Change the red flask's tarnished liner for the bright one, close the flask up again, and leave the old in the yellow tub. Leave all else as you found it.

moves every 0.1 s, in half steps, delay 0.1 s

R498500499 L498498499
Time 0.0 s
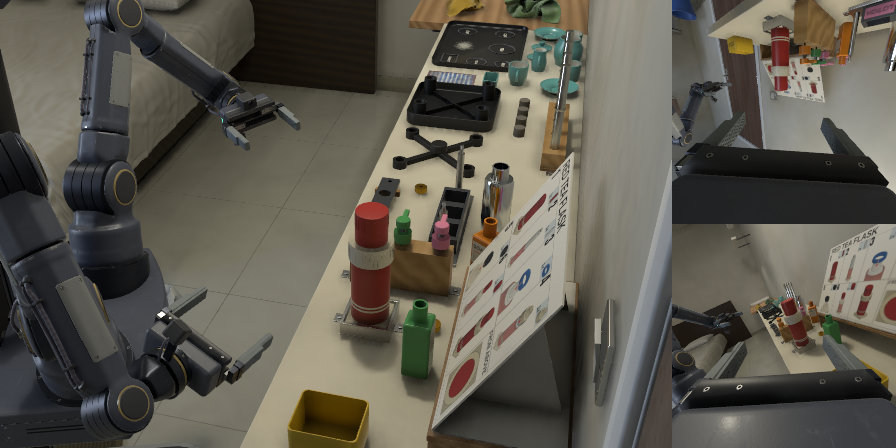C533 R465688481553507585580529448110e400624467 L468694632555507417583490554110e392634646

R498494499 L498494499
R498484499e500484500 L498484499e500484500
R498468499e501468498 L498468499e501468503
R498454499e500456500 L498454499e500456500
R498446499e497454507 L498446499e498452495
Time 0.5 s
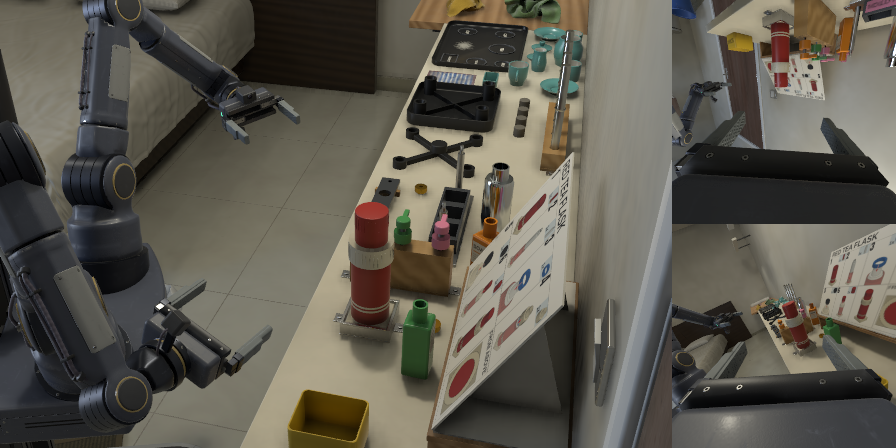C533 R465684481553507585580529448110e399621467 L468689632555507417583490554110e392631646

R498444499e496452509 L498444499e498450495
R498452499e499456502 L498452499e499456497
R498456499e501458498 L498456499e500458500
R498458499e501458498 L498456499e500458500
R498458499e500458500 L498456499e500458500
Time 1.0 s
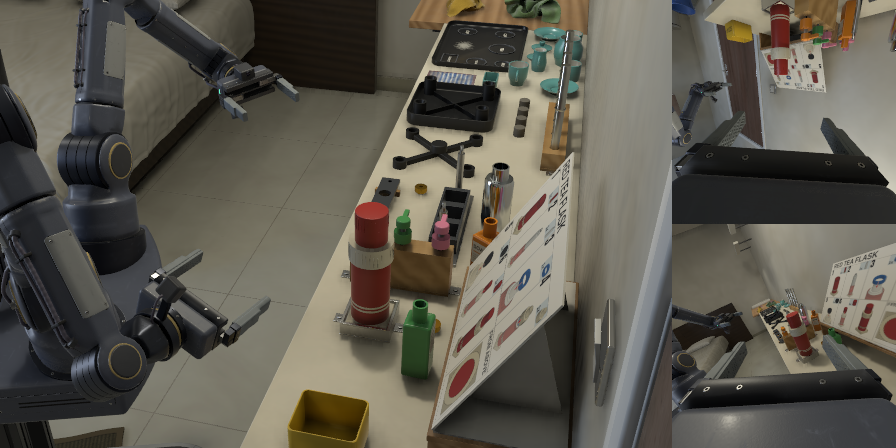C533 R465671481553507585580529448110e399609468 L468676631555507417583490554110e392619645

R498458499e501458498 L498458499e501460503
R498458499e501458498 L497458501e501458503
R498462499e502458494 L497462501e502460505
R498474499e505466489 L498476499e505468509
hold
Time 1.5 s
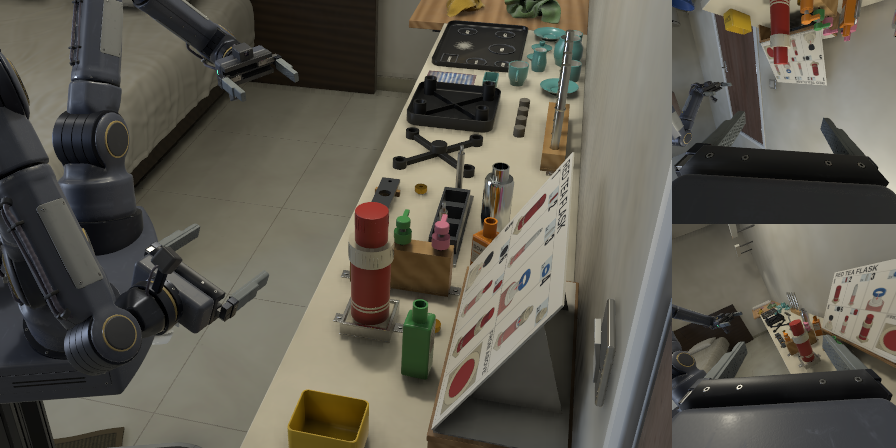C533 R465661481553507585580529448110e399598468 L468667632555507417583490554110e392608646

L498498499
hold
hold
hold
L502502484508500501500
L506508468519502501500
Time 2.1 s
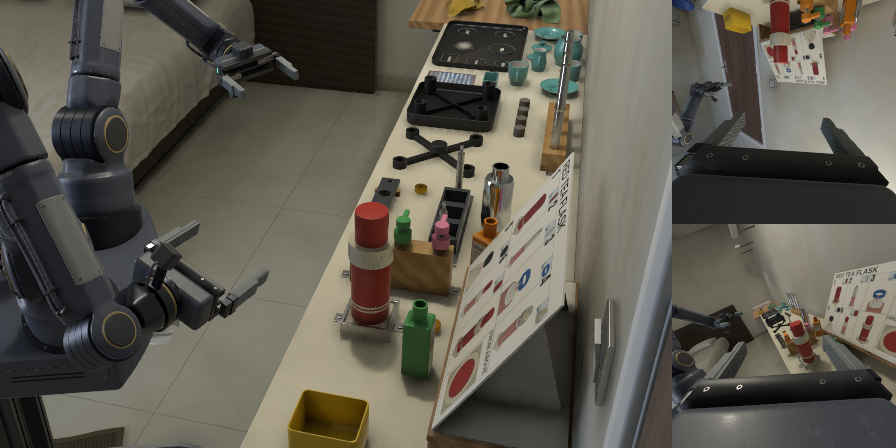C533 R465660481553507585580529448110e399596467 L468665632555507417583490554110e392606646

L511512451529504503500
R498500499 L514514443535504505500
L517516438539504505500
L516516440539504505500
L514518439537506504500
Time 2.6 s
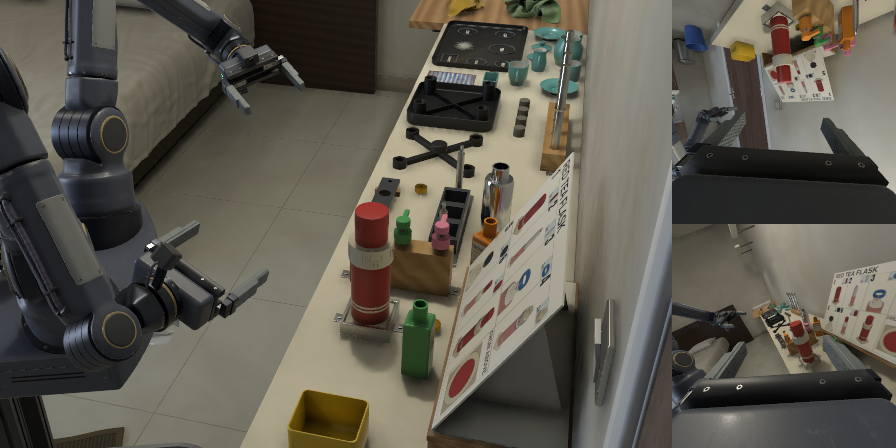C533 R465660481553507585580529448110e399596467 L472669620552529420585480548110e390600638

L513518441536506506500
L513516441538508507500
L513514443538508507500
L513516441536510508500
L513516443536510508500
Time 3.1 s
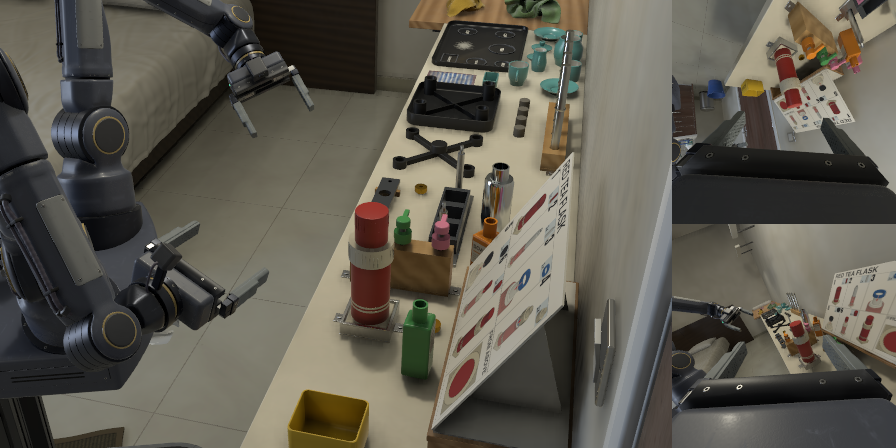C533 R465660481553507585580529448110e399596467 L476674604545558432589471534110e386596630

L514516445536512508500
L513514443536512508500
L513514443535512510500
L512514444532512511500
L514514445534514512500
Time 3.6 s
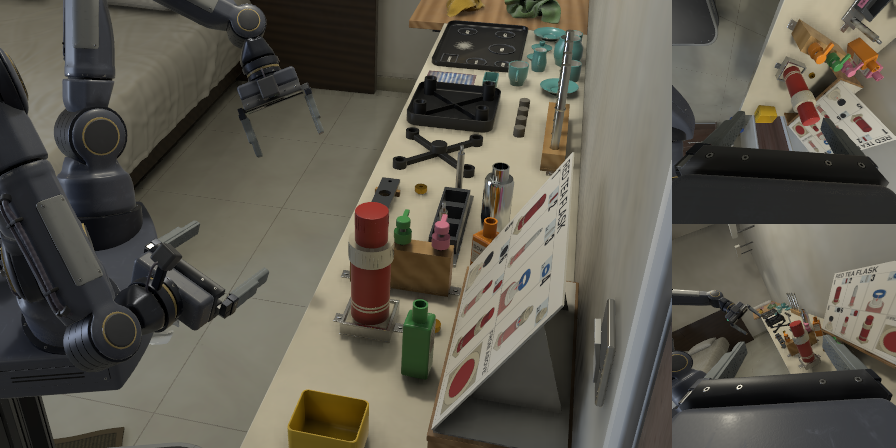C533 R465660481553507585580529448110e399596467 L480678589533579449594470515110e391597631

L514514445534514512500
L511514446532514511500
L511514446531514513500
L512512444533516514500
L511510446531516515500
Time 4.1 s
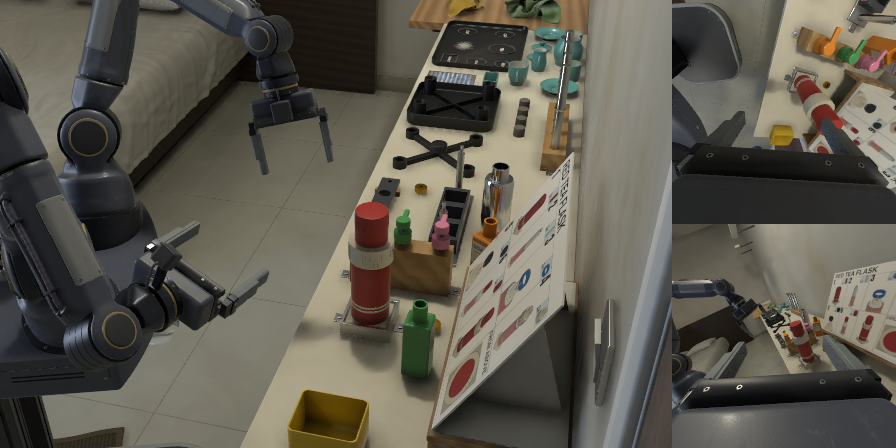C533 R465660481553507585580529448110e399596467 L484682575518594471598480495110e410600630

L511510446531516515500e589524450
L510510448529516514500
L507508455525514512500
L505506467518518509500
L502502484511552505500
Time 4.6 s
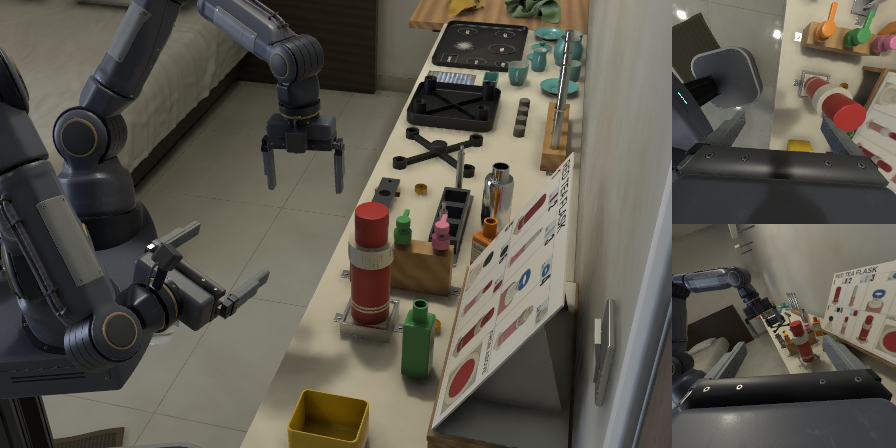C533 R465660480553507585580529448110e399596467 L488685561503600496597496478110e431606616

L500500496504590502500
L499498502500612500500e518520520
L498498504498616499500
L497500503500616500500
L497498501500618500500e520522521
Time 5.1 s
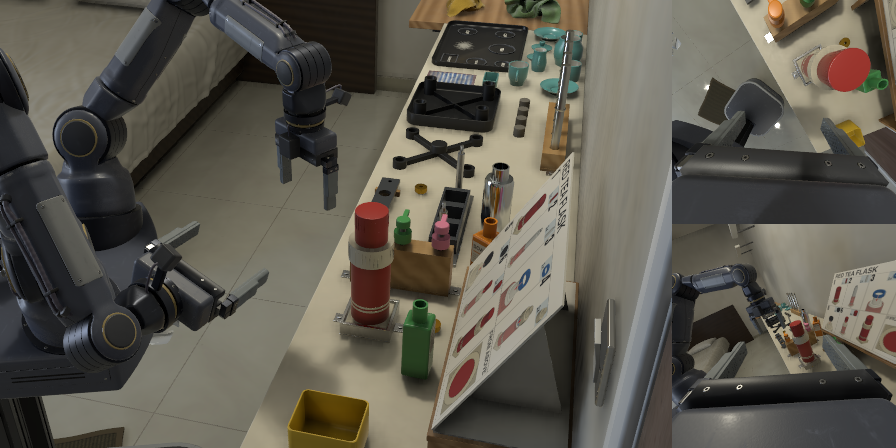C533 R465660480553507585580529448110e399596467 L488685559500600500557500418110e438610616

L497498501500618500500
L499500502500618500500
L497500501500618500500
L497498501500616500500e521528517
L497498501500618500500
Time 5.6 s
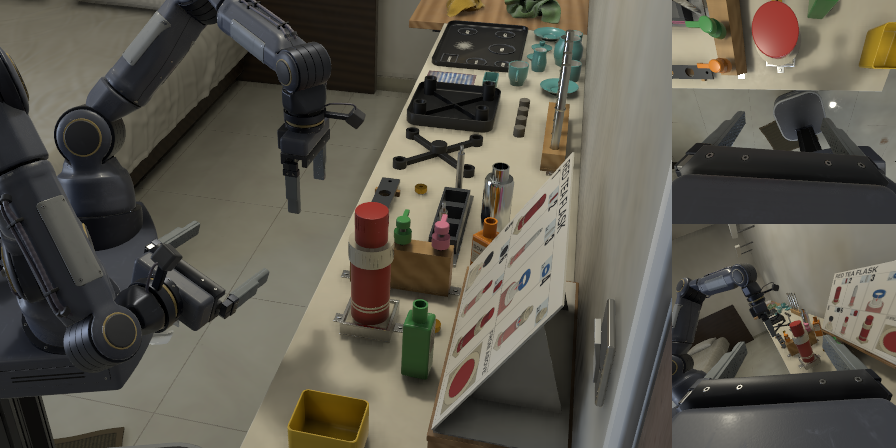C533 R465660480553507585580529448110e399596467 L488685559500600500457500410110e442616621

L497500503500618500500
L497498501500618500500e518528514
L497498501500616500500
L497500501500616500500
L497500501500616500500e521532513
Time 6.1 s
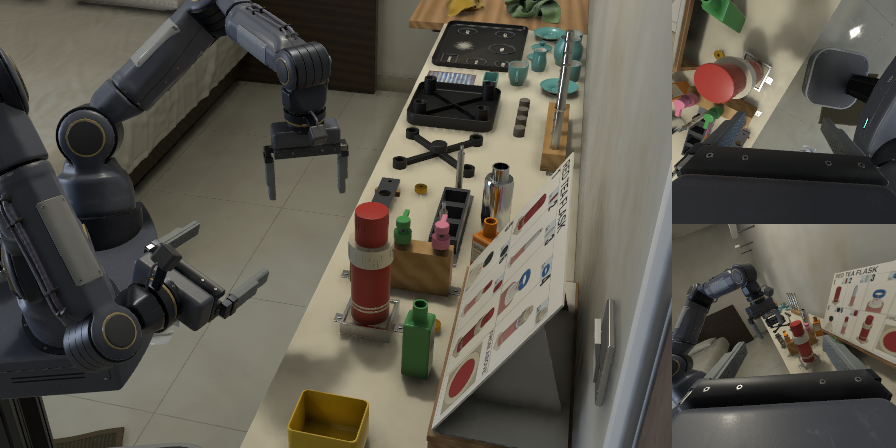C533 R465660480553507585580529448110e399596467 L488685559500600500400500492110e447623625

L497498501500616500500
L499498502500616500500
L497500501500618500500e519532508
L497500501500616500500
L497500501500618500500
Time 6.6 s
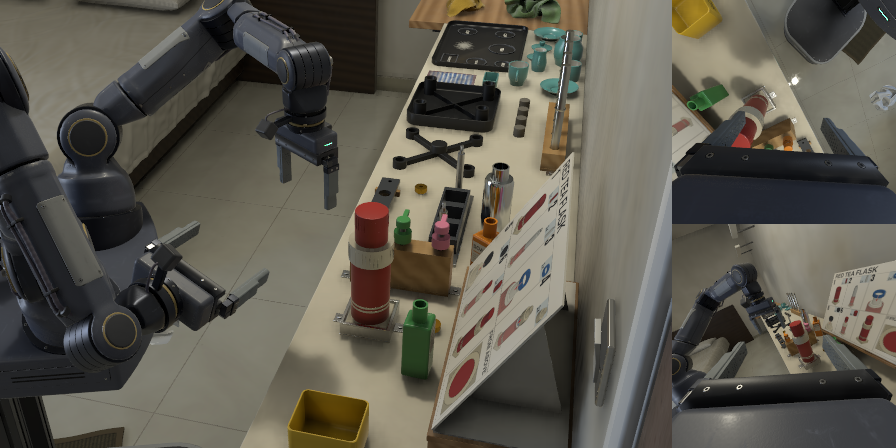C533 R465660480553507585580529448110e399596467 L488685559500600500434500575110e451630628

L499498502498616499500e515530506
L497498503498616499500
L497500501500610500500e516532502
L497498501500570500500
L497500501500530500500
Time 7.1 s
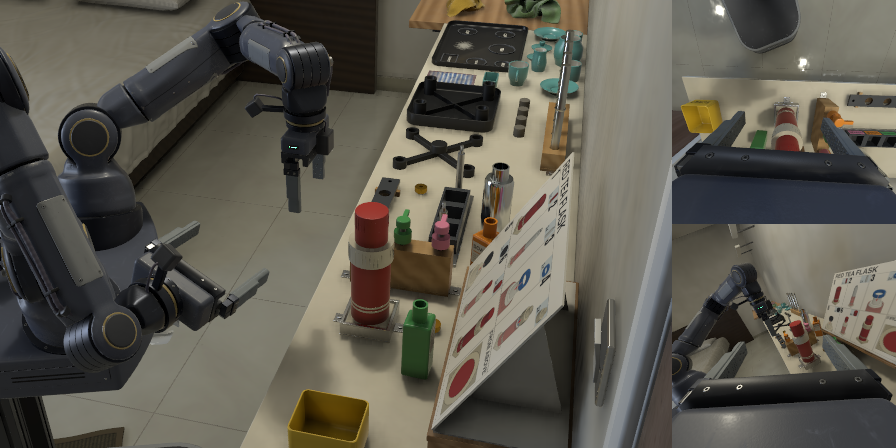C533 R465660481553507585580529448110e399596467 L488685559500600500540500592110e455638629

L499498502
hold
hold
hold
hold
R497498503 L495498502
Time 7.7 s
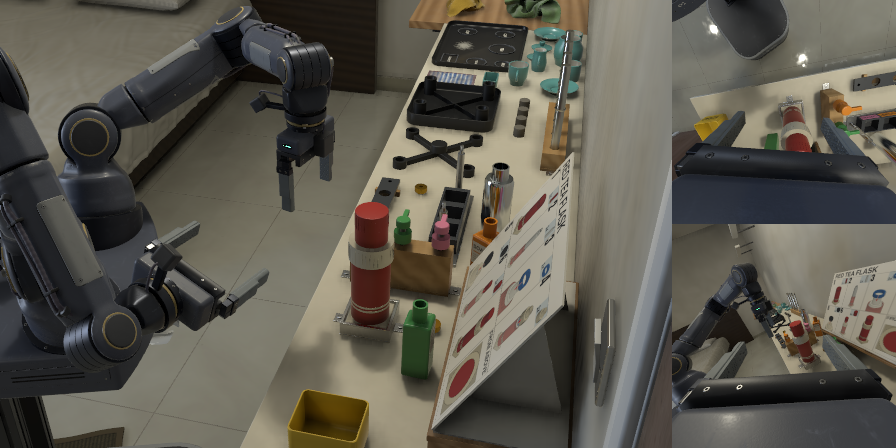C533 R465660480553507585580529448110e399596467 L488685559500600500551500586110e456639629

R495496502
hold
hold
hold
B502503496
B506511486
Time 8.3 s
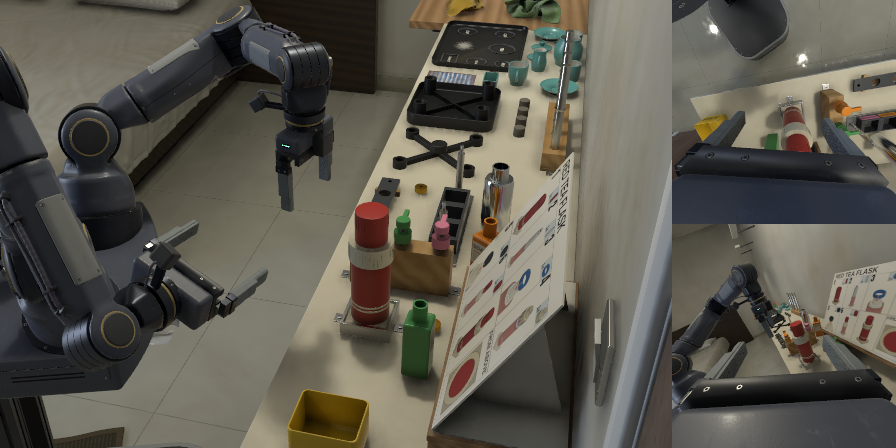C533 R464660481553507585580529448110e399595467 L488685559500600500551500586110e456639629

B513523471
B520535455
B527545443
B531551434
B534555429
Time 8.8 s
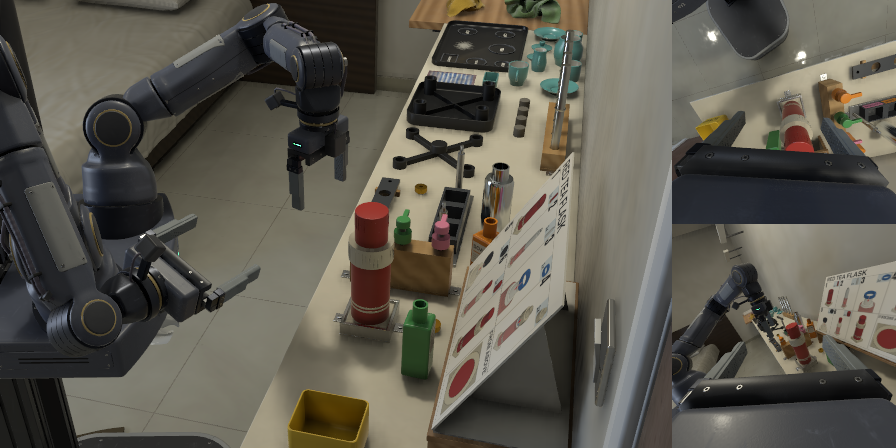C533 R462660484562507578574529439110e396595479 L495685559500600500561500579110e471639633

B534556427
B533554431
B529547439
B524539449
B517530460
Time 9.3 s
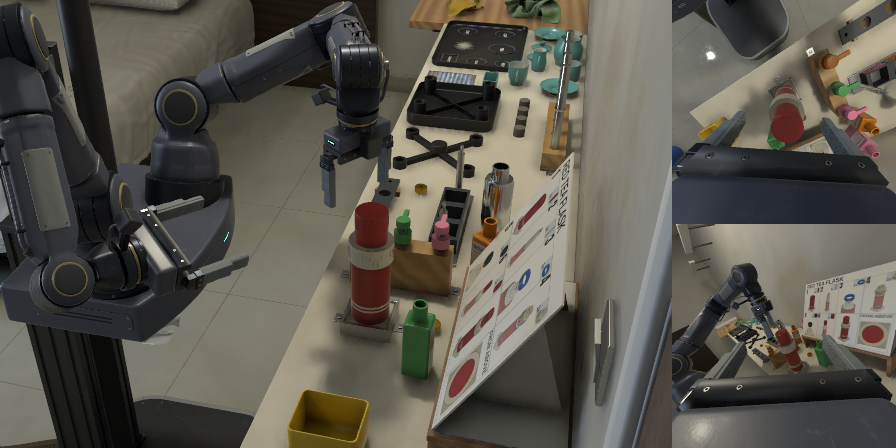C533 R461660494579507561556529423110e395595503 L511685558500600500578500562110e505639635

B510518476
hold
hold
hold
hold
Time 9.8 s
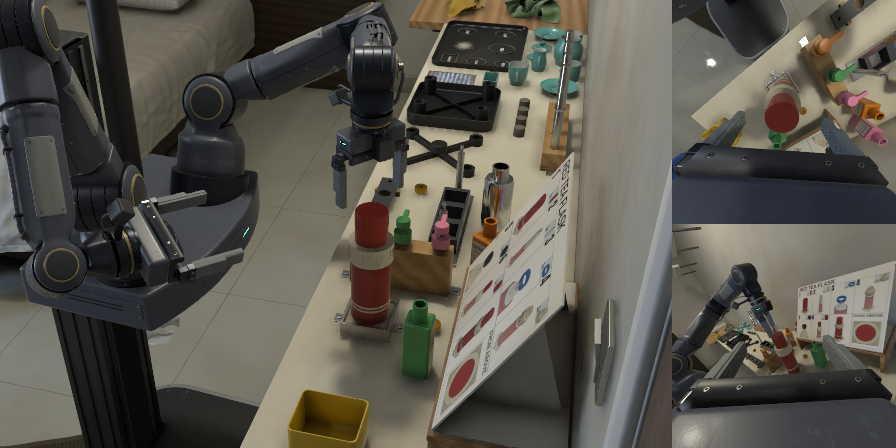C533 R461660496584507554550529418110e396595511 L515685556500600500583500556110e516639633

hold
hold
hold
hold
L500512500500508500490
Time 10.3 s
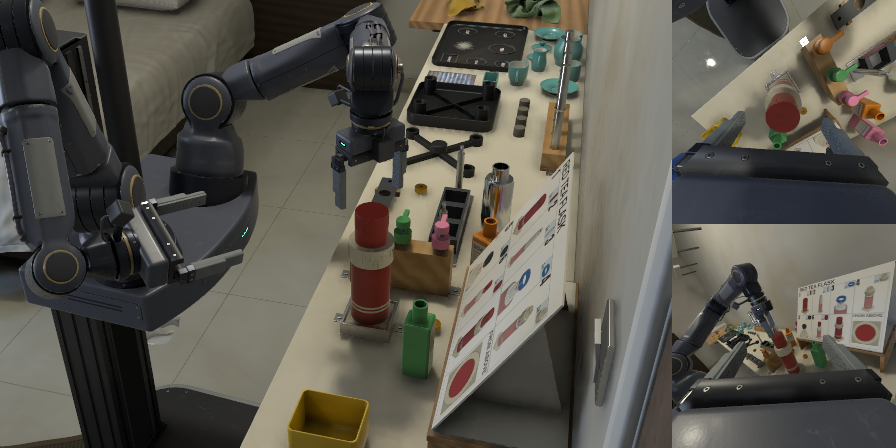C533 R461660495584507554550529419110e396595511 L515685556500600500583500556110e516639633

L500528500500518500500
L501546498500526500500
L502554496500532500500
L502562494498534499500
L502560496498534499500e514540497
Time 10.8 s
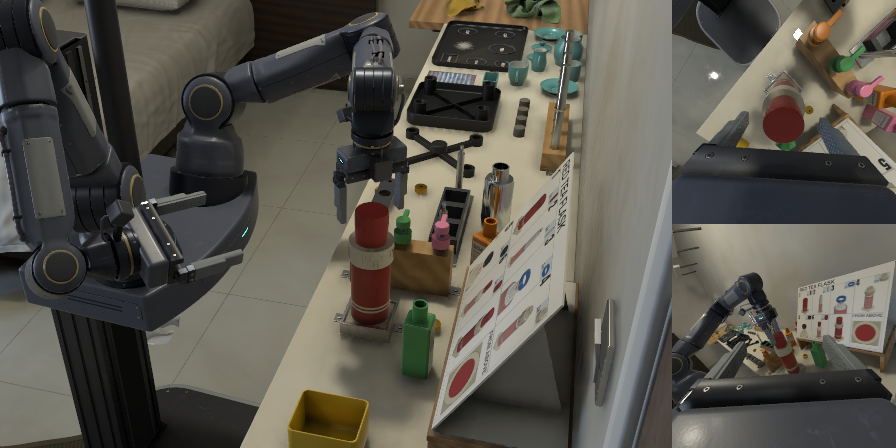C533 R461660495584507554550529419110e396595511 L516695555500600500592500538100e518643633

L501554498500530500500e513540499
L501550498500524500500e510536496
L500544500
L497536501500504500500
L499520502
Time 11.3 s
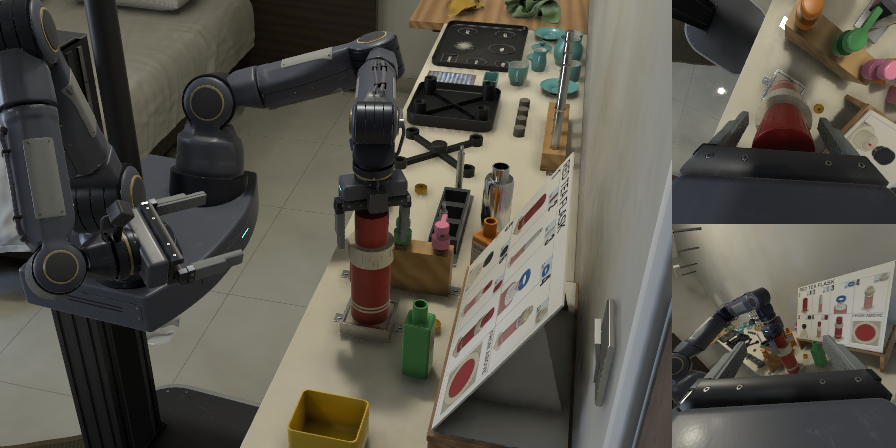C533 R461660495584507554550529419110e396596511 L516709554500600500598500519100e521652632

L499506502
hold
L499498502498500499460
L499498502498500499460
L499498502500500500460
hold
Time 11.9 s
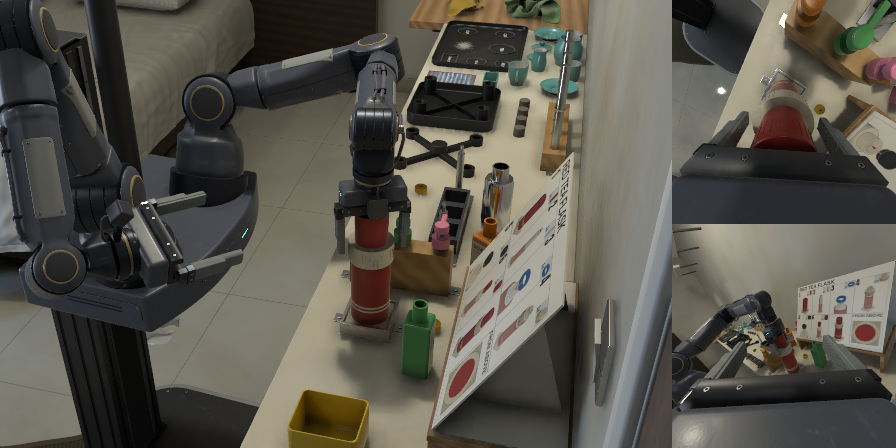C533 R460660495584507554550529419110e396596511 L516710554500600500598500519100e521653632

hold
L497498503500500500460
L498498504500500500490
L499498502500500500490
L499498502500500500490
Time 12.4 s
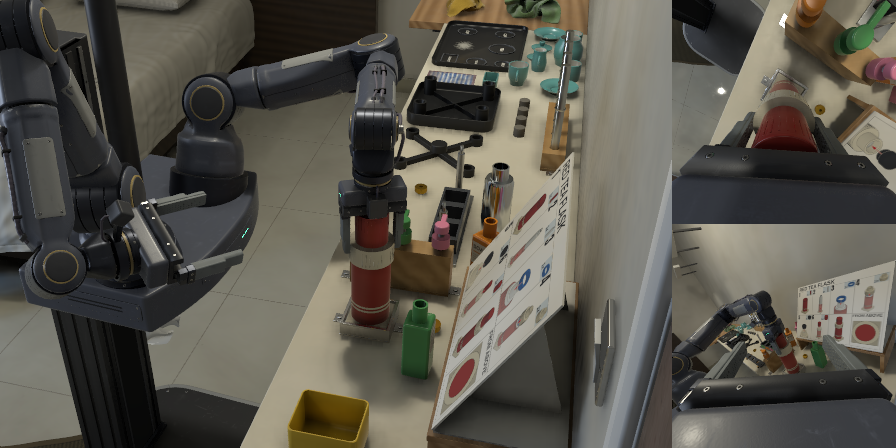C533 R460660495584507554550529419110e396596511 L516710554500600500598500519080e521653632

hold
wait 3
L499498502500472500500
L499498502500442500500e499494497
L499498502500412500500
L499498502500392500500e496484500
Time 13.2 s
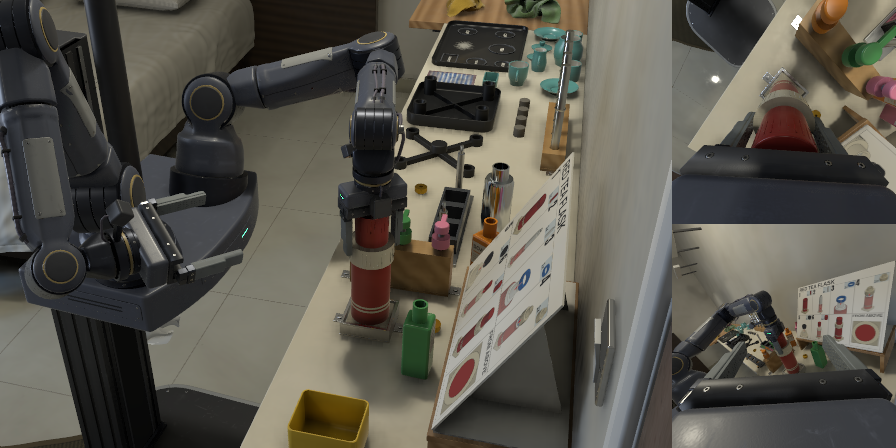C533 R460660495584507554550529419110e396595511 L516710554500600500590500543080e521653632

L499498502500382500500
L499498502500380500500e494478500
L499498502500384500500
L497498501500384500500e494482500
L497498501500380500500
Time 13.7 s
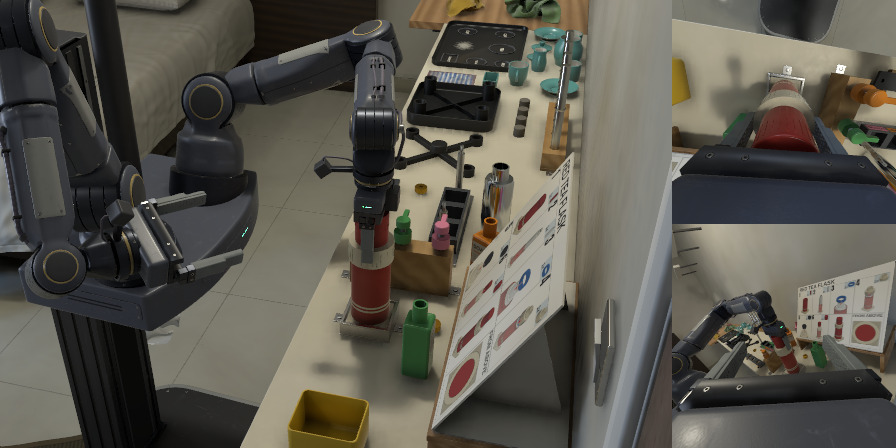C533 R461660495584507554550529419110e396595511 L516710554500600500521500598080e519647632

L497498501500380500500
L499498502500382500500e490474498
L499498502500384500500
L499498502500382500500e491478496
L497498501500382500500
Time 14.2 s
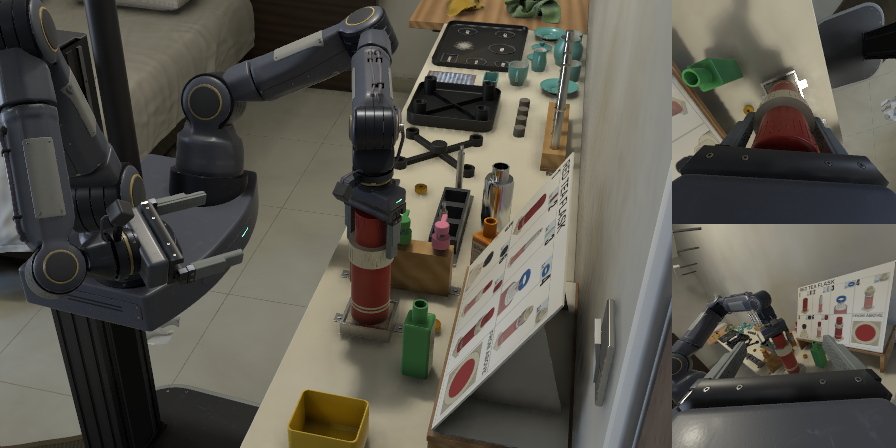C533 R461660495584507554550529419110e396595511 L516710554500600500419500558080e517640632

L497498501500384500500
L499498502500382500500e487476495
L499498502500384500500
L499498502500384500500
L499498502500382500500e484474491
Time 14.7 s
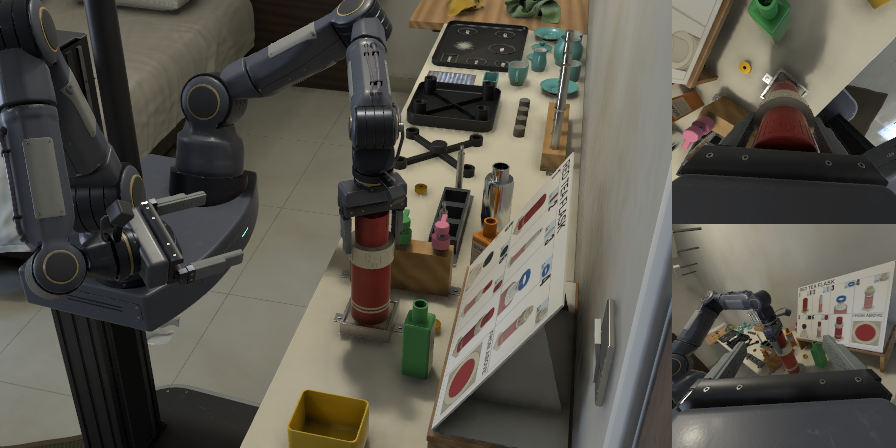C533 R461660495584507554550529419110e396595511 L516710554500600500409500459080e513634630

L500498500500384500500
L499498502500382500500
L499498502500382500500e482474491
L499498502501384498500
L499498502500382500500e483478489
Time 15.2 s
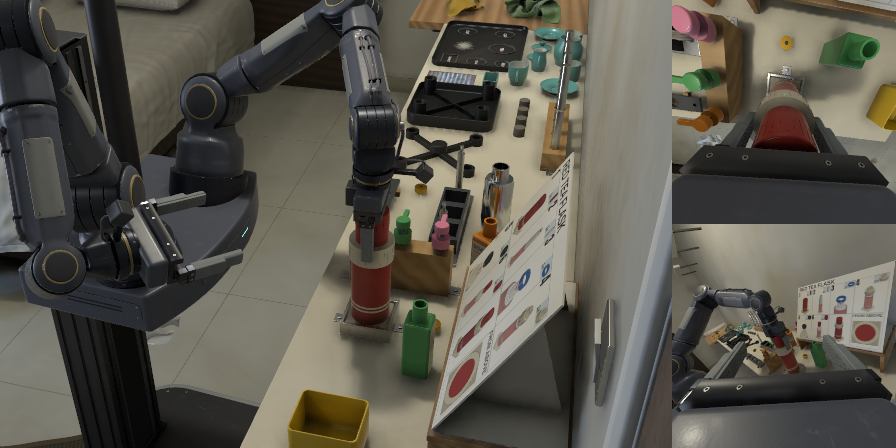C533 R460660495584507554550529419110e396595511 L516710554500600500490500401080e508626628

L499498502500384500500
L499498502501382498500
L499498502501382498500e477476487
L499498502500384500500
L499498502500382500500
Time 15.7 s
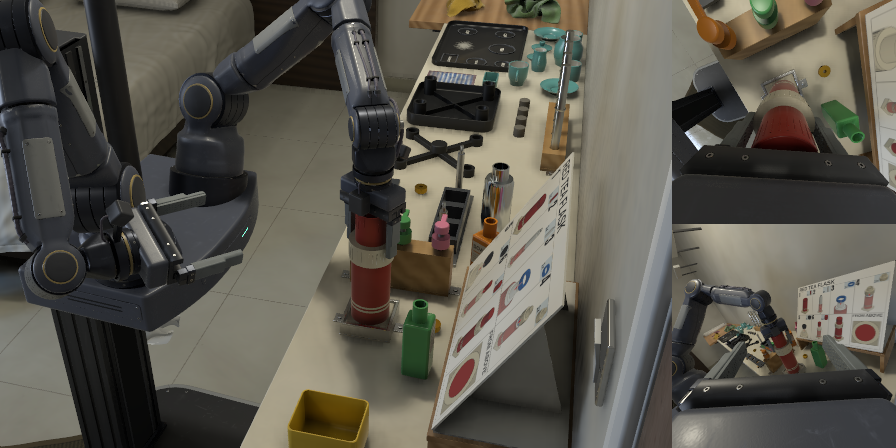C533 R460660495584507554550529419110e396595511 L516709554500600500580500441080e503620625

L499498502501388498500
L498500504501408498500
L498500504500434500500e470476479
L498500504500452500513e455468467
L499500502500474500500
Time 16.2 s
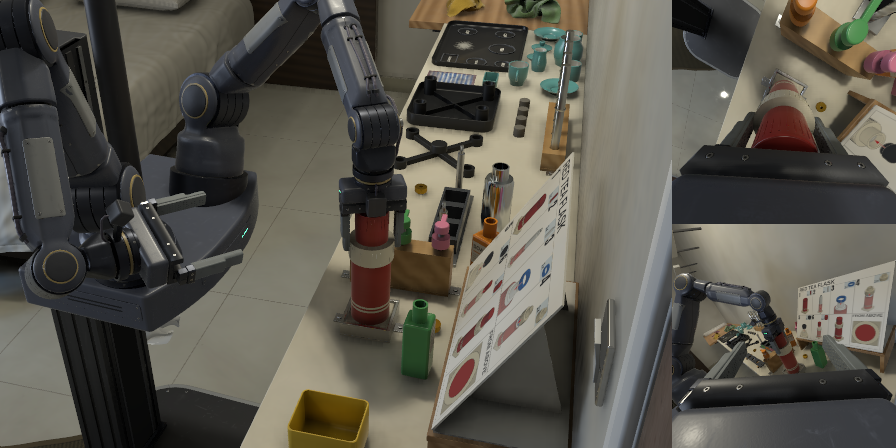C533 R460660495584507554550529419110e396595511 L516709554500600500599500517080e496614620

hold
hold
L499498502500500500500
hold
L497498503500508500500e493496495
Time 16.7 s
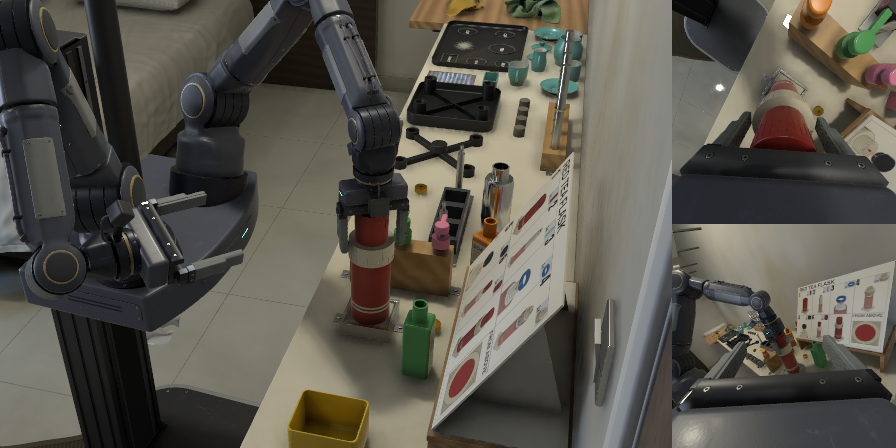C533 R461660495584507554550529419110e396596511 L516709554500600500597500524093e492611617

L498500504500534500500e492494493
L499498502500562500500
L499498502500590500500
L499500502500608500500
L498500504498616499500
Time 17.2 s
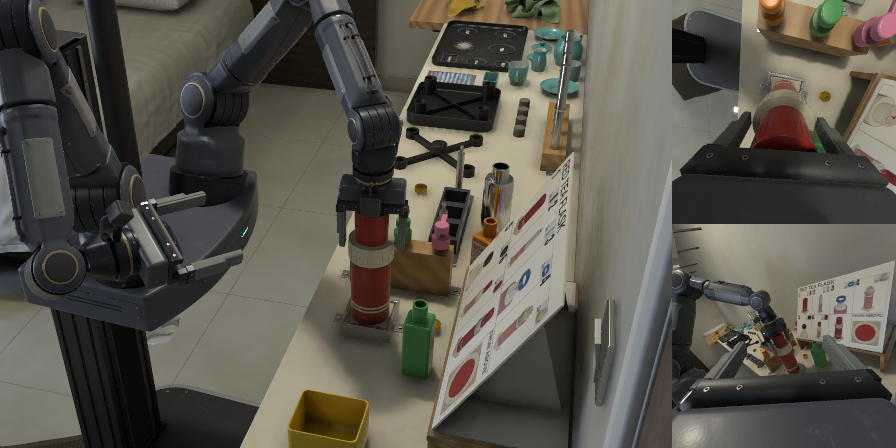C533 R460660495584507554550529419110e396595511 L516709554500600500597500474093e492611617

L499498502498616499500e528520522
L498498504500618500500
L499498502500618500500
L497500501500618500500
L499500502500618500500e527526518
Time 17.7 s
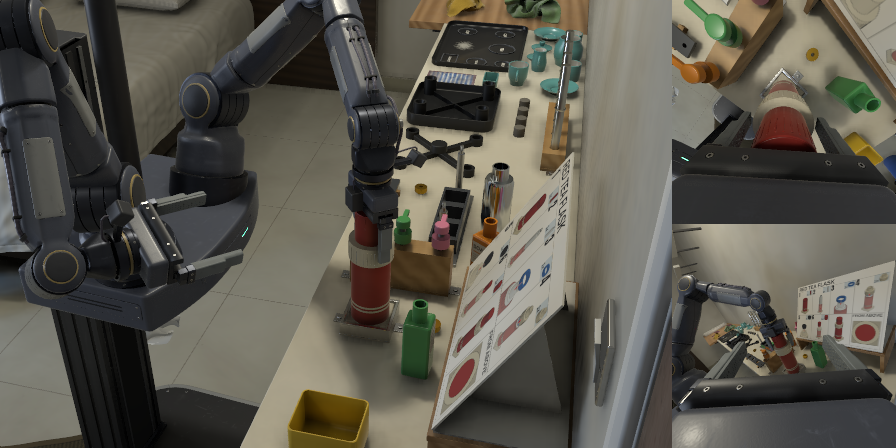C533 R460660495584507554550529419110e396595511 L516709554500600500527500404093e498615622

L498498504500618500500
L498498504500618500500
L497498501500616500500
L497500501500616500500e525530512
L499500502500616500500
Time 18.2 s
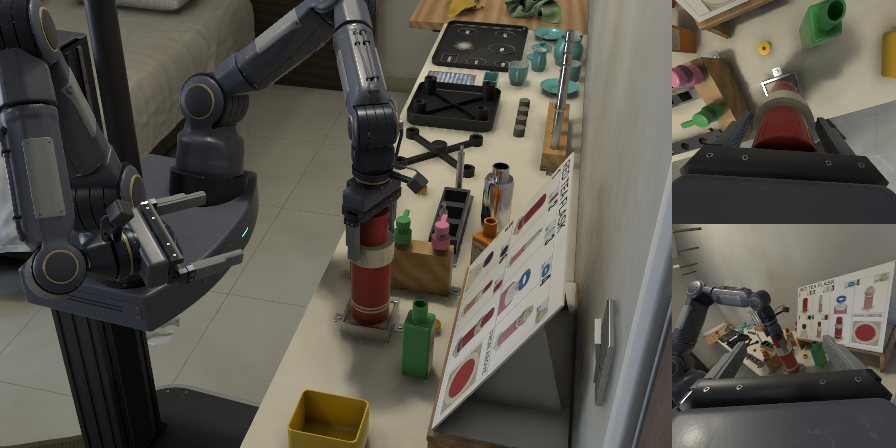C533 R460660495584507554550529419110e396595511 L516709554500600500431500428093e504621626

L500500504500618500500
L499498502500618500500e521528511
L499498502500618500500
L499500502500616500500
L499500502500616500500e519530508
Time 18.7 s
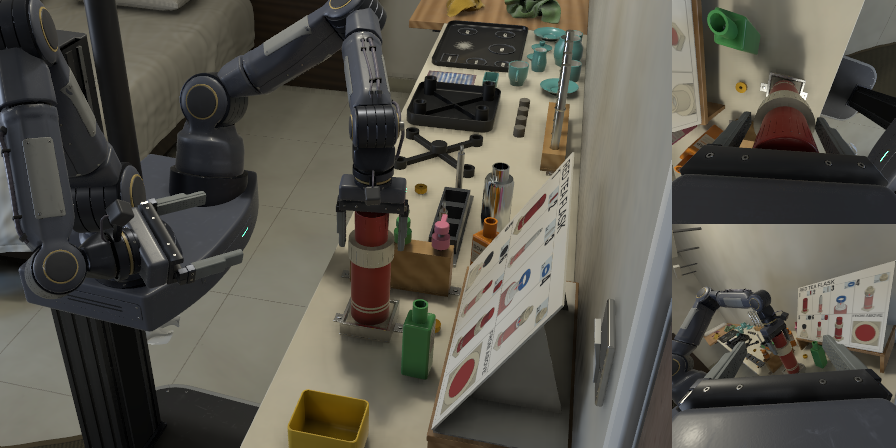C533 R461660495584507554550529419110e396595511 L516709554500600500403500524093e510628629

L497498501500618500500
L498498504500616500500
L498498504498620499500e517530507
L499500502498618499500
L499500502500616500500
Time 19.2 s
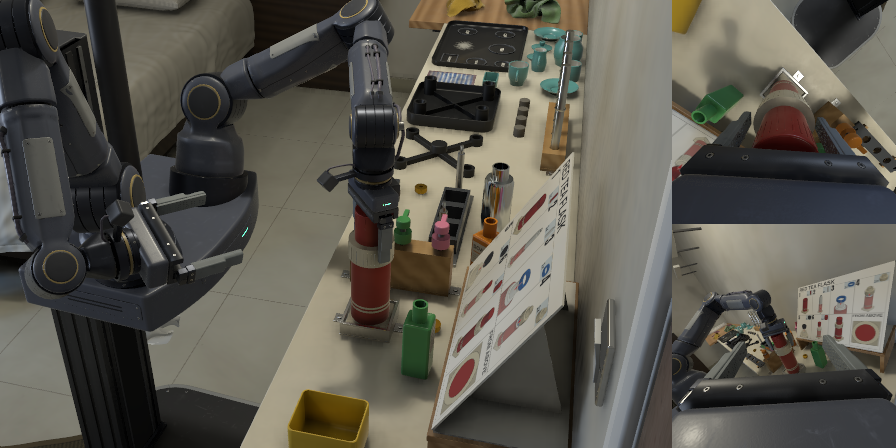C533 R460660495584507554550529419110e396595511 L516709554500600500462500593093e514636631

L497500501500616500500e514530503
L497498501500616500500
L499498502498618499500
L499498502500618500500e513532501
L498500504500612500500e516542502
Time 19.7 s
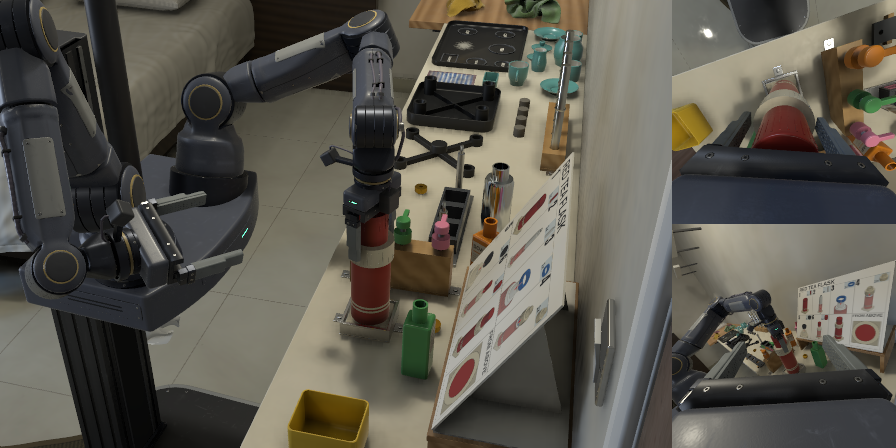C533 R461660495584507554550529419110e396595511 L516709554500600500568500573093e517642632

L499500502500596500500
L499498502498570499500
L497498501500536500500
L497500503500512500500
L499500502
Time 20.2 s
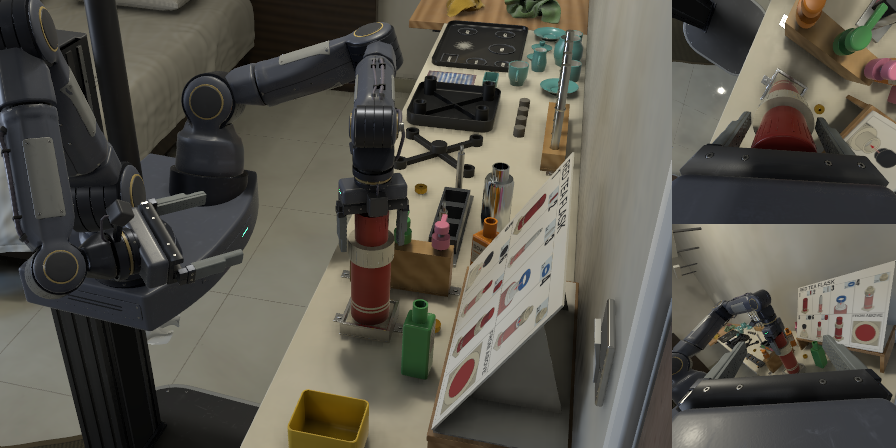C533 R460660495584507554550529419110e396595511 L516709554500600500598500519093e520648632

L499498502500498500460
L499498502500498500460e503510499
L499498502500500500460e502508501
L499500502
L499498502500500500460
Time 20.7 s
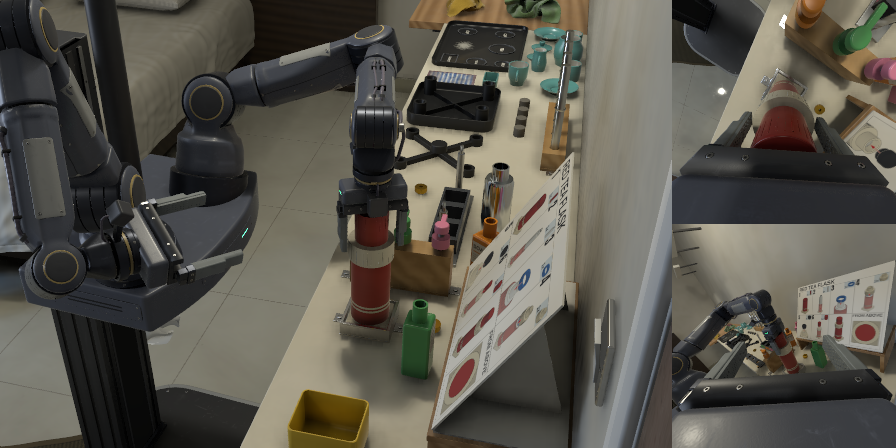C533 R461660495584507554550529419110e396595511 L516709554500600500598500519083e520649632

L499500502500500500490
L499498502500500500490
L499498502500500500490
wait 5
L497500501500472500500
L497498501500442500500
L499498502500412500500e496484500
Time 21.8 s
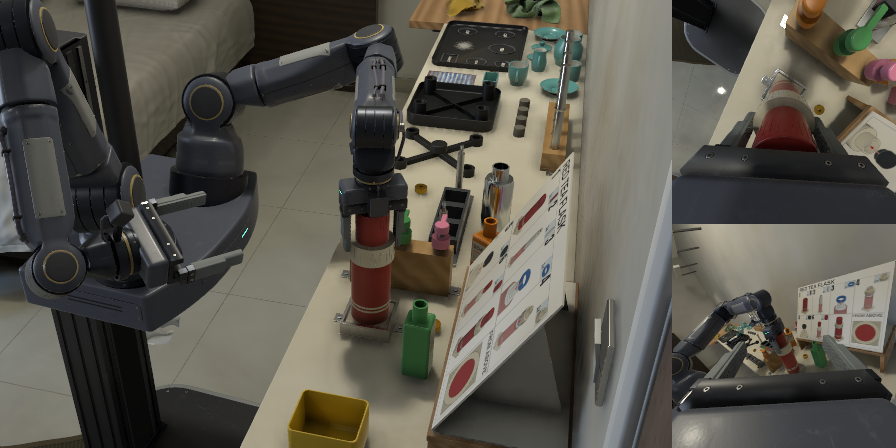C533 R460660495584507554550529419110e396595511 L516709554500600500598500520080e520649632

L499498502500394500500
L499498502500386500500e492478499
L497498501500382500500
L497498501500384500500e490478498
L499498502500384500500
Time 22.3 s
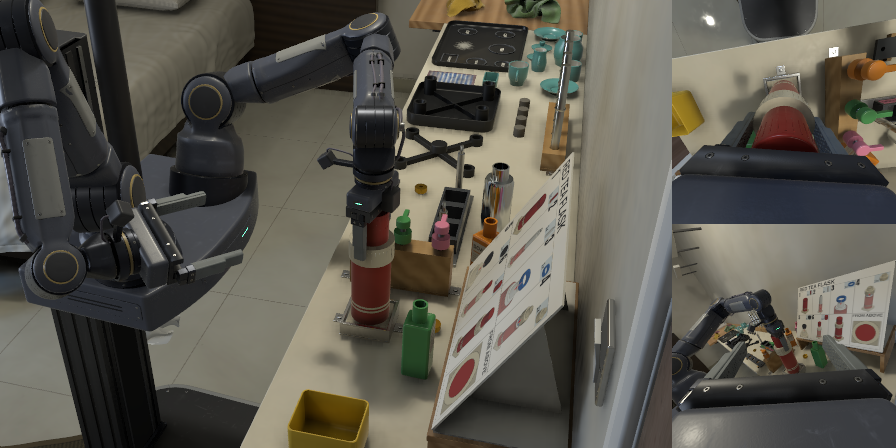C533 R460660495584507554550529419110e396595511 L516709554500600500539500592080e518643632

L499498502500382500500e490476498
L499498502500382500500
L497498501500382500500e487474495
L497498501500384500500
L499498502500384500500e485474494
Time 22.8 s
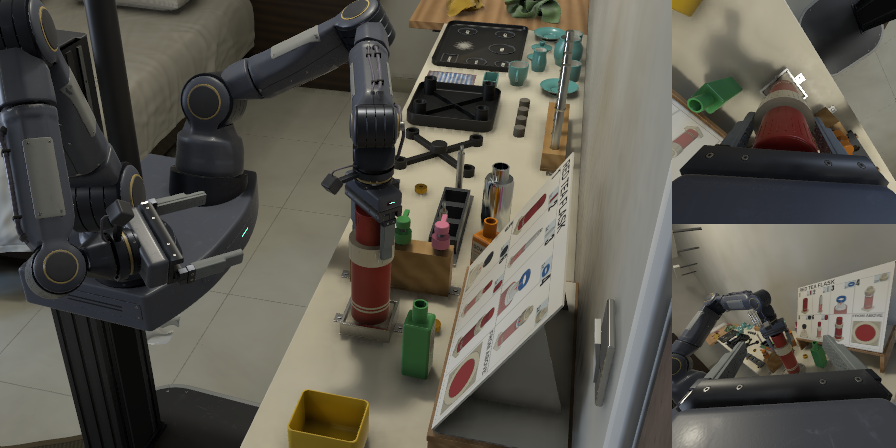C533 R460660495584507554550529419110e396595511 L516709554500600500440500580080e514636631

L499498502500382500500
L499498502500384500500e486476492
L499498502500384500500
L499498502500384500500
L499498502500380500500e481474488
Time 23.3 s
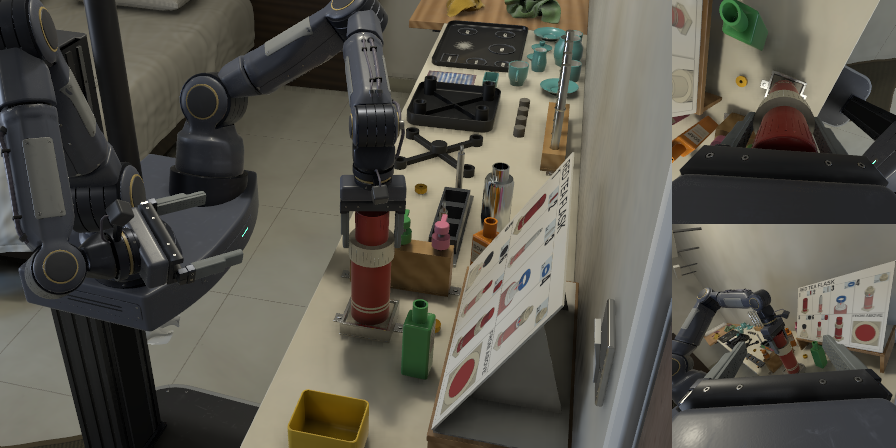C533 R460660495584507554550529419110e396595511 L516709554500600500400500490080e510629629

L499498502500382500500
L499498502500380500500
L499498502500380500500e479476487
L499498502500382500500
L499498502500382500500
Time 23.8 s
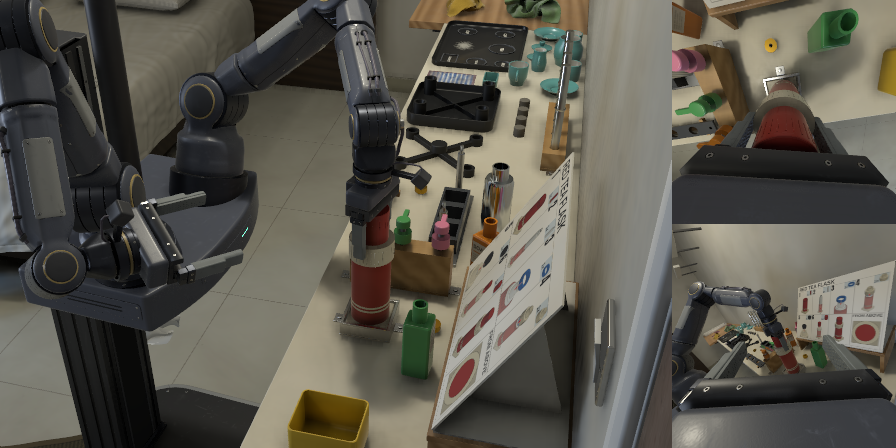C533 R460660495584507554550529419110e396595511 L516709554500600500459500409080e505622626

L497498501500382500500e478478485
L497498501500384500500
L499498502500384500500
L499498502500382500500e478480485
L499498502500382500500
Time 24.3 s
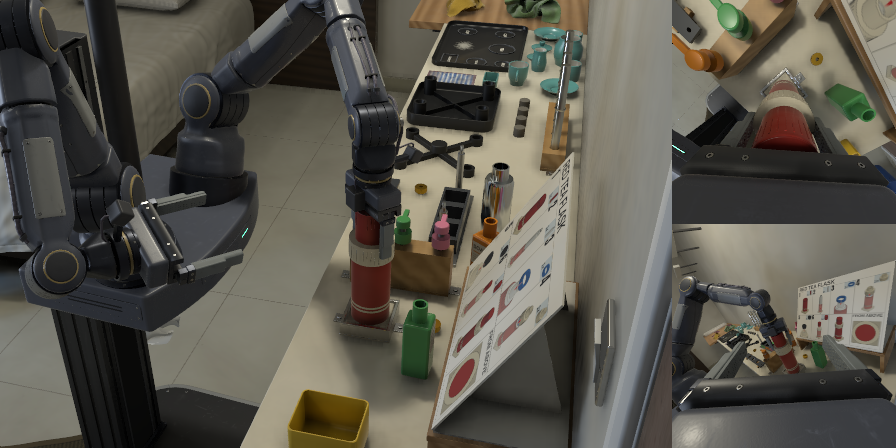C533 R461660495584507554550529419110e396595511 L516709554500600500549500413080e499616622

L499498502500384500500
L499498502500388500500
L497500501500402500500
L497500501500424500513e469480476
L499500502500456500500
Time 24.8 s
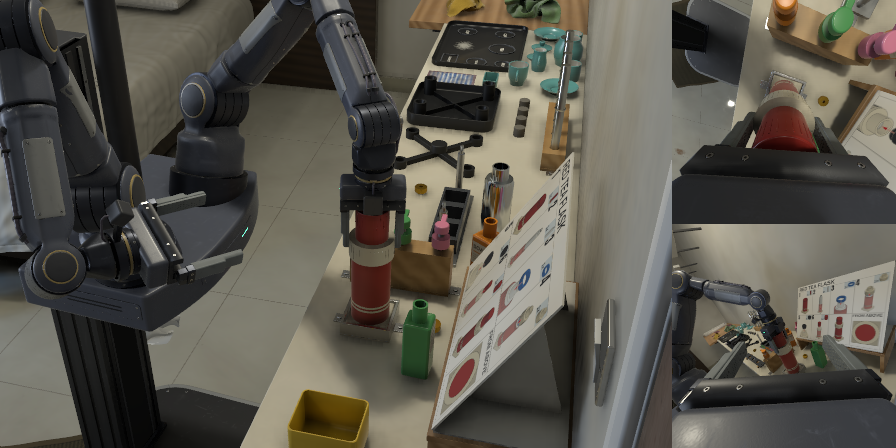C533 R460660495584507554550529419110e396595511 L516708554500600500600500504080e492611618

L499500502500484500500
hold
hold
L497498503
L497498503500506500500
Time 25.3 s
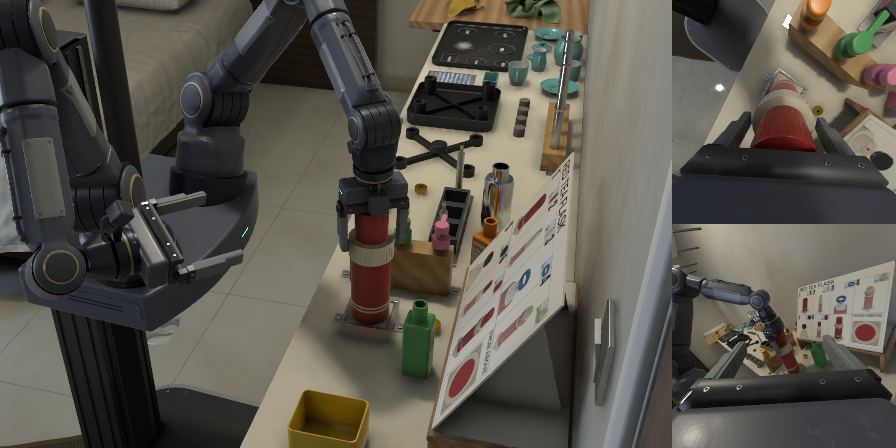C533 R461660495584507554550529419110e396595511 L516709554500600500597500524093e489609615

L499498502500528500500e491496494
L499498502498556499500
L499498502498586499500
L498500504500604500500
L498500504500614500500
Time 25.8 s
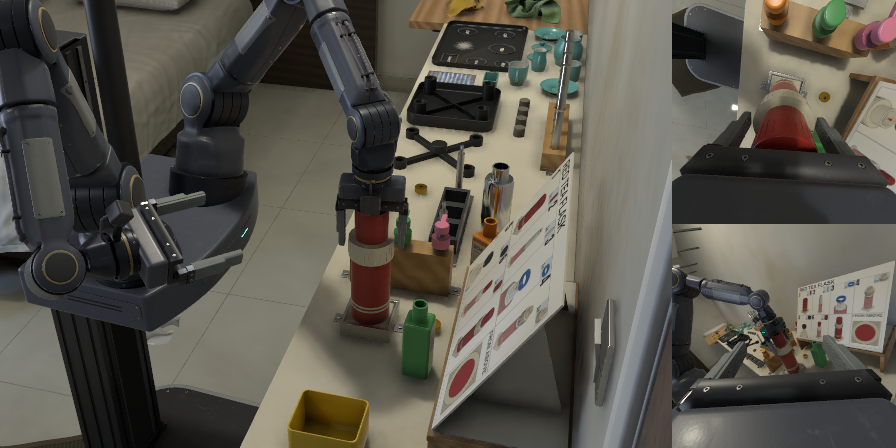C533 R460660495584507554550529419110e396595511 L516708554500600500599500488093e489609616

L499498502500616500500
L499498502500616500500
L499498502500616500500e528522520
L498500504500618500500
L498500504500616500500
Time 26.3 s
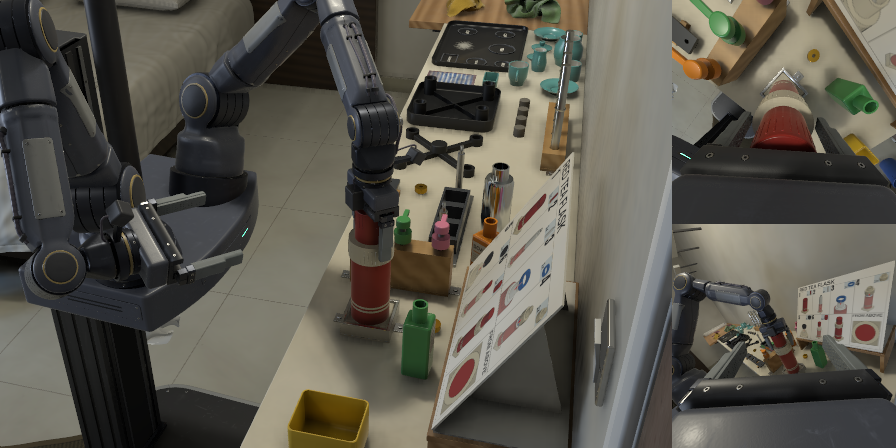C533 R460660495584507554550529419110e396595511 L516708554500600500531500405093e496613620

L497498501500618500500
L497498501500618500500e527524518
L499498502500618500500
L499500502500618500500
L499500502500616500500
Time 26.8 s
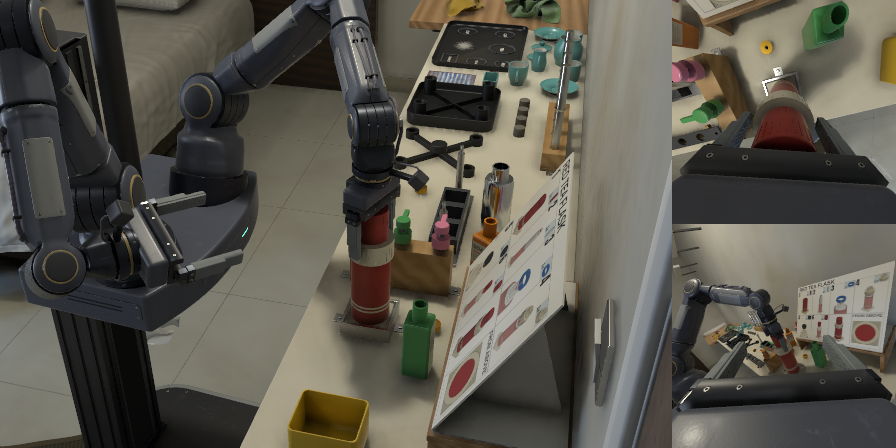C533 R460660495584507554550529419110e396595511 L516708554500600500441500419093e502619625

L499498502500616500500e524528514
L498498504500616500500
L498500504500618500500
L498500504500618500500
L499500502500616500500e522532509
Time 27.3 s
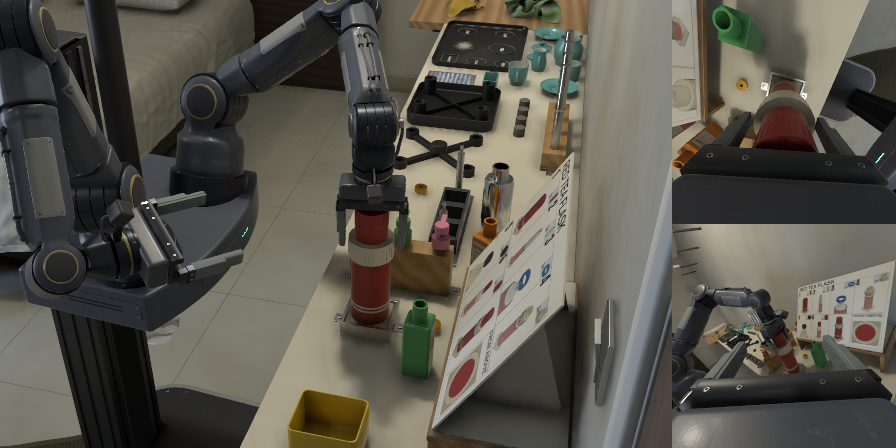C533 R461660495584507554550529419110e396595511 L516709554500600500402500520093e508625628

L499498502500616500500
L497500501500618500500
L497498501500616500500e519530508
L499500502500618500500
L499498502500616500500
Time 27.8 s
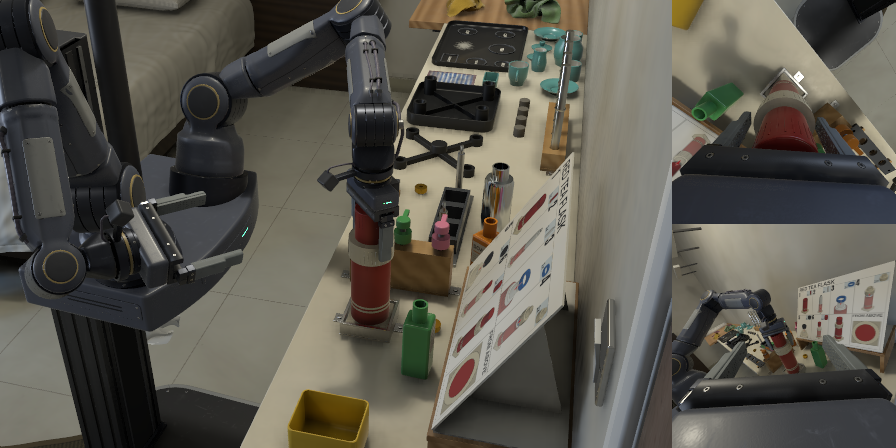C533 R460660495584507554550529419110e396595511 L516708554500600500459500591093e513633630

L499498502500618500500
L498498504500618500500e515532506
L499500502500616500500
L499500502500618500500e517538505
L499498502498614499500e517538507
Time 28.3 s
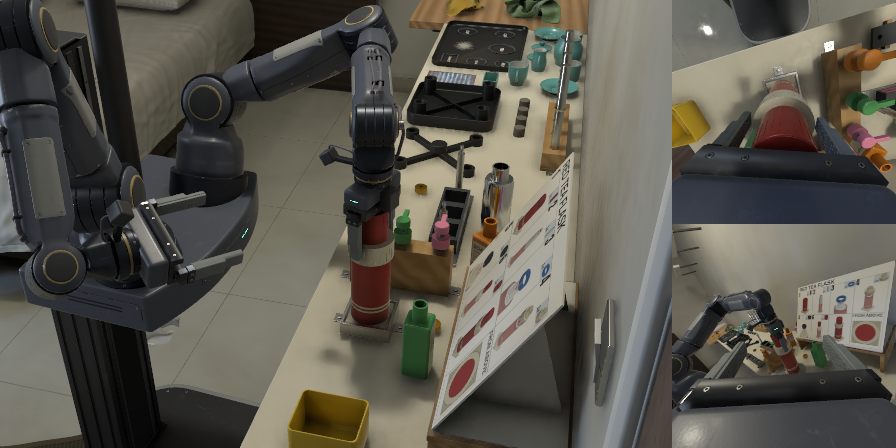C533 R460660495584507554550529419110e396596511 L516709554500600500558500582093e516640631

L497500503499600502500
L497500501500578500500
L497498501500544500500
hold
L499498502500502500500
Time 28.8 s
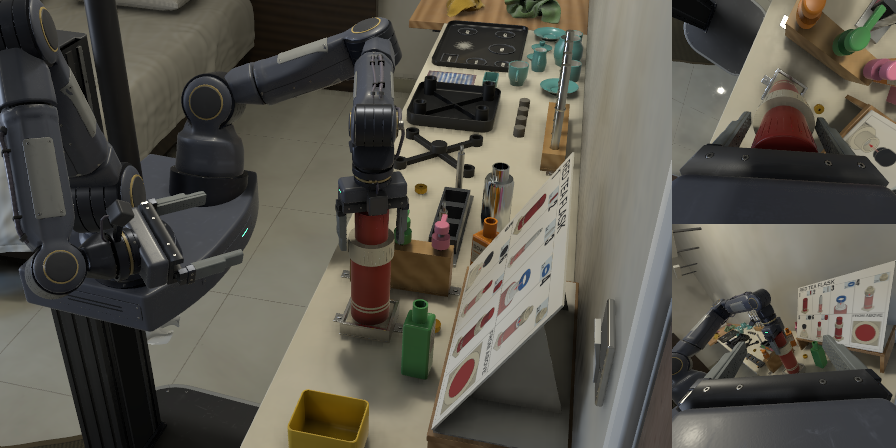C533 R461660495584507554550529419110e396595511 L516709554500600500598500520093e519646632

L499498502500500500460
L499498502500500500460
L499500502500500500460
hold
L499500502500500500460
L499500502498498499490
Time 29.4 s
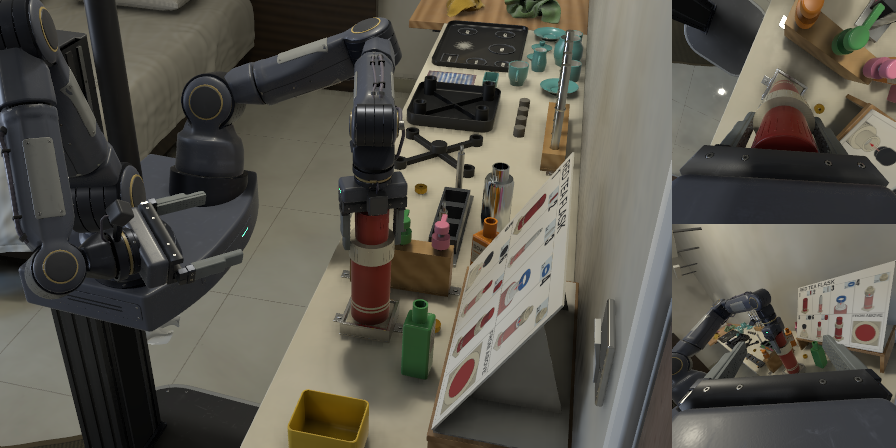C533 R460660495584507554550529419110e396595511 L516708554500600500598500518080e519646632

L499500502498498499490
L499500502500500500490
hold
hold
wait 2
L499500502500472500500e500500500
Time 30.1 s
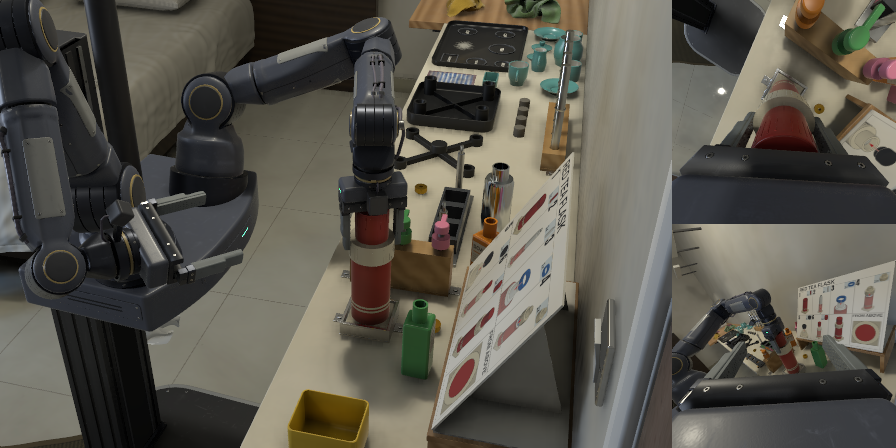C533 R460660495584507554550529419110e396595511 L516708554500600500598500519080e519646632

L499500502500442500500
L499498502500414500500e496486500
L499498502500394500500
L499498502500384500500
L497498501500382500500e488474497
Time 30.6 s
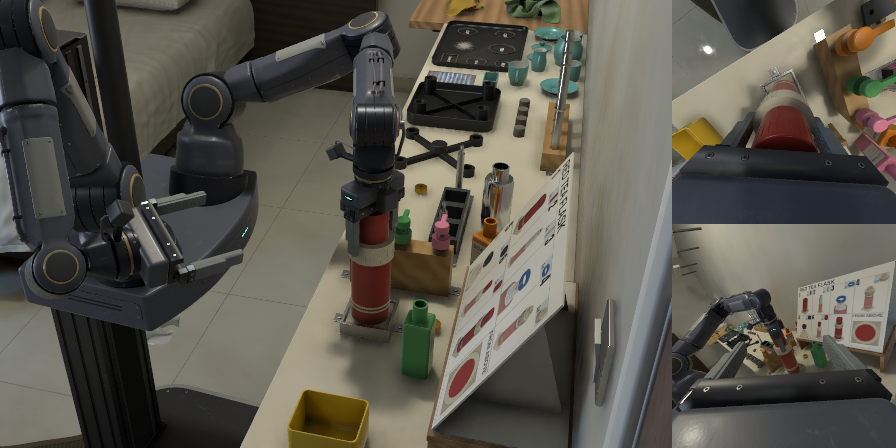C533 R461660495584507554550529419110e396595511 L516708554500600500566500575080e518643632

L497498501500382500500
L499498502500382500500e489476495
L499498502500382500500
L499498502500382500500e487476495
L497498501500380500500
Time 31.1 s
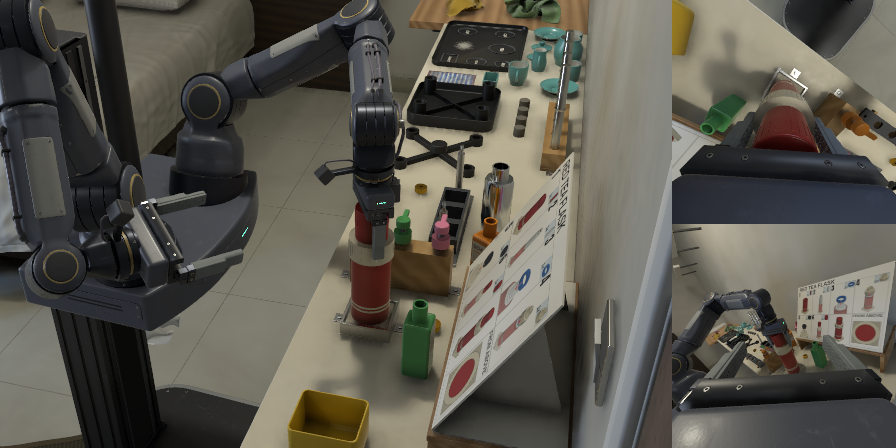C533 R461660495584507554550529419110e396595511 L516708554500600500469500595080e514636631

L497498501500380500500
L497500501500382500500e484474491
L499500502500382500500
L499500502500384500500
L499498502500382500500e482476491
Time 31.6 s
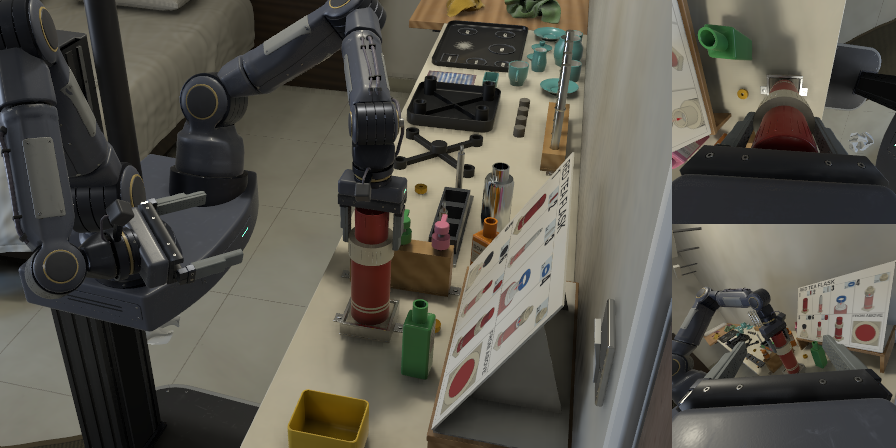C533 R460660495584507554550529419110e396595511 L516708554500600500405500531080e510628629

L499500502500384500500
L499500502500384500500
L499500502500384500500
L499500502500384500500e482478486
L499500502500382500500
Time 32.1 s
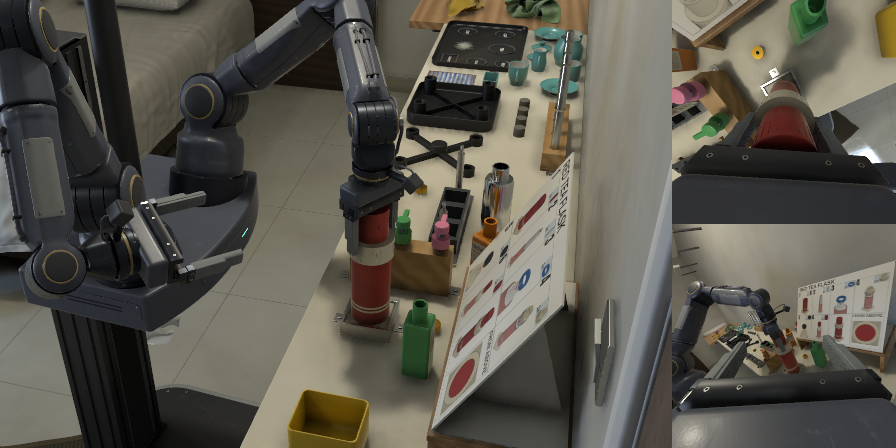C533 R460660495584507554550529419110e396595511 L516708554500600500433500426080e504621626

L499500502500382500500
L499500502500382500500e478480485
L499500502500382500500
L499500502500382500500
L499500502500384500500e476482484
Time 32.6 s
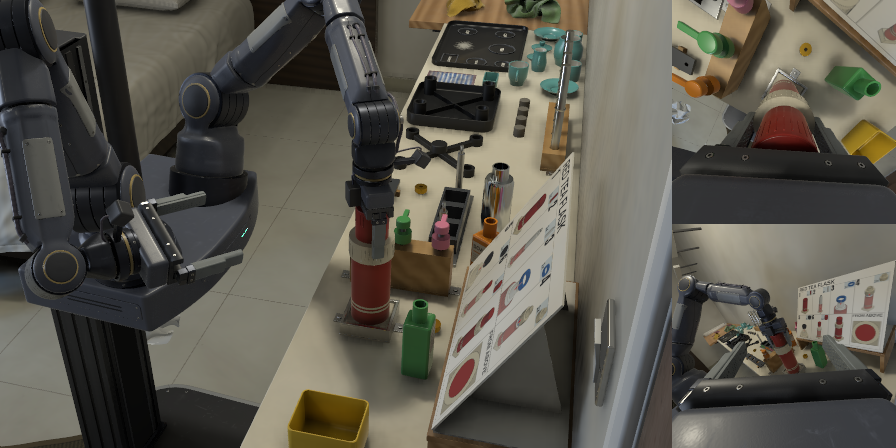C533 R461660495584507554550529419110e396595511 L516708554500600500531500405080e499616623

L499500502500384500500
L499500502500382500500
L499500502500384500500e476482484
L498500504500386500500
L497500503500402500500
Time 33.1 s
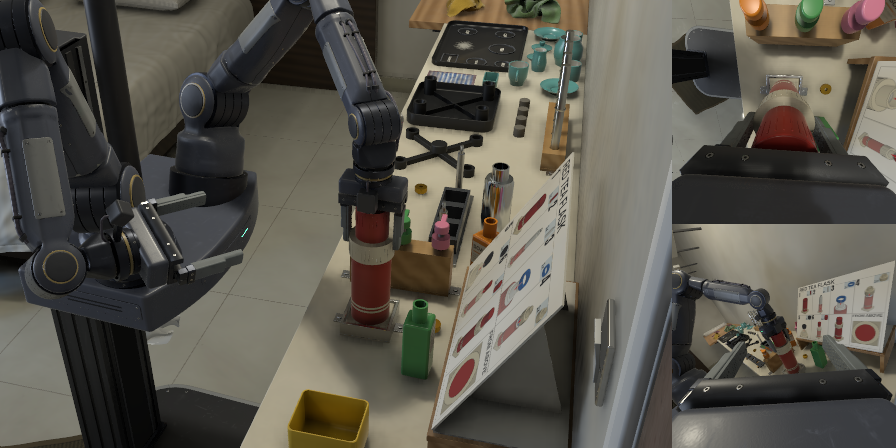C533 R460660495584507554550529419110e396595511 L516708554500600500595500468080e492611618

L497498503501422498500e470484477
L499494502500456500500e473486482
L499488502
L499488502
hold
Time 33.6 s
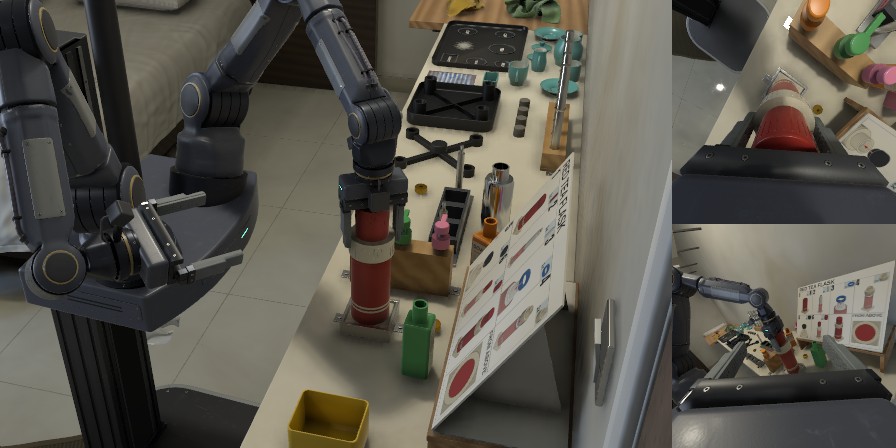C533 R460660495584507554550529419110e396595511 L516706554500600500597500524080e486607614

hold
hold
L498474504500512500500
L499448502500524500500
L498430499498532499500
L494432493500536500500
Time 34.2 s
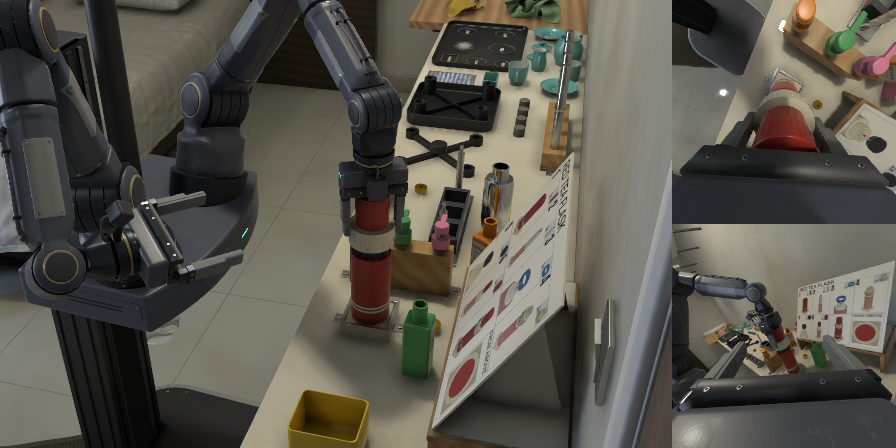C533 R460660495584507554550529419110e396595511 L516699554500600500599500513080e485606616

L486452477500536500500
L478474454500536500500
L470490436500538500500
L467498428500540500500
L469508433500540500500
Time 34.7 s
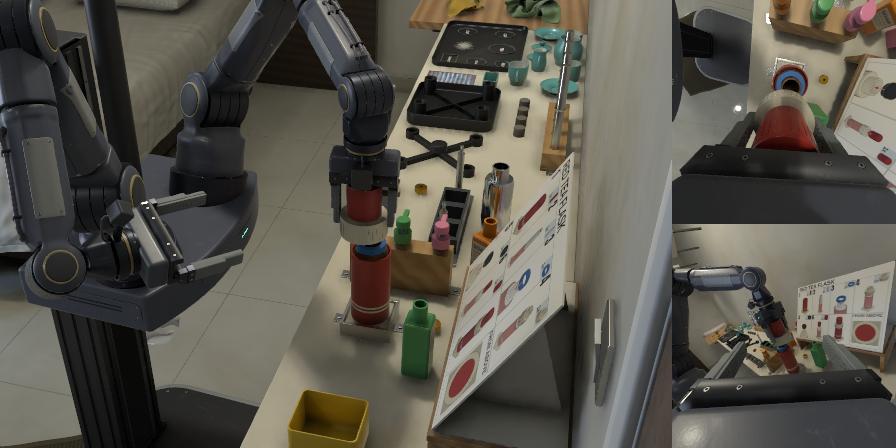C533 R461660495584507554550529419110e396595511 L512691545500600500599500484080e484606613

L470516440498538499500
L475530449498538499500
L479542457498538499500
L481560466500540500500
L486568475498538499500
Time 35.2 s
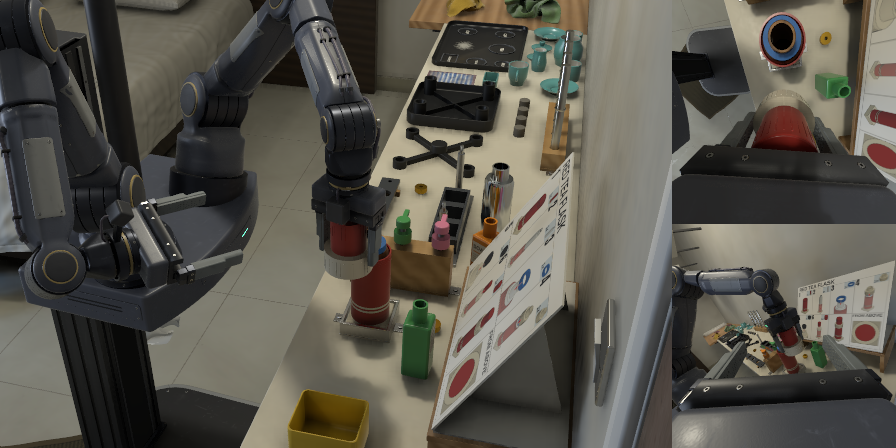C533 R460660495584507554550529419110e396595511 L505699529500600500585500447080e486612601

L487580478498538499500e526542467
L490588481500536500500
L493598486500528500500
L495608491500518500500
L496608498498508499500
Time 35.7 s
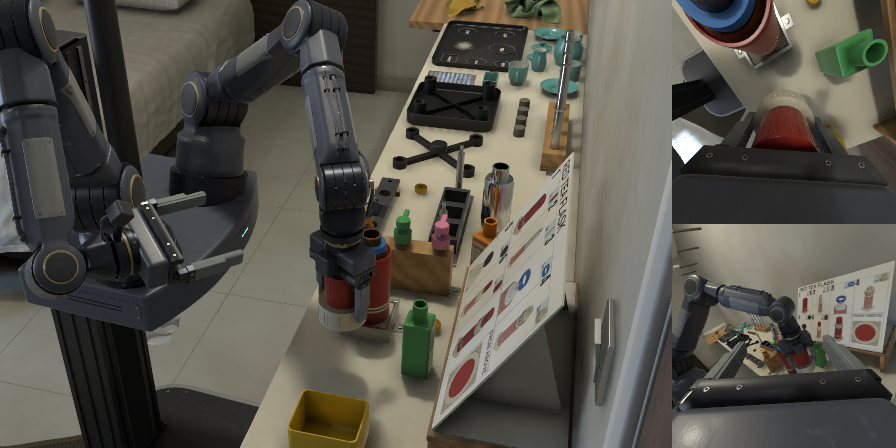C533 R461660495584507554550529419110e396595511 L503722523500600501565500424080e491624591

L497606501
L498592504
L499574502e513548477
L499550502
L499532502500500500520
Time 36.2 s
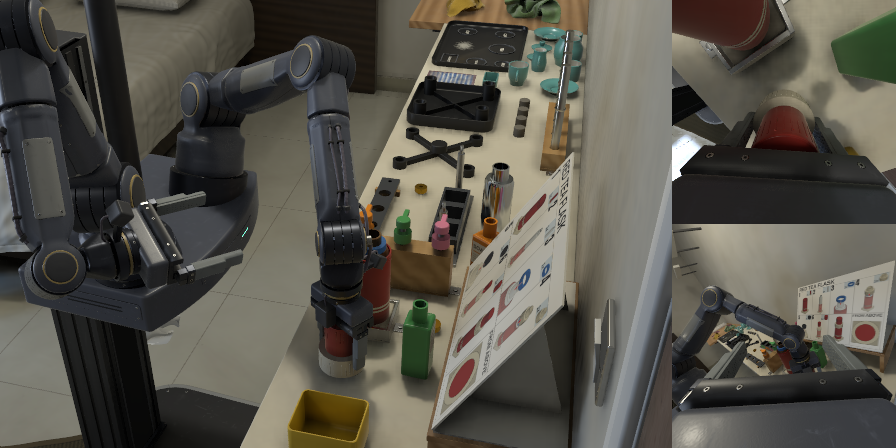C533 R460660495584507554550529419110e396595511 L503746523500600500564500423080e495636583

L499514502
hold
hold
hold
hold
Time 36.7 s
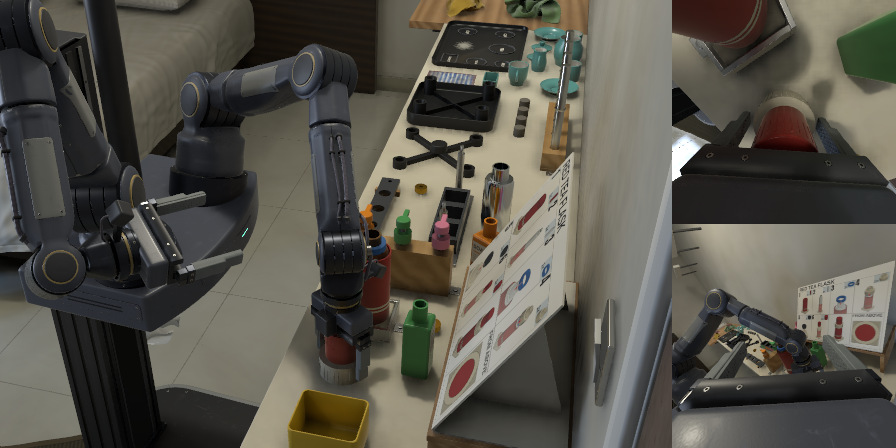C533 R460660495584507554550529419110e396595511 L503749523500600500564500423095e495640582

hold
hold
L499470502
R502500505500500500480 L499440502
R513512520496498500500 L499408502
R528528537494498500500 L498396504500502500475
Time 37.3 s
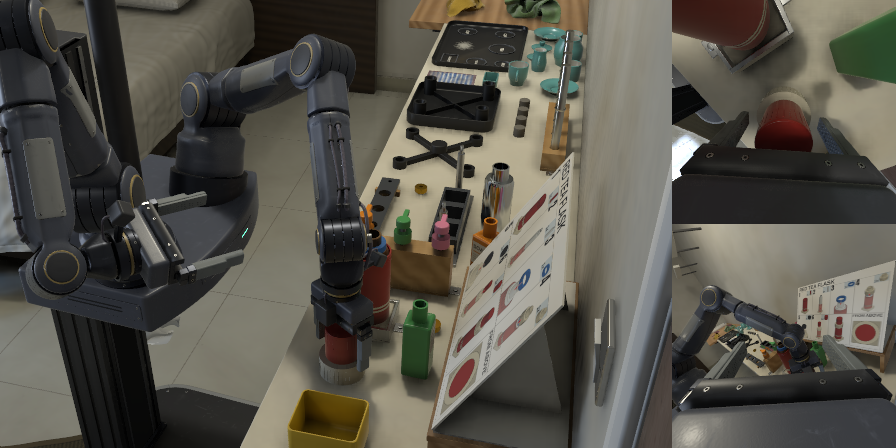C533 R461660496584507554550529419110e396595511 L503742522500600500564500423100e495636583

R545544555490496498500 L503388510500510500500
R555554566487496499500 L506390517500520500500e498452549
R559558572485494500500 L507396525500530500500
R559558572485496500500 L510400528500536500500
R558558569485496500500 L511408531500538500500
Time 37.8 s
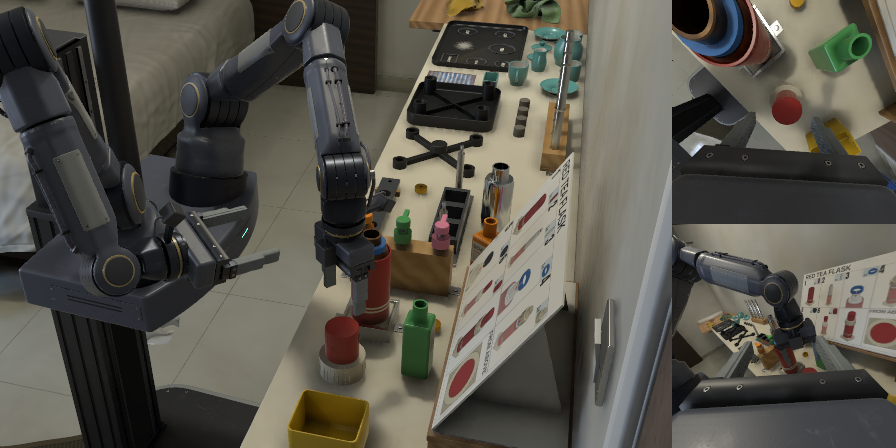C533 R473672509582511556553521418090e397598505 L504716525501600500553500415080e492622595

R558560569485496500500 L515414538502540501500
R560560570485494500500 L523436555502540501500
R560558570487496501500 L528462570500538500500
R562560571487496501500 L535482583500540500500e519484577
R560558570485496500500 L537494589500538500500
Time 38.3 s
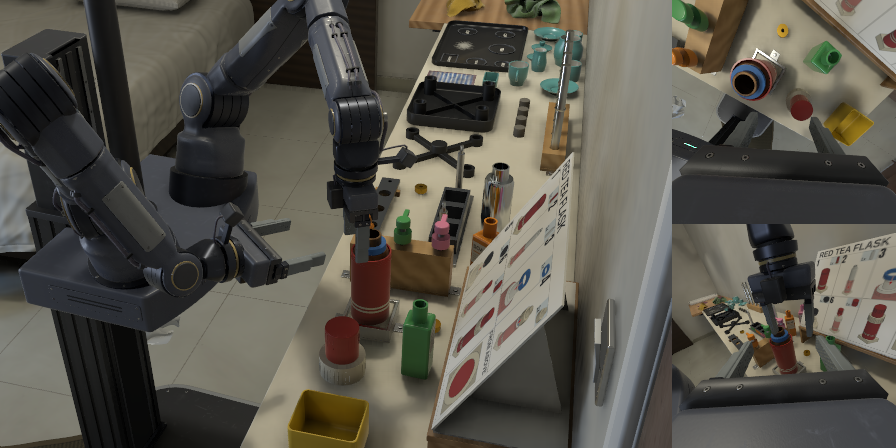C533 R490689528579518558557511419090e405607488 L510698539501600500517500402075e492614610

R560560570485496500500 L534498581500532500500
R559558567485496500500 L525498562500526500500
R548550556489496500500 L512498535
R537536543491496501500 L504500512502504501500
R520520525e537526494
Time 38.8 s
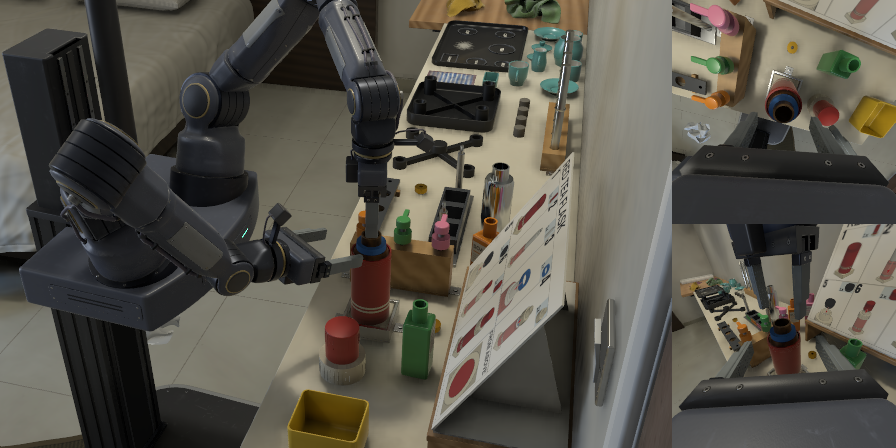C533 R504703544577525559561502421090e427624475 L516697554500600500495500400075e495611625

R507508509
L498498504500500500500
hold
hold
hold
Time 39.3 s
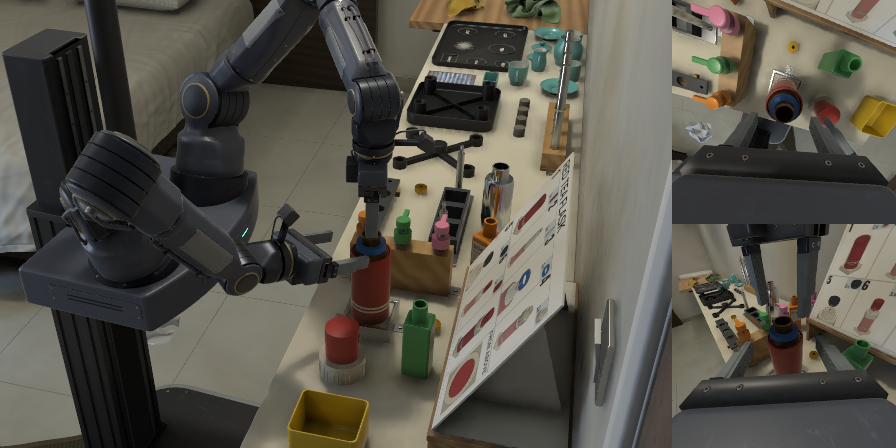C533 R506705546576526559561500421090e431627474 L516697554500600500495500400075e495611625

hold
L497520501
L497540501
L497548501
L499542502
L497534501
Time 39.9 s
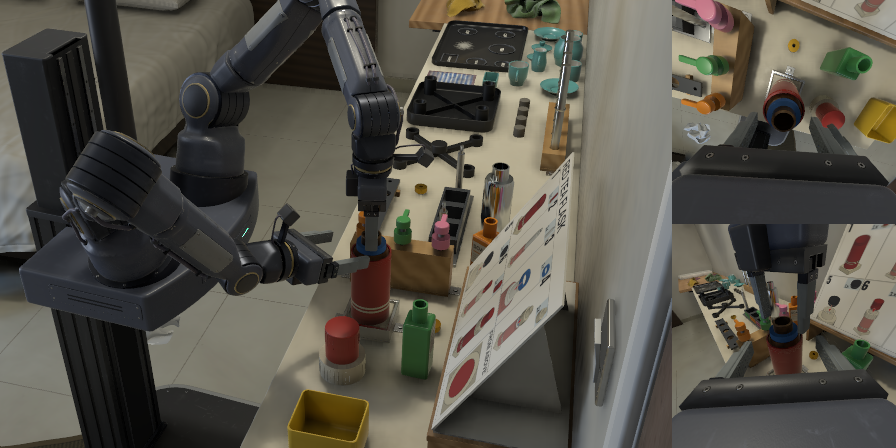C533 R506705546576526559561501421090e431627474 L516705554500600500495500400075e496613623

L499524502
L497512501
hold
hold
L499498502500500500460
L499498502500500500460
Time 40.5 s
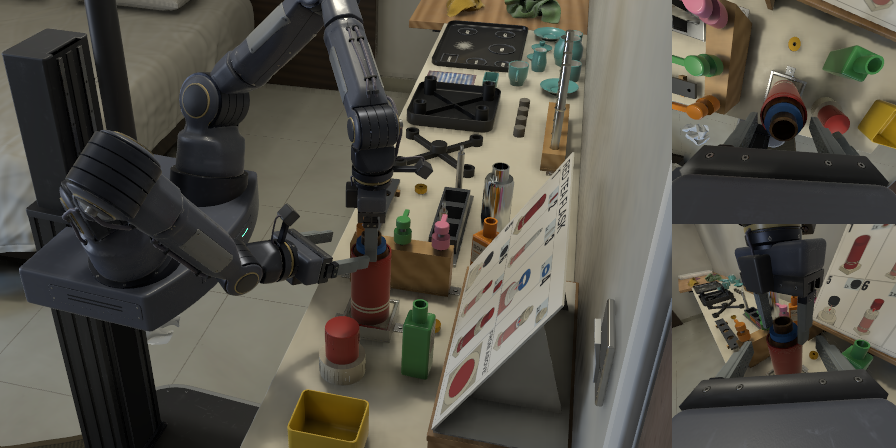C533 R506705546576526559561501421090e431627474 L516709554500600500495500400075e498615621

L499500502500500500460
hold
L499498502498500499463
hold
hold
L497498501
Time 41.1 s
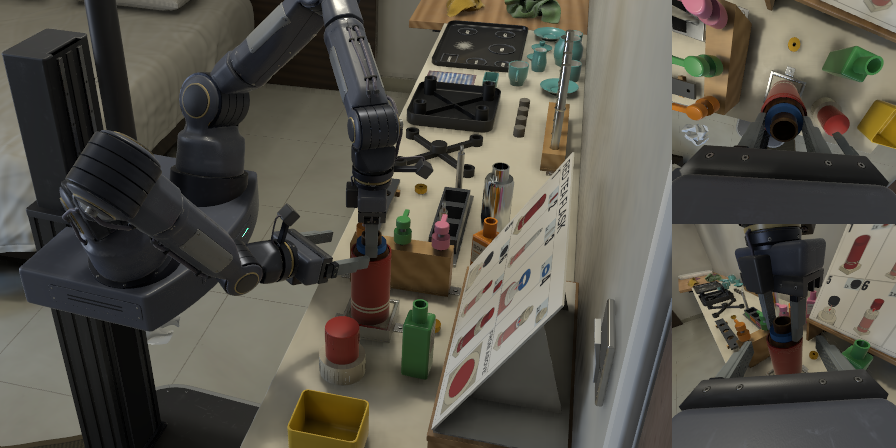C533 R506705546576526559561501421090e431627474 L516710554500600500495500400051e498615622

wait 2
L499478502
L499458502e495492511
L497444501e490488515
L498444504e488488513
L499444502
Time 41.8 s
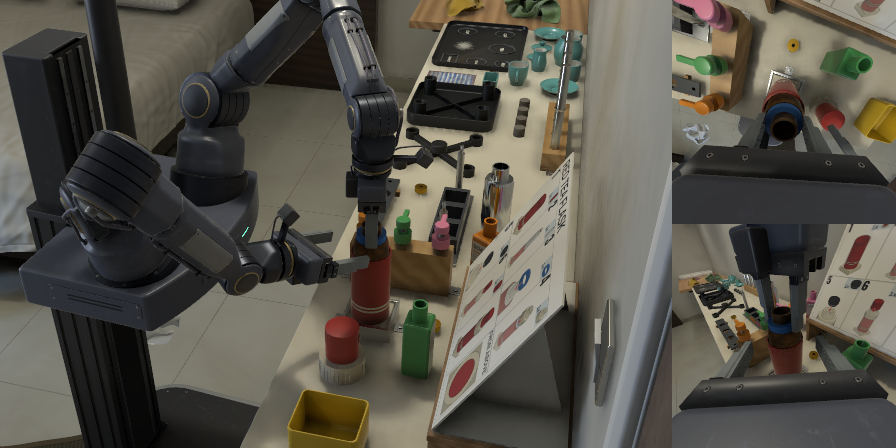C533 R506705546576526559561501421090e431627474 L516705554500600500495500400051e497613623

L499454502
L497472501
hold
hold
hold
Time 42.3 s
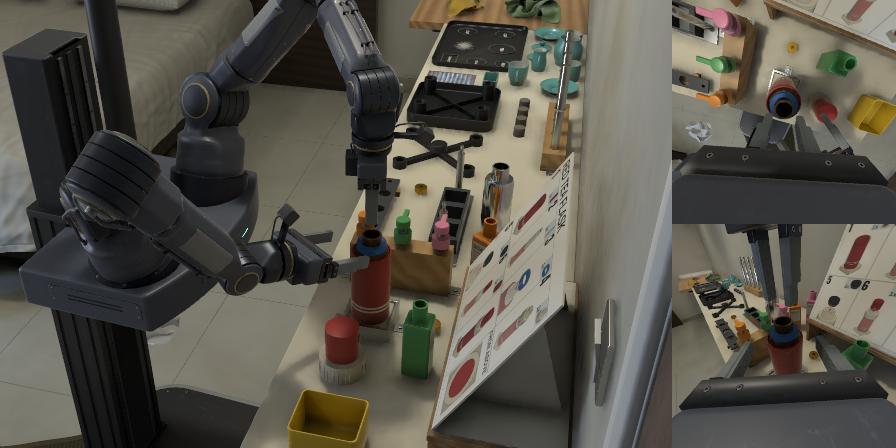C533 R506705546576526559561500421090e431627474 L516694554500600500495500400032e494610625

L499498502500500500540
L499498502500500500540
L497498501500500500540
L497500503500500500540
L497500503500500500527
hold
L499498502
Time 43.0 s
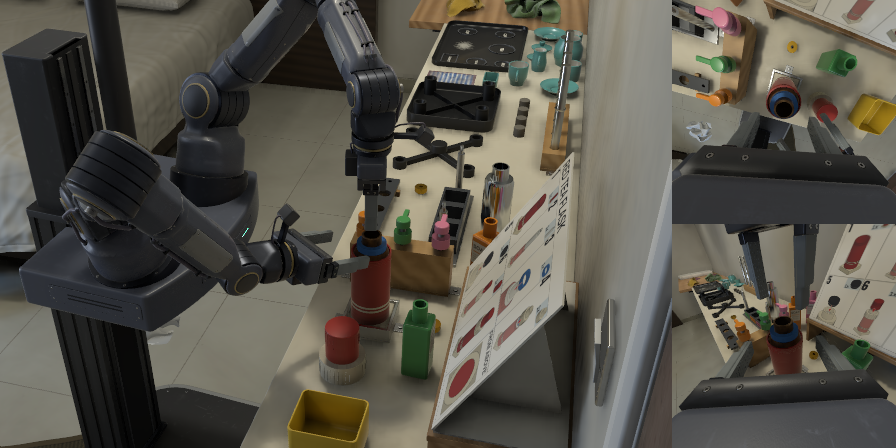C533 R506705546576526559561501421090e431627474 L516694554500600500495500400075e494610625

hold
L499502502
L499524502
L499548502
L501560503
L501558503
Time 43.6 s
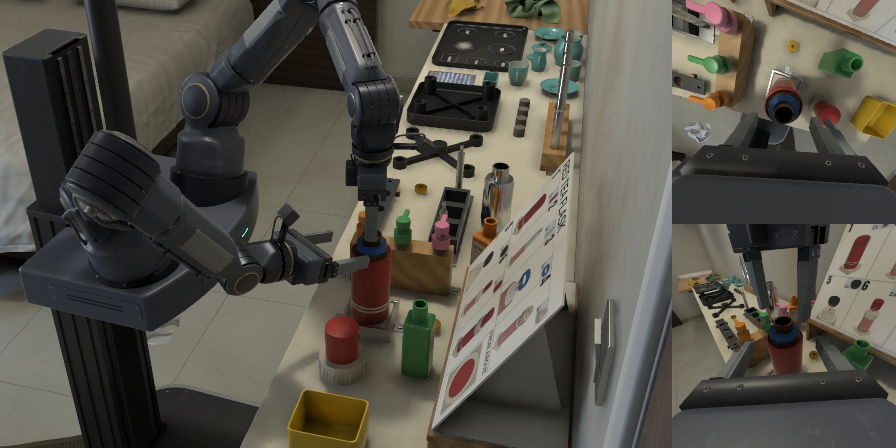C533 R506705546576526559561501421090e431627474 L516701554500600500495500400075e495612624

L499544502
L497530501
L497514501
hold
hold
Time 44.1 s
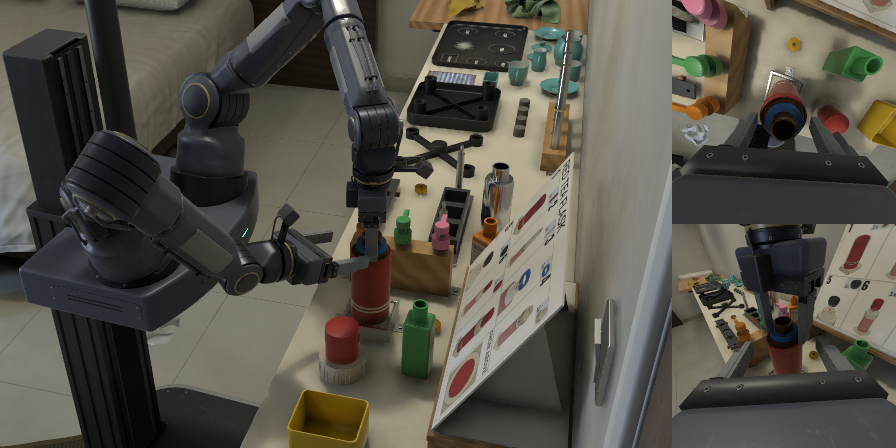C533 R506705546576526559561501421090e431627474 L516710554500600500495500400075e498615621

L499498502500500500460
L499498502500500500460
L499498502500500500460
hold
L498498504498500499468
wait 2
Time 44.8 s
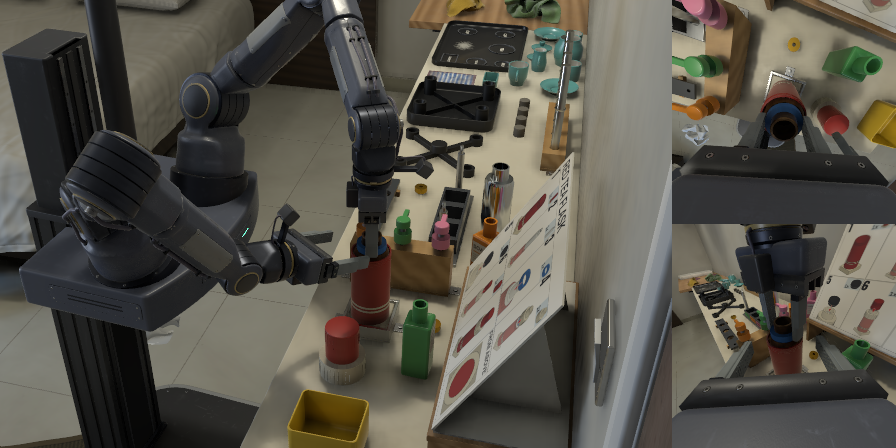C533 R506705546576526559561501421090e431627474 L516709554500600500495500400051e498615622

hold
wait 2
L497480501
L497460501
L498446499
L499442502
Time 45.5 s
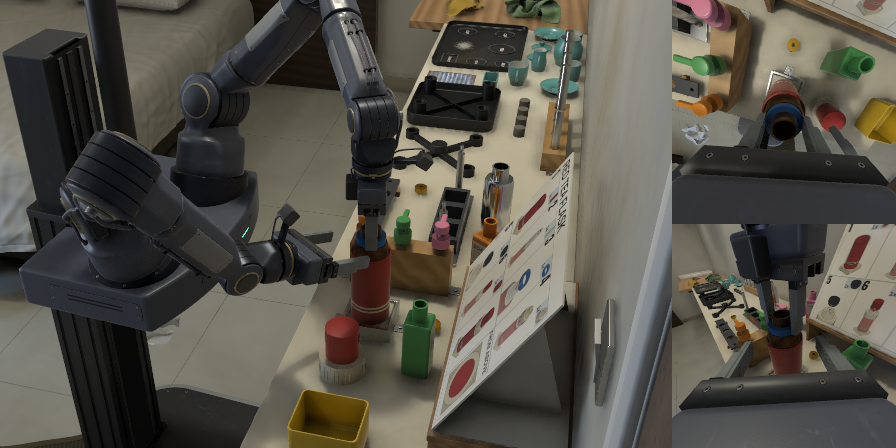C533 R506705546576526559561501421090e431627474 L516704554500600499495499400050e497613623

L499446502
L499452502e494494510
L499470502
hold
hold
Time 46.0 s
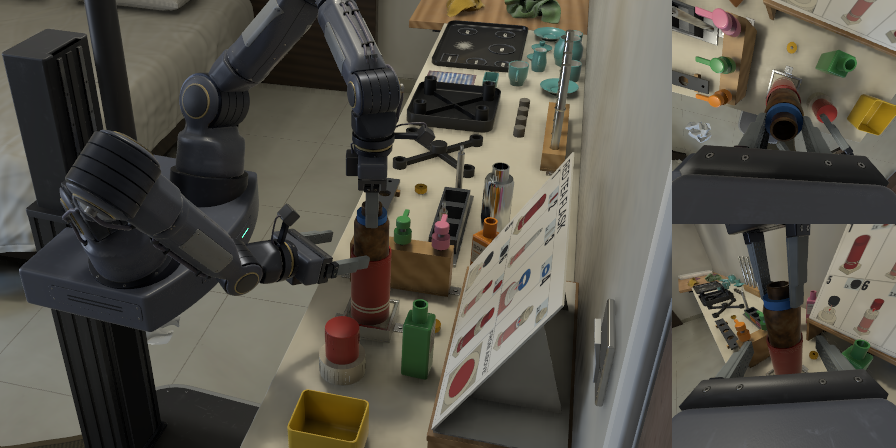C533 R506705546576526559561501421090e431627474 L516694554500600499495499400050e494611625

hold
R516498515
R532498528
R545498538
R549498539
R545498538
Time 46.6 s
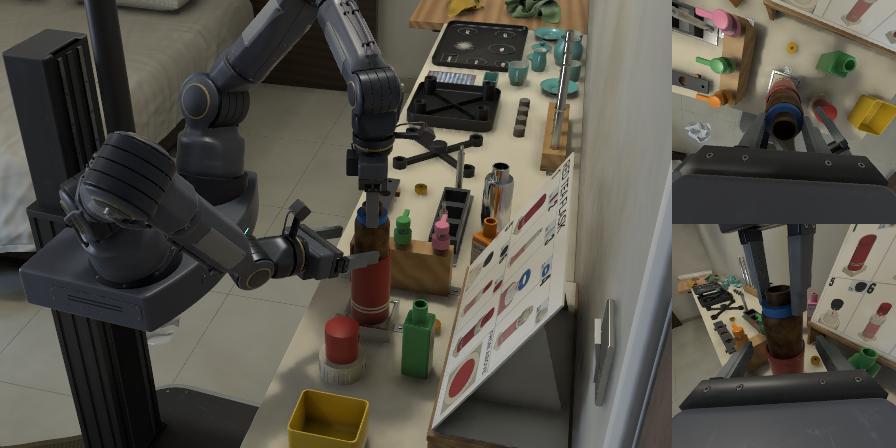C533 R510705549576526559561501421090e437628476 L516694554500600499495499400050e494611626

R538498533
R522498520
hold
hold
R497498501498500499460
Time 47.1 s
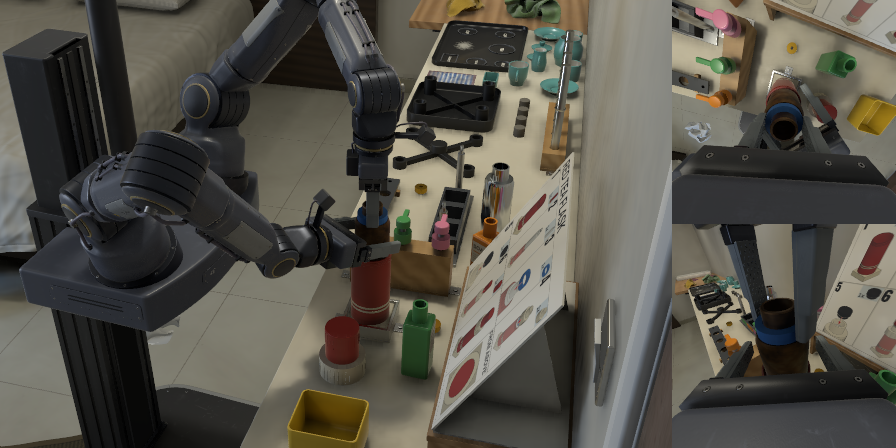C533 R520704557576526559561501421090e446630480 L516694554500600499495499400050e494611626

R499498502498500499460
R499498502500500500460
hold
R497500501501500498460
R497498501501500498460
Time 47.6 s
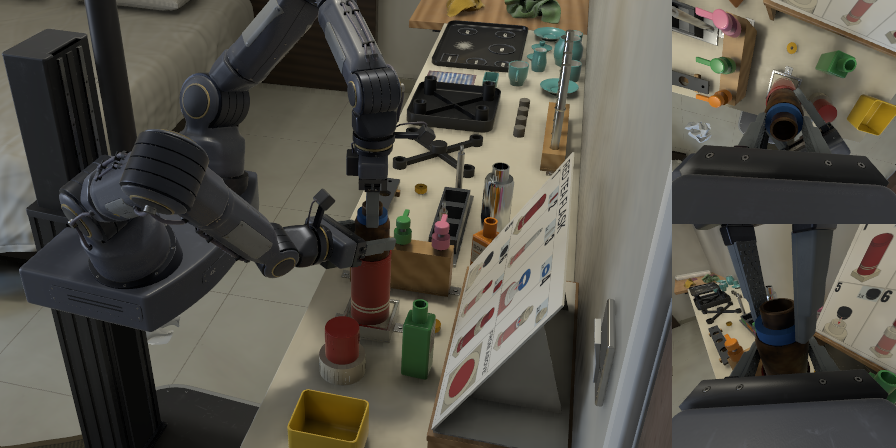C533 R520704557576526559561500421064e446630480 L516694554500600499495499400050e494611626

R497498501500500500490
R497498501500500500490
R497498503500500500490
hold
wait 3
L497486501
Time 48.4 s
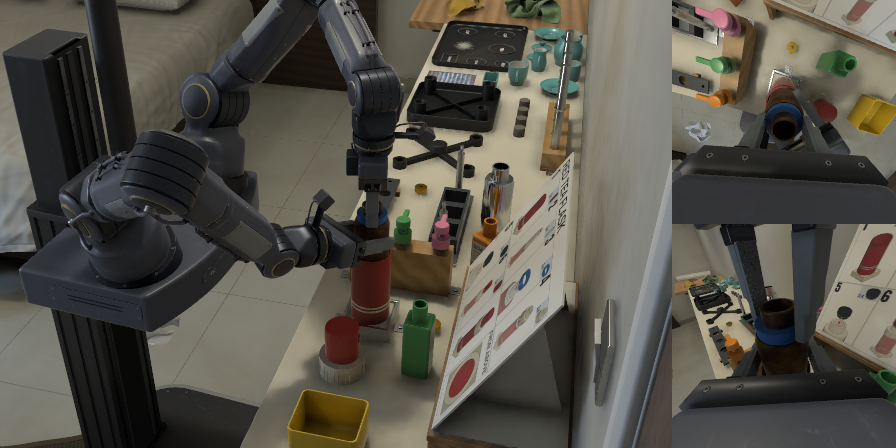C533 R520704557576526559561501421061e446630480 L516694554500600499495499400050e494611626

L497476501
R497502501 L497470501
L499474502
L500478500
L500482500
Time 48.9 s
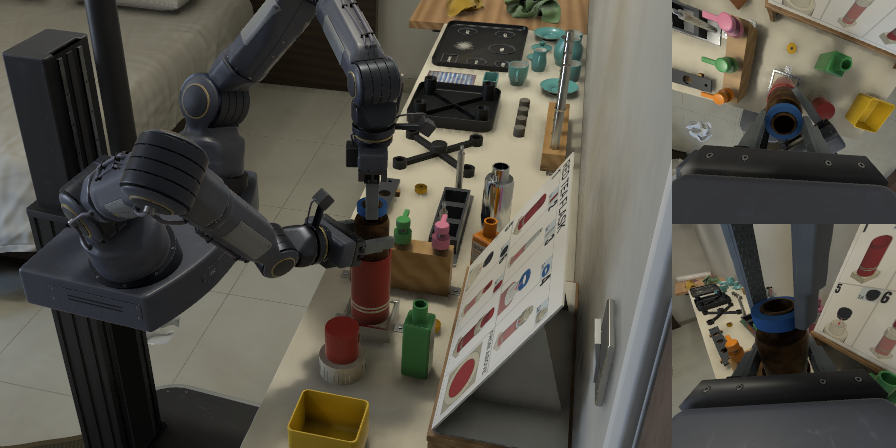C533 R520704557576525559561500421061e446630480 L516690554500600499495499400050e493610626

L497484501
L497484501
L497484501
L499484502
L499482502
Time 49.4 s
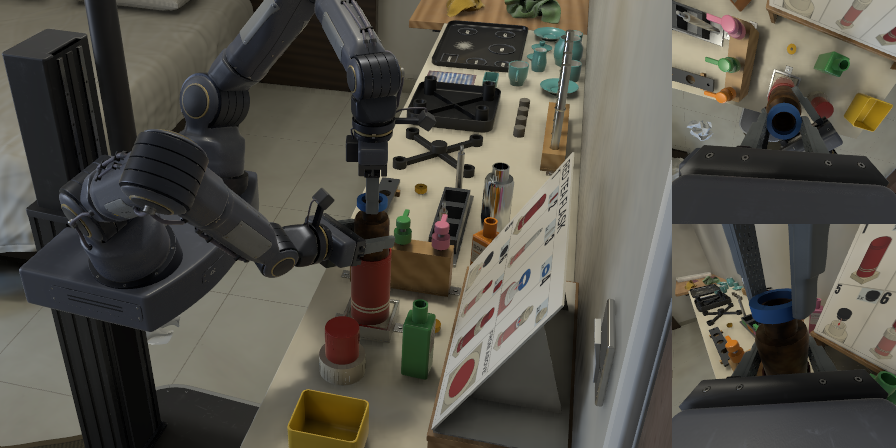C533 R520704557577525559561500421061e445630480 L516687554500600500495500400046e492609626

L497480501
L497474501
L498468499
L498470499
hold
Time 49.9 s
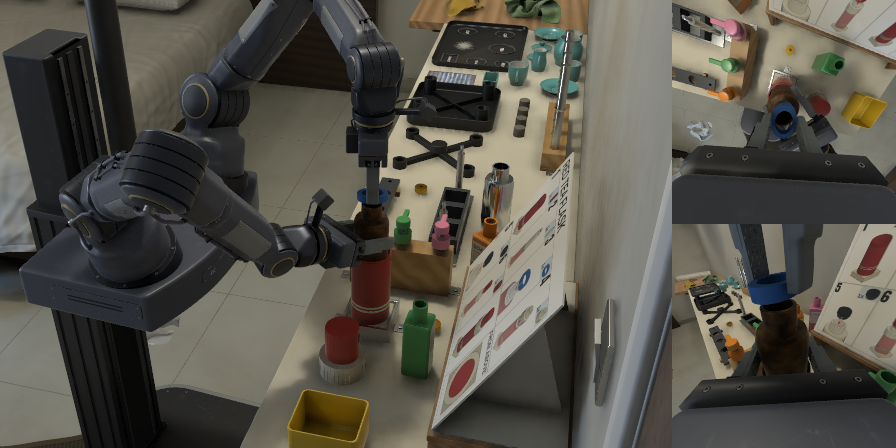C533 R519704557576526559561500421061e445629480 L516682554501600499495499400033e491608627

hold
hold
L515504521
L535506540
L557510562
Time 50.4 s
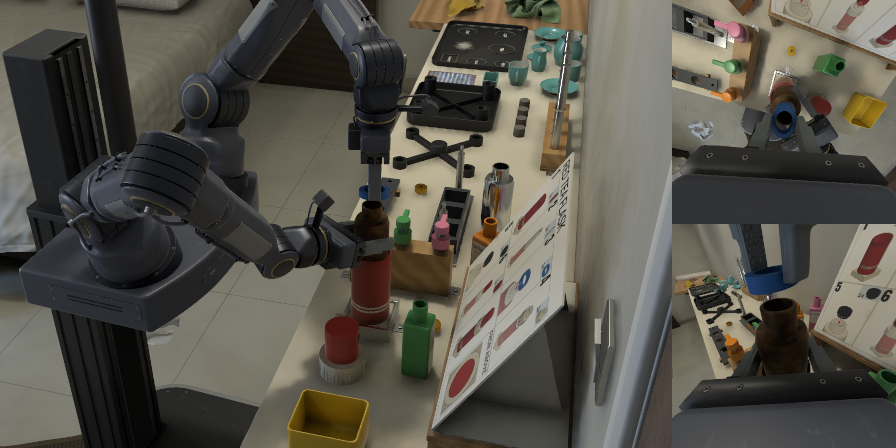C533 R520705557576526559561500421061e446630480 L517682555500600499495499400034e491608628

L568510573
L573510580
R499492502 L572510577e516514539
R500470500 L572510577
R497444501 L573510580
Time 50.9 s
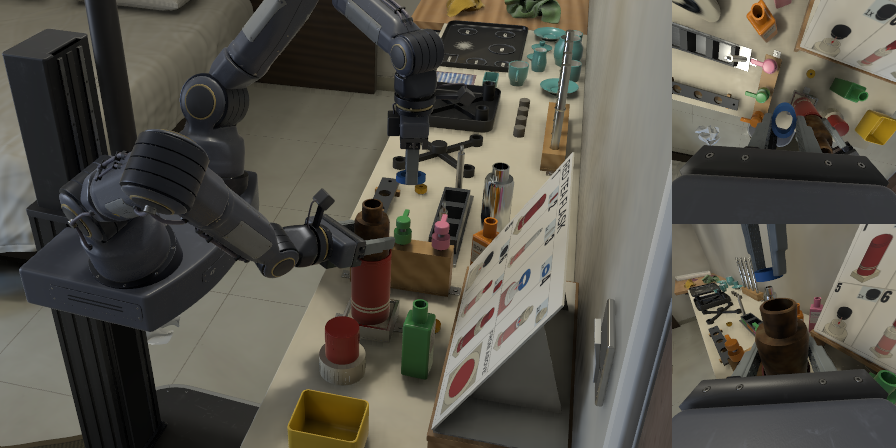C533 R520704557576526559561500421061e446630480 L536685574500600499495499400034e493609638

R497426501e450448512 L572510579
R497416501e442446515 L572510577
R498410499e438448520 L574512578
R497410501e437450522 L571510576
R499406497499504497500e434452525 L571510576
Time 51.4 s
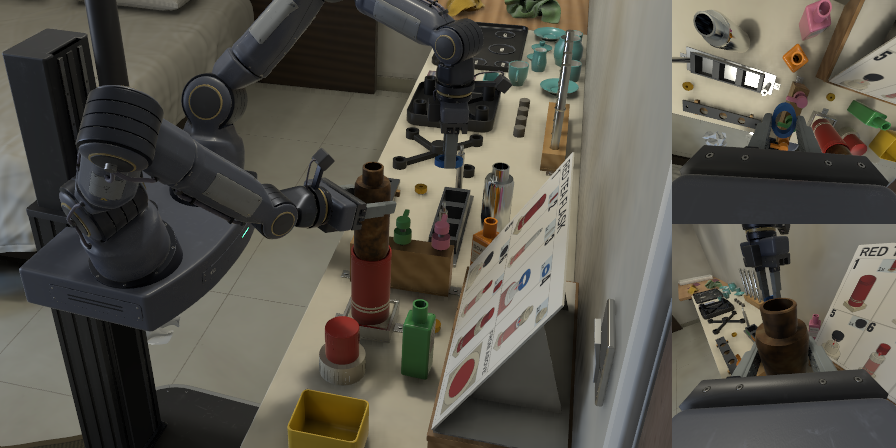C533 R520684557576526559561500421061e433616484 L555689595500600499495499400034e497614645

R498402488499508497500e424454527 L574510578503500499500
R488428454500512500500 L572512577
R479456414503514499500 L573510575
R472482389503512499500 L573510575
R471494387501512498500 L568510571
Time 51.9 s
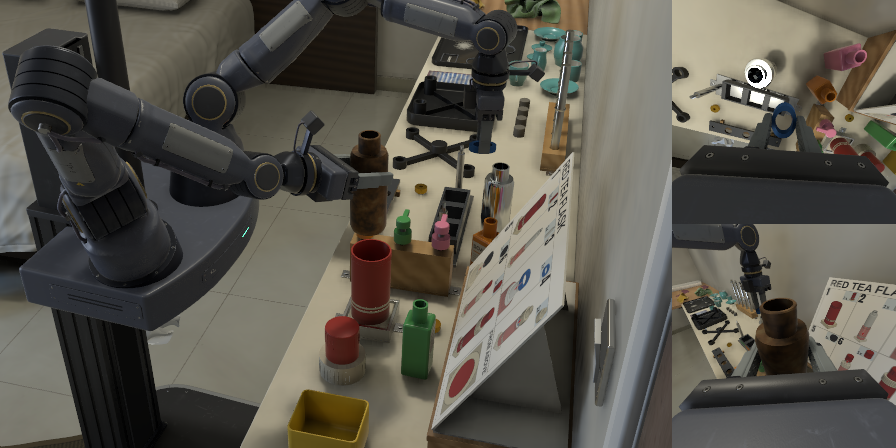C533 R517666545581526552554500416061e412606490 L575691615500600500495500400034e504622649

R469506384500512500500 L560508565
R470516388500512500500 L545506549
R472532394500512500500 L522502526
R471548395500514500500e490524466
R474562405501512498500e494540446
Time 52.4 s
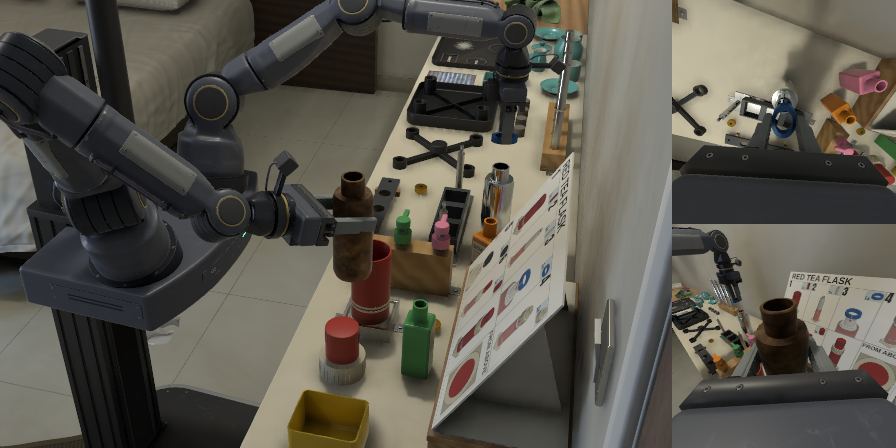C533 R510671516586526543545500411061e401603494 L586693627500600500495500400034e511632648

R476572410500512500500e497550438
R478578416500512500500e500556437
R479578418500512500500
R477578419500512500500
R479578420500512500500
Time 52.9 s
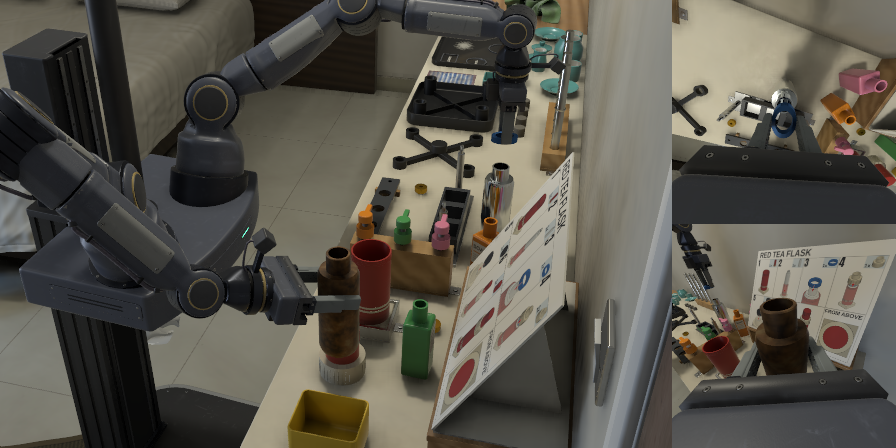C533 R505690493591526534535500406061e399615479 L586693627500600500495500400034e511632648

R481564434500510500500
R484550448500508500500
R490526472
R495508491499502502500
R499498502
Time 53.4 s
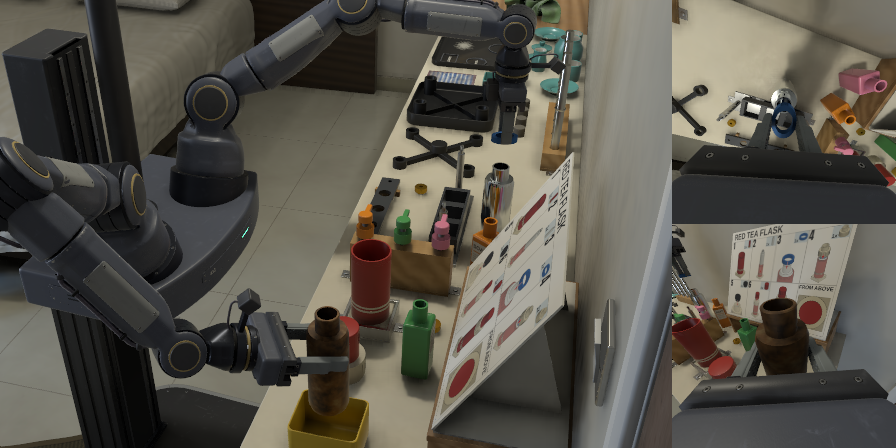C533 R501704480593525528529500404061e398627470 L586693627500600500495500400034e511631648

hold
hold
hold
R499524502 L499522502
R499552502 L499544502
R499572502 L500554500
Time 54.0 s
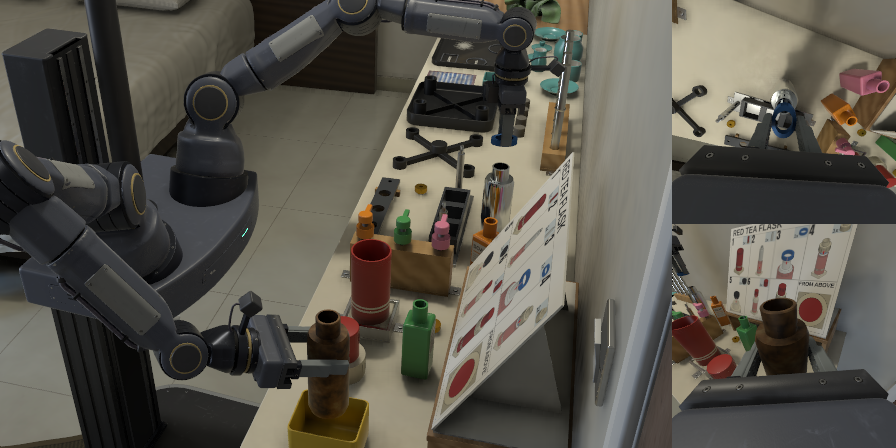C533 R502707480592526527529500404061e399628469 L586696627500600500495500400034e511632649

R497574501 L498546499498500499500
R497568501 L497532501
R497552501 L497518503e505512509
R499534502
R499520502 L499502502
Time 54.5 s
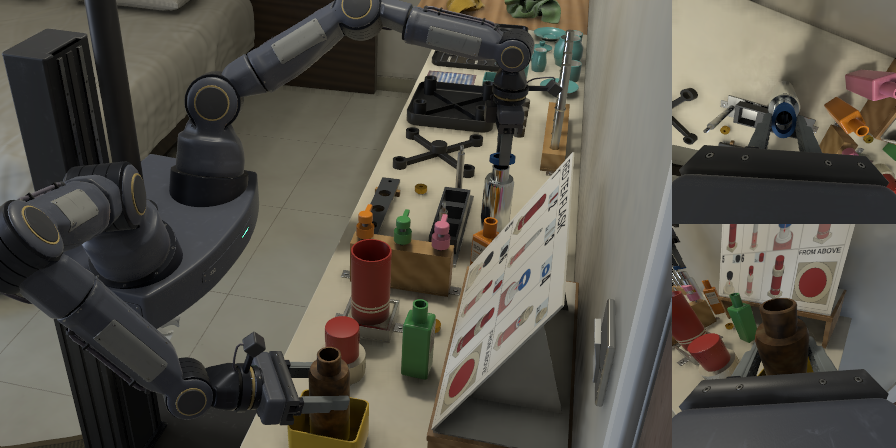C533 R502724480593526528529500404061e401644461 L586706627500600500495500400034e512635650

R499508502
R497502501
L497498501
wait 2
L497504501
L497508501
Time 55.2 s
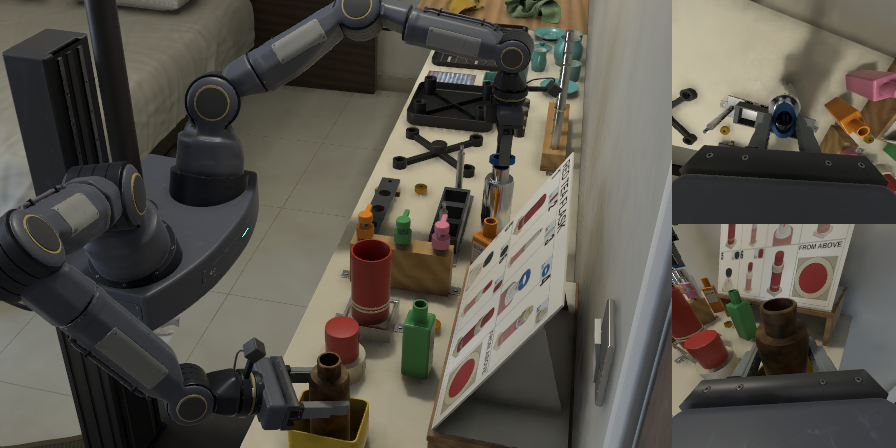C533 R502725480593526528529500404061e401647460 L586706627500600500495500400034e512635651

L497512501
L497512501500500500512
hold
hold
hold
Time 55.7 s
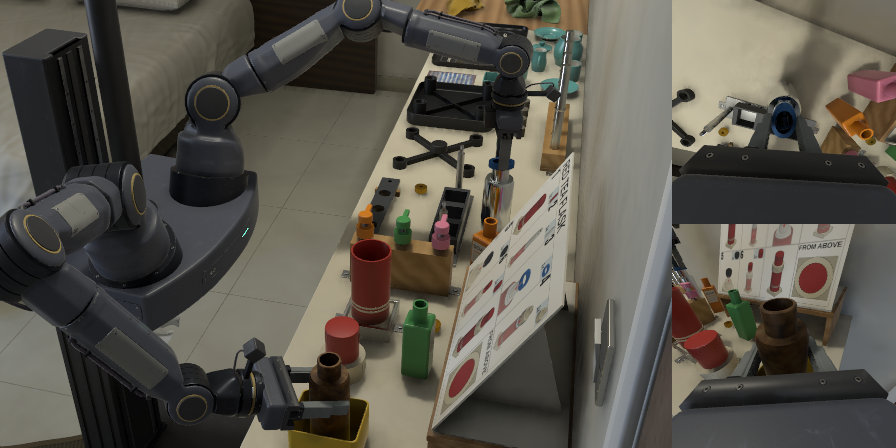C533 R502725480593526528529500404061e401647460 L586708627500600500495500400034e513636651

hold
hold
R497502501500500500534 L497498501500500500510
hold
hold
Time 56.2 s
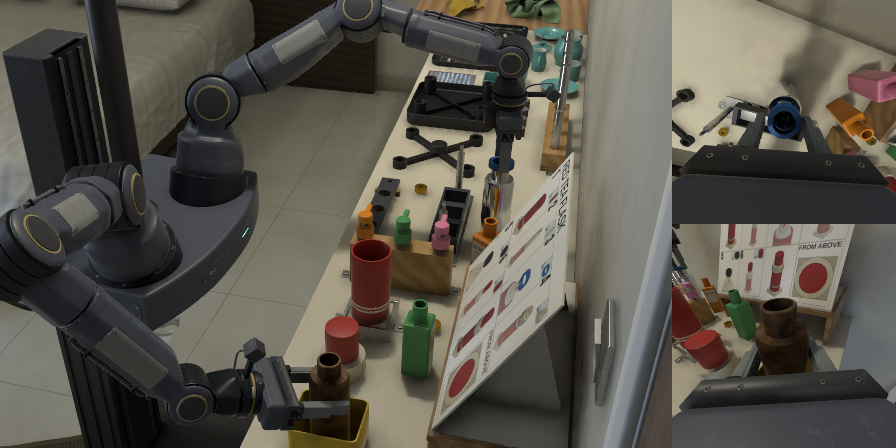C533 R502725480593525528529500404061e401647460 L586708627500600500495500400056e513636651

hold
hold
hold
R496496500 L497496501
R482486497 L499486502
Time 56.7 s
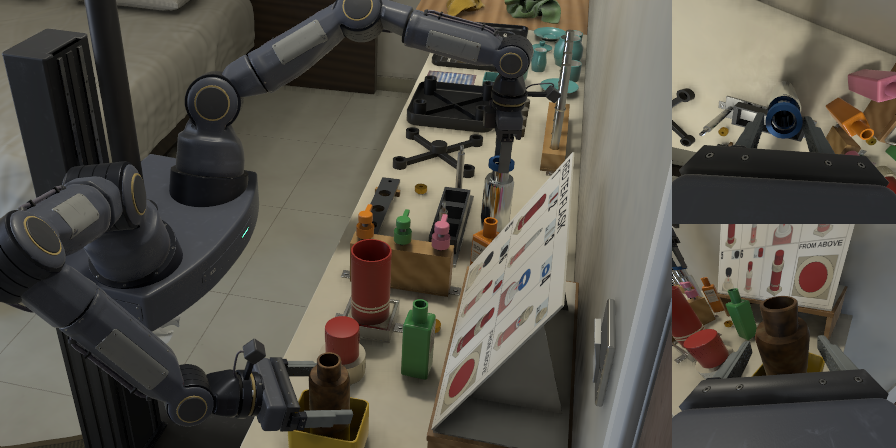C533 R502726480593526528529500404095e401647460 L586708627500600500495500400056e513636651

R463474491 L497478501
R441460485 L497482501
R428454480499500502500 L497492501500500500485
R418464478497500507500e461434538
R416482479497500514500
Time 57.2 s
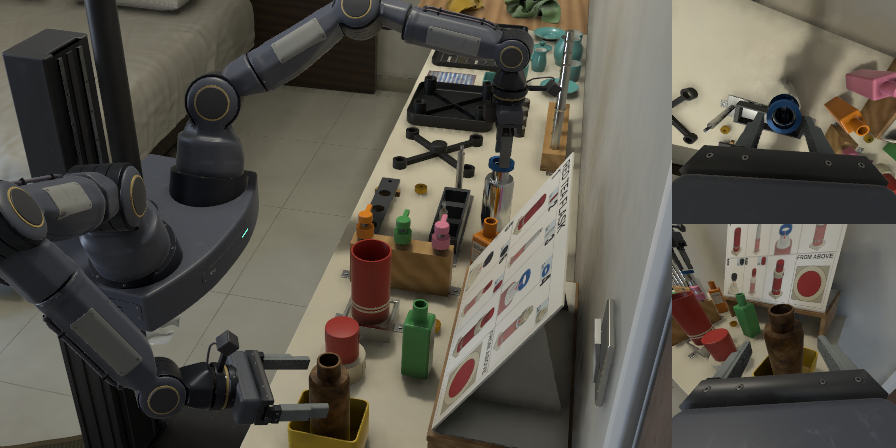C533 R491719477593526527528500404095e395637465 L586705627500600500495500400056e512635651

R426494481496500516500
R445500486497500514500
R470500494
R488500497
hold
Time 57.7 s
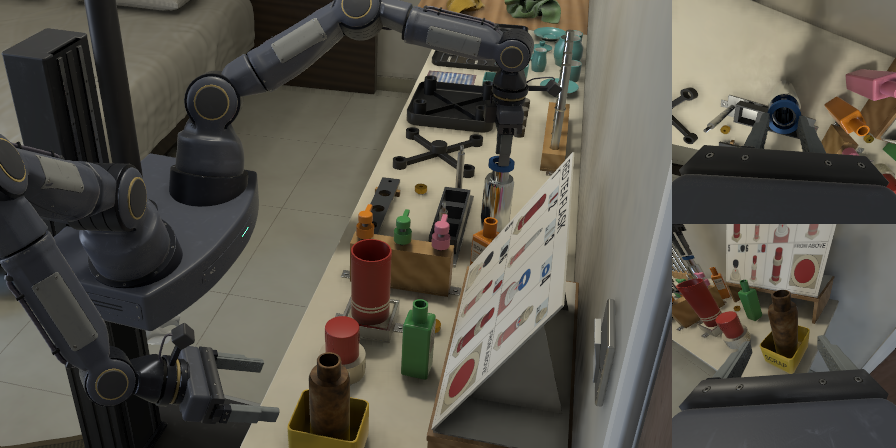C533 R476717472589537526528500404095e390625472 L586705627500600500495500400041e512635651

hold
L497498501
L497500501
L497506501
L497512501
L497514501
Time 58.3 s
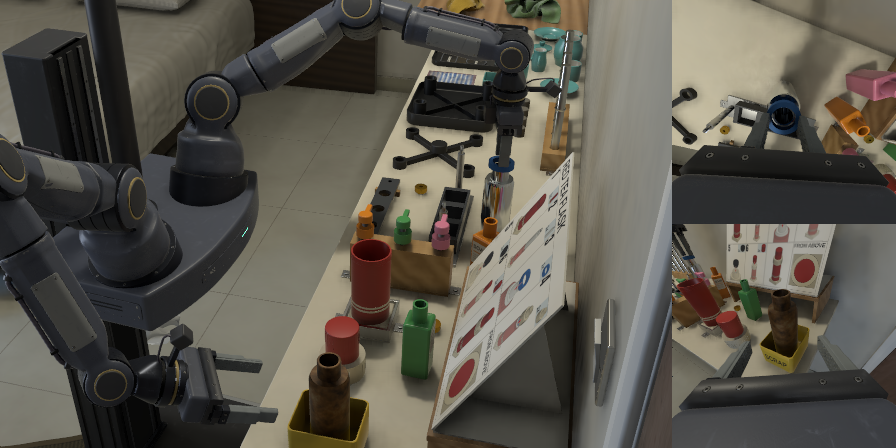C533 R475717472589537526528500404095e390625472 L586706627500600500495500400041e512635651

L497514501
L499520502
L499524502
L499528502
L497528503
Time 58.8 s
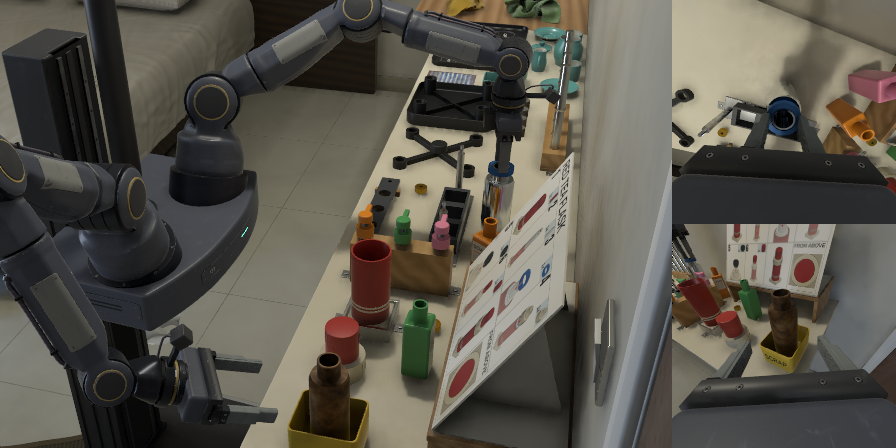C533 R475717472589537526528500404095e390626472 L586709626500600500495500400041e513636651

L497530503
L499528502
L499522502
hold
hold
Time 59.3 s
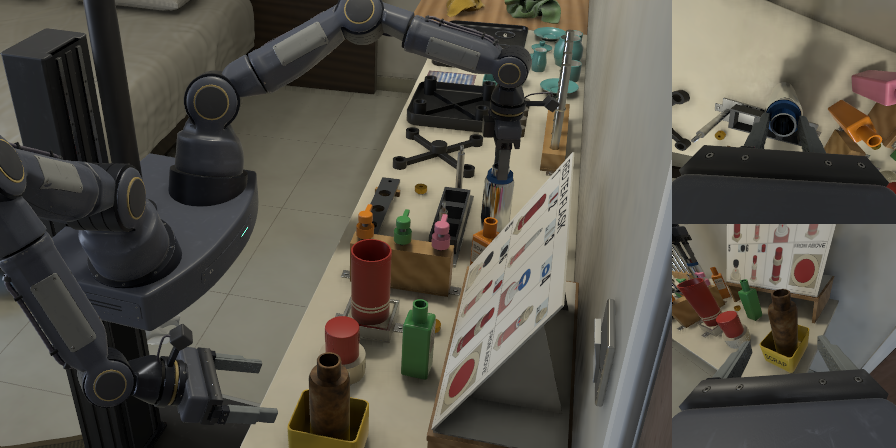C533 R475717472589537526528500404095e390626472 L586713626500600500495500400041e514637651

L499506502499500497500
L499498502499500491500
L501496503499500482500
L501496503498500473500
L499498502496500466500
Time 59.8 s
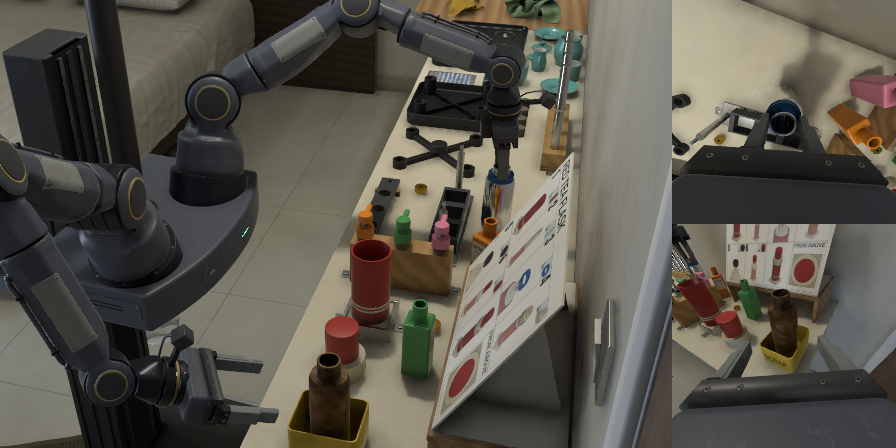C533 R475717472589537526528500404095e390626472 L587713626509600500495500400041e512634653

L499498502496500466500
L499498502498500469500
L501498503499500471500e472472515
L499498502499500480500
hold
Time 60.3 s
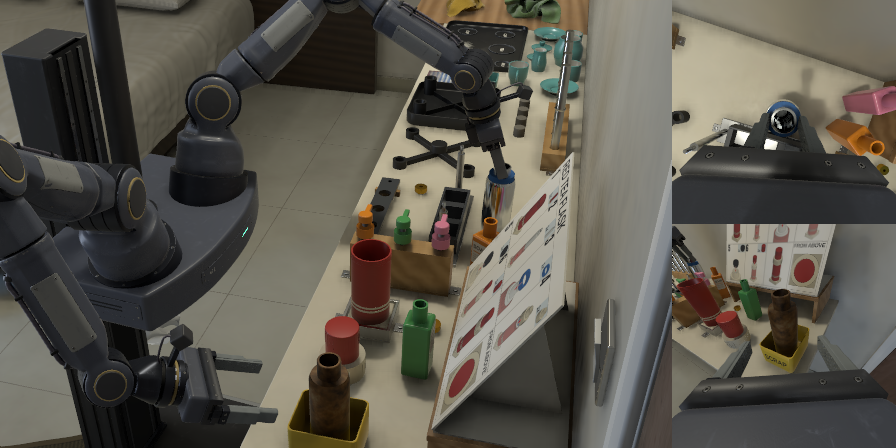C533 R475717472589537526528500404095e390626472 L587712626536593498495500400041e503624658

hold
L499500502500500500460
hold
hold
hold
hold
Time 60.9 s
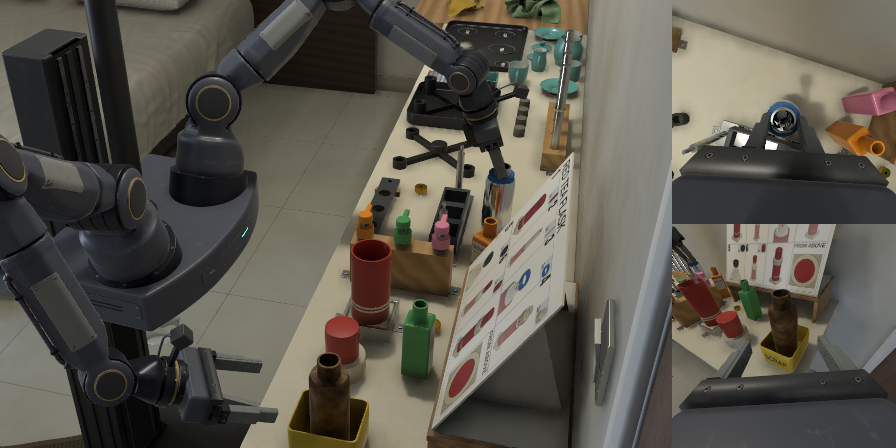C533 R475717472589537526528500404095e390626472 L587712626537593498495500400034e502623659

hold
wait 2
L497472501
L494442498
L485408483500504500500
L472396473500508500500
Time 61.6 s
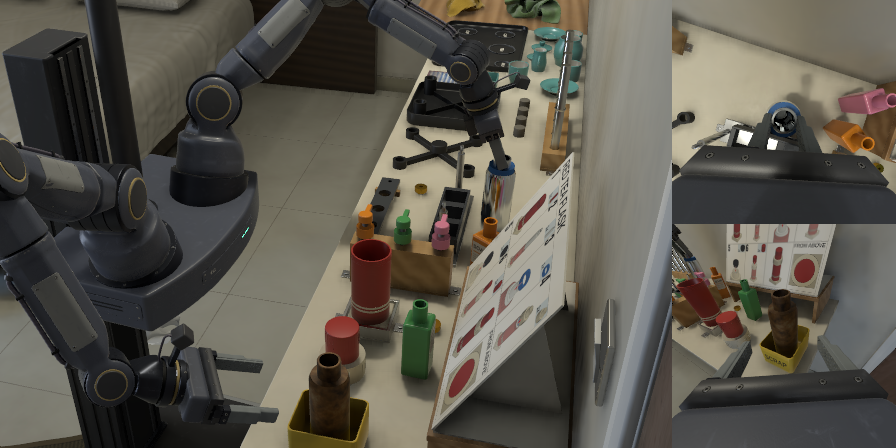C533 R475717472589537526528500404095e390626472 L586705626537593498494500400034e500621659

L466392467498510499500
L464394466498510499500
L465396464500510500500
L463392463501508498500
L461396463500508500500e469476496
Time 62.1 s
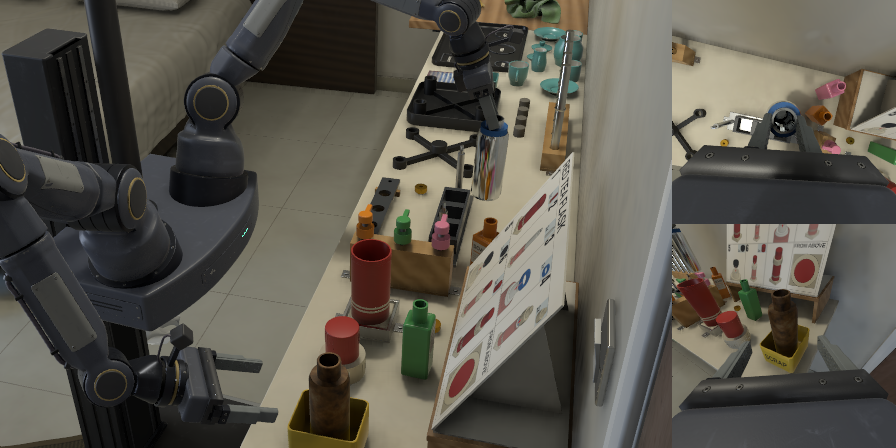C533 R475717472589537526528500404095e390626472 L578678617536593495486500401034e489610657

L459400462500510500500e474480496
L452412453500510500500e475480492
L441424439498512499500e472480489
L427450429498510499500
L421472425500510500500
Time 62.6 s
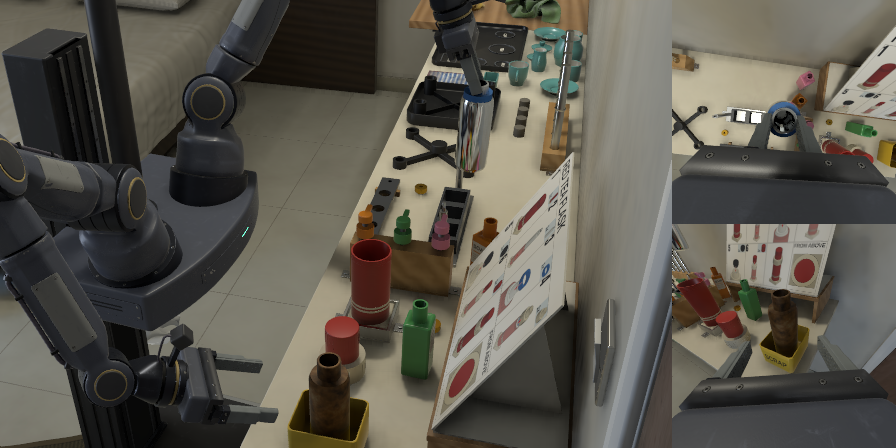C533 R475717472589537526528500404095e390626472 L567657605536593492478500402034e482604655

L417488419500510500500
L418496419500510500500
L418500419500510500500
L418498421500510500500
L418498421500510500500
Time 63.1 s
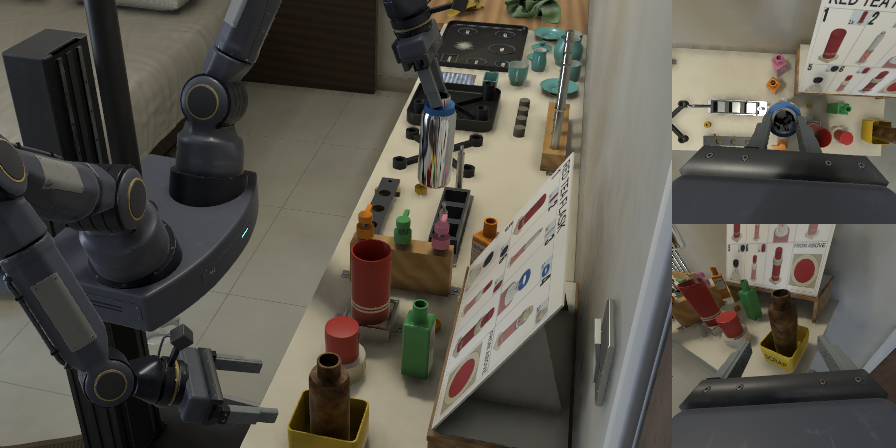C533 R475717472589537526528500404095e390626472 L544653582535593489469500405034e476600652

L416498420500510500500
L415498418500510500500
L418500421498510499500e514502465
L424514426497510501500
R498498504 L433532436499510502500
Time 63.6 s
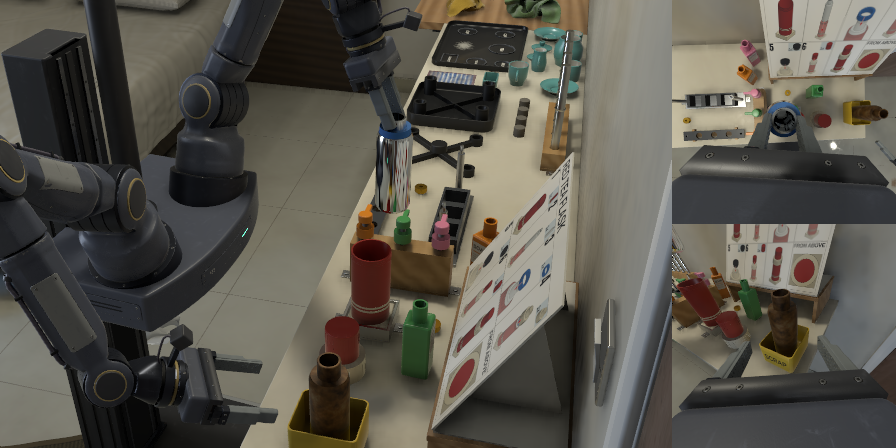C533 R475717472589537526528500404095e390626472 L526653563535593486462501408034e476599644

L459550462500508500500
L484556487500506500500
L498538504
hold
L498498504
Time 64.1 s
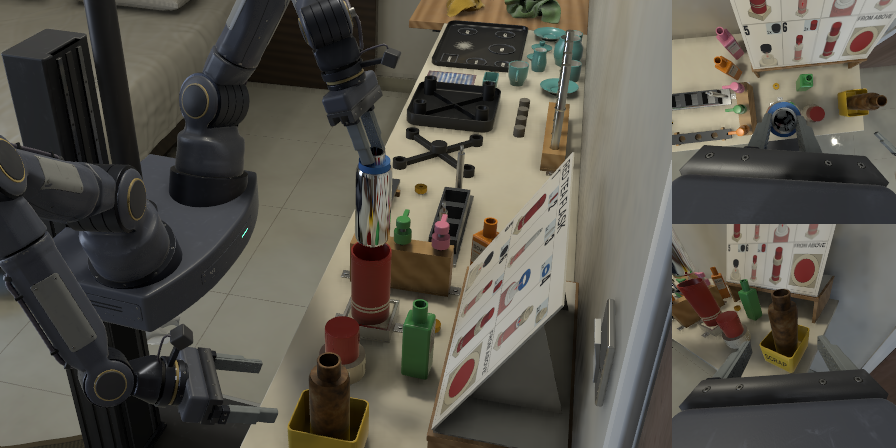C533 R475717472589537526528500404095e390626472 L517665554533593484456500410034e480600639

hold
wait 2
L498512504
L497526503
L497530503
L498526504
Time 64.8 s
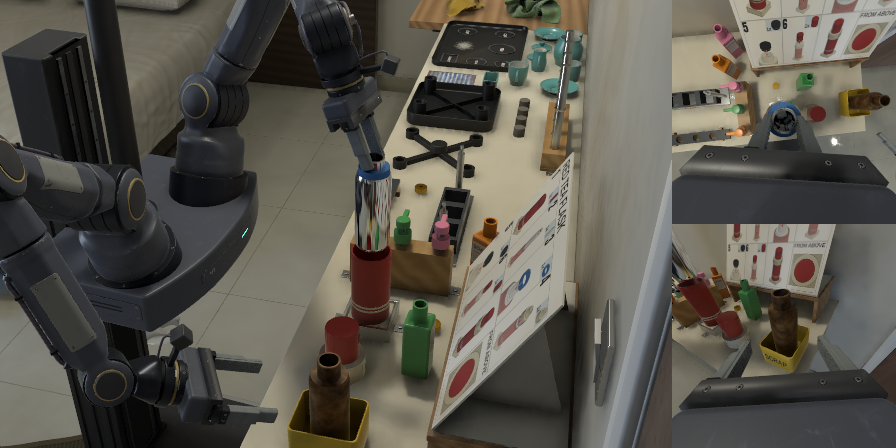C533 R475717472589537526528500404095e390626472 L517667554533593484456500410034e480600639

L500522504
L498526504
L499542502
L497562501
L498578504
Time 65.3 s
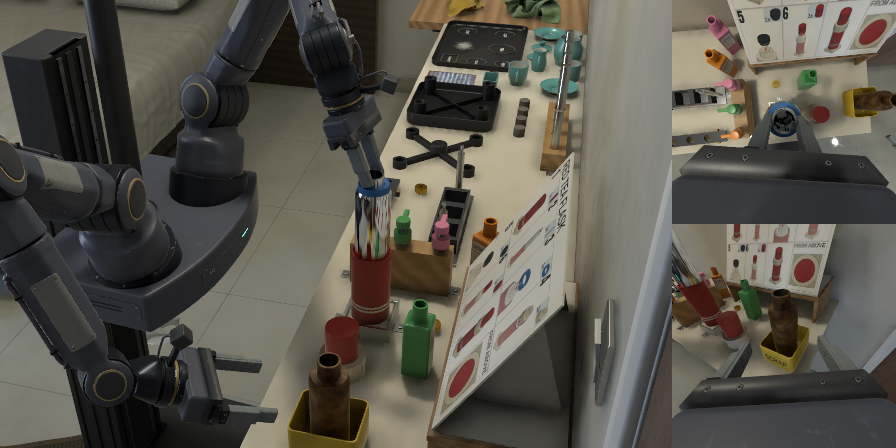C533 R475717472589537526528500404095e390626472 L517677553533593484456500410034e482601637

L498584504
L498586504e531520476
L497582503
L498566504
L497548503
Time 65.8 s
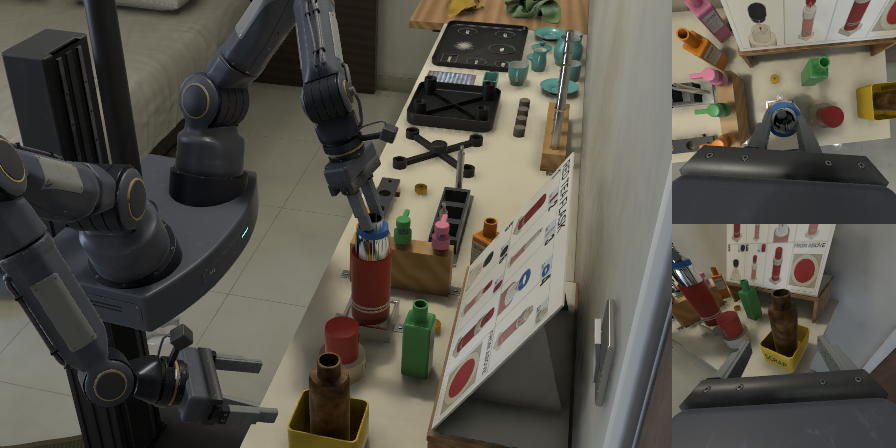C533 R475717472589537526528500404095e390625472 L517699554533593484456500410034e488605632

L499530502
L497522501498500499536
L499512502
hold
hold
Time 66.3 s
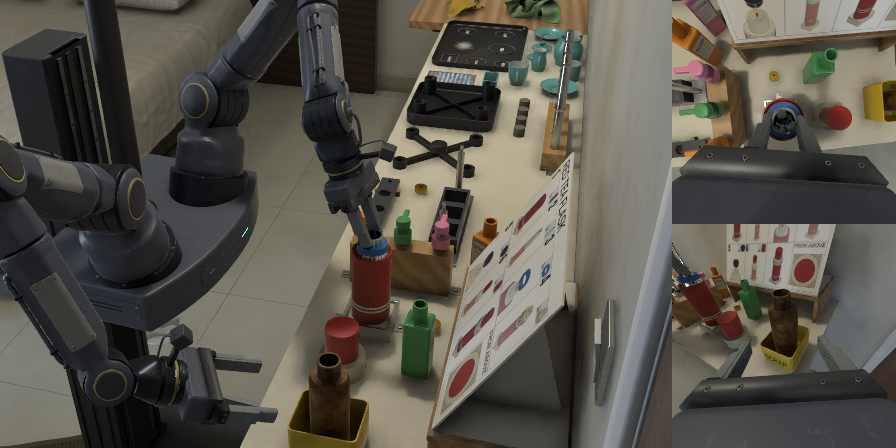C533 R475717472589537526528500404095e390625472 L517706554534593483456500410035e491607628

hold
L498498504
hold
hold
hold
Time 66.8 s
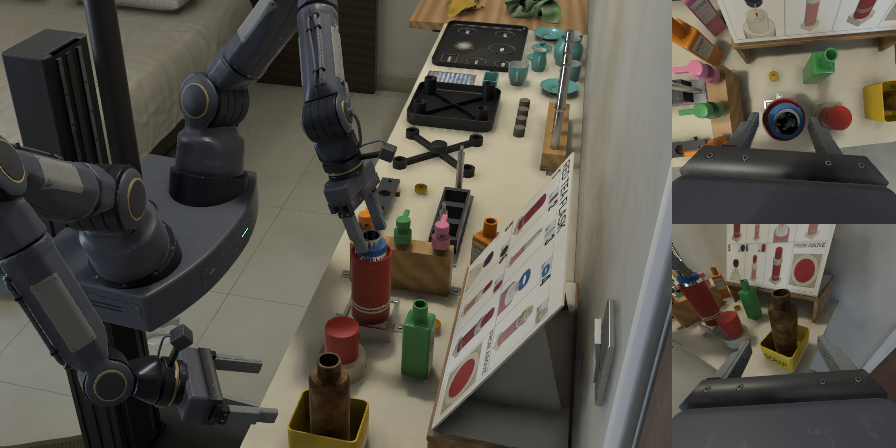C533 R475717472589537526528500404095e390626472 L517706553533593483456500410070e491607628

hold
hold
hold
hold
L499472502
L498446499502498501530
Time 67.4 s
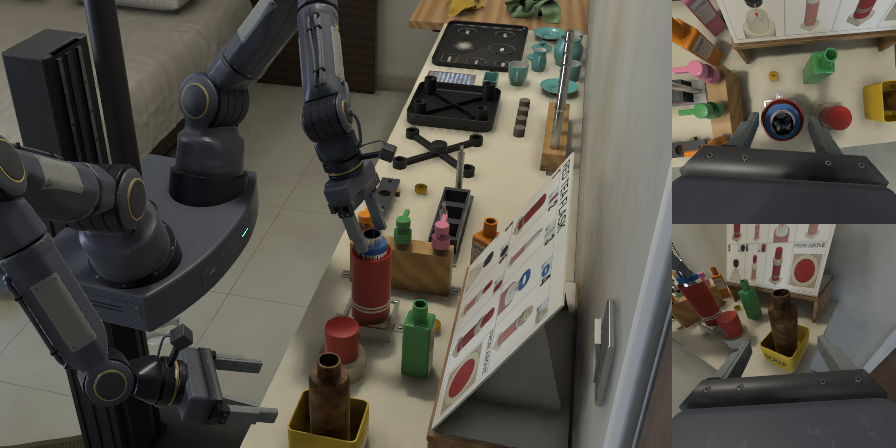C533 R475717472589537526528500404095e390626472 L517706553533593483456500410070e491607628

L489436480502488505500
L479448457503476510500
L472464441504468512500
L472474437505466513500e510520428
L470484436505464515500
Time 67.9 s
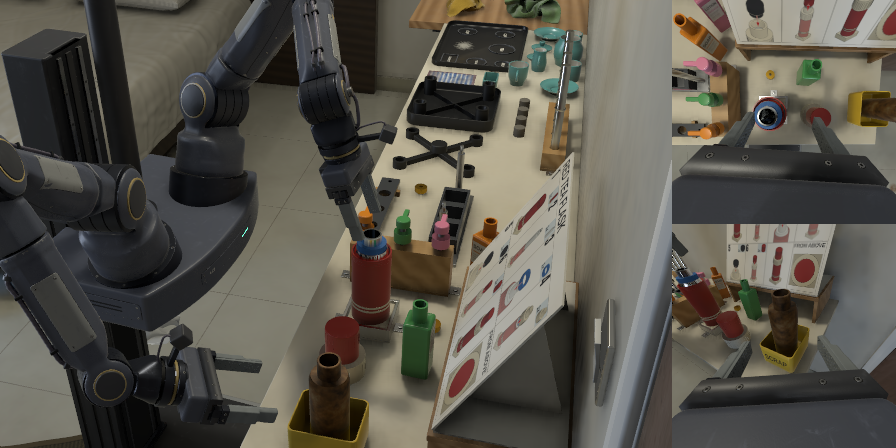C533 R475717472589537526528500404095e390626472 L514694547531594488466499406083e488606623

L469494438503464514500
L472514446501464513500
L478536459499464513500
L485556472497464514500
L489568480495464513500
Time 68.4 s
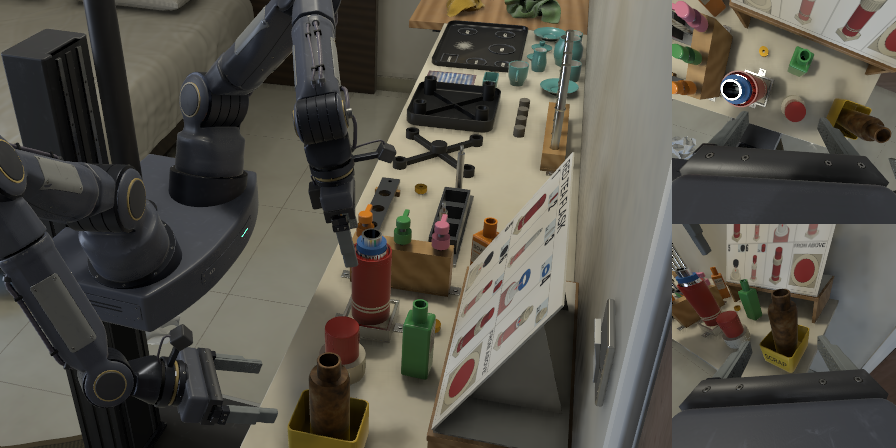C533 R475717472589537526528500404095e390625472 L507694531520598500498500400100e490613605

L489574485495462513500
L486574486497464514500e520542467
L487574484497464514500e522546468
L489574485497466514500
L490562487495470511500
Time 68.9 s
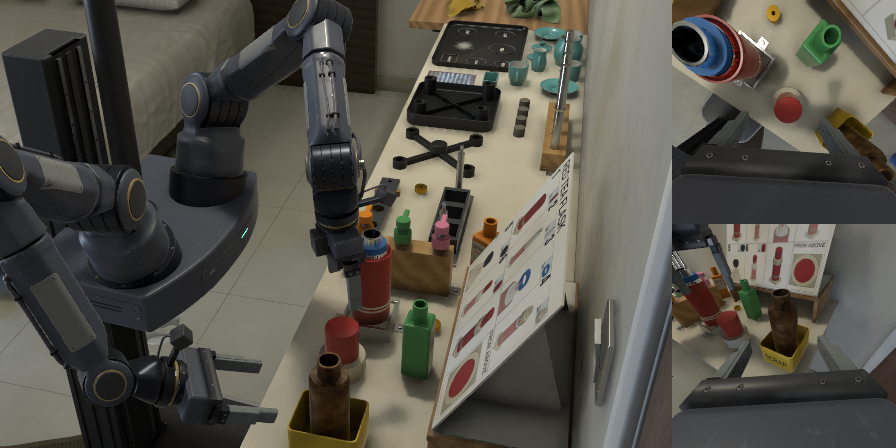C533 R475717472589537526528500404095e390625472 L504712526508600502530499405100e494623596

L493544491496478509500
L495522496498488506500
hold
L499498502
hold
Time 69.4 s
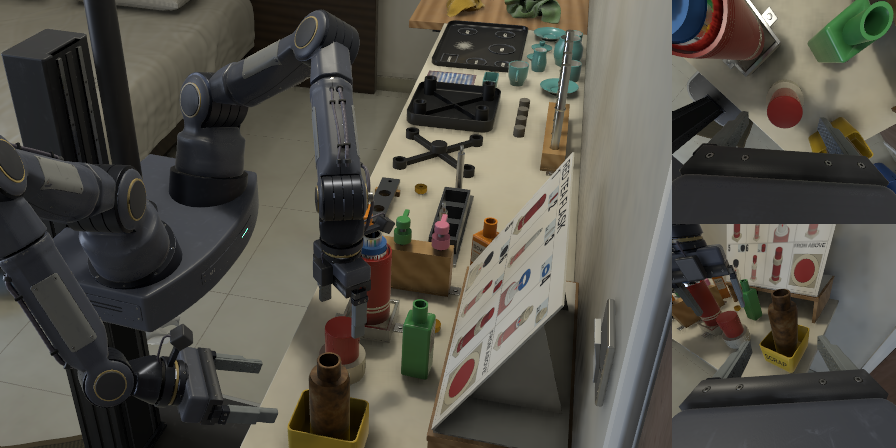C533 R475717472589537526528500404095e390625472 L502724523499600500549501413100e496629592

L499502502
L499520502
L501542503
L501566503
L501582503
L499578502e512546477
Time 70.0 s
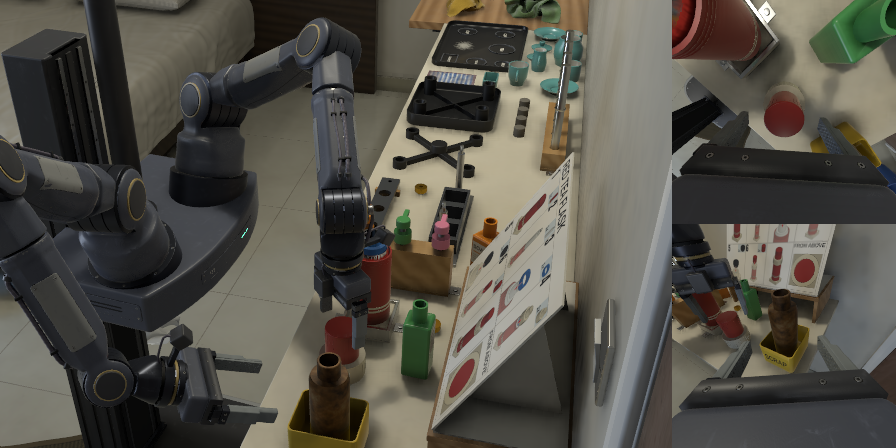C533 R475717472589537526528500404095e390625472 L503732523500600500549501413100e497633589

L499568502e510542480
L499548502e508532486
L499534502e505524489
L499516502
hold
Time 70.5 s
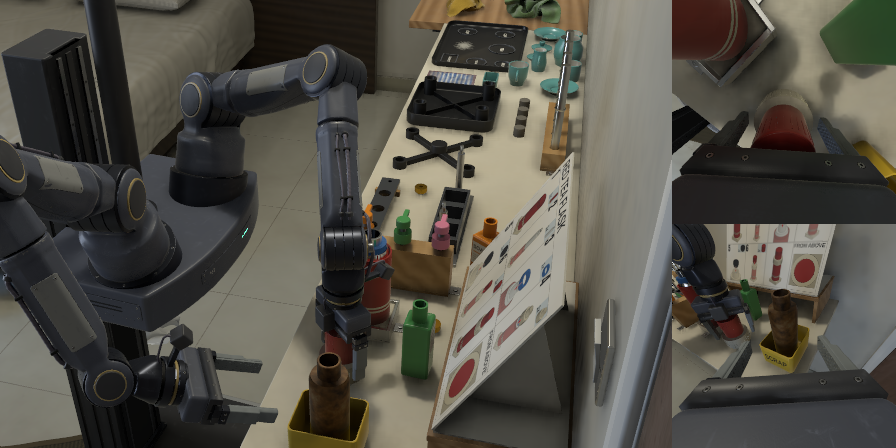C533 R475717472589537526528500404095e390625472 L503747523499600500549501413100e500642585

hold
L498498504500500500460
L498498504500500500460
L499498502500500500460
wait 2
L498498504498500499460
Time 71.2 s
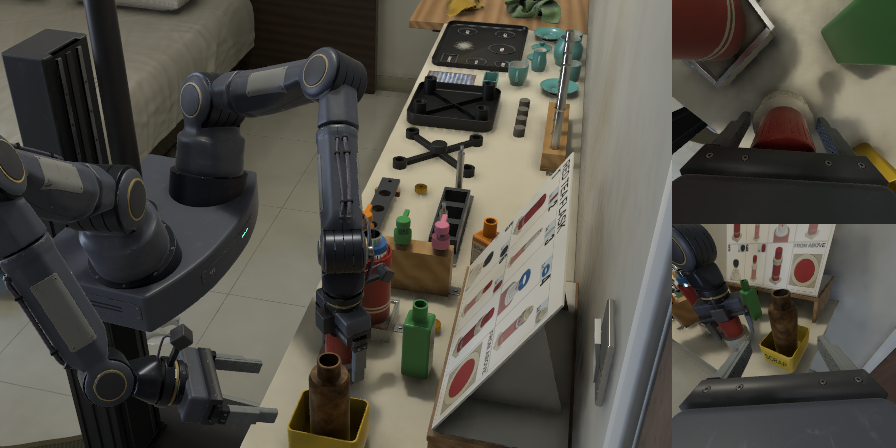C533 R475717472589537526528500404095e390625472 L503749523500600500549501413088e500643585

L498498504498500499490
L499498502500498500490
L499500502500498500490
L499498502500500500500
hold
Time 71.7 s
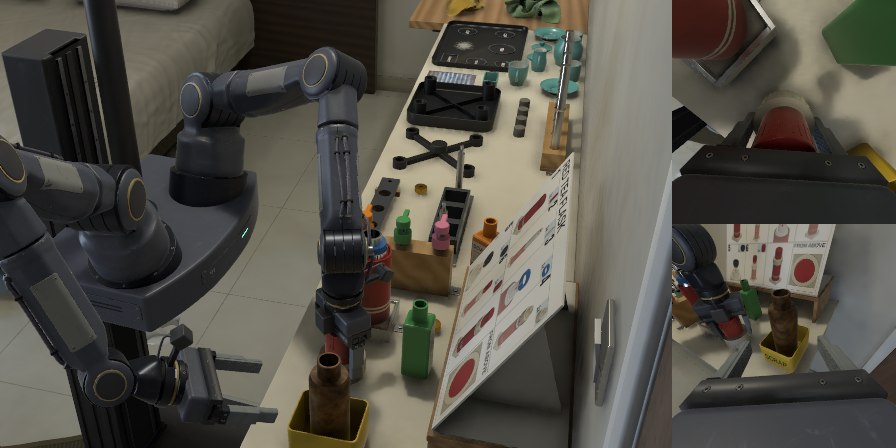C533 R475717472589537526528500404095e390625472 L503749523500600500549500413079e499642585

hold
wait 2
L499470502
L499440502498498499500
L498412504499492497500
L500400506501484498500
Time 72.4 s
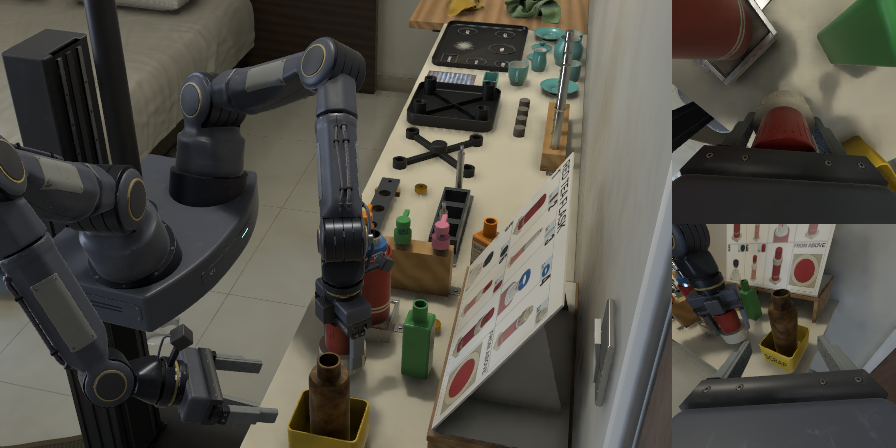C533 R475717472589537526528500404095e390625472 L503744523500600500550500413079e499639586

L502408512500474500500e488452530
L505420515499466502500e492460531
L506426517500460500500e487460527
L505426515500460500500
L504428517500460500500
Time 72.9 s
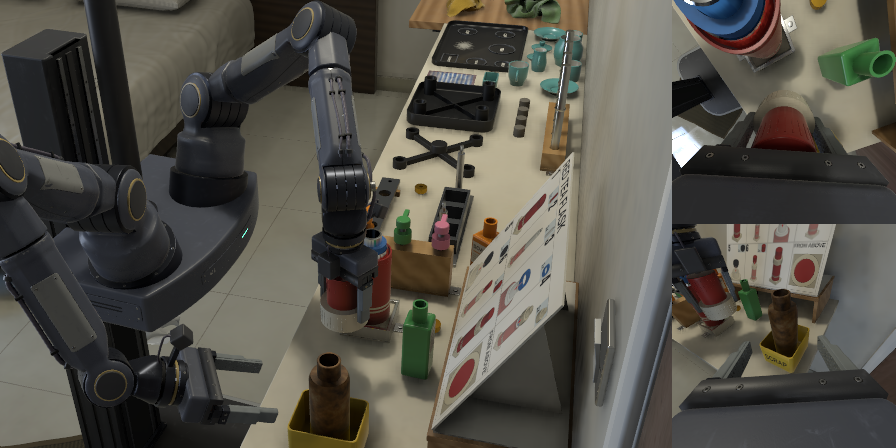C533 R475717472589537526528500404095e390625472 L504719525501600500572499430079e495626594

L504430517500460500500
L505430515500460500500
L505428515500460500500
L507434520500460500500
L508442527500462500500
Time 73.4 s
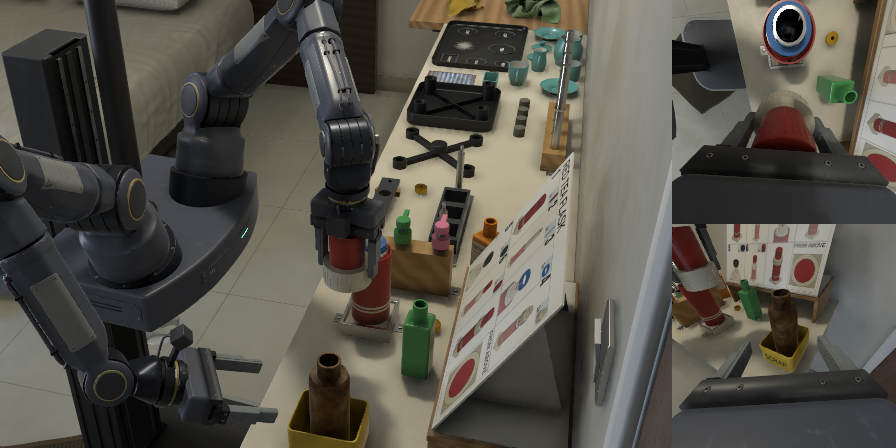C533 R475717472589537526528500404095e390625472 L505701529500600499592499460079e489616600

L515456538500462500500
L517470548500460500500e496480537
L522484558500460500500e500482543
L526492564500460500500
L527496567500460500500
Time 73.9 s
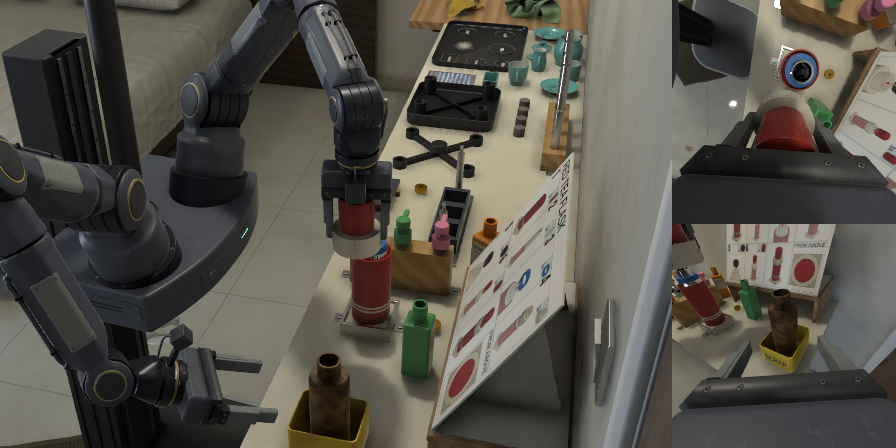C533 R475717472589537526528500404095e390626472 L510693540500600499600499495079e486609610

L525498566502462501500
L522500557502468501500
L517498544500476500500
L509498525500486500500
hold
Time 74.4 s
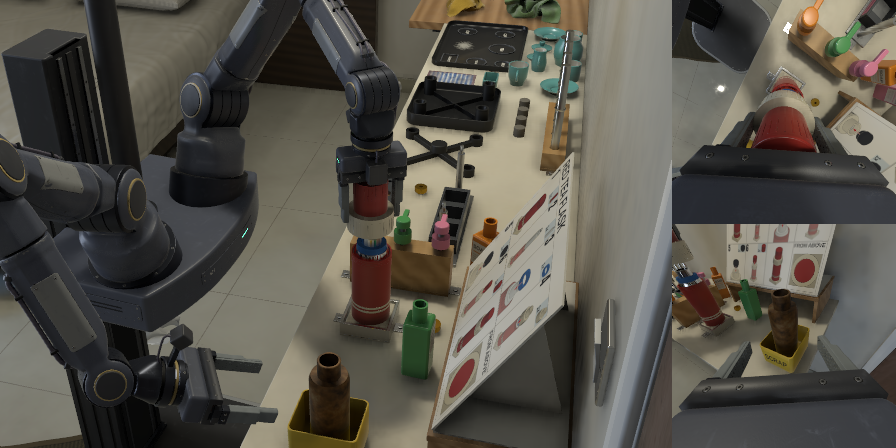C533 R475717472589537526528500404095e390626472 L516693554500600500597500523079e485605619

hold
hold
hold
L498516504e493498486
L501536503e492498477
L501548503e493502469
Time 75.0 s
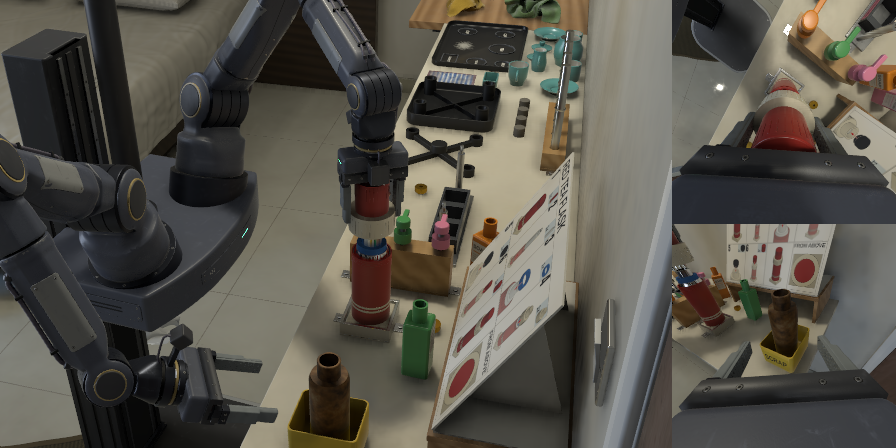C533 R475717472589537526528500404095e390626472 L516696554500600500597500524079e484604619

L501548503e496504472
L498538504e495504476
L499522502e494502483
L499512502e495502487
L497512501e496502490
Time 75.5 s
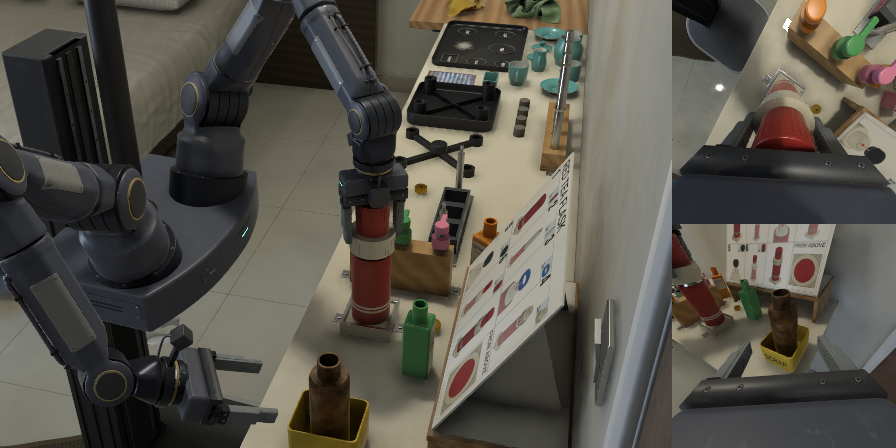C533 R475717472589537526528500404095e390626472 L517705554500600500597500524079e483605612

L498512504e499502491
L498510504
L499504502498500499500
hold
hold
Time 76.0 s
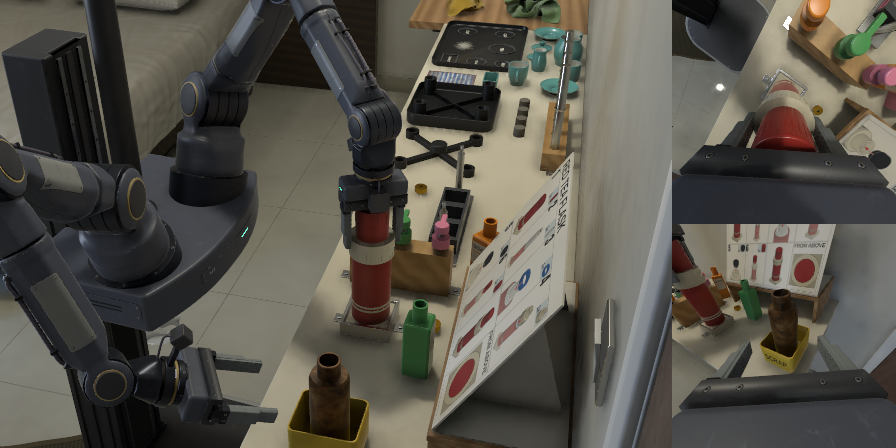C533 R475717472589537526528500404095e390625472 L516708554500600500597500524079e482606610

L499500502501528498500
L499500502501558498500
L499502502501588498500
L498502504499606497500
L498502504498614499500
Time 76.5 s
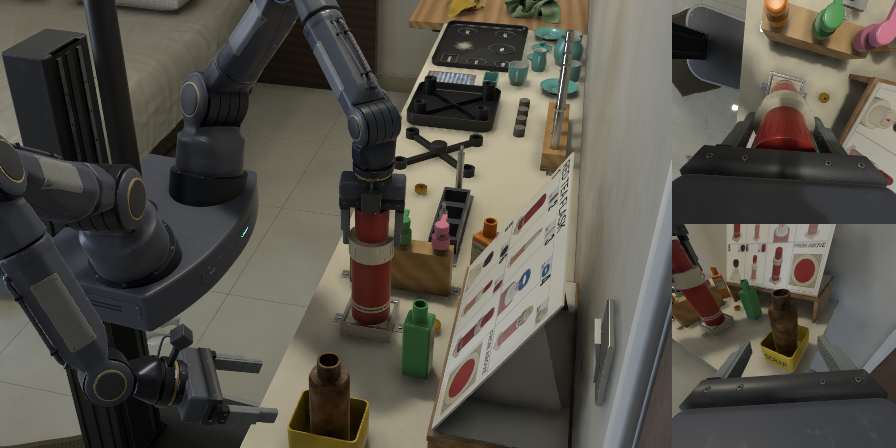C533 R475717472589537526528500404095e390626472 L516708554500600500598500480079e485607612

L499502502498620499500e531516524
L501502503500618500500
L501502503498618499500
L501502503498618499500
L499502502498620499500e530522523
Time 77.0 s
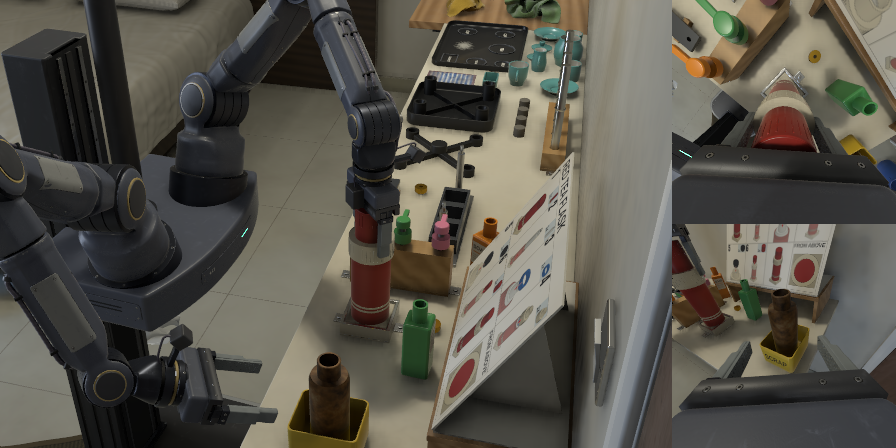C533 R475717472589537526528500404095e390626472 L516708554500600500542500409079e491610617

L499502502498618499500
L501502503498620499500
L501502503498618499500
L501502503498618499500
L499502502500618500500e531526519
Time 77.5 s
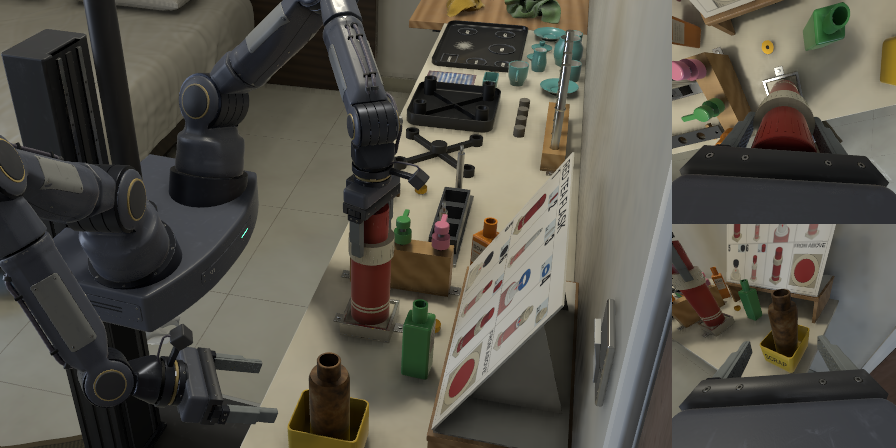C533 R475717472589537526528500404095e390626472 L516708554501600500434501425079e498615622

L499502502500616500500
L500502504499616502500
L500502504500620500500
L500502504500618500500
L500502504500618500500e526532515
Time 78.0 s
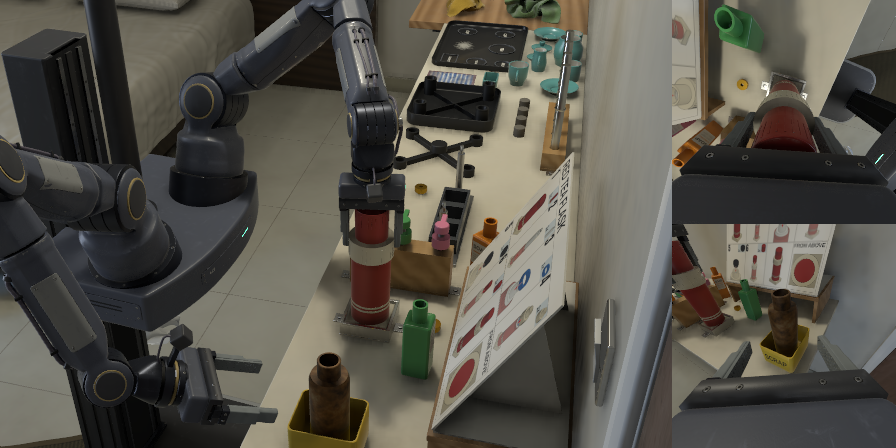C533 R475717472589537526528500404095e390626472 L516708554501600500400501508079e504620626

L500502504500620500500
L500502504500620500500
L500502504502620501500
L500500504502616501500e523534507
L500500504500618500500
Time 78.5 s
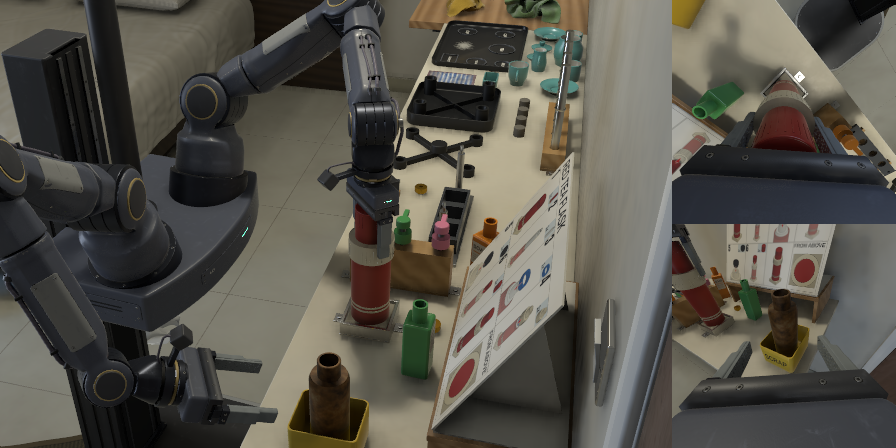C533 R475717472589537526528500404095e390626472 L516708554500600499467501594079e509627629

L500502504501620498500
L500502504501618498500
L500500504501616498500e518534503
L501500503501616498500
L501500503501616498500
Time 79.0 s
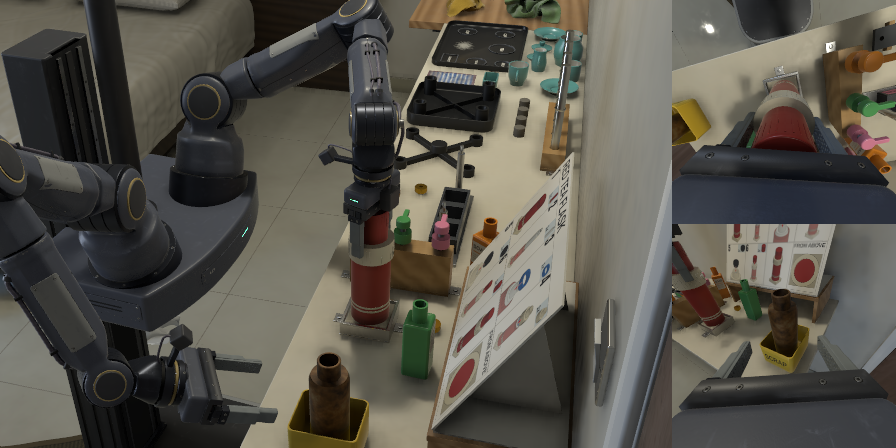C533 R475717472589537526528500404095e390626472 L516708554500600499566501575079e514635632

L501500503501596498500
L501502503501576498514
L501500503501546498500
hold
hold
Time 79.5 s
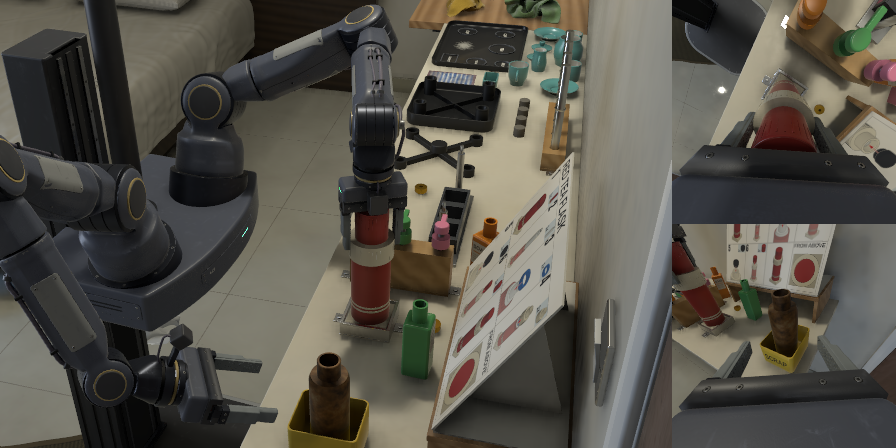C533 R475717472589537526528500404095e390625472 L516709554500600500598501520079e516640632

L498500504
hold
L498498504500496500500
L499498502500472500500e500500500
L497498501498444499500
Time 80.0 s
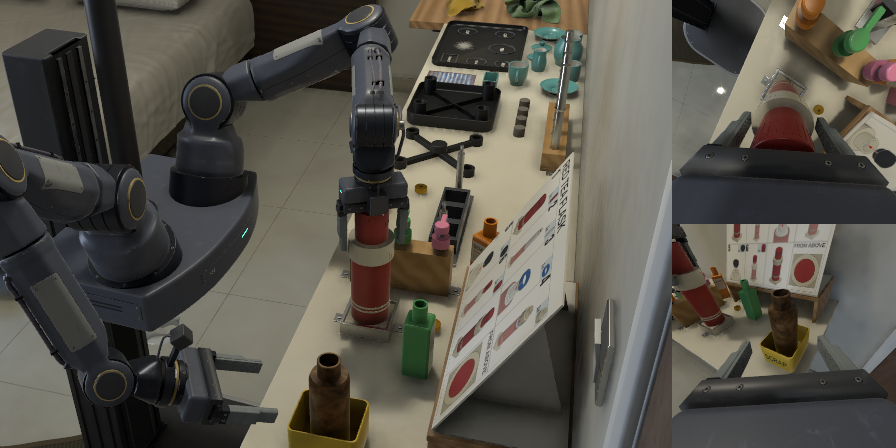C533 R475717472589537526528500404095e390626472 L516709554500600500598500520093e516640632

L497500501498414499500
L499498502500396500500e489478495
L498498504500386500500
L499498502500382500500
L497498503500382500500e485474494
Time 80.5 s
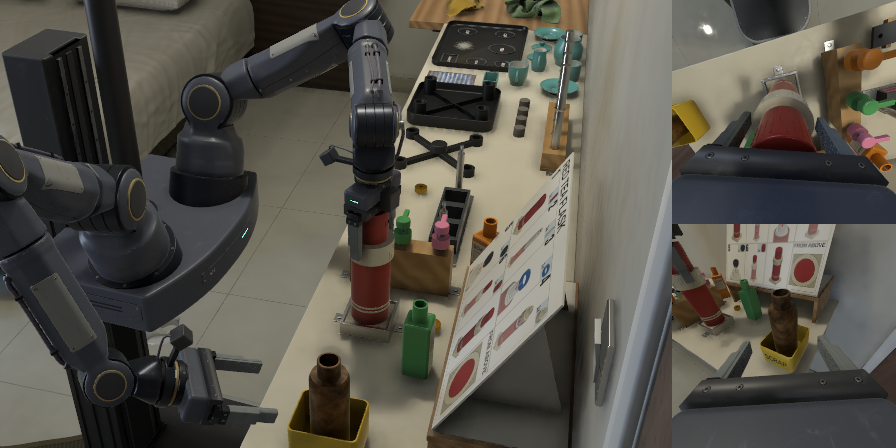C533 R475717472589537526528500404095e390626472 L517709554500600500558500582093e514635631

L499498502500384500500
L499500502500384500500
L499498502498384499500
L498498504498384499500e485476494
L498498504500384500500
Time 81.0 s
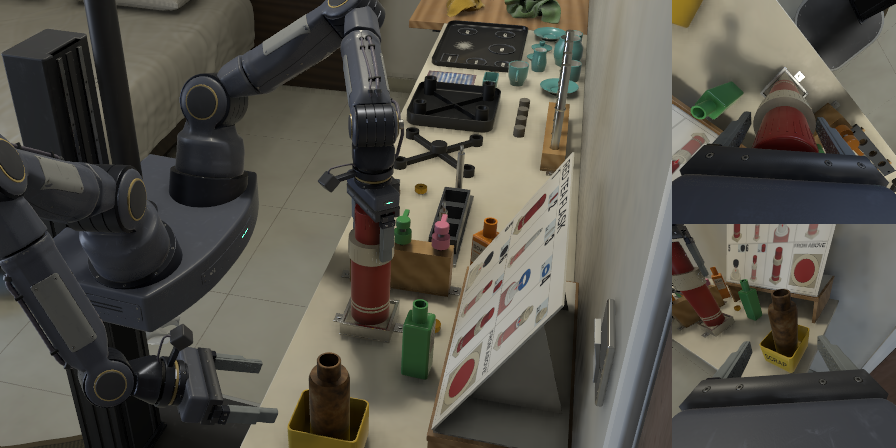C533 R475717472589537526528500404095e390626472 L516709554500600500458500591093e509628629

L499500502499384502500
L499498502500382500500
L498498504500384500500
L498498504500382500500e481480488
L498500504500382500500
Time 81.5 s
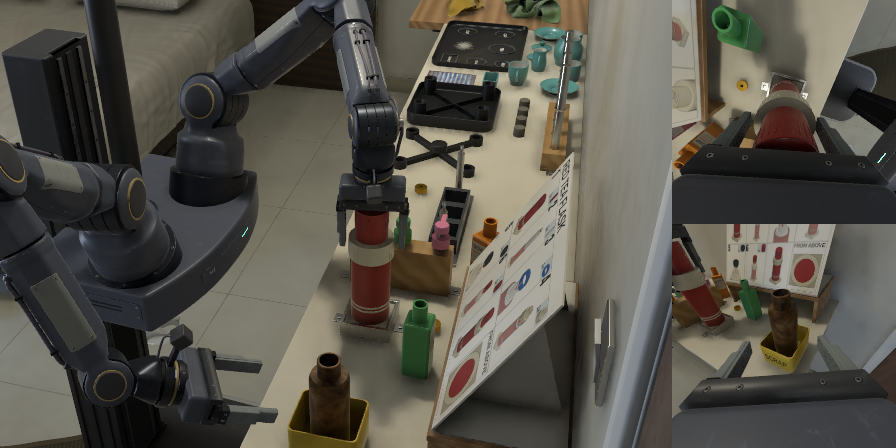C533 R475717472589537526528500404095e390626472 L516709554501600500401501510093e504621626

L499498502500384500500
L499498502500382500500
L497498501498384499500
L498498504498382499500e478482485
L498498504500384500500
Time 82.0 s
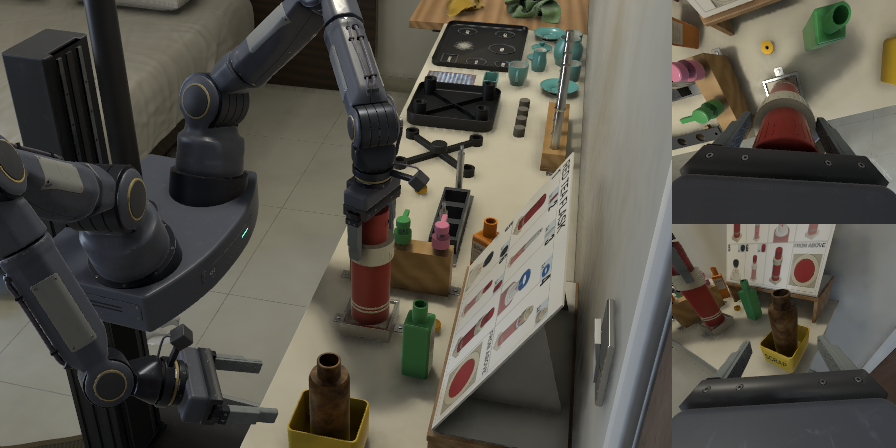C533 R475717472589537526528500404095e390626472 L516709554501600500450500413093e498615622

L498500504500382500500
L500498500500384500500
L499498502500384500500
L499498502498384499500e479486483
L498500504498382499500
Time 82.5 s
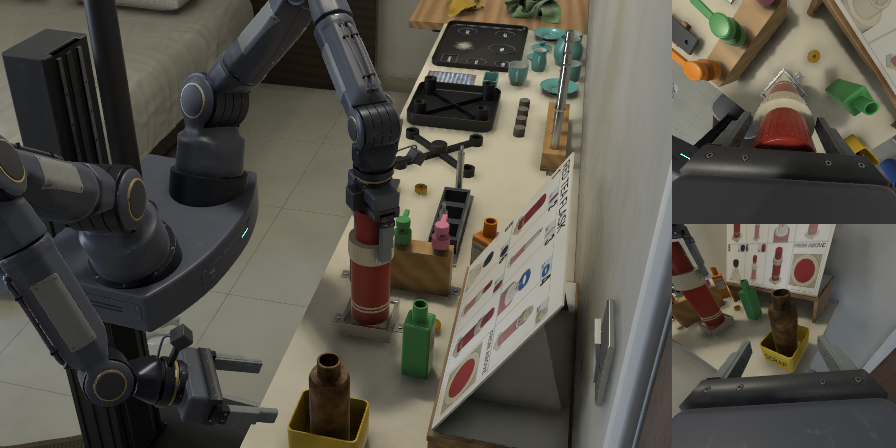C533 R475717472589537526528500404095e390626472 L516709554500600500550500413093e492610617

L498500504500384500500
L499498502500384500500
L497498501500386500500
L498498504498400499500
L498498504498424499500
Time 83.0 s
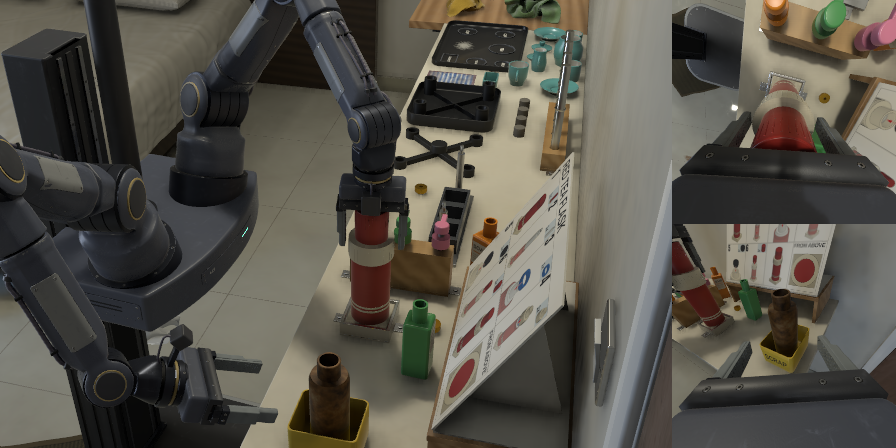C533 R475717472589537526528500404095e390626472 L516709554500600500599500488093e485607612

L498498504500458500500
L499500502500484500500
L499500502
L499498502500500500460
L498498504500500500460
L499498502500500500460
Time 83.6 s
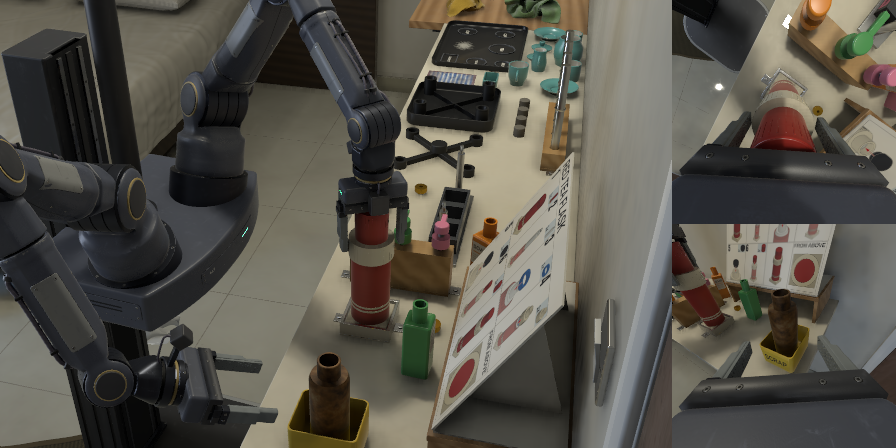C533 R475717472589537526528500404095e390625472 L516709554500600500597500524093e482606610

L499500502500500500460
L499500502500500500490
L498498504500502500490
L498498504500502500490
hold
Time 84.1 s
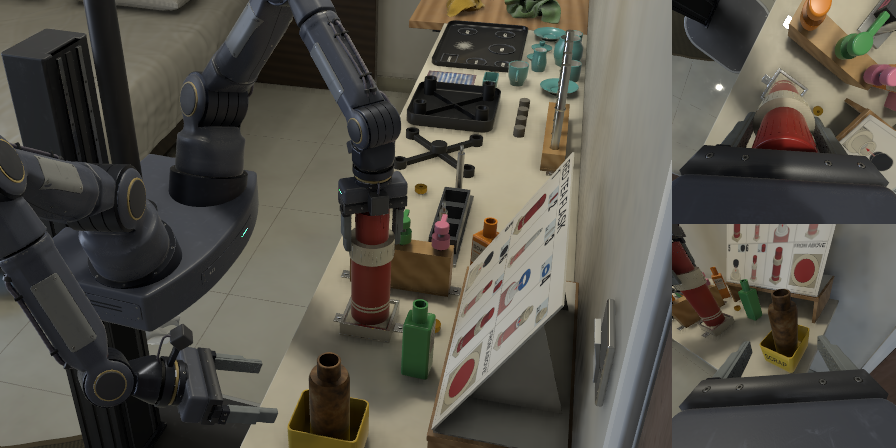C533 R475717472589537526528500404095e390625472 L516709554500600500597500524079e482606609

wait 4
L499500502500528500500
L499500502500558500500
L499500502500586500500
L498500504500606500500
L498500504500616500500
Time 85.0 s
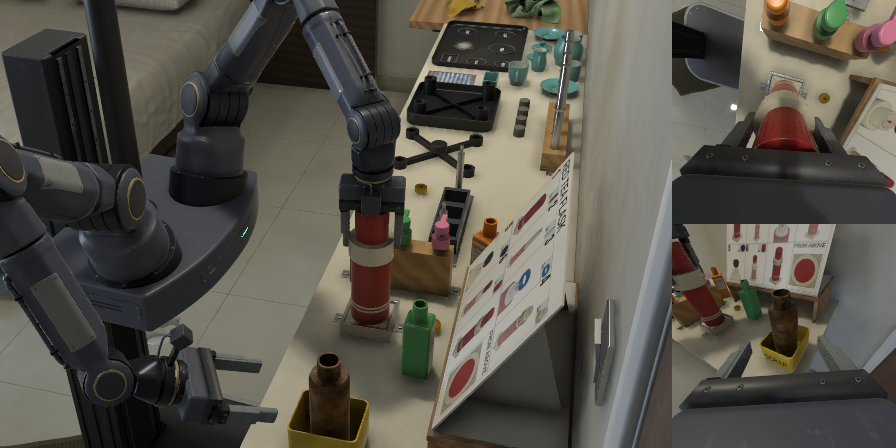C533 R475717472589537526528500404095e390625472 L516709554500600500598500479079e484607611

L501500503500616500500
L501500503500618500500e531518524
L499500502500616500500
L498500504500618500500
L498500504500618500500
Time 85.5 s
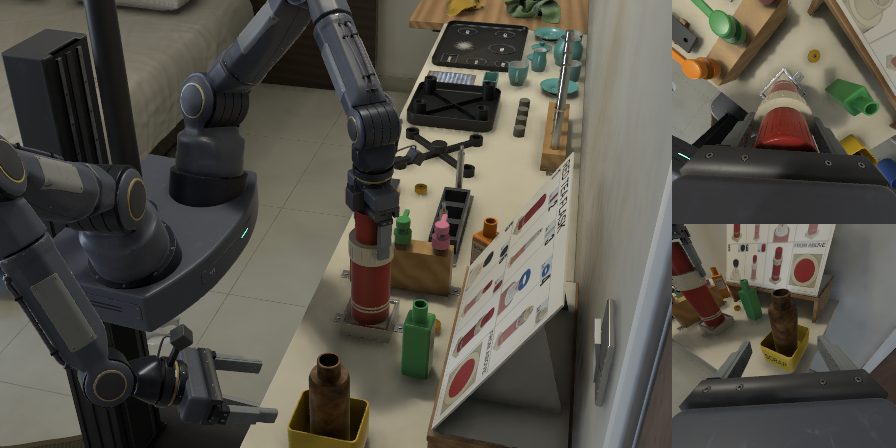C533 R475717472589537526528500404095e390626472 L516709554500600500541500409079e491610617

L498500504500616500500
L498500504501616498500e529522518
L498500504501618498500
L500500504500616500500
L501500503500616500500
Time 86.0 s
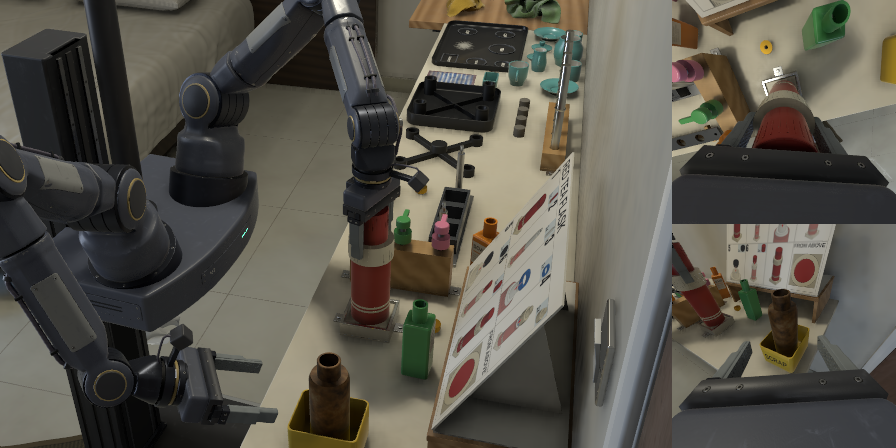C533 R475717472589537526528500404095e390625472 L516709554500600500441500419079e498615622

L499500502501616498500
L499500502501616498500
L498500504501618498500e526528515
L500500504500618500500
L500500504500620500500
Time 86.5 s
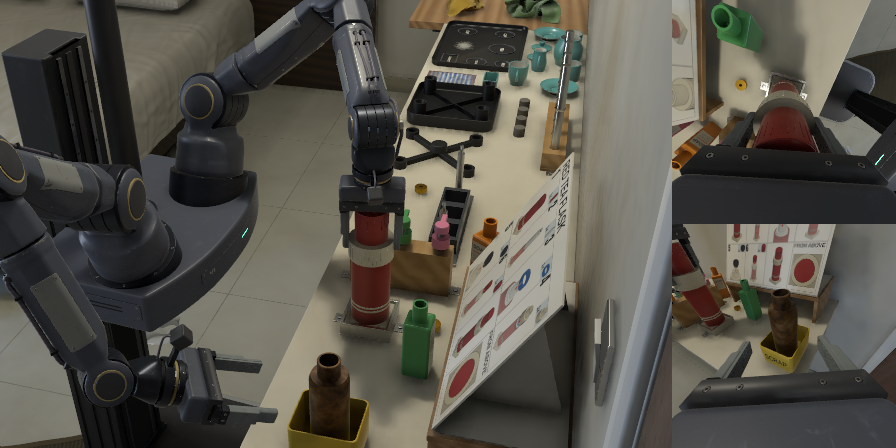C533 R475717472589537526528500404095e390626472 L516709554500600500400500508079e504621626

L501500503500616500500
L499500502501618498500
L499500502499618497500e521530511
L498500504498618499500
L501500503500616500500
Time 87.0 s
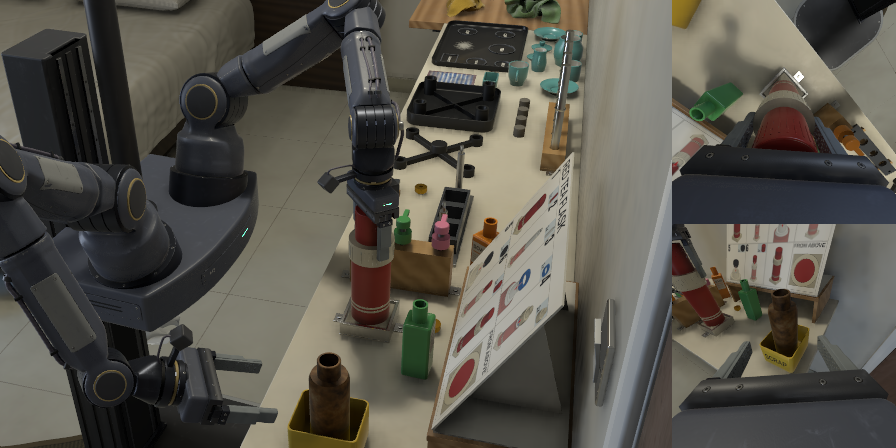C533 R475717472589537526528500404095e390626472 L516709554500600500468500595079e510628629

L499500502500616500500
L499500502500618500500e519530508
L498500504498618499500
L498500504498618499500
L499500502500612500500e515530506
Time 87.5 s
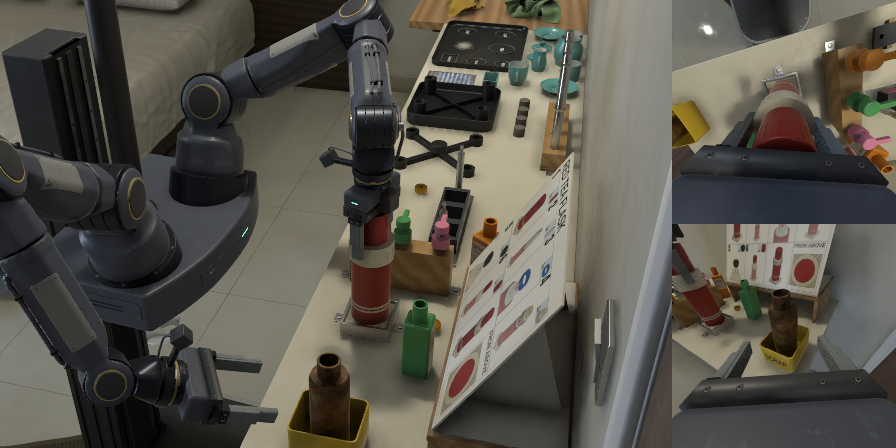C533 R475717472589537526528500404095e390625472 L516710554500600500558500582079e514635631

L499500502500598500500
L501498503500576500514
L499498502500546500500
hold
hold
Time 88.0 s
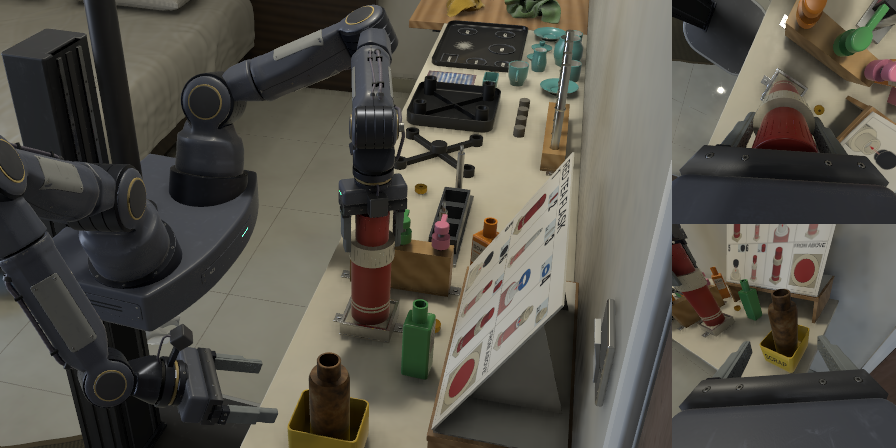C533 R475717472589537526528500404095e390626472 L516710554500600500598500519079e516640632

hold
hold
L498500504500496500500
L498500504500474500500
L498498504498444499500e496492500
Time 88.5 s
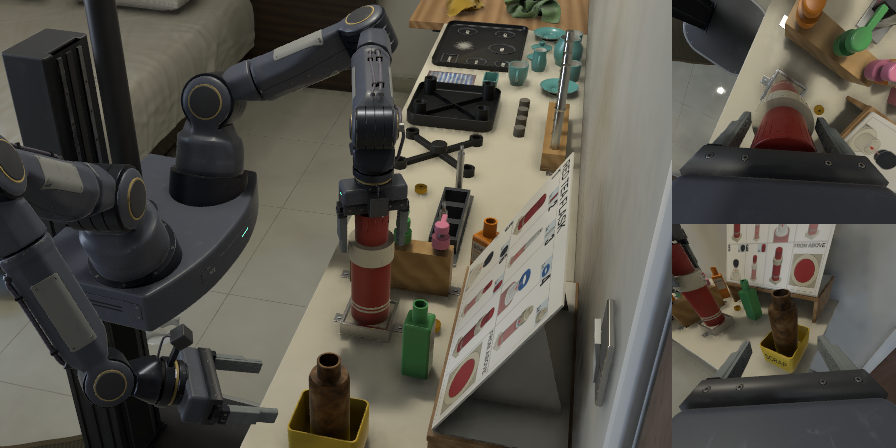C533 R475717472589537526528500404095e390625472 L516710554500600500598500522093e516640632

L499498502498414499500
L498498504500394500500
L497498501500384500500e486474492
L499498502500384500500
L499500502500382500500
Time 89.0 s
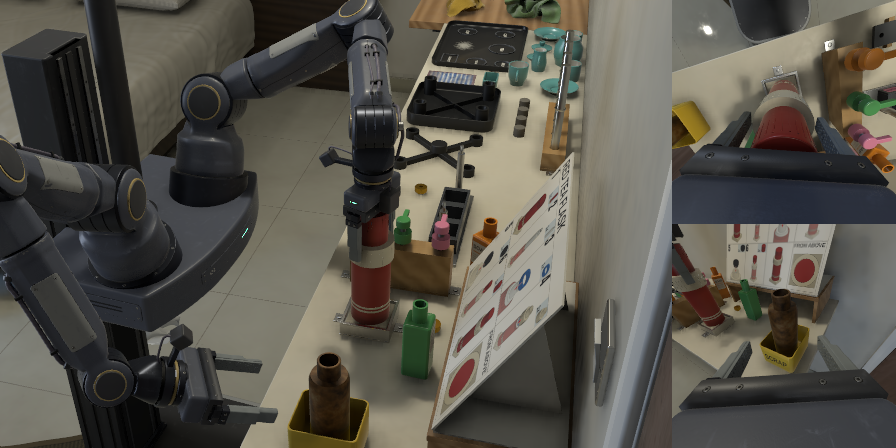C533 R475717472589537526528500404095e390626472 L516710554500600500549500587093e514635631

L498498504500382500500e484472491
L498498504500384500500
L498498504500382500500
L499500502500384500500e483476489
L499498502500382500500
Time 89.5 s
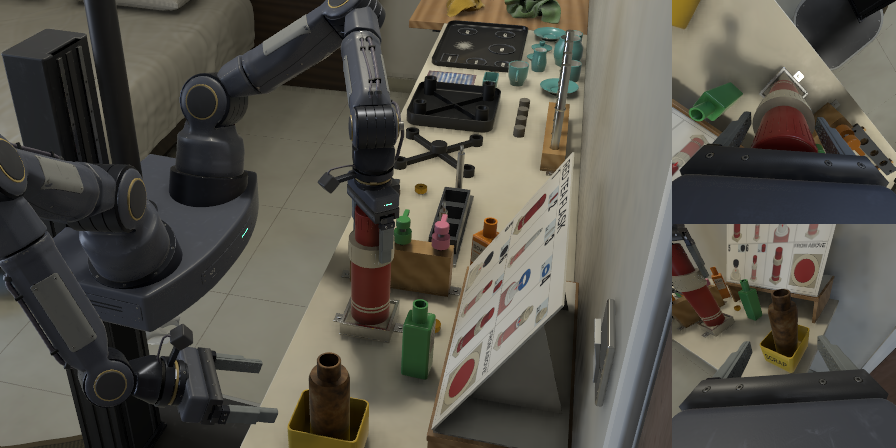C533 R475717472589537526528500404095e390626472 L516710554500600500459500591093e509628629

L499498502500382500500
L499498502498382499500e481476488
L498500504500380500500
L498498504500384500500
L499498502500386500500
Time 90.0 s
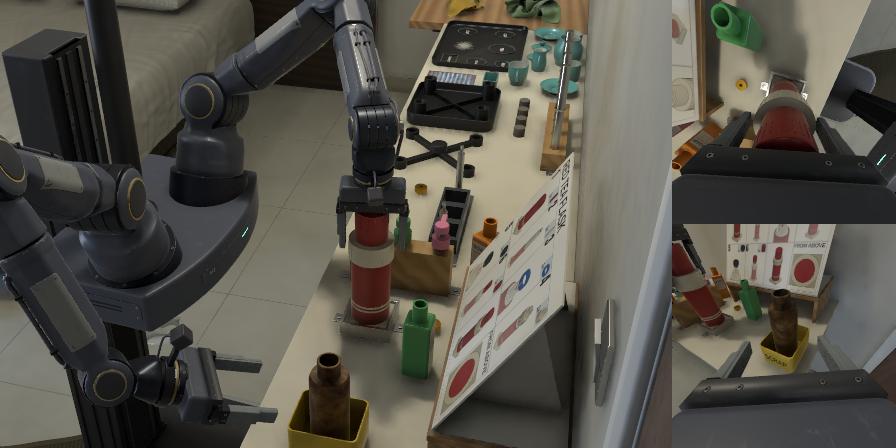C533 R475717472589537526528500404095e390625472 L516710554500600500400500509093e504621626

L499498502500382500500e480480485
L499498502500382500500
L498500504500382500500
L499498502498384499500
L498498504498384499500
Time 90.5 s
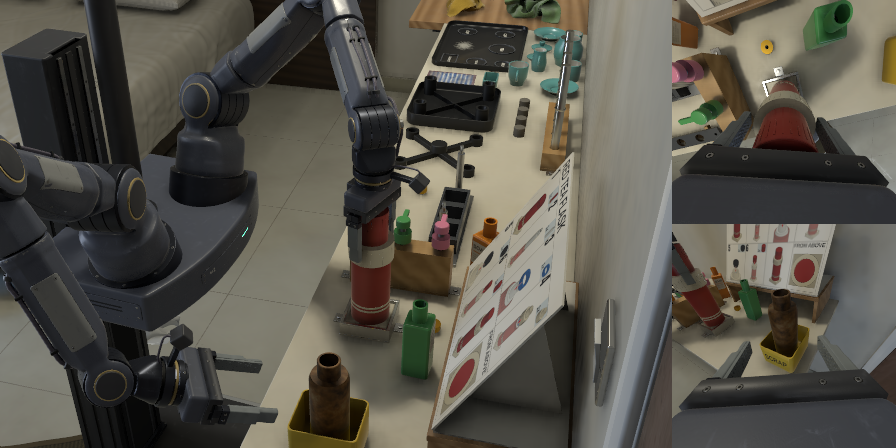C533 R475717472589537526528500404095e390625472 L516710554500600500442500419093e498615622

L497498503500384500500e479484483
L498500504500384500500
L499500502500382500500
L499498502500384500500
L499498502500382500500
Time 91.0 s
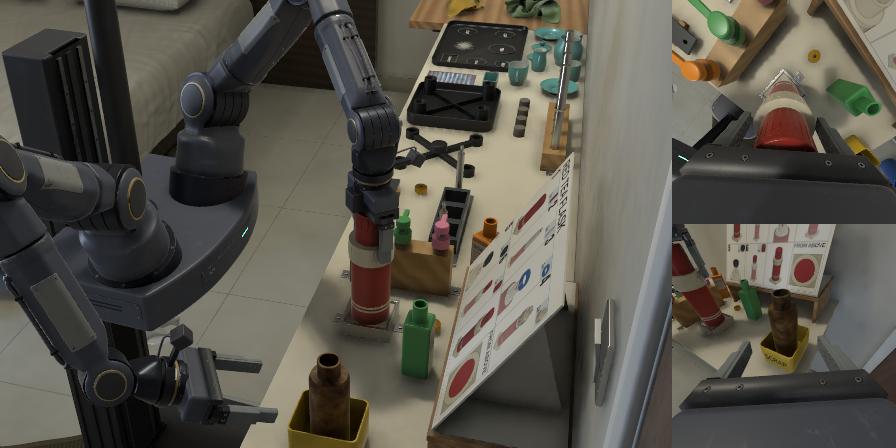C533 R475717472589537526528500404095e390625472 L516710554500600500550500413093e492610617

L499498502498384499500e477490482
L498498504498384499500
L498498504500386500500
L499498502500400500500
L499500502500426500500
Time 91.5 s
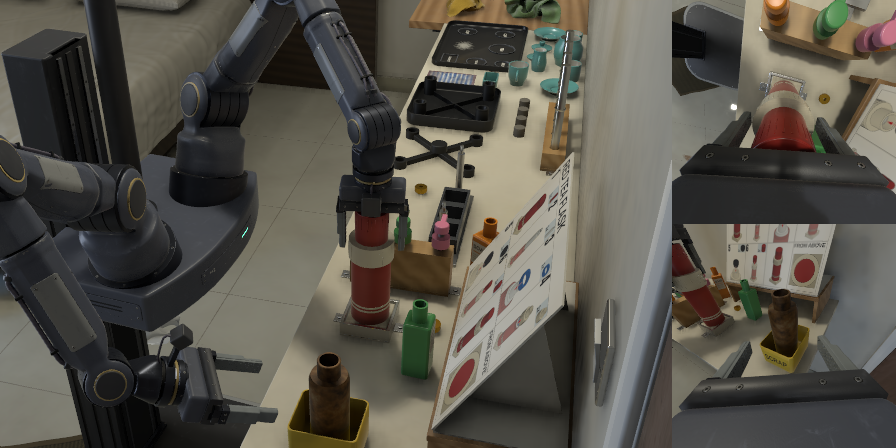C533 R475717472589537526528500404095e390625472 L516710554500600500599500489093e485607611

L498500504500456500500
hold
hold
L499498502500502500460
L499498502500502500460
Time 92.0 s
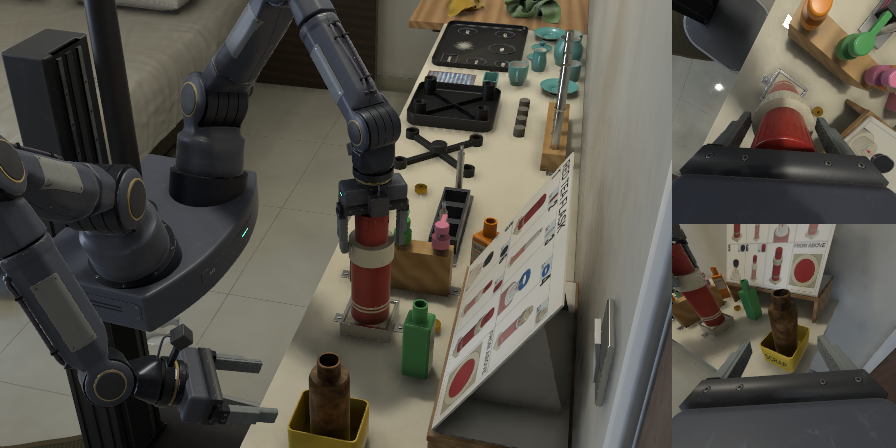C533 R475717472589537526528500404095e390625472 L516710554500600500597500524093e482606609

L499498502500500500460
hold
hold
L499500502498500499460
L498500504498500499490
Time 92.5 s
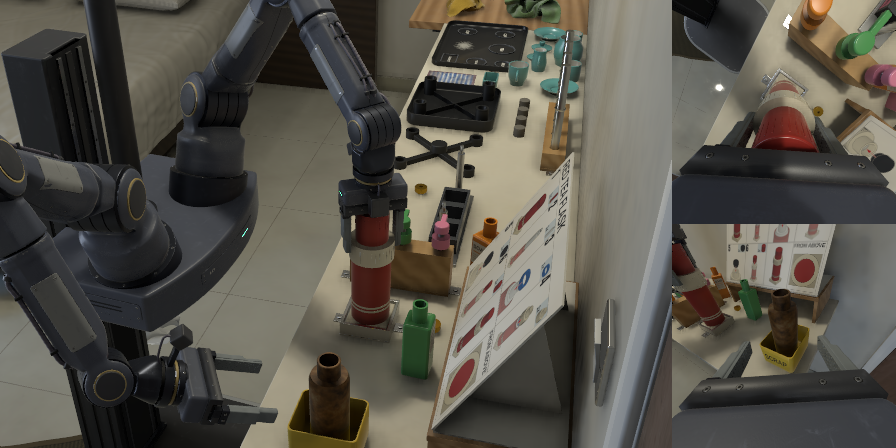C533 R475717472589537526528500404095e390625472 L516710554500600500597500524080e482606609

L498500504500500500490
L499500502500500500490
hold
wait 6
L498500504500546500500
L498500504500592500500
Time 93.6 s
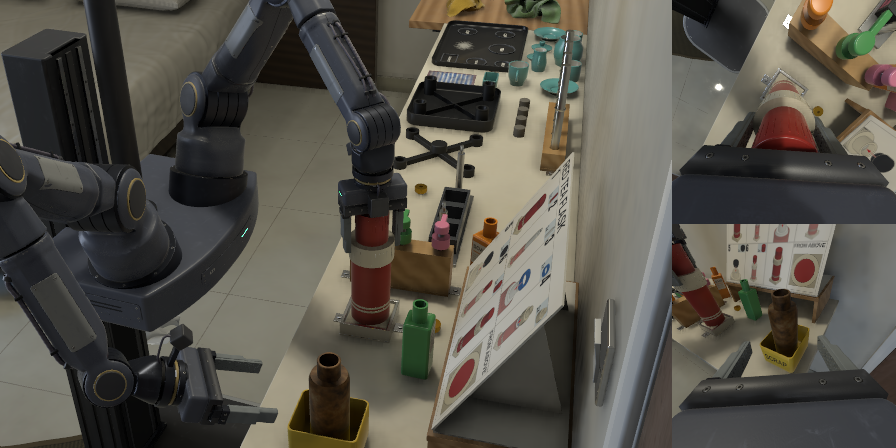C533 R475717472589537526528500404095e390626472 L516710554500600500597500524079e482606609

L500500504500612500500e533514526
L498500504500612500500
L501500503500614500500
L499500502500616500500
L499500502500614500500
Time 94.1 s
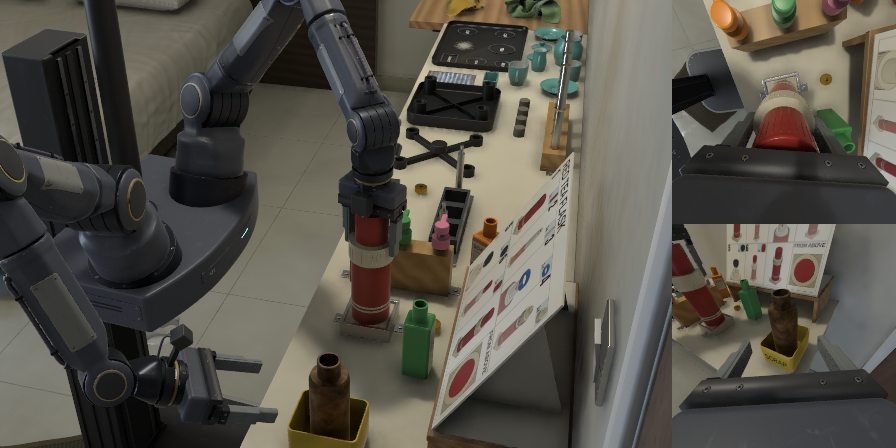C533 R475717472589537526528500404095e390626472 L516710554500600500578500438079e489609614

L498500504500614500500
L498500504500614500500e532520522
L498500504500616500500
L501500503500616500500
L499500502500614500500
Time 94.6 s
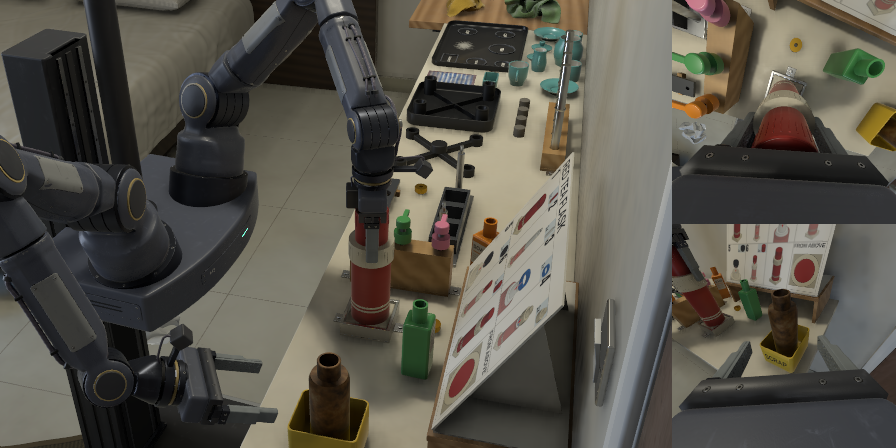C533 R475717472589537526528500404095e390625472 L516710554500600500487500401079e496613620

L499500502500614500500
L498500504500614500500
L498500504500616500500e527526518
L499500502500614500500
L499500502500616500500
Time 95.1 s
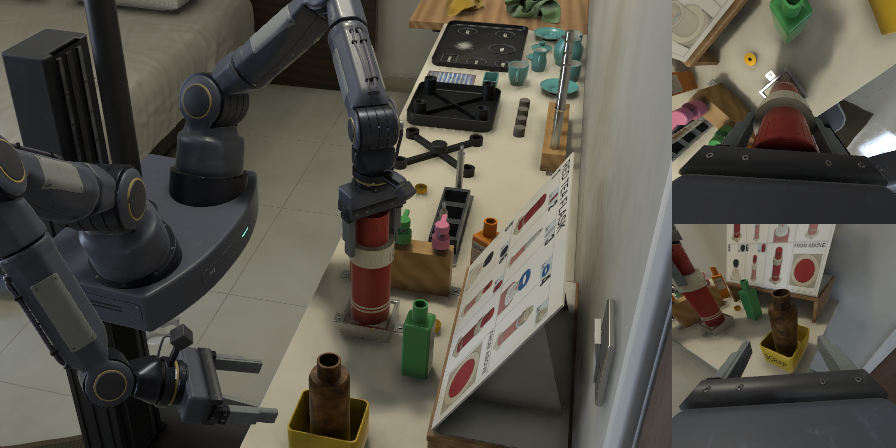C533 R475717472589537526528500404095e390626472 L516710554500600500409500458079e502618624

L499500502500616500500
L498500504500616500500e523528513
L498500504500616500500
L499500502500614500500
L499500502500616500500
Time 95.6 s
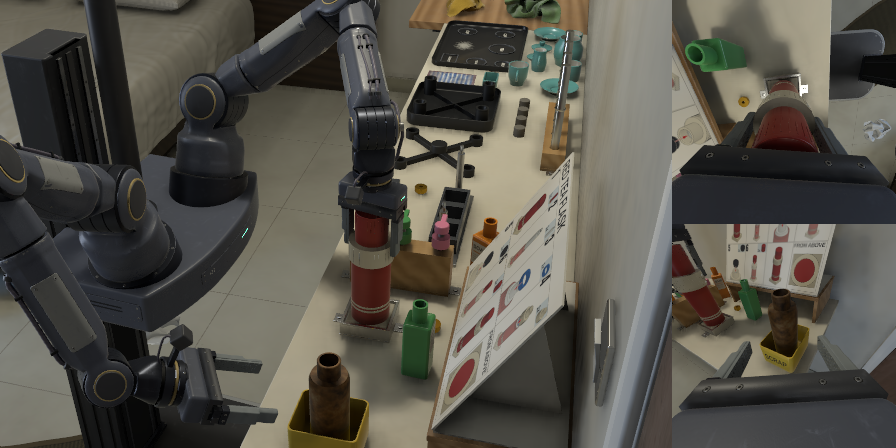C533 R475717472589537526528500404095e390626472 L516710554500600500412500547079e507625627

L499500502498616499500e521530511
L498500504498614499500
L499500502500618500500
L499500502500616500500e519530508
L499500502500614500500
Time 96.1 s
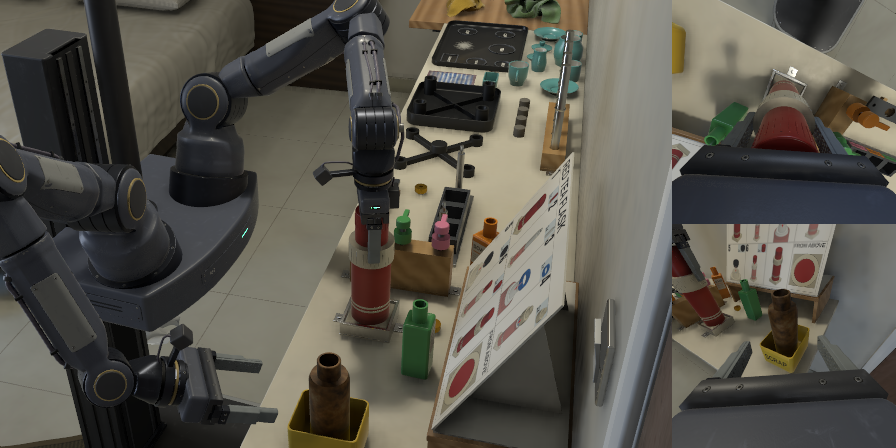C533 R475717472589537526528500404095e390625472 L516710554500600500506500600079e512632630

L498500504498612499500
L498500504498596499500e512526507
L499500502500578500500
L499500502500556500500
L500500504500540500500
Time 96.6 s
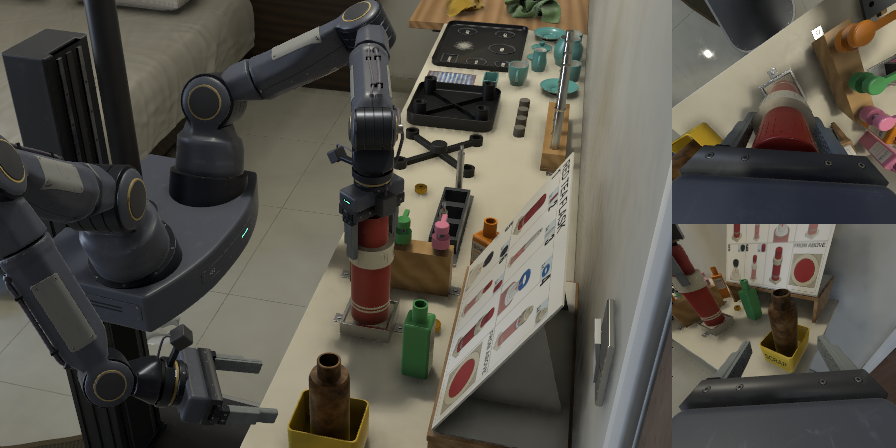C533 R475717472589537526528500404095e390626472 L516710554500600500581500559079e515638631

L500500504500532500500
L500500504500530500500
L500500504500532500500
L499500502500532500500
L499500502500526500500
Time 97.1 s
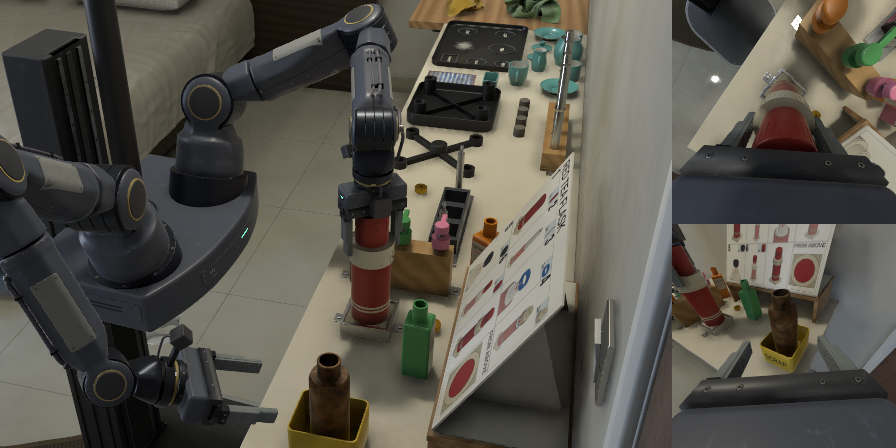C533 R475717472589537526528500404095e390626472 L516710554500600500594500533079e516640632

L498500504500518500500
L500500504500516500500
L500500504500516500500
L498498504500500500500
hold
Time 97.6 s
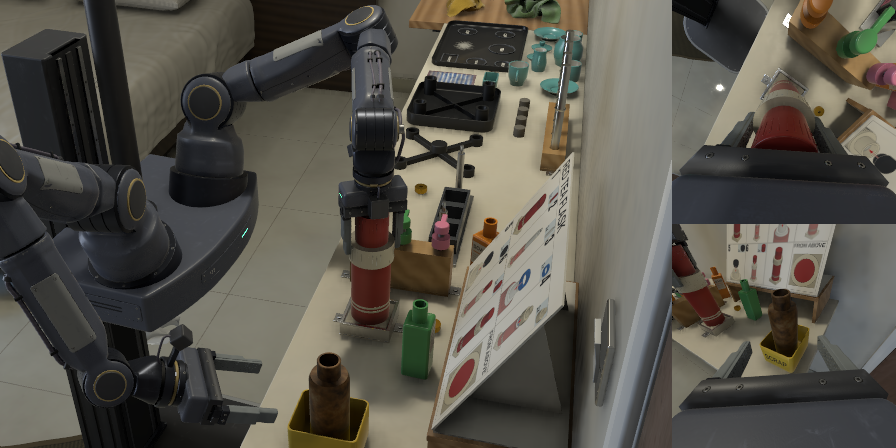C533 R475717472589537526528500404095e390626472 L516711554500600500597500523079e516640632

hold
hold
hold
L499498502500500500526
hold
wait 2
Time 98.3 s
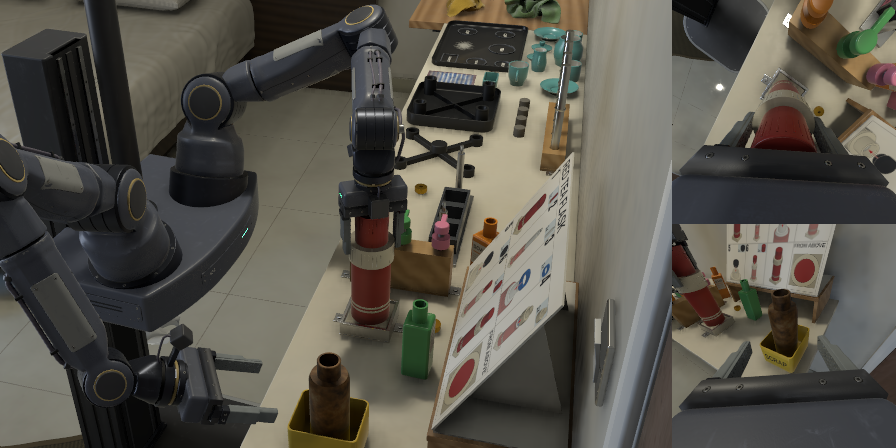C533 R475717472589537526528500404095e390625472 L516710554500600500597500524081e516640632

hold
hold
L498486504
L498460504
L499428502
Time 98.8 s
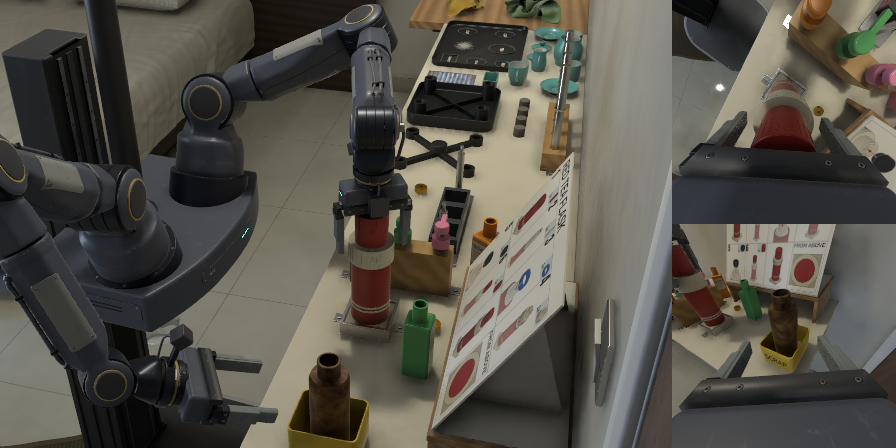C533 R475717472589537526528500404095e390626472 L516709554500600500597500524105e516640632

L497406501
L497402503497496497500e480462507
L493408508491492494500
L490430513485486490500
L486456518480482485500
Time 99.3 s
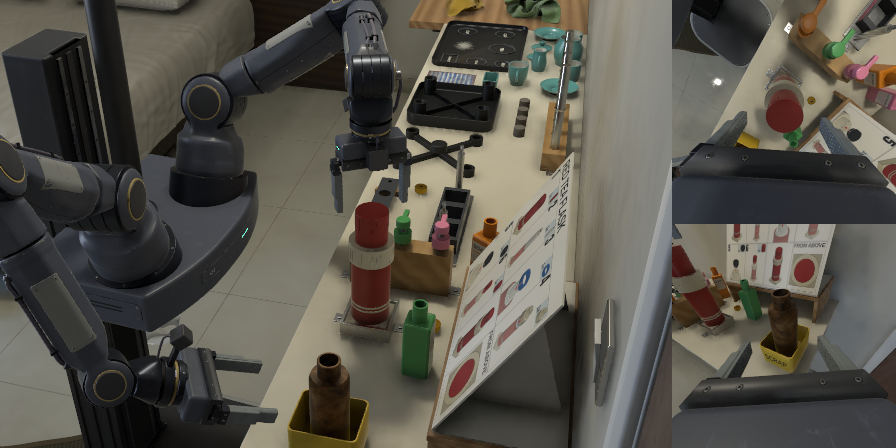C533 R475717472589537526528500404095e390626472 L516686555503600496596498528105e511630634

L484476519477478482500
L482478518475476481500
L484480517476478484500
L488484514482484486500
L491490511489490491500
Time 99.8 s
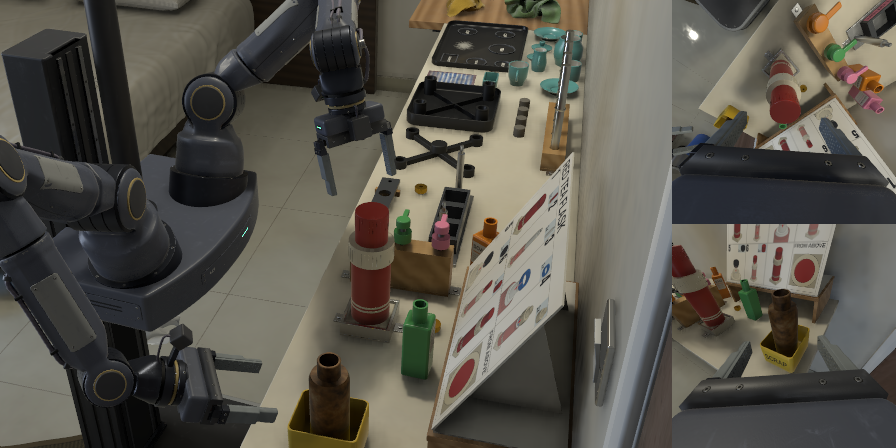C533 R475717472589537526528500404095e390626472 L512680559520595478588492546105e502620648

hold
hold
hold
hold
hold
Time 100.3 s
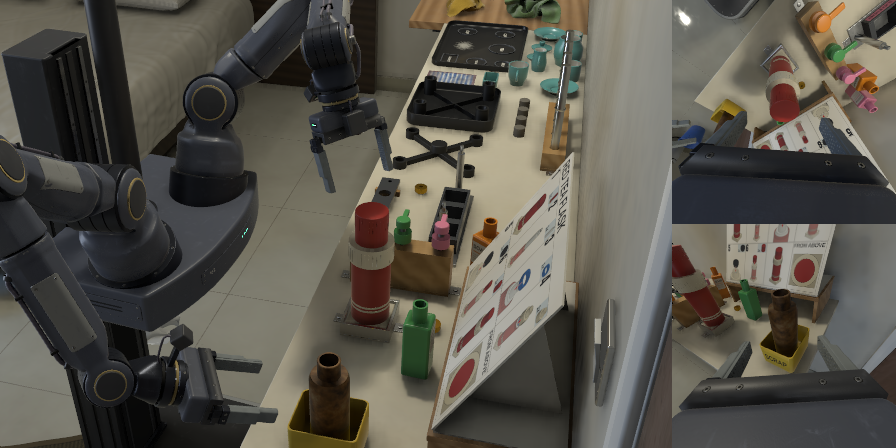C533 R475717472589537526528500404095e390626472 L511679559524594476587491549105e499617652

hold
hold
hold
hold
hold
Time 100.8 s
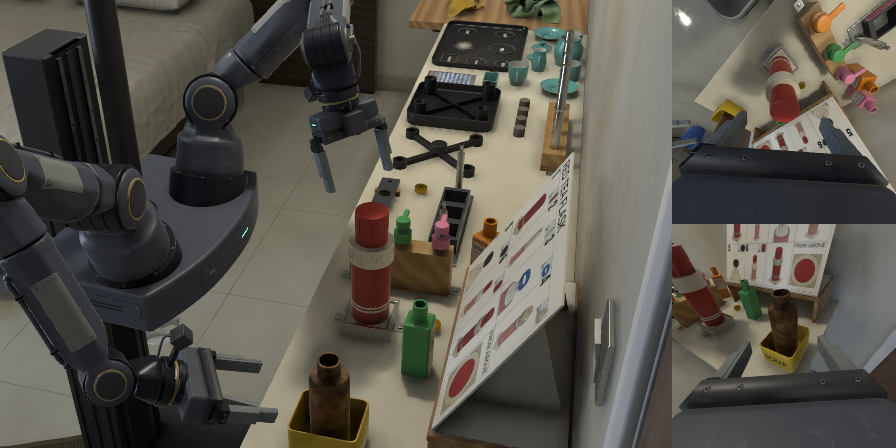C533 R475717472589537526528500404095e390626472 L511679559524594476587491549105e499617652

hold
hold
hold
hold
hold
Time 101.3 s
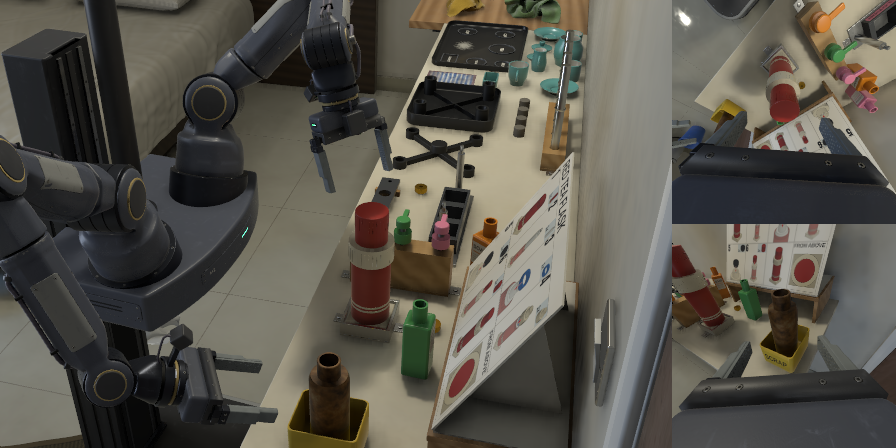C533 R475717472589537526528500404095e390626472 L511679559524594476587491549105e499617652

done
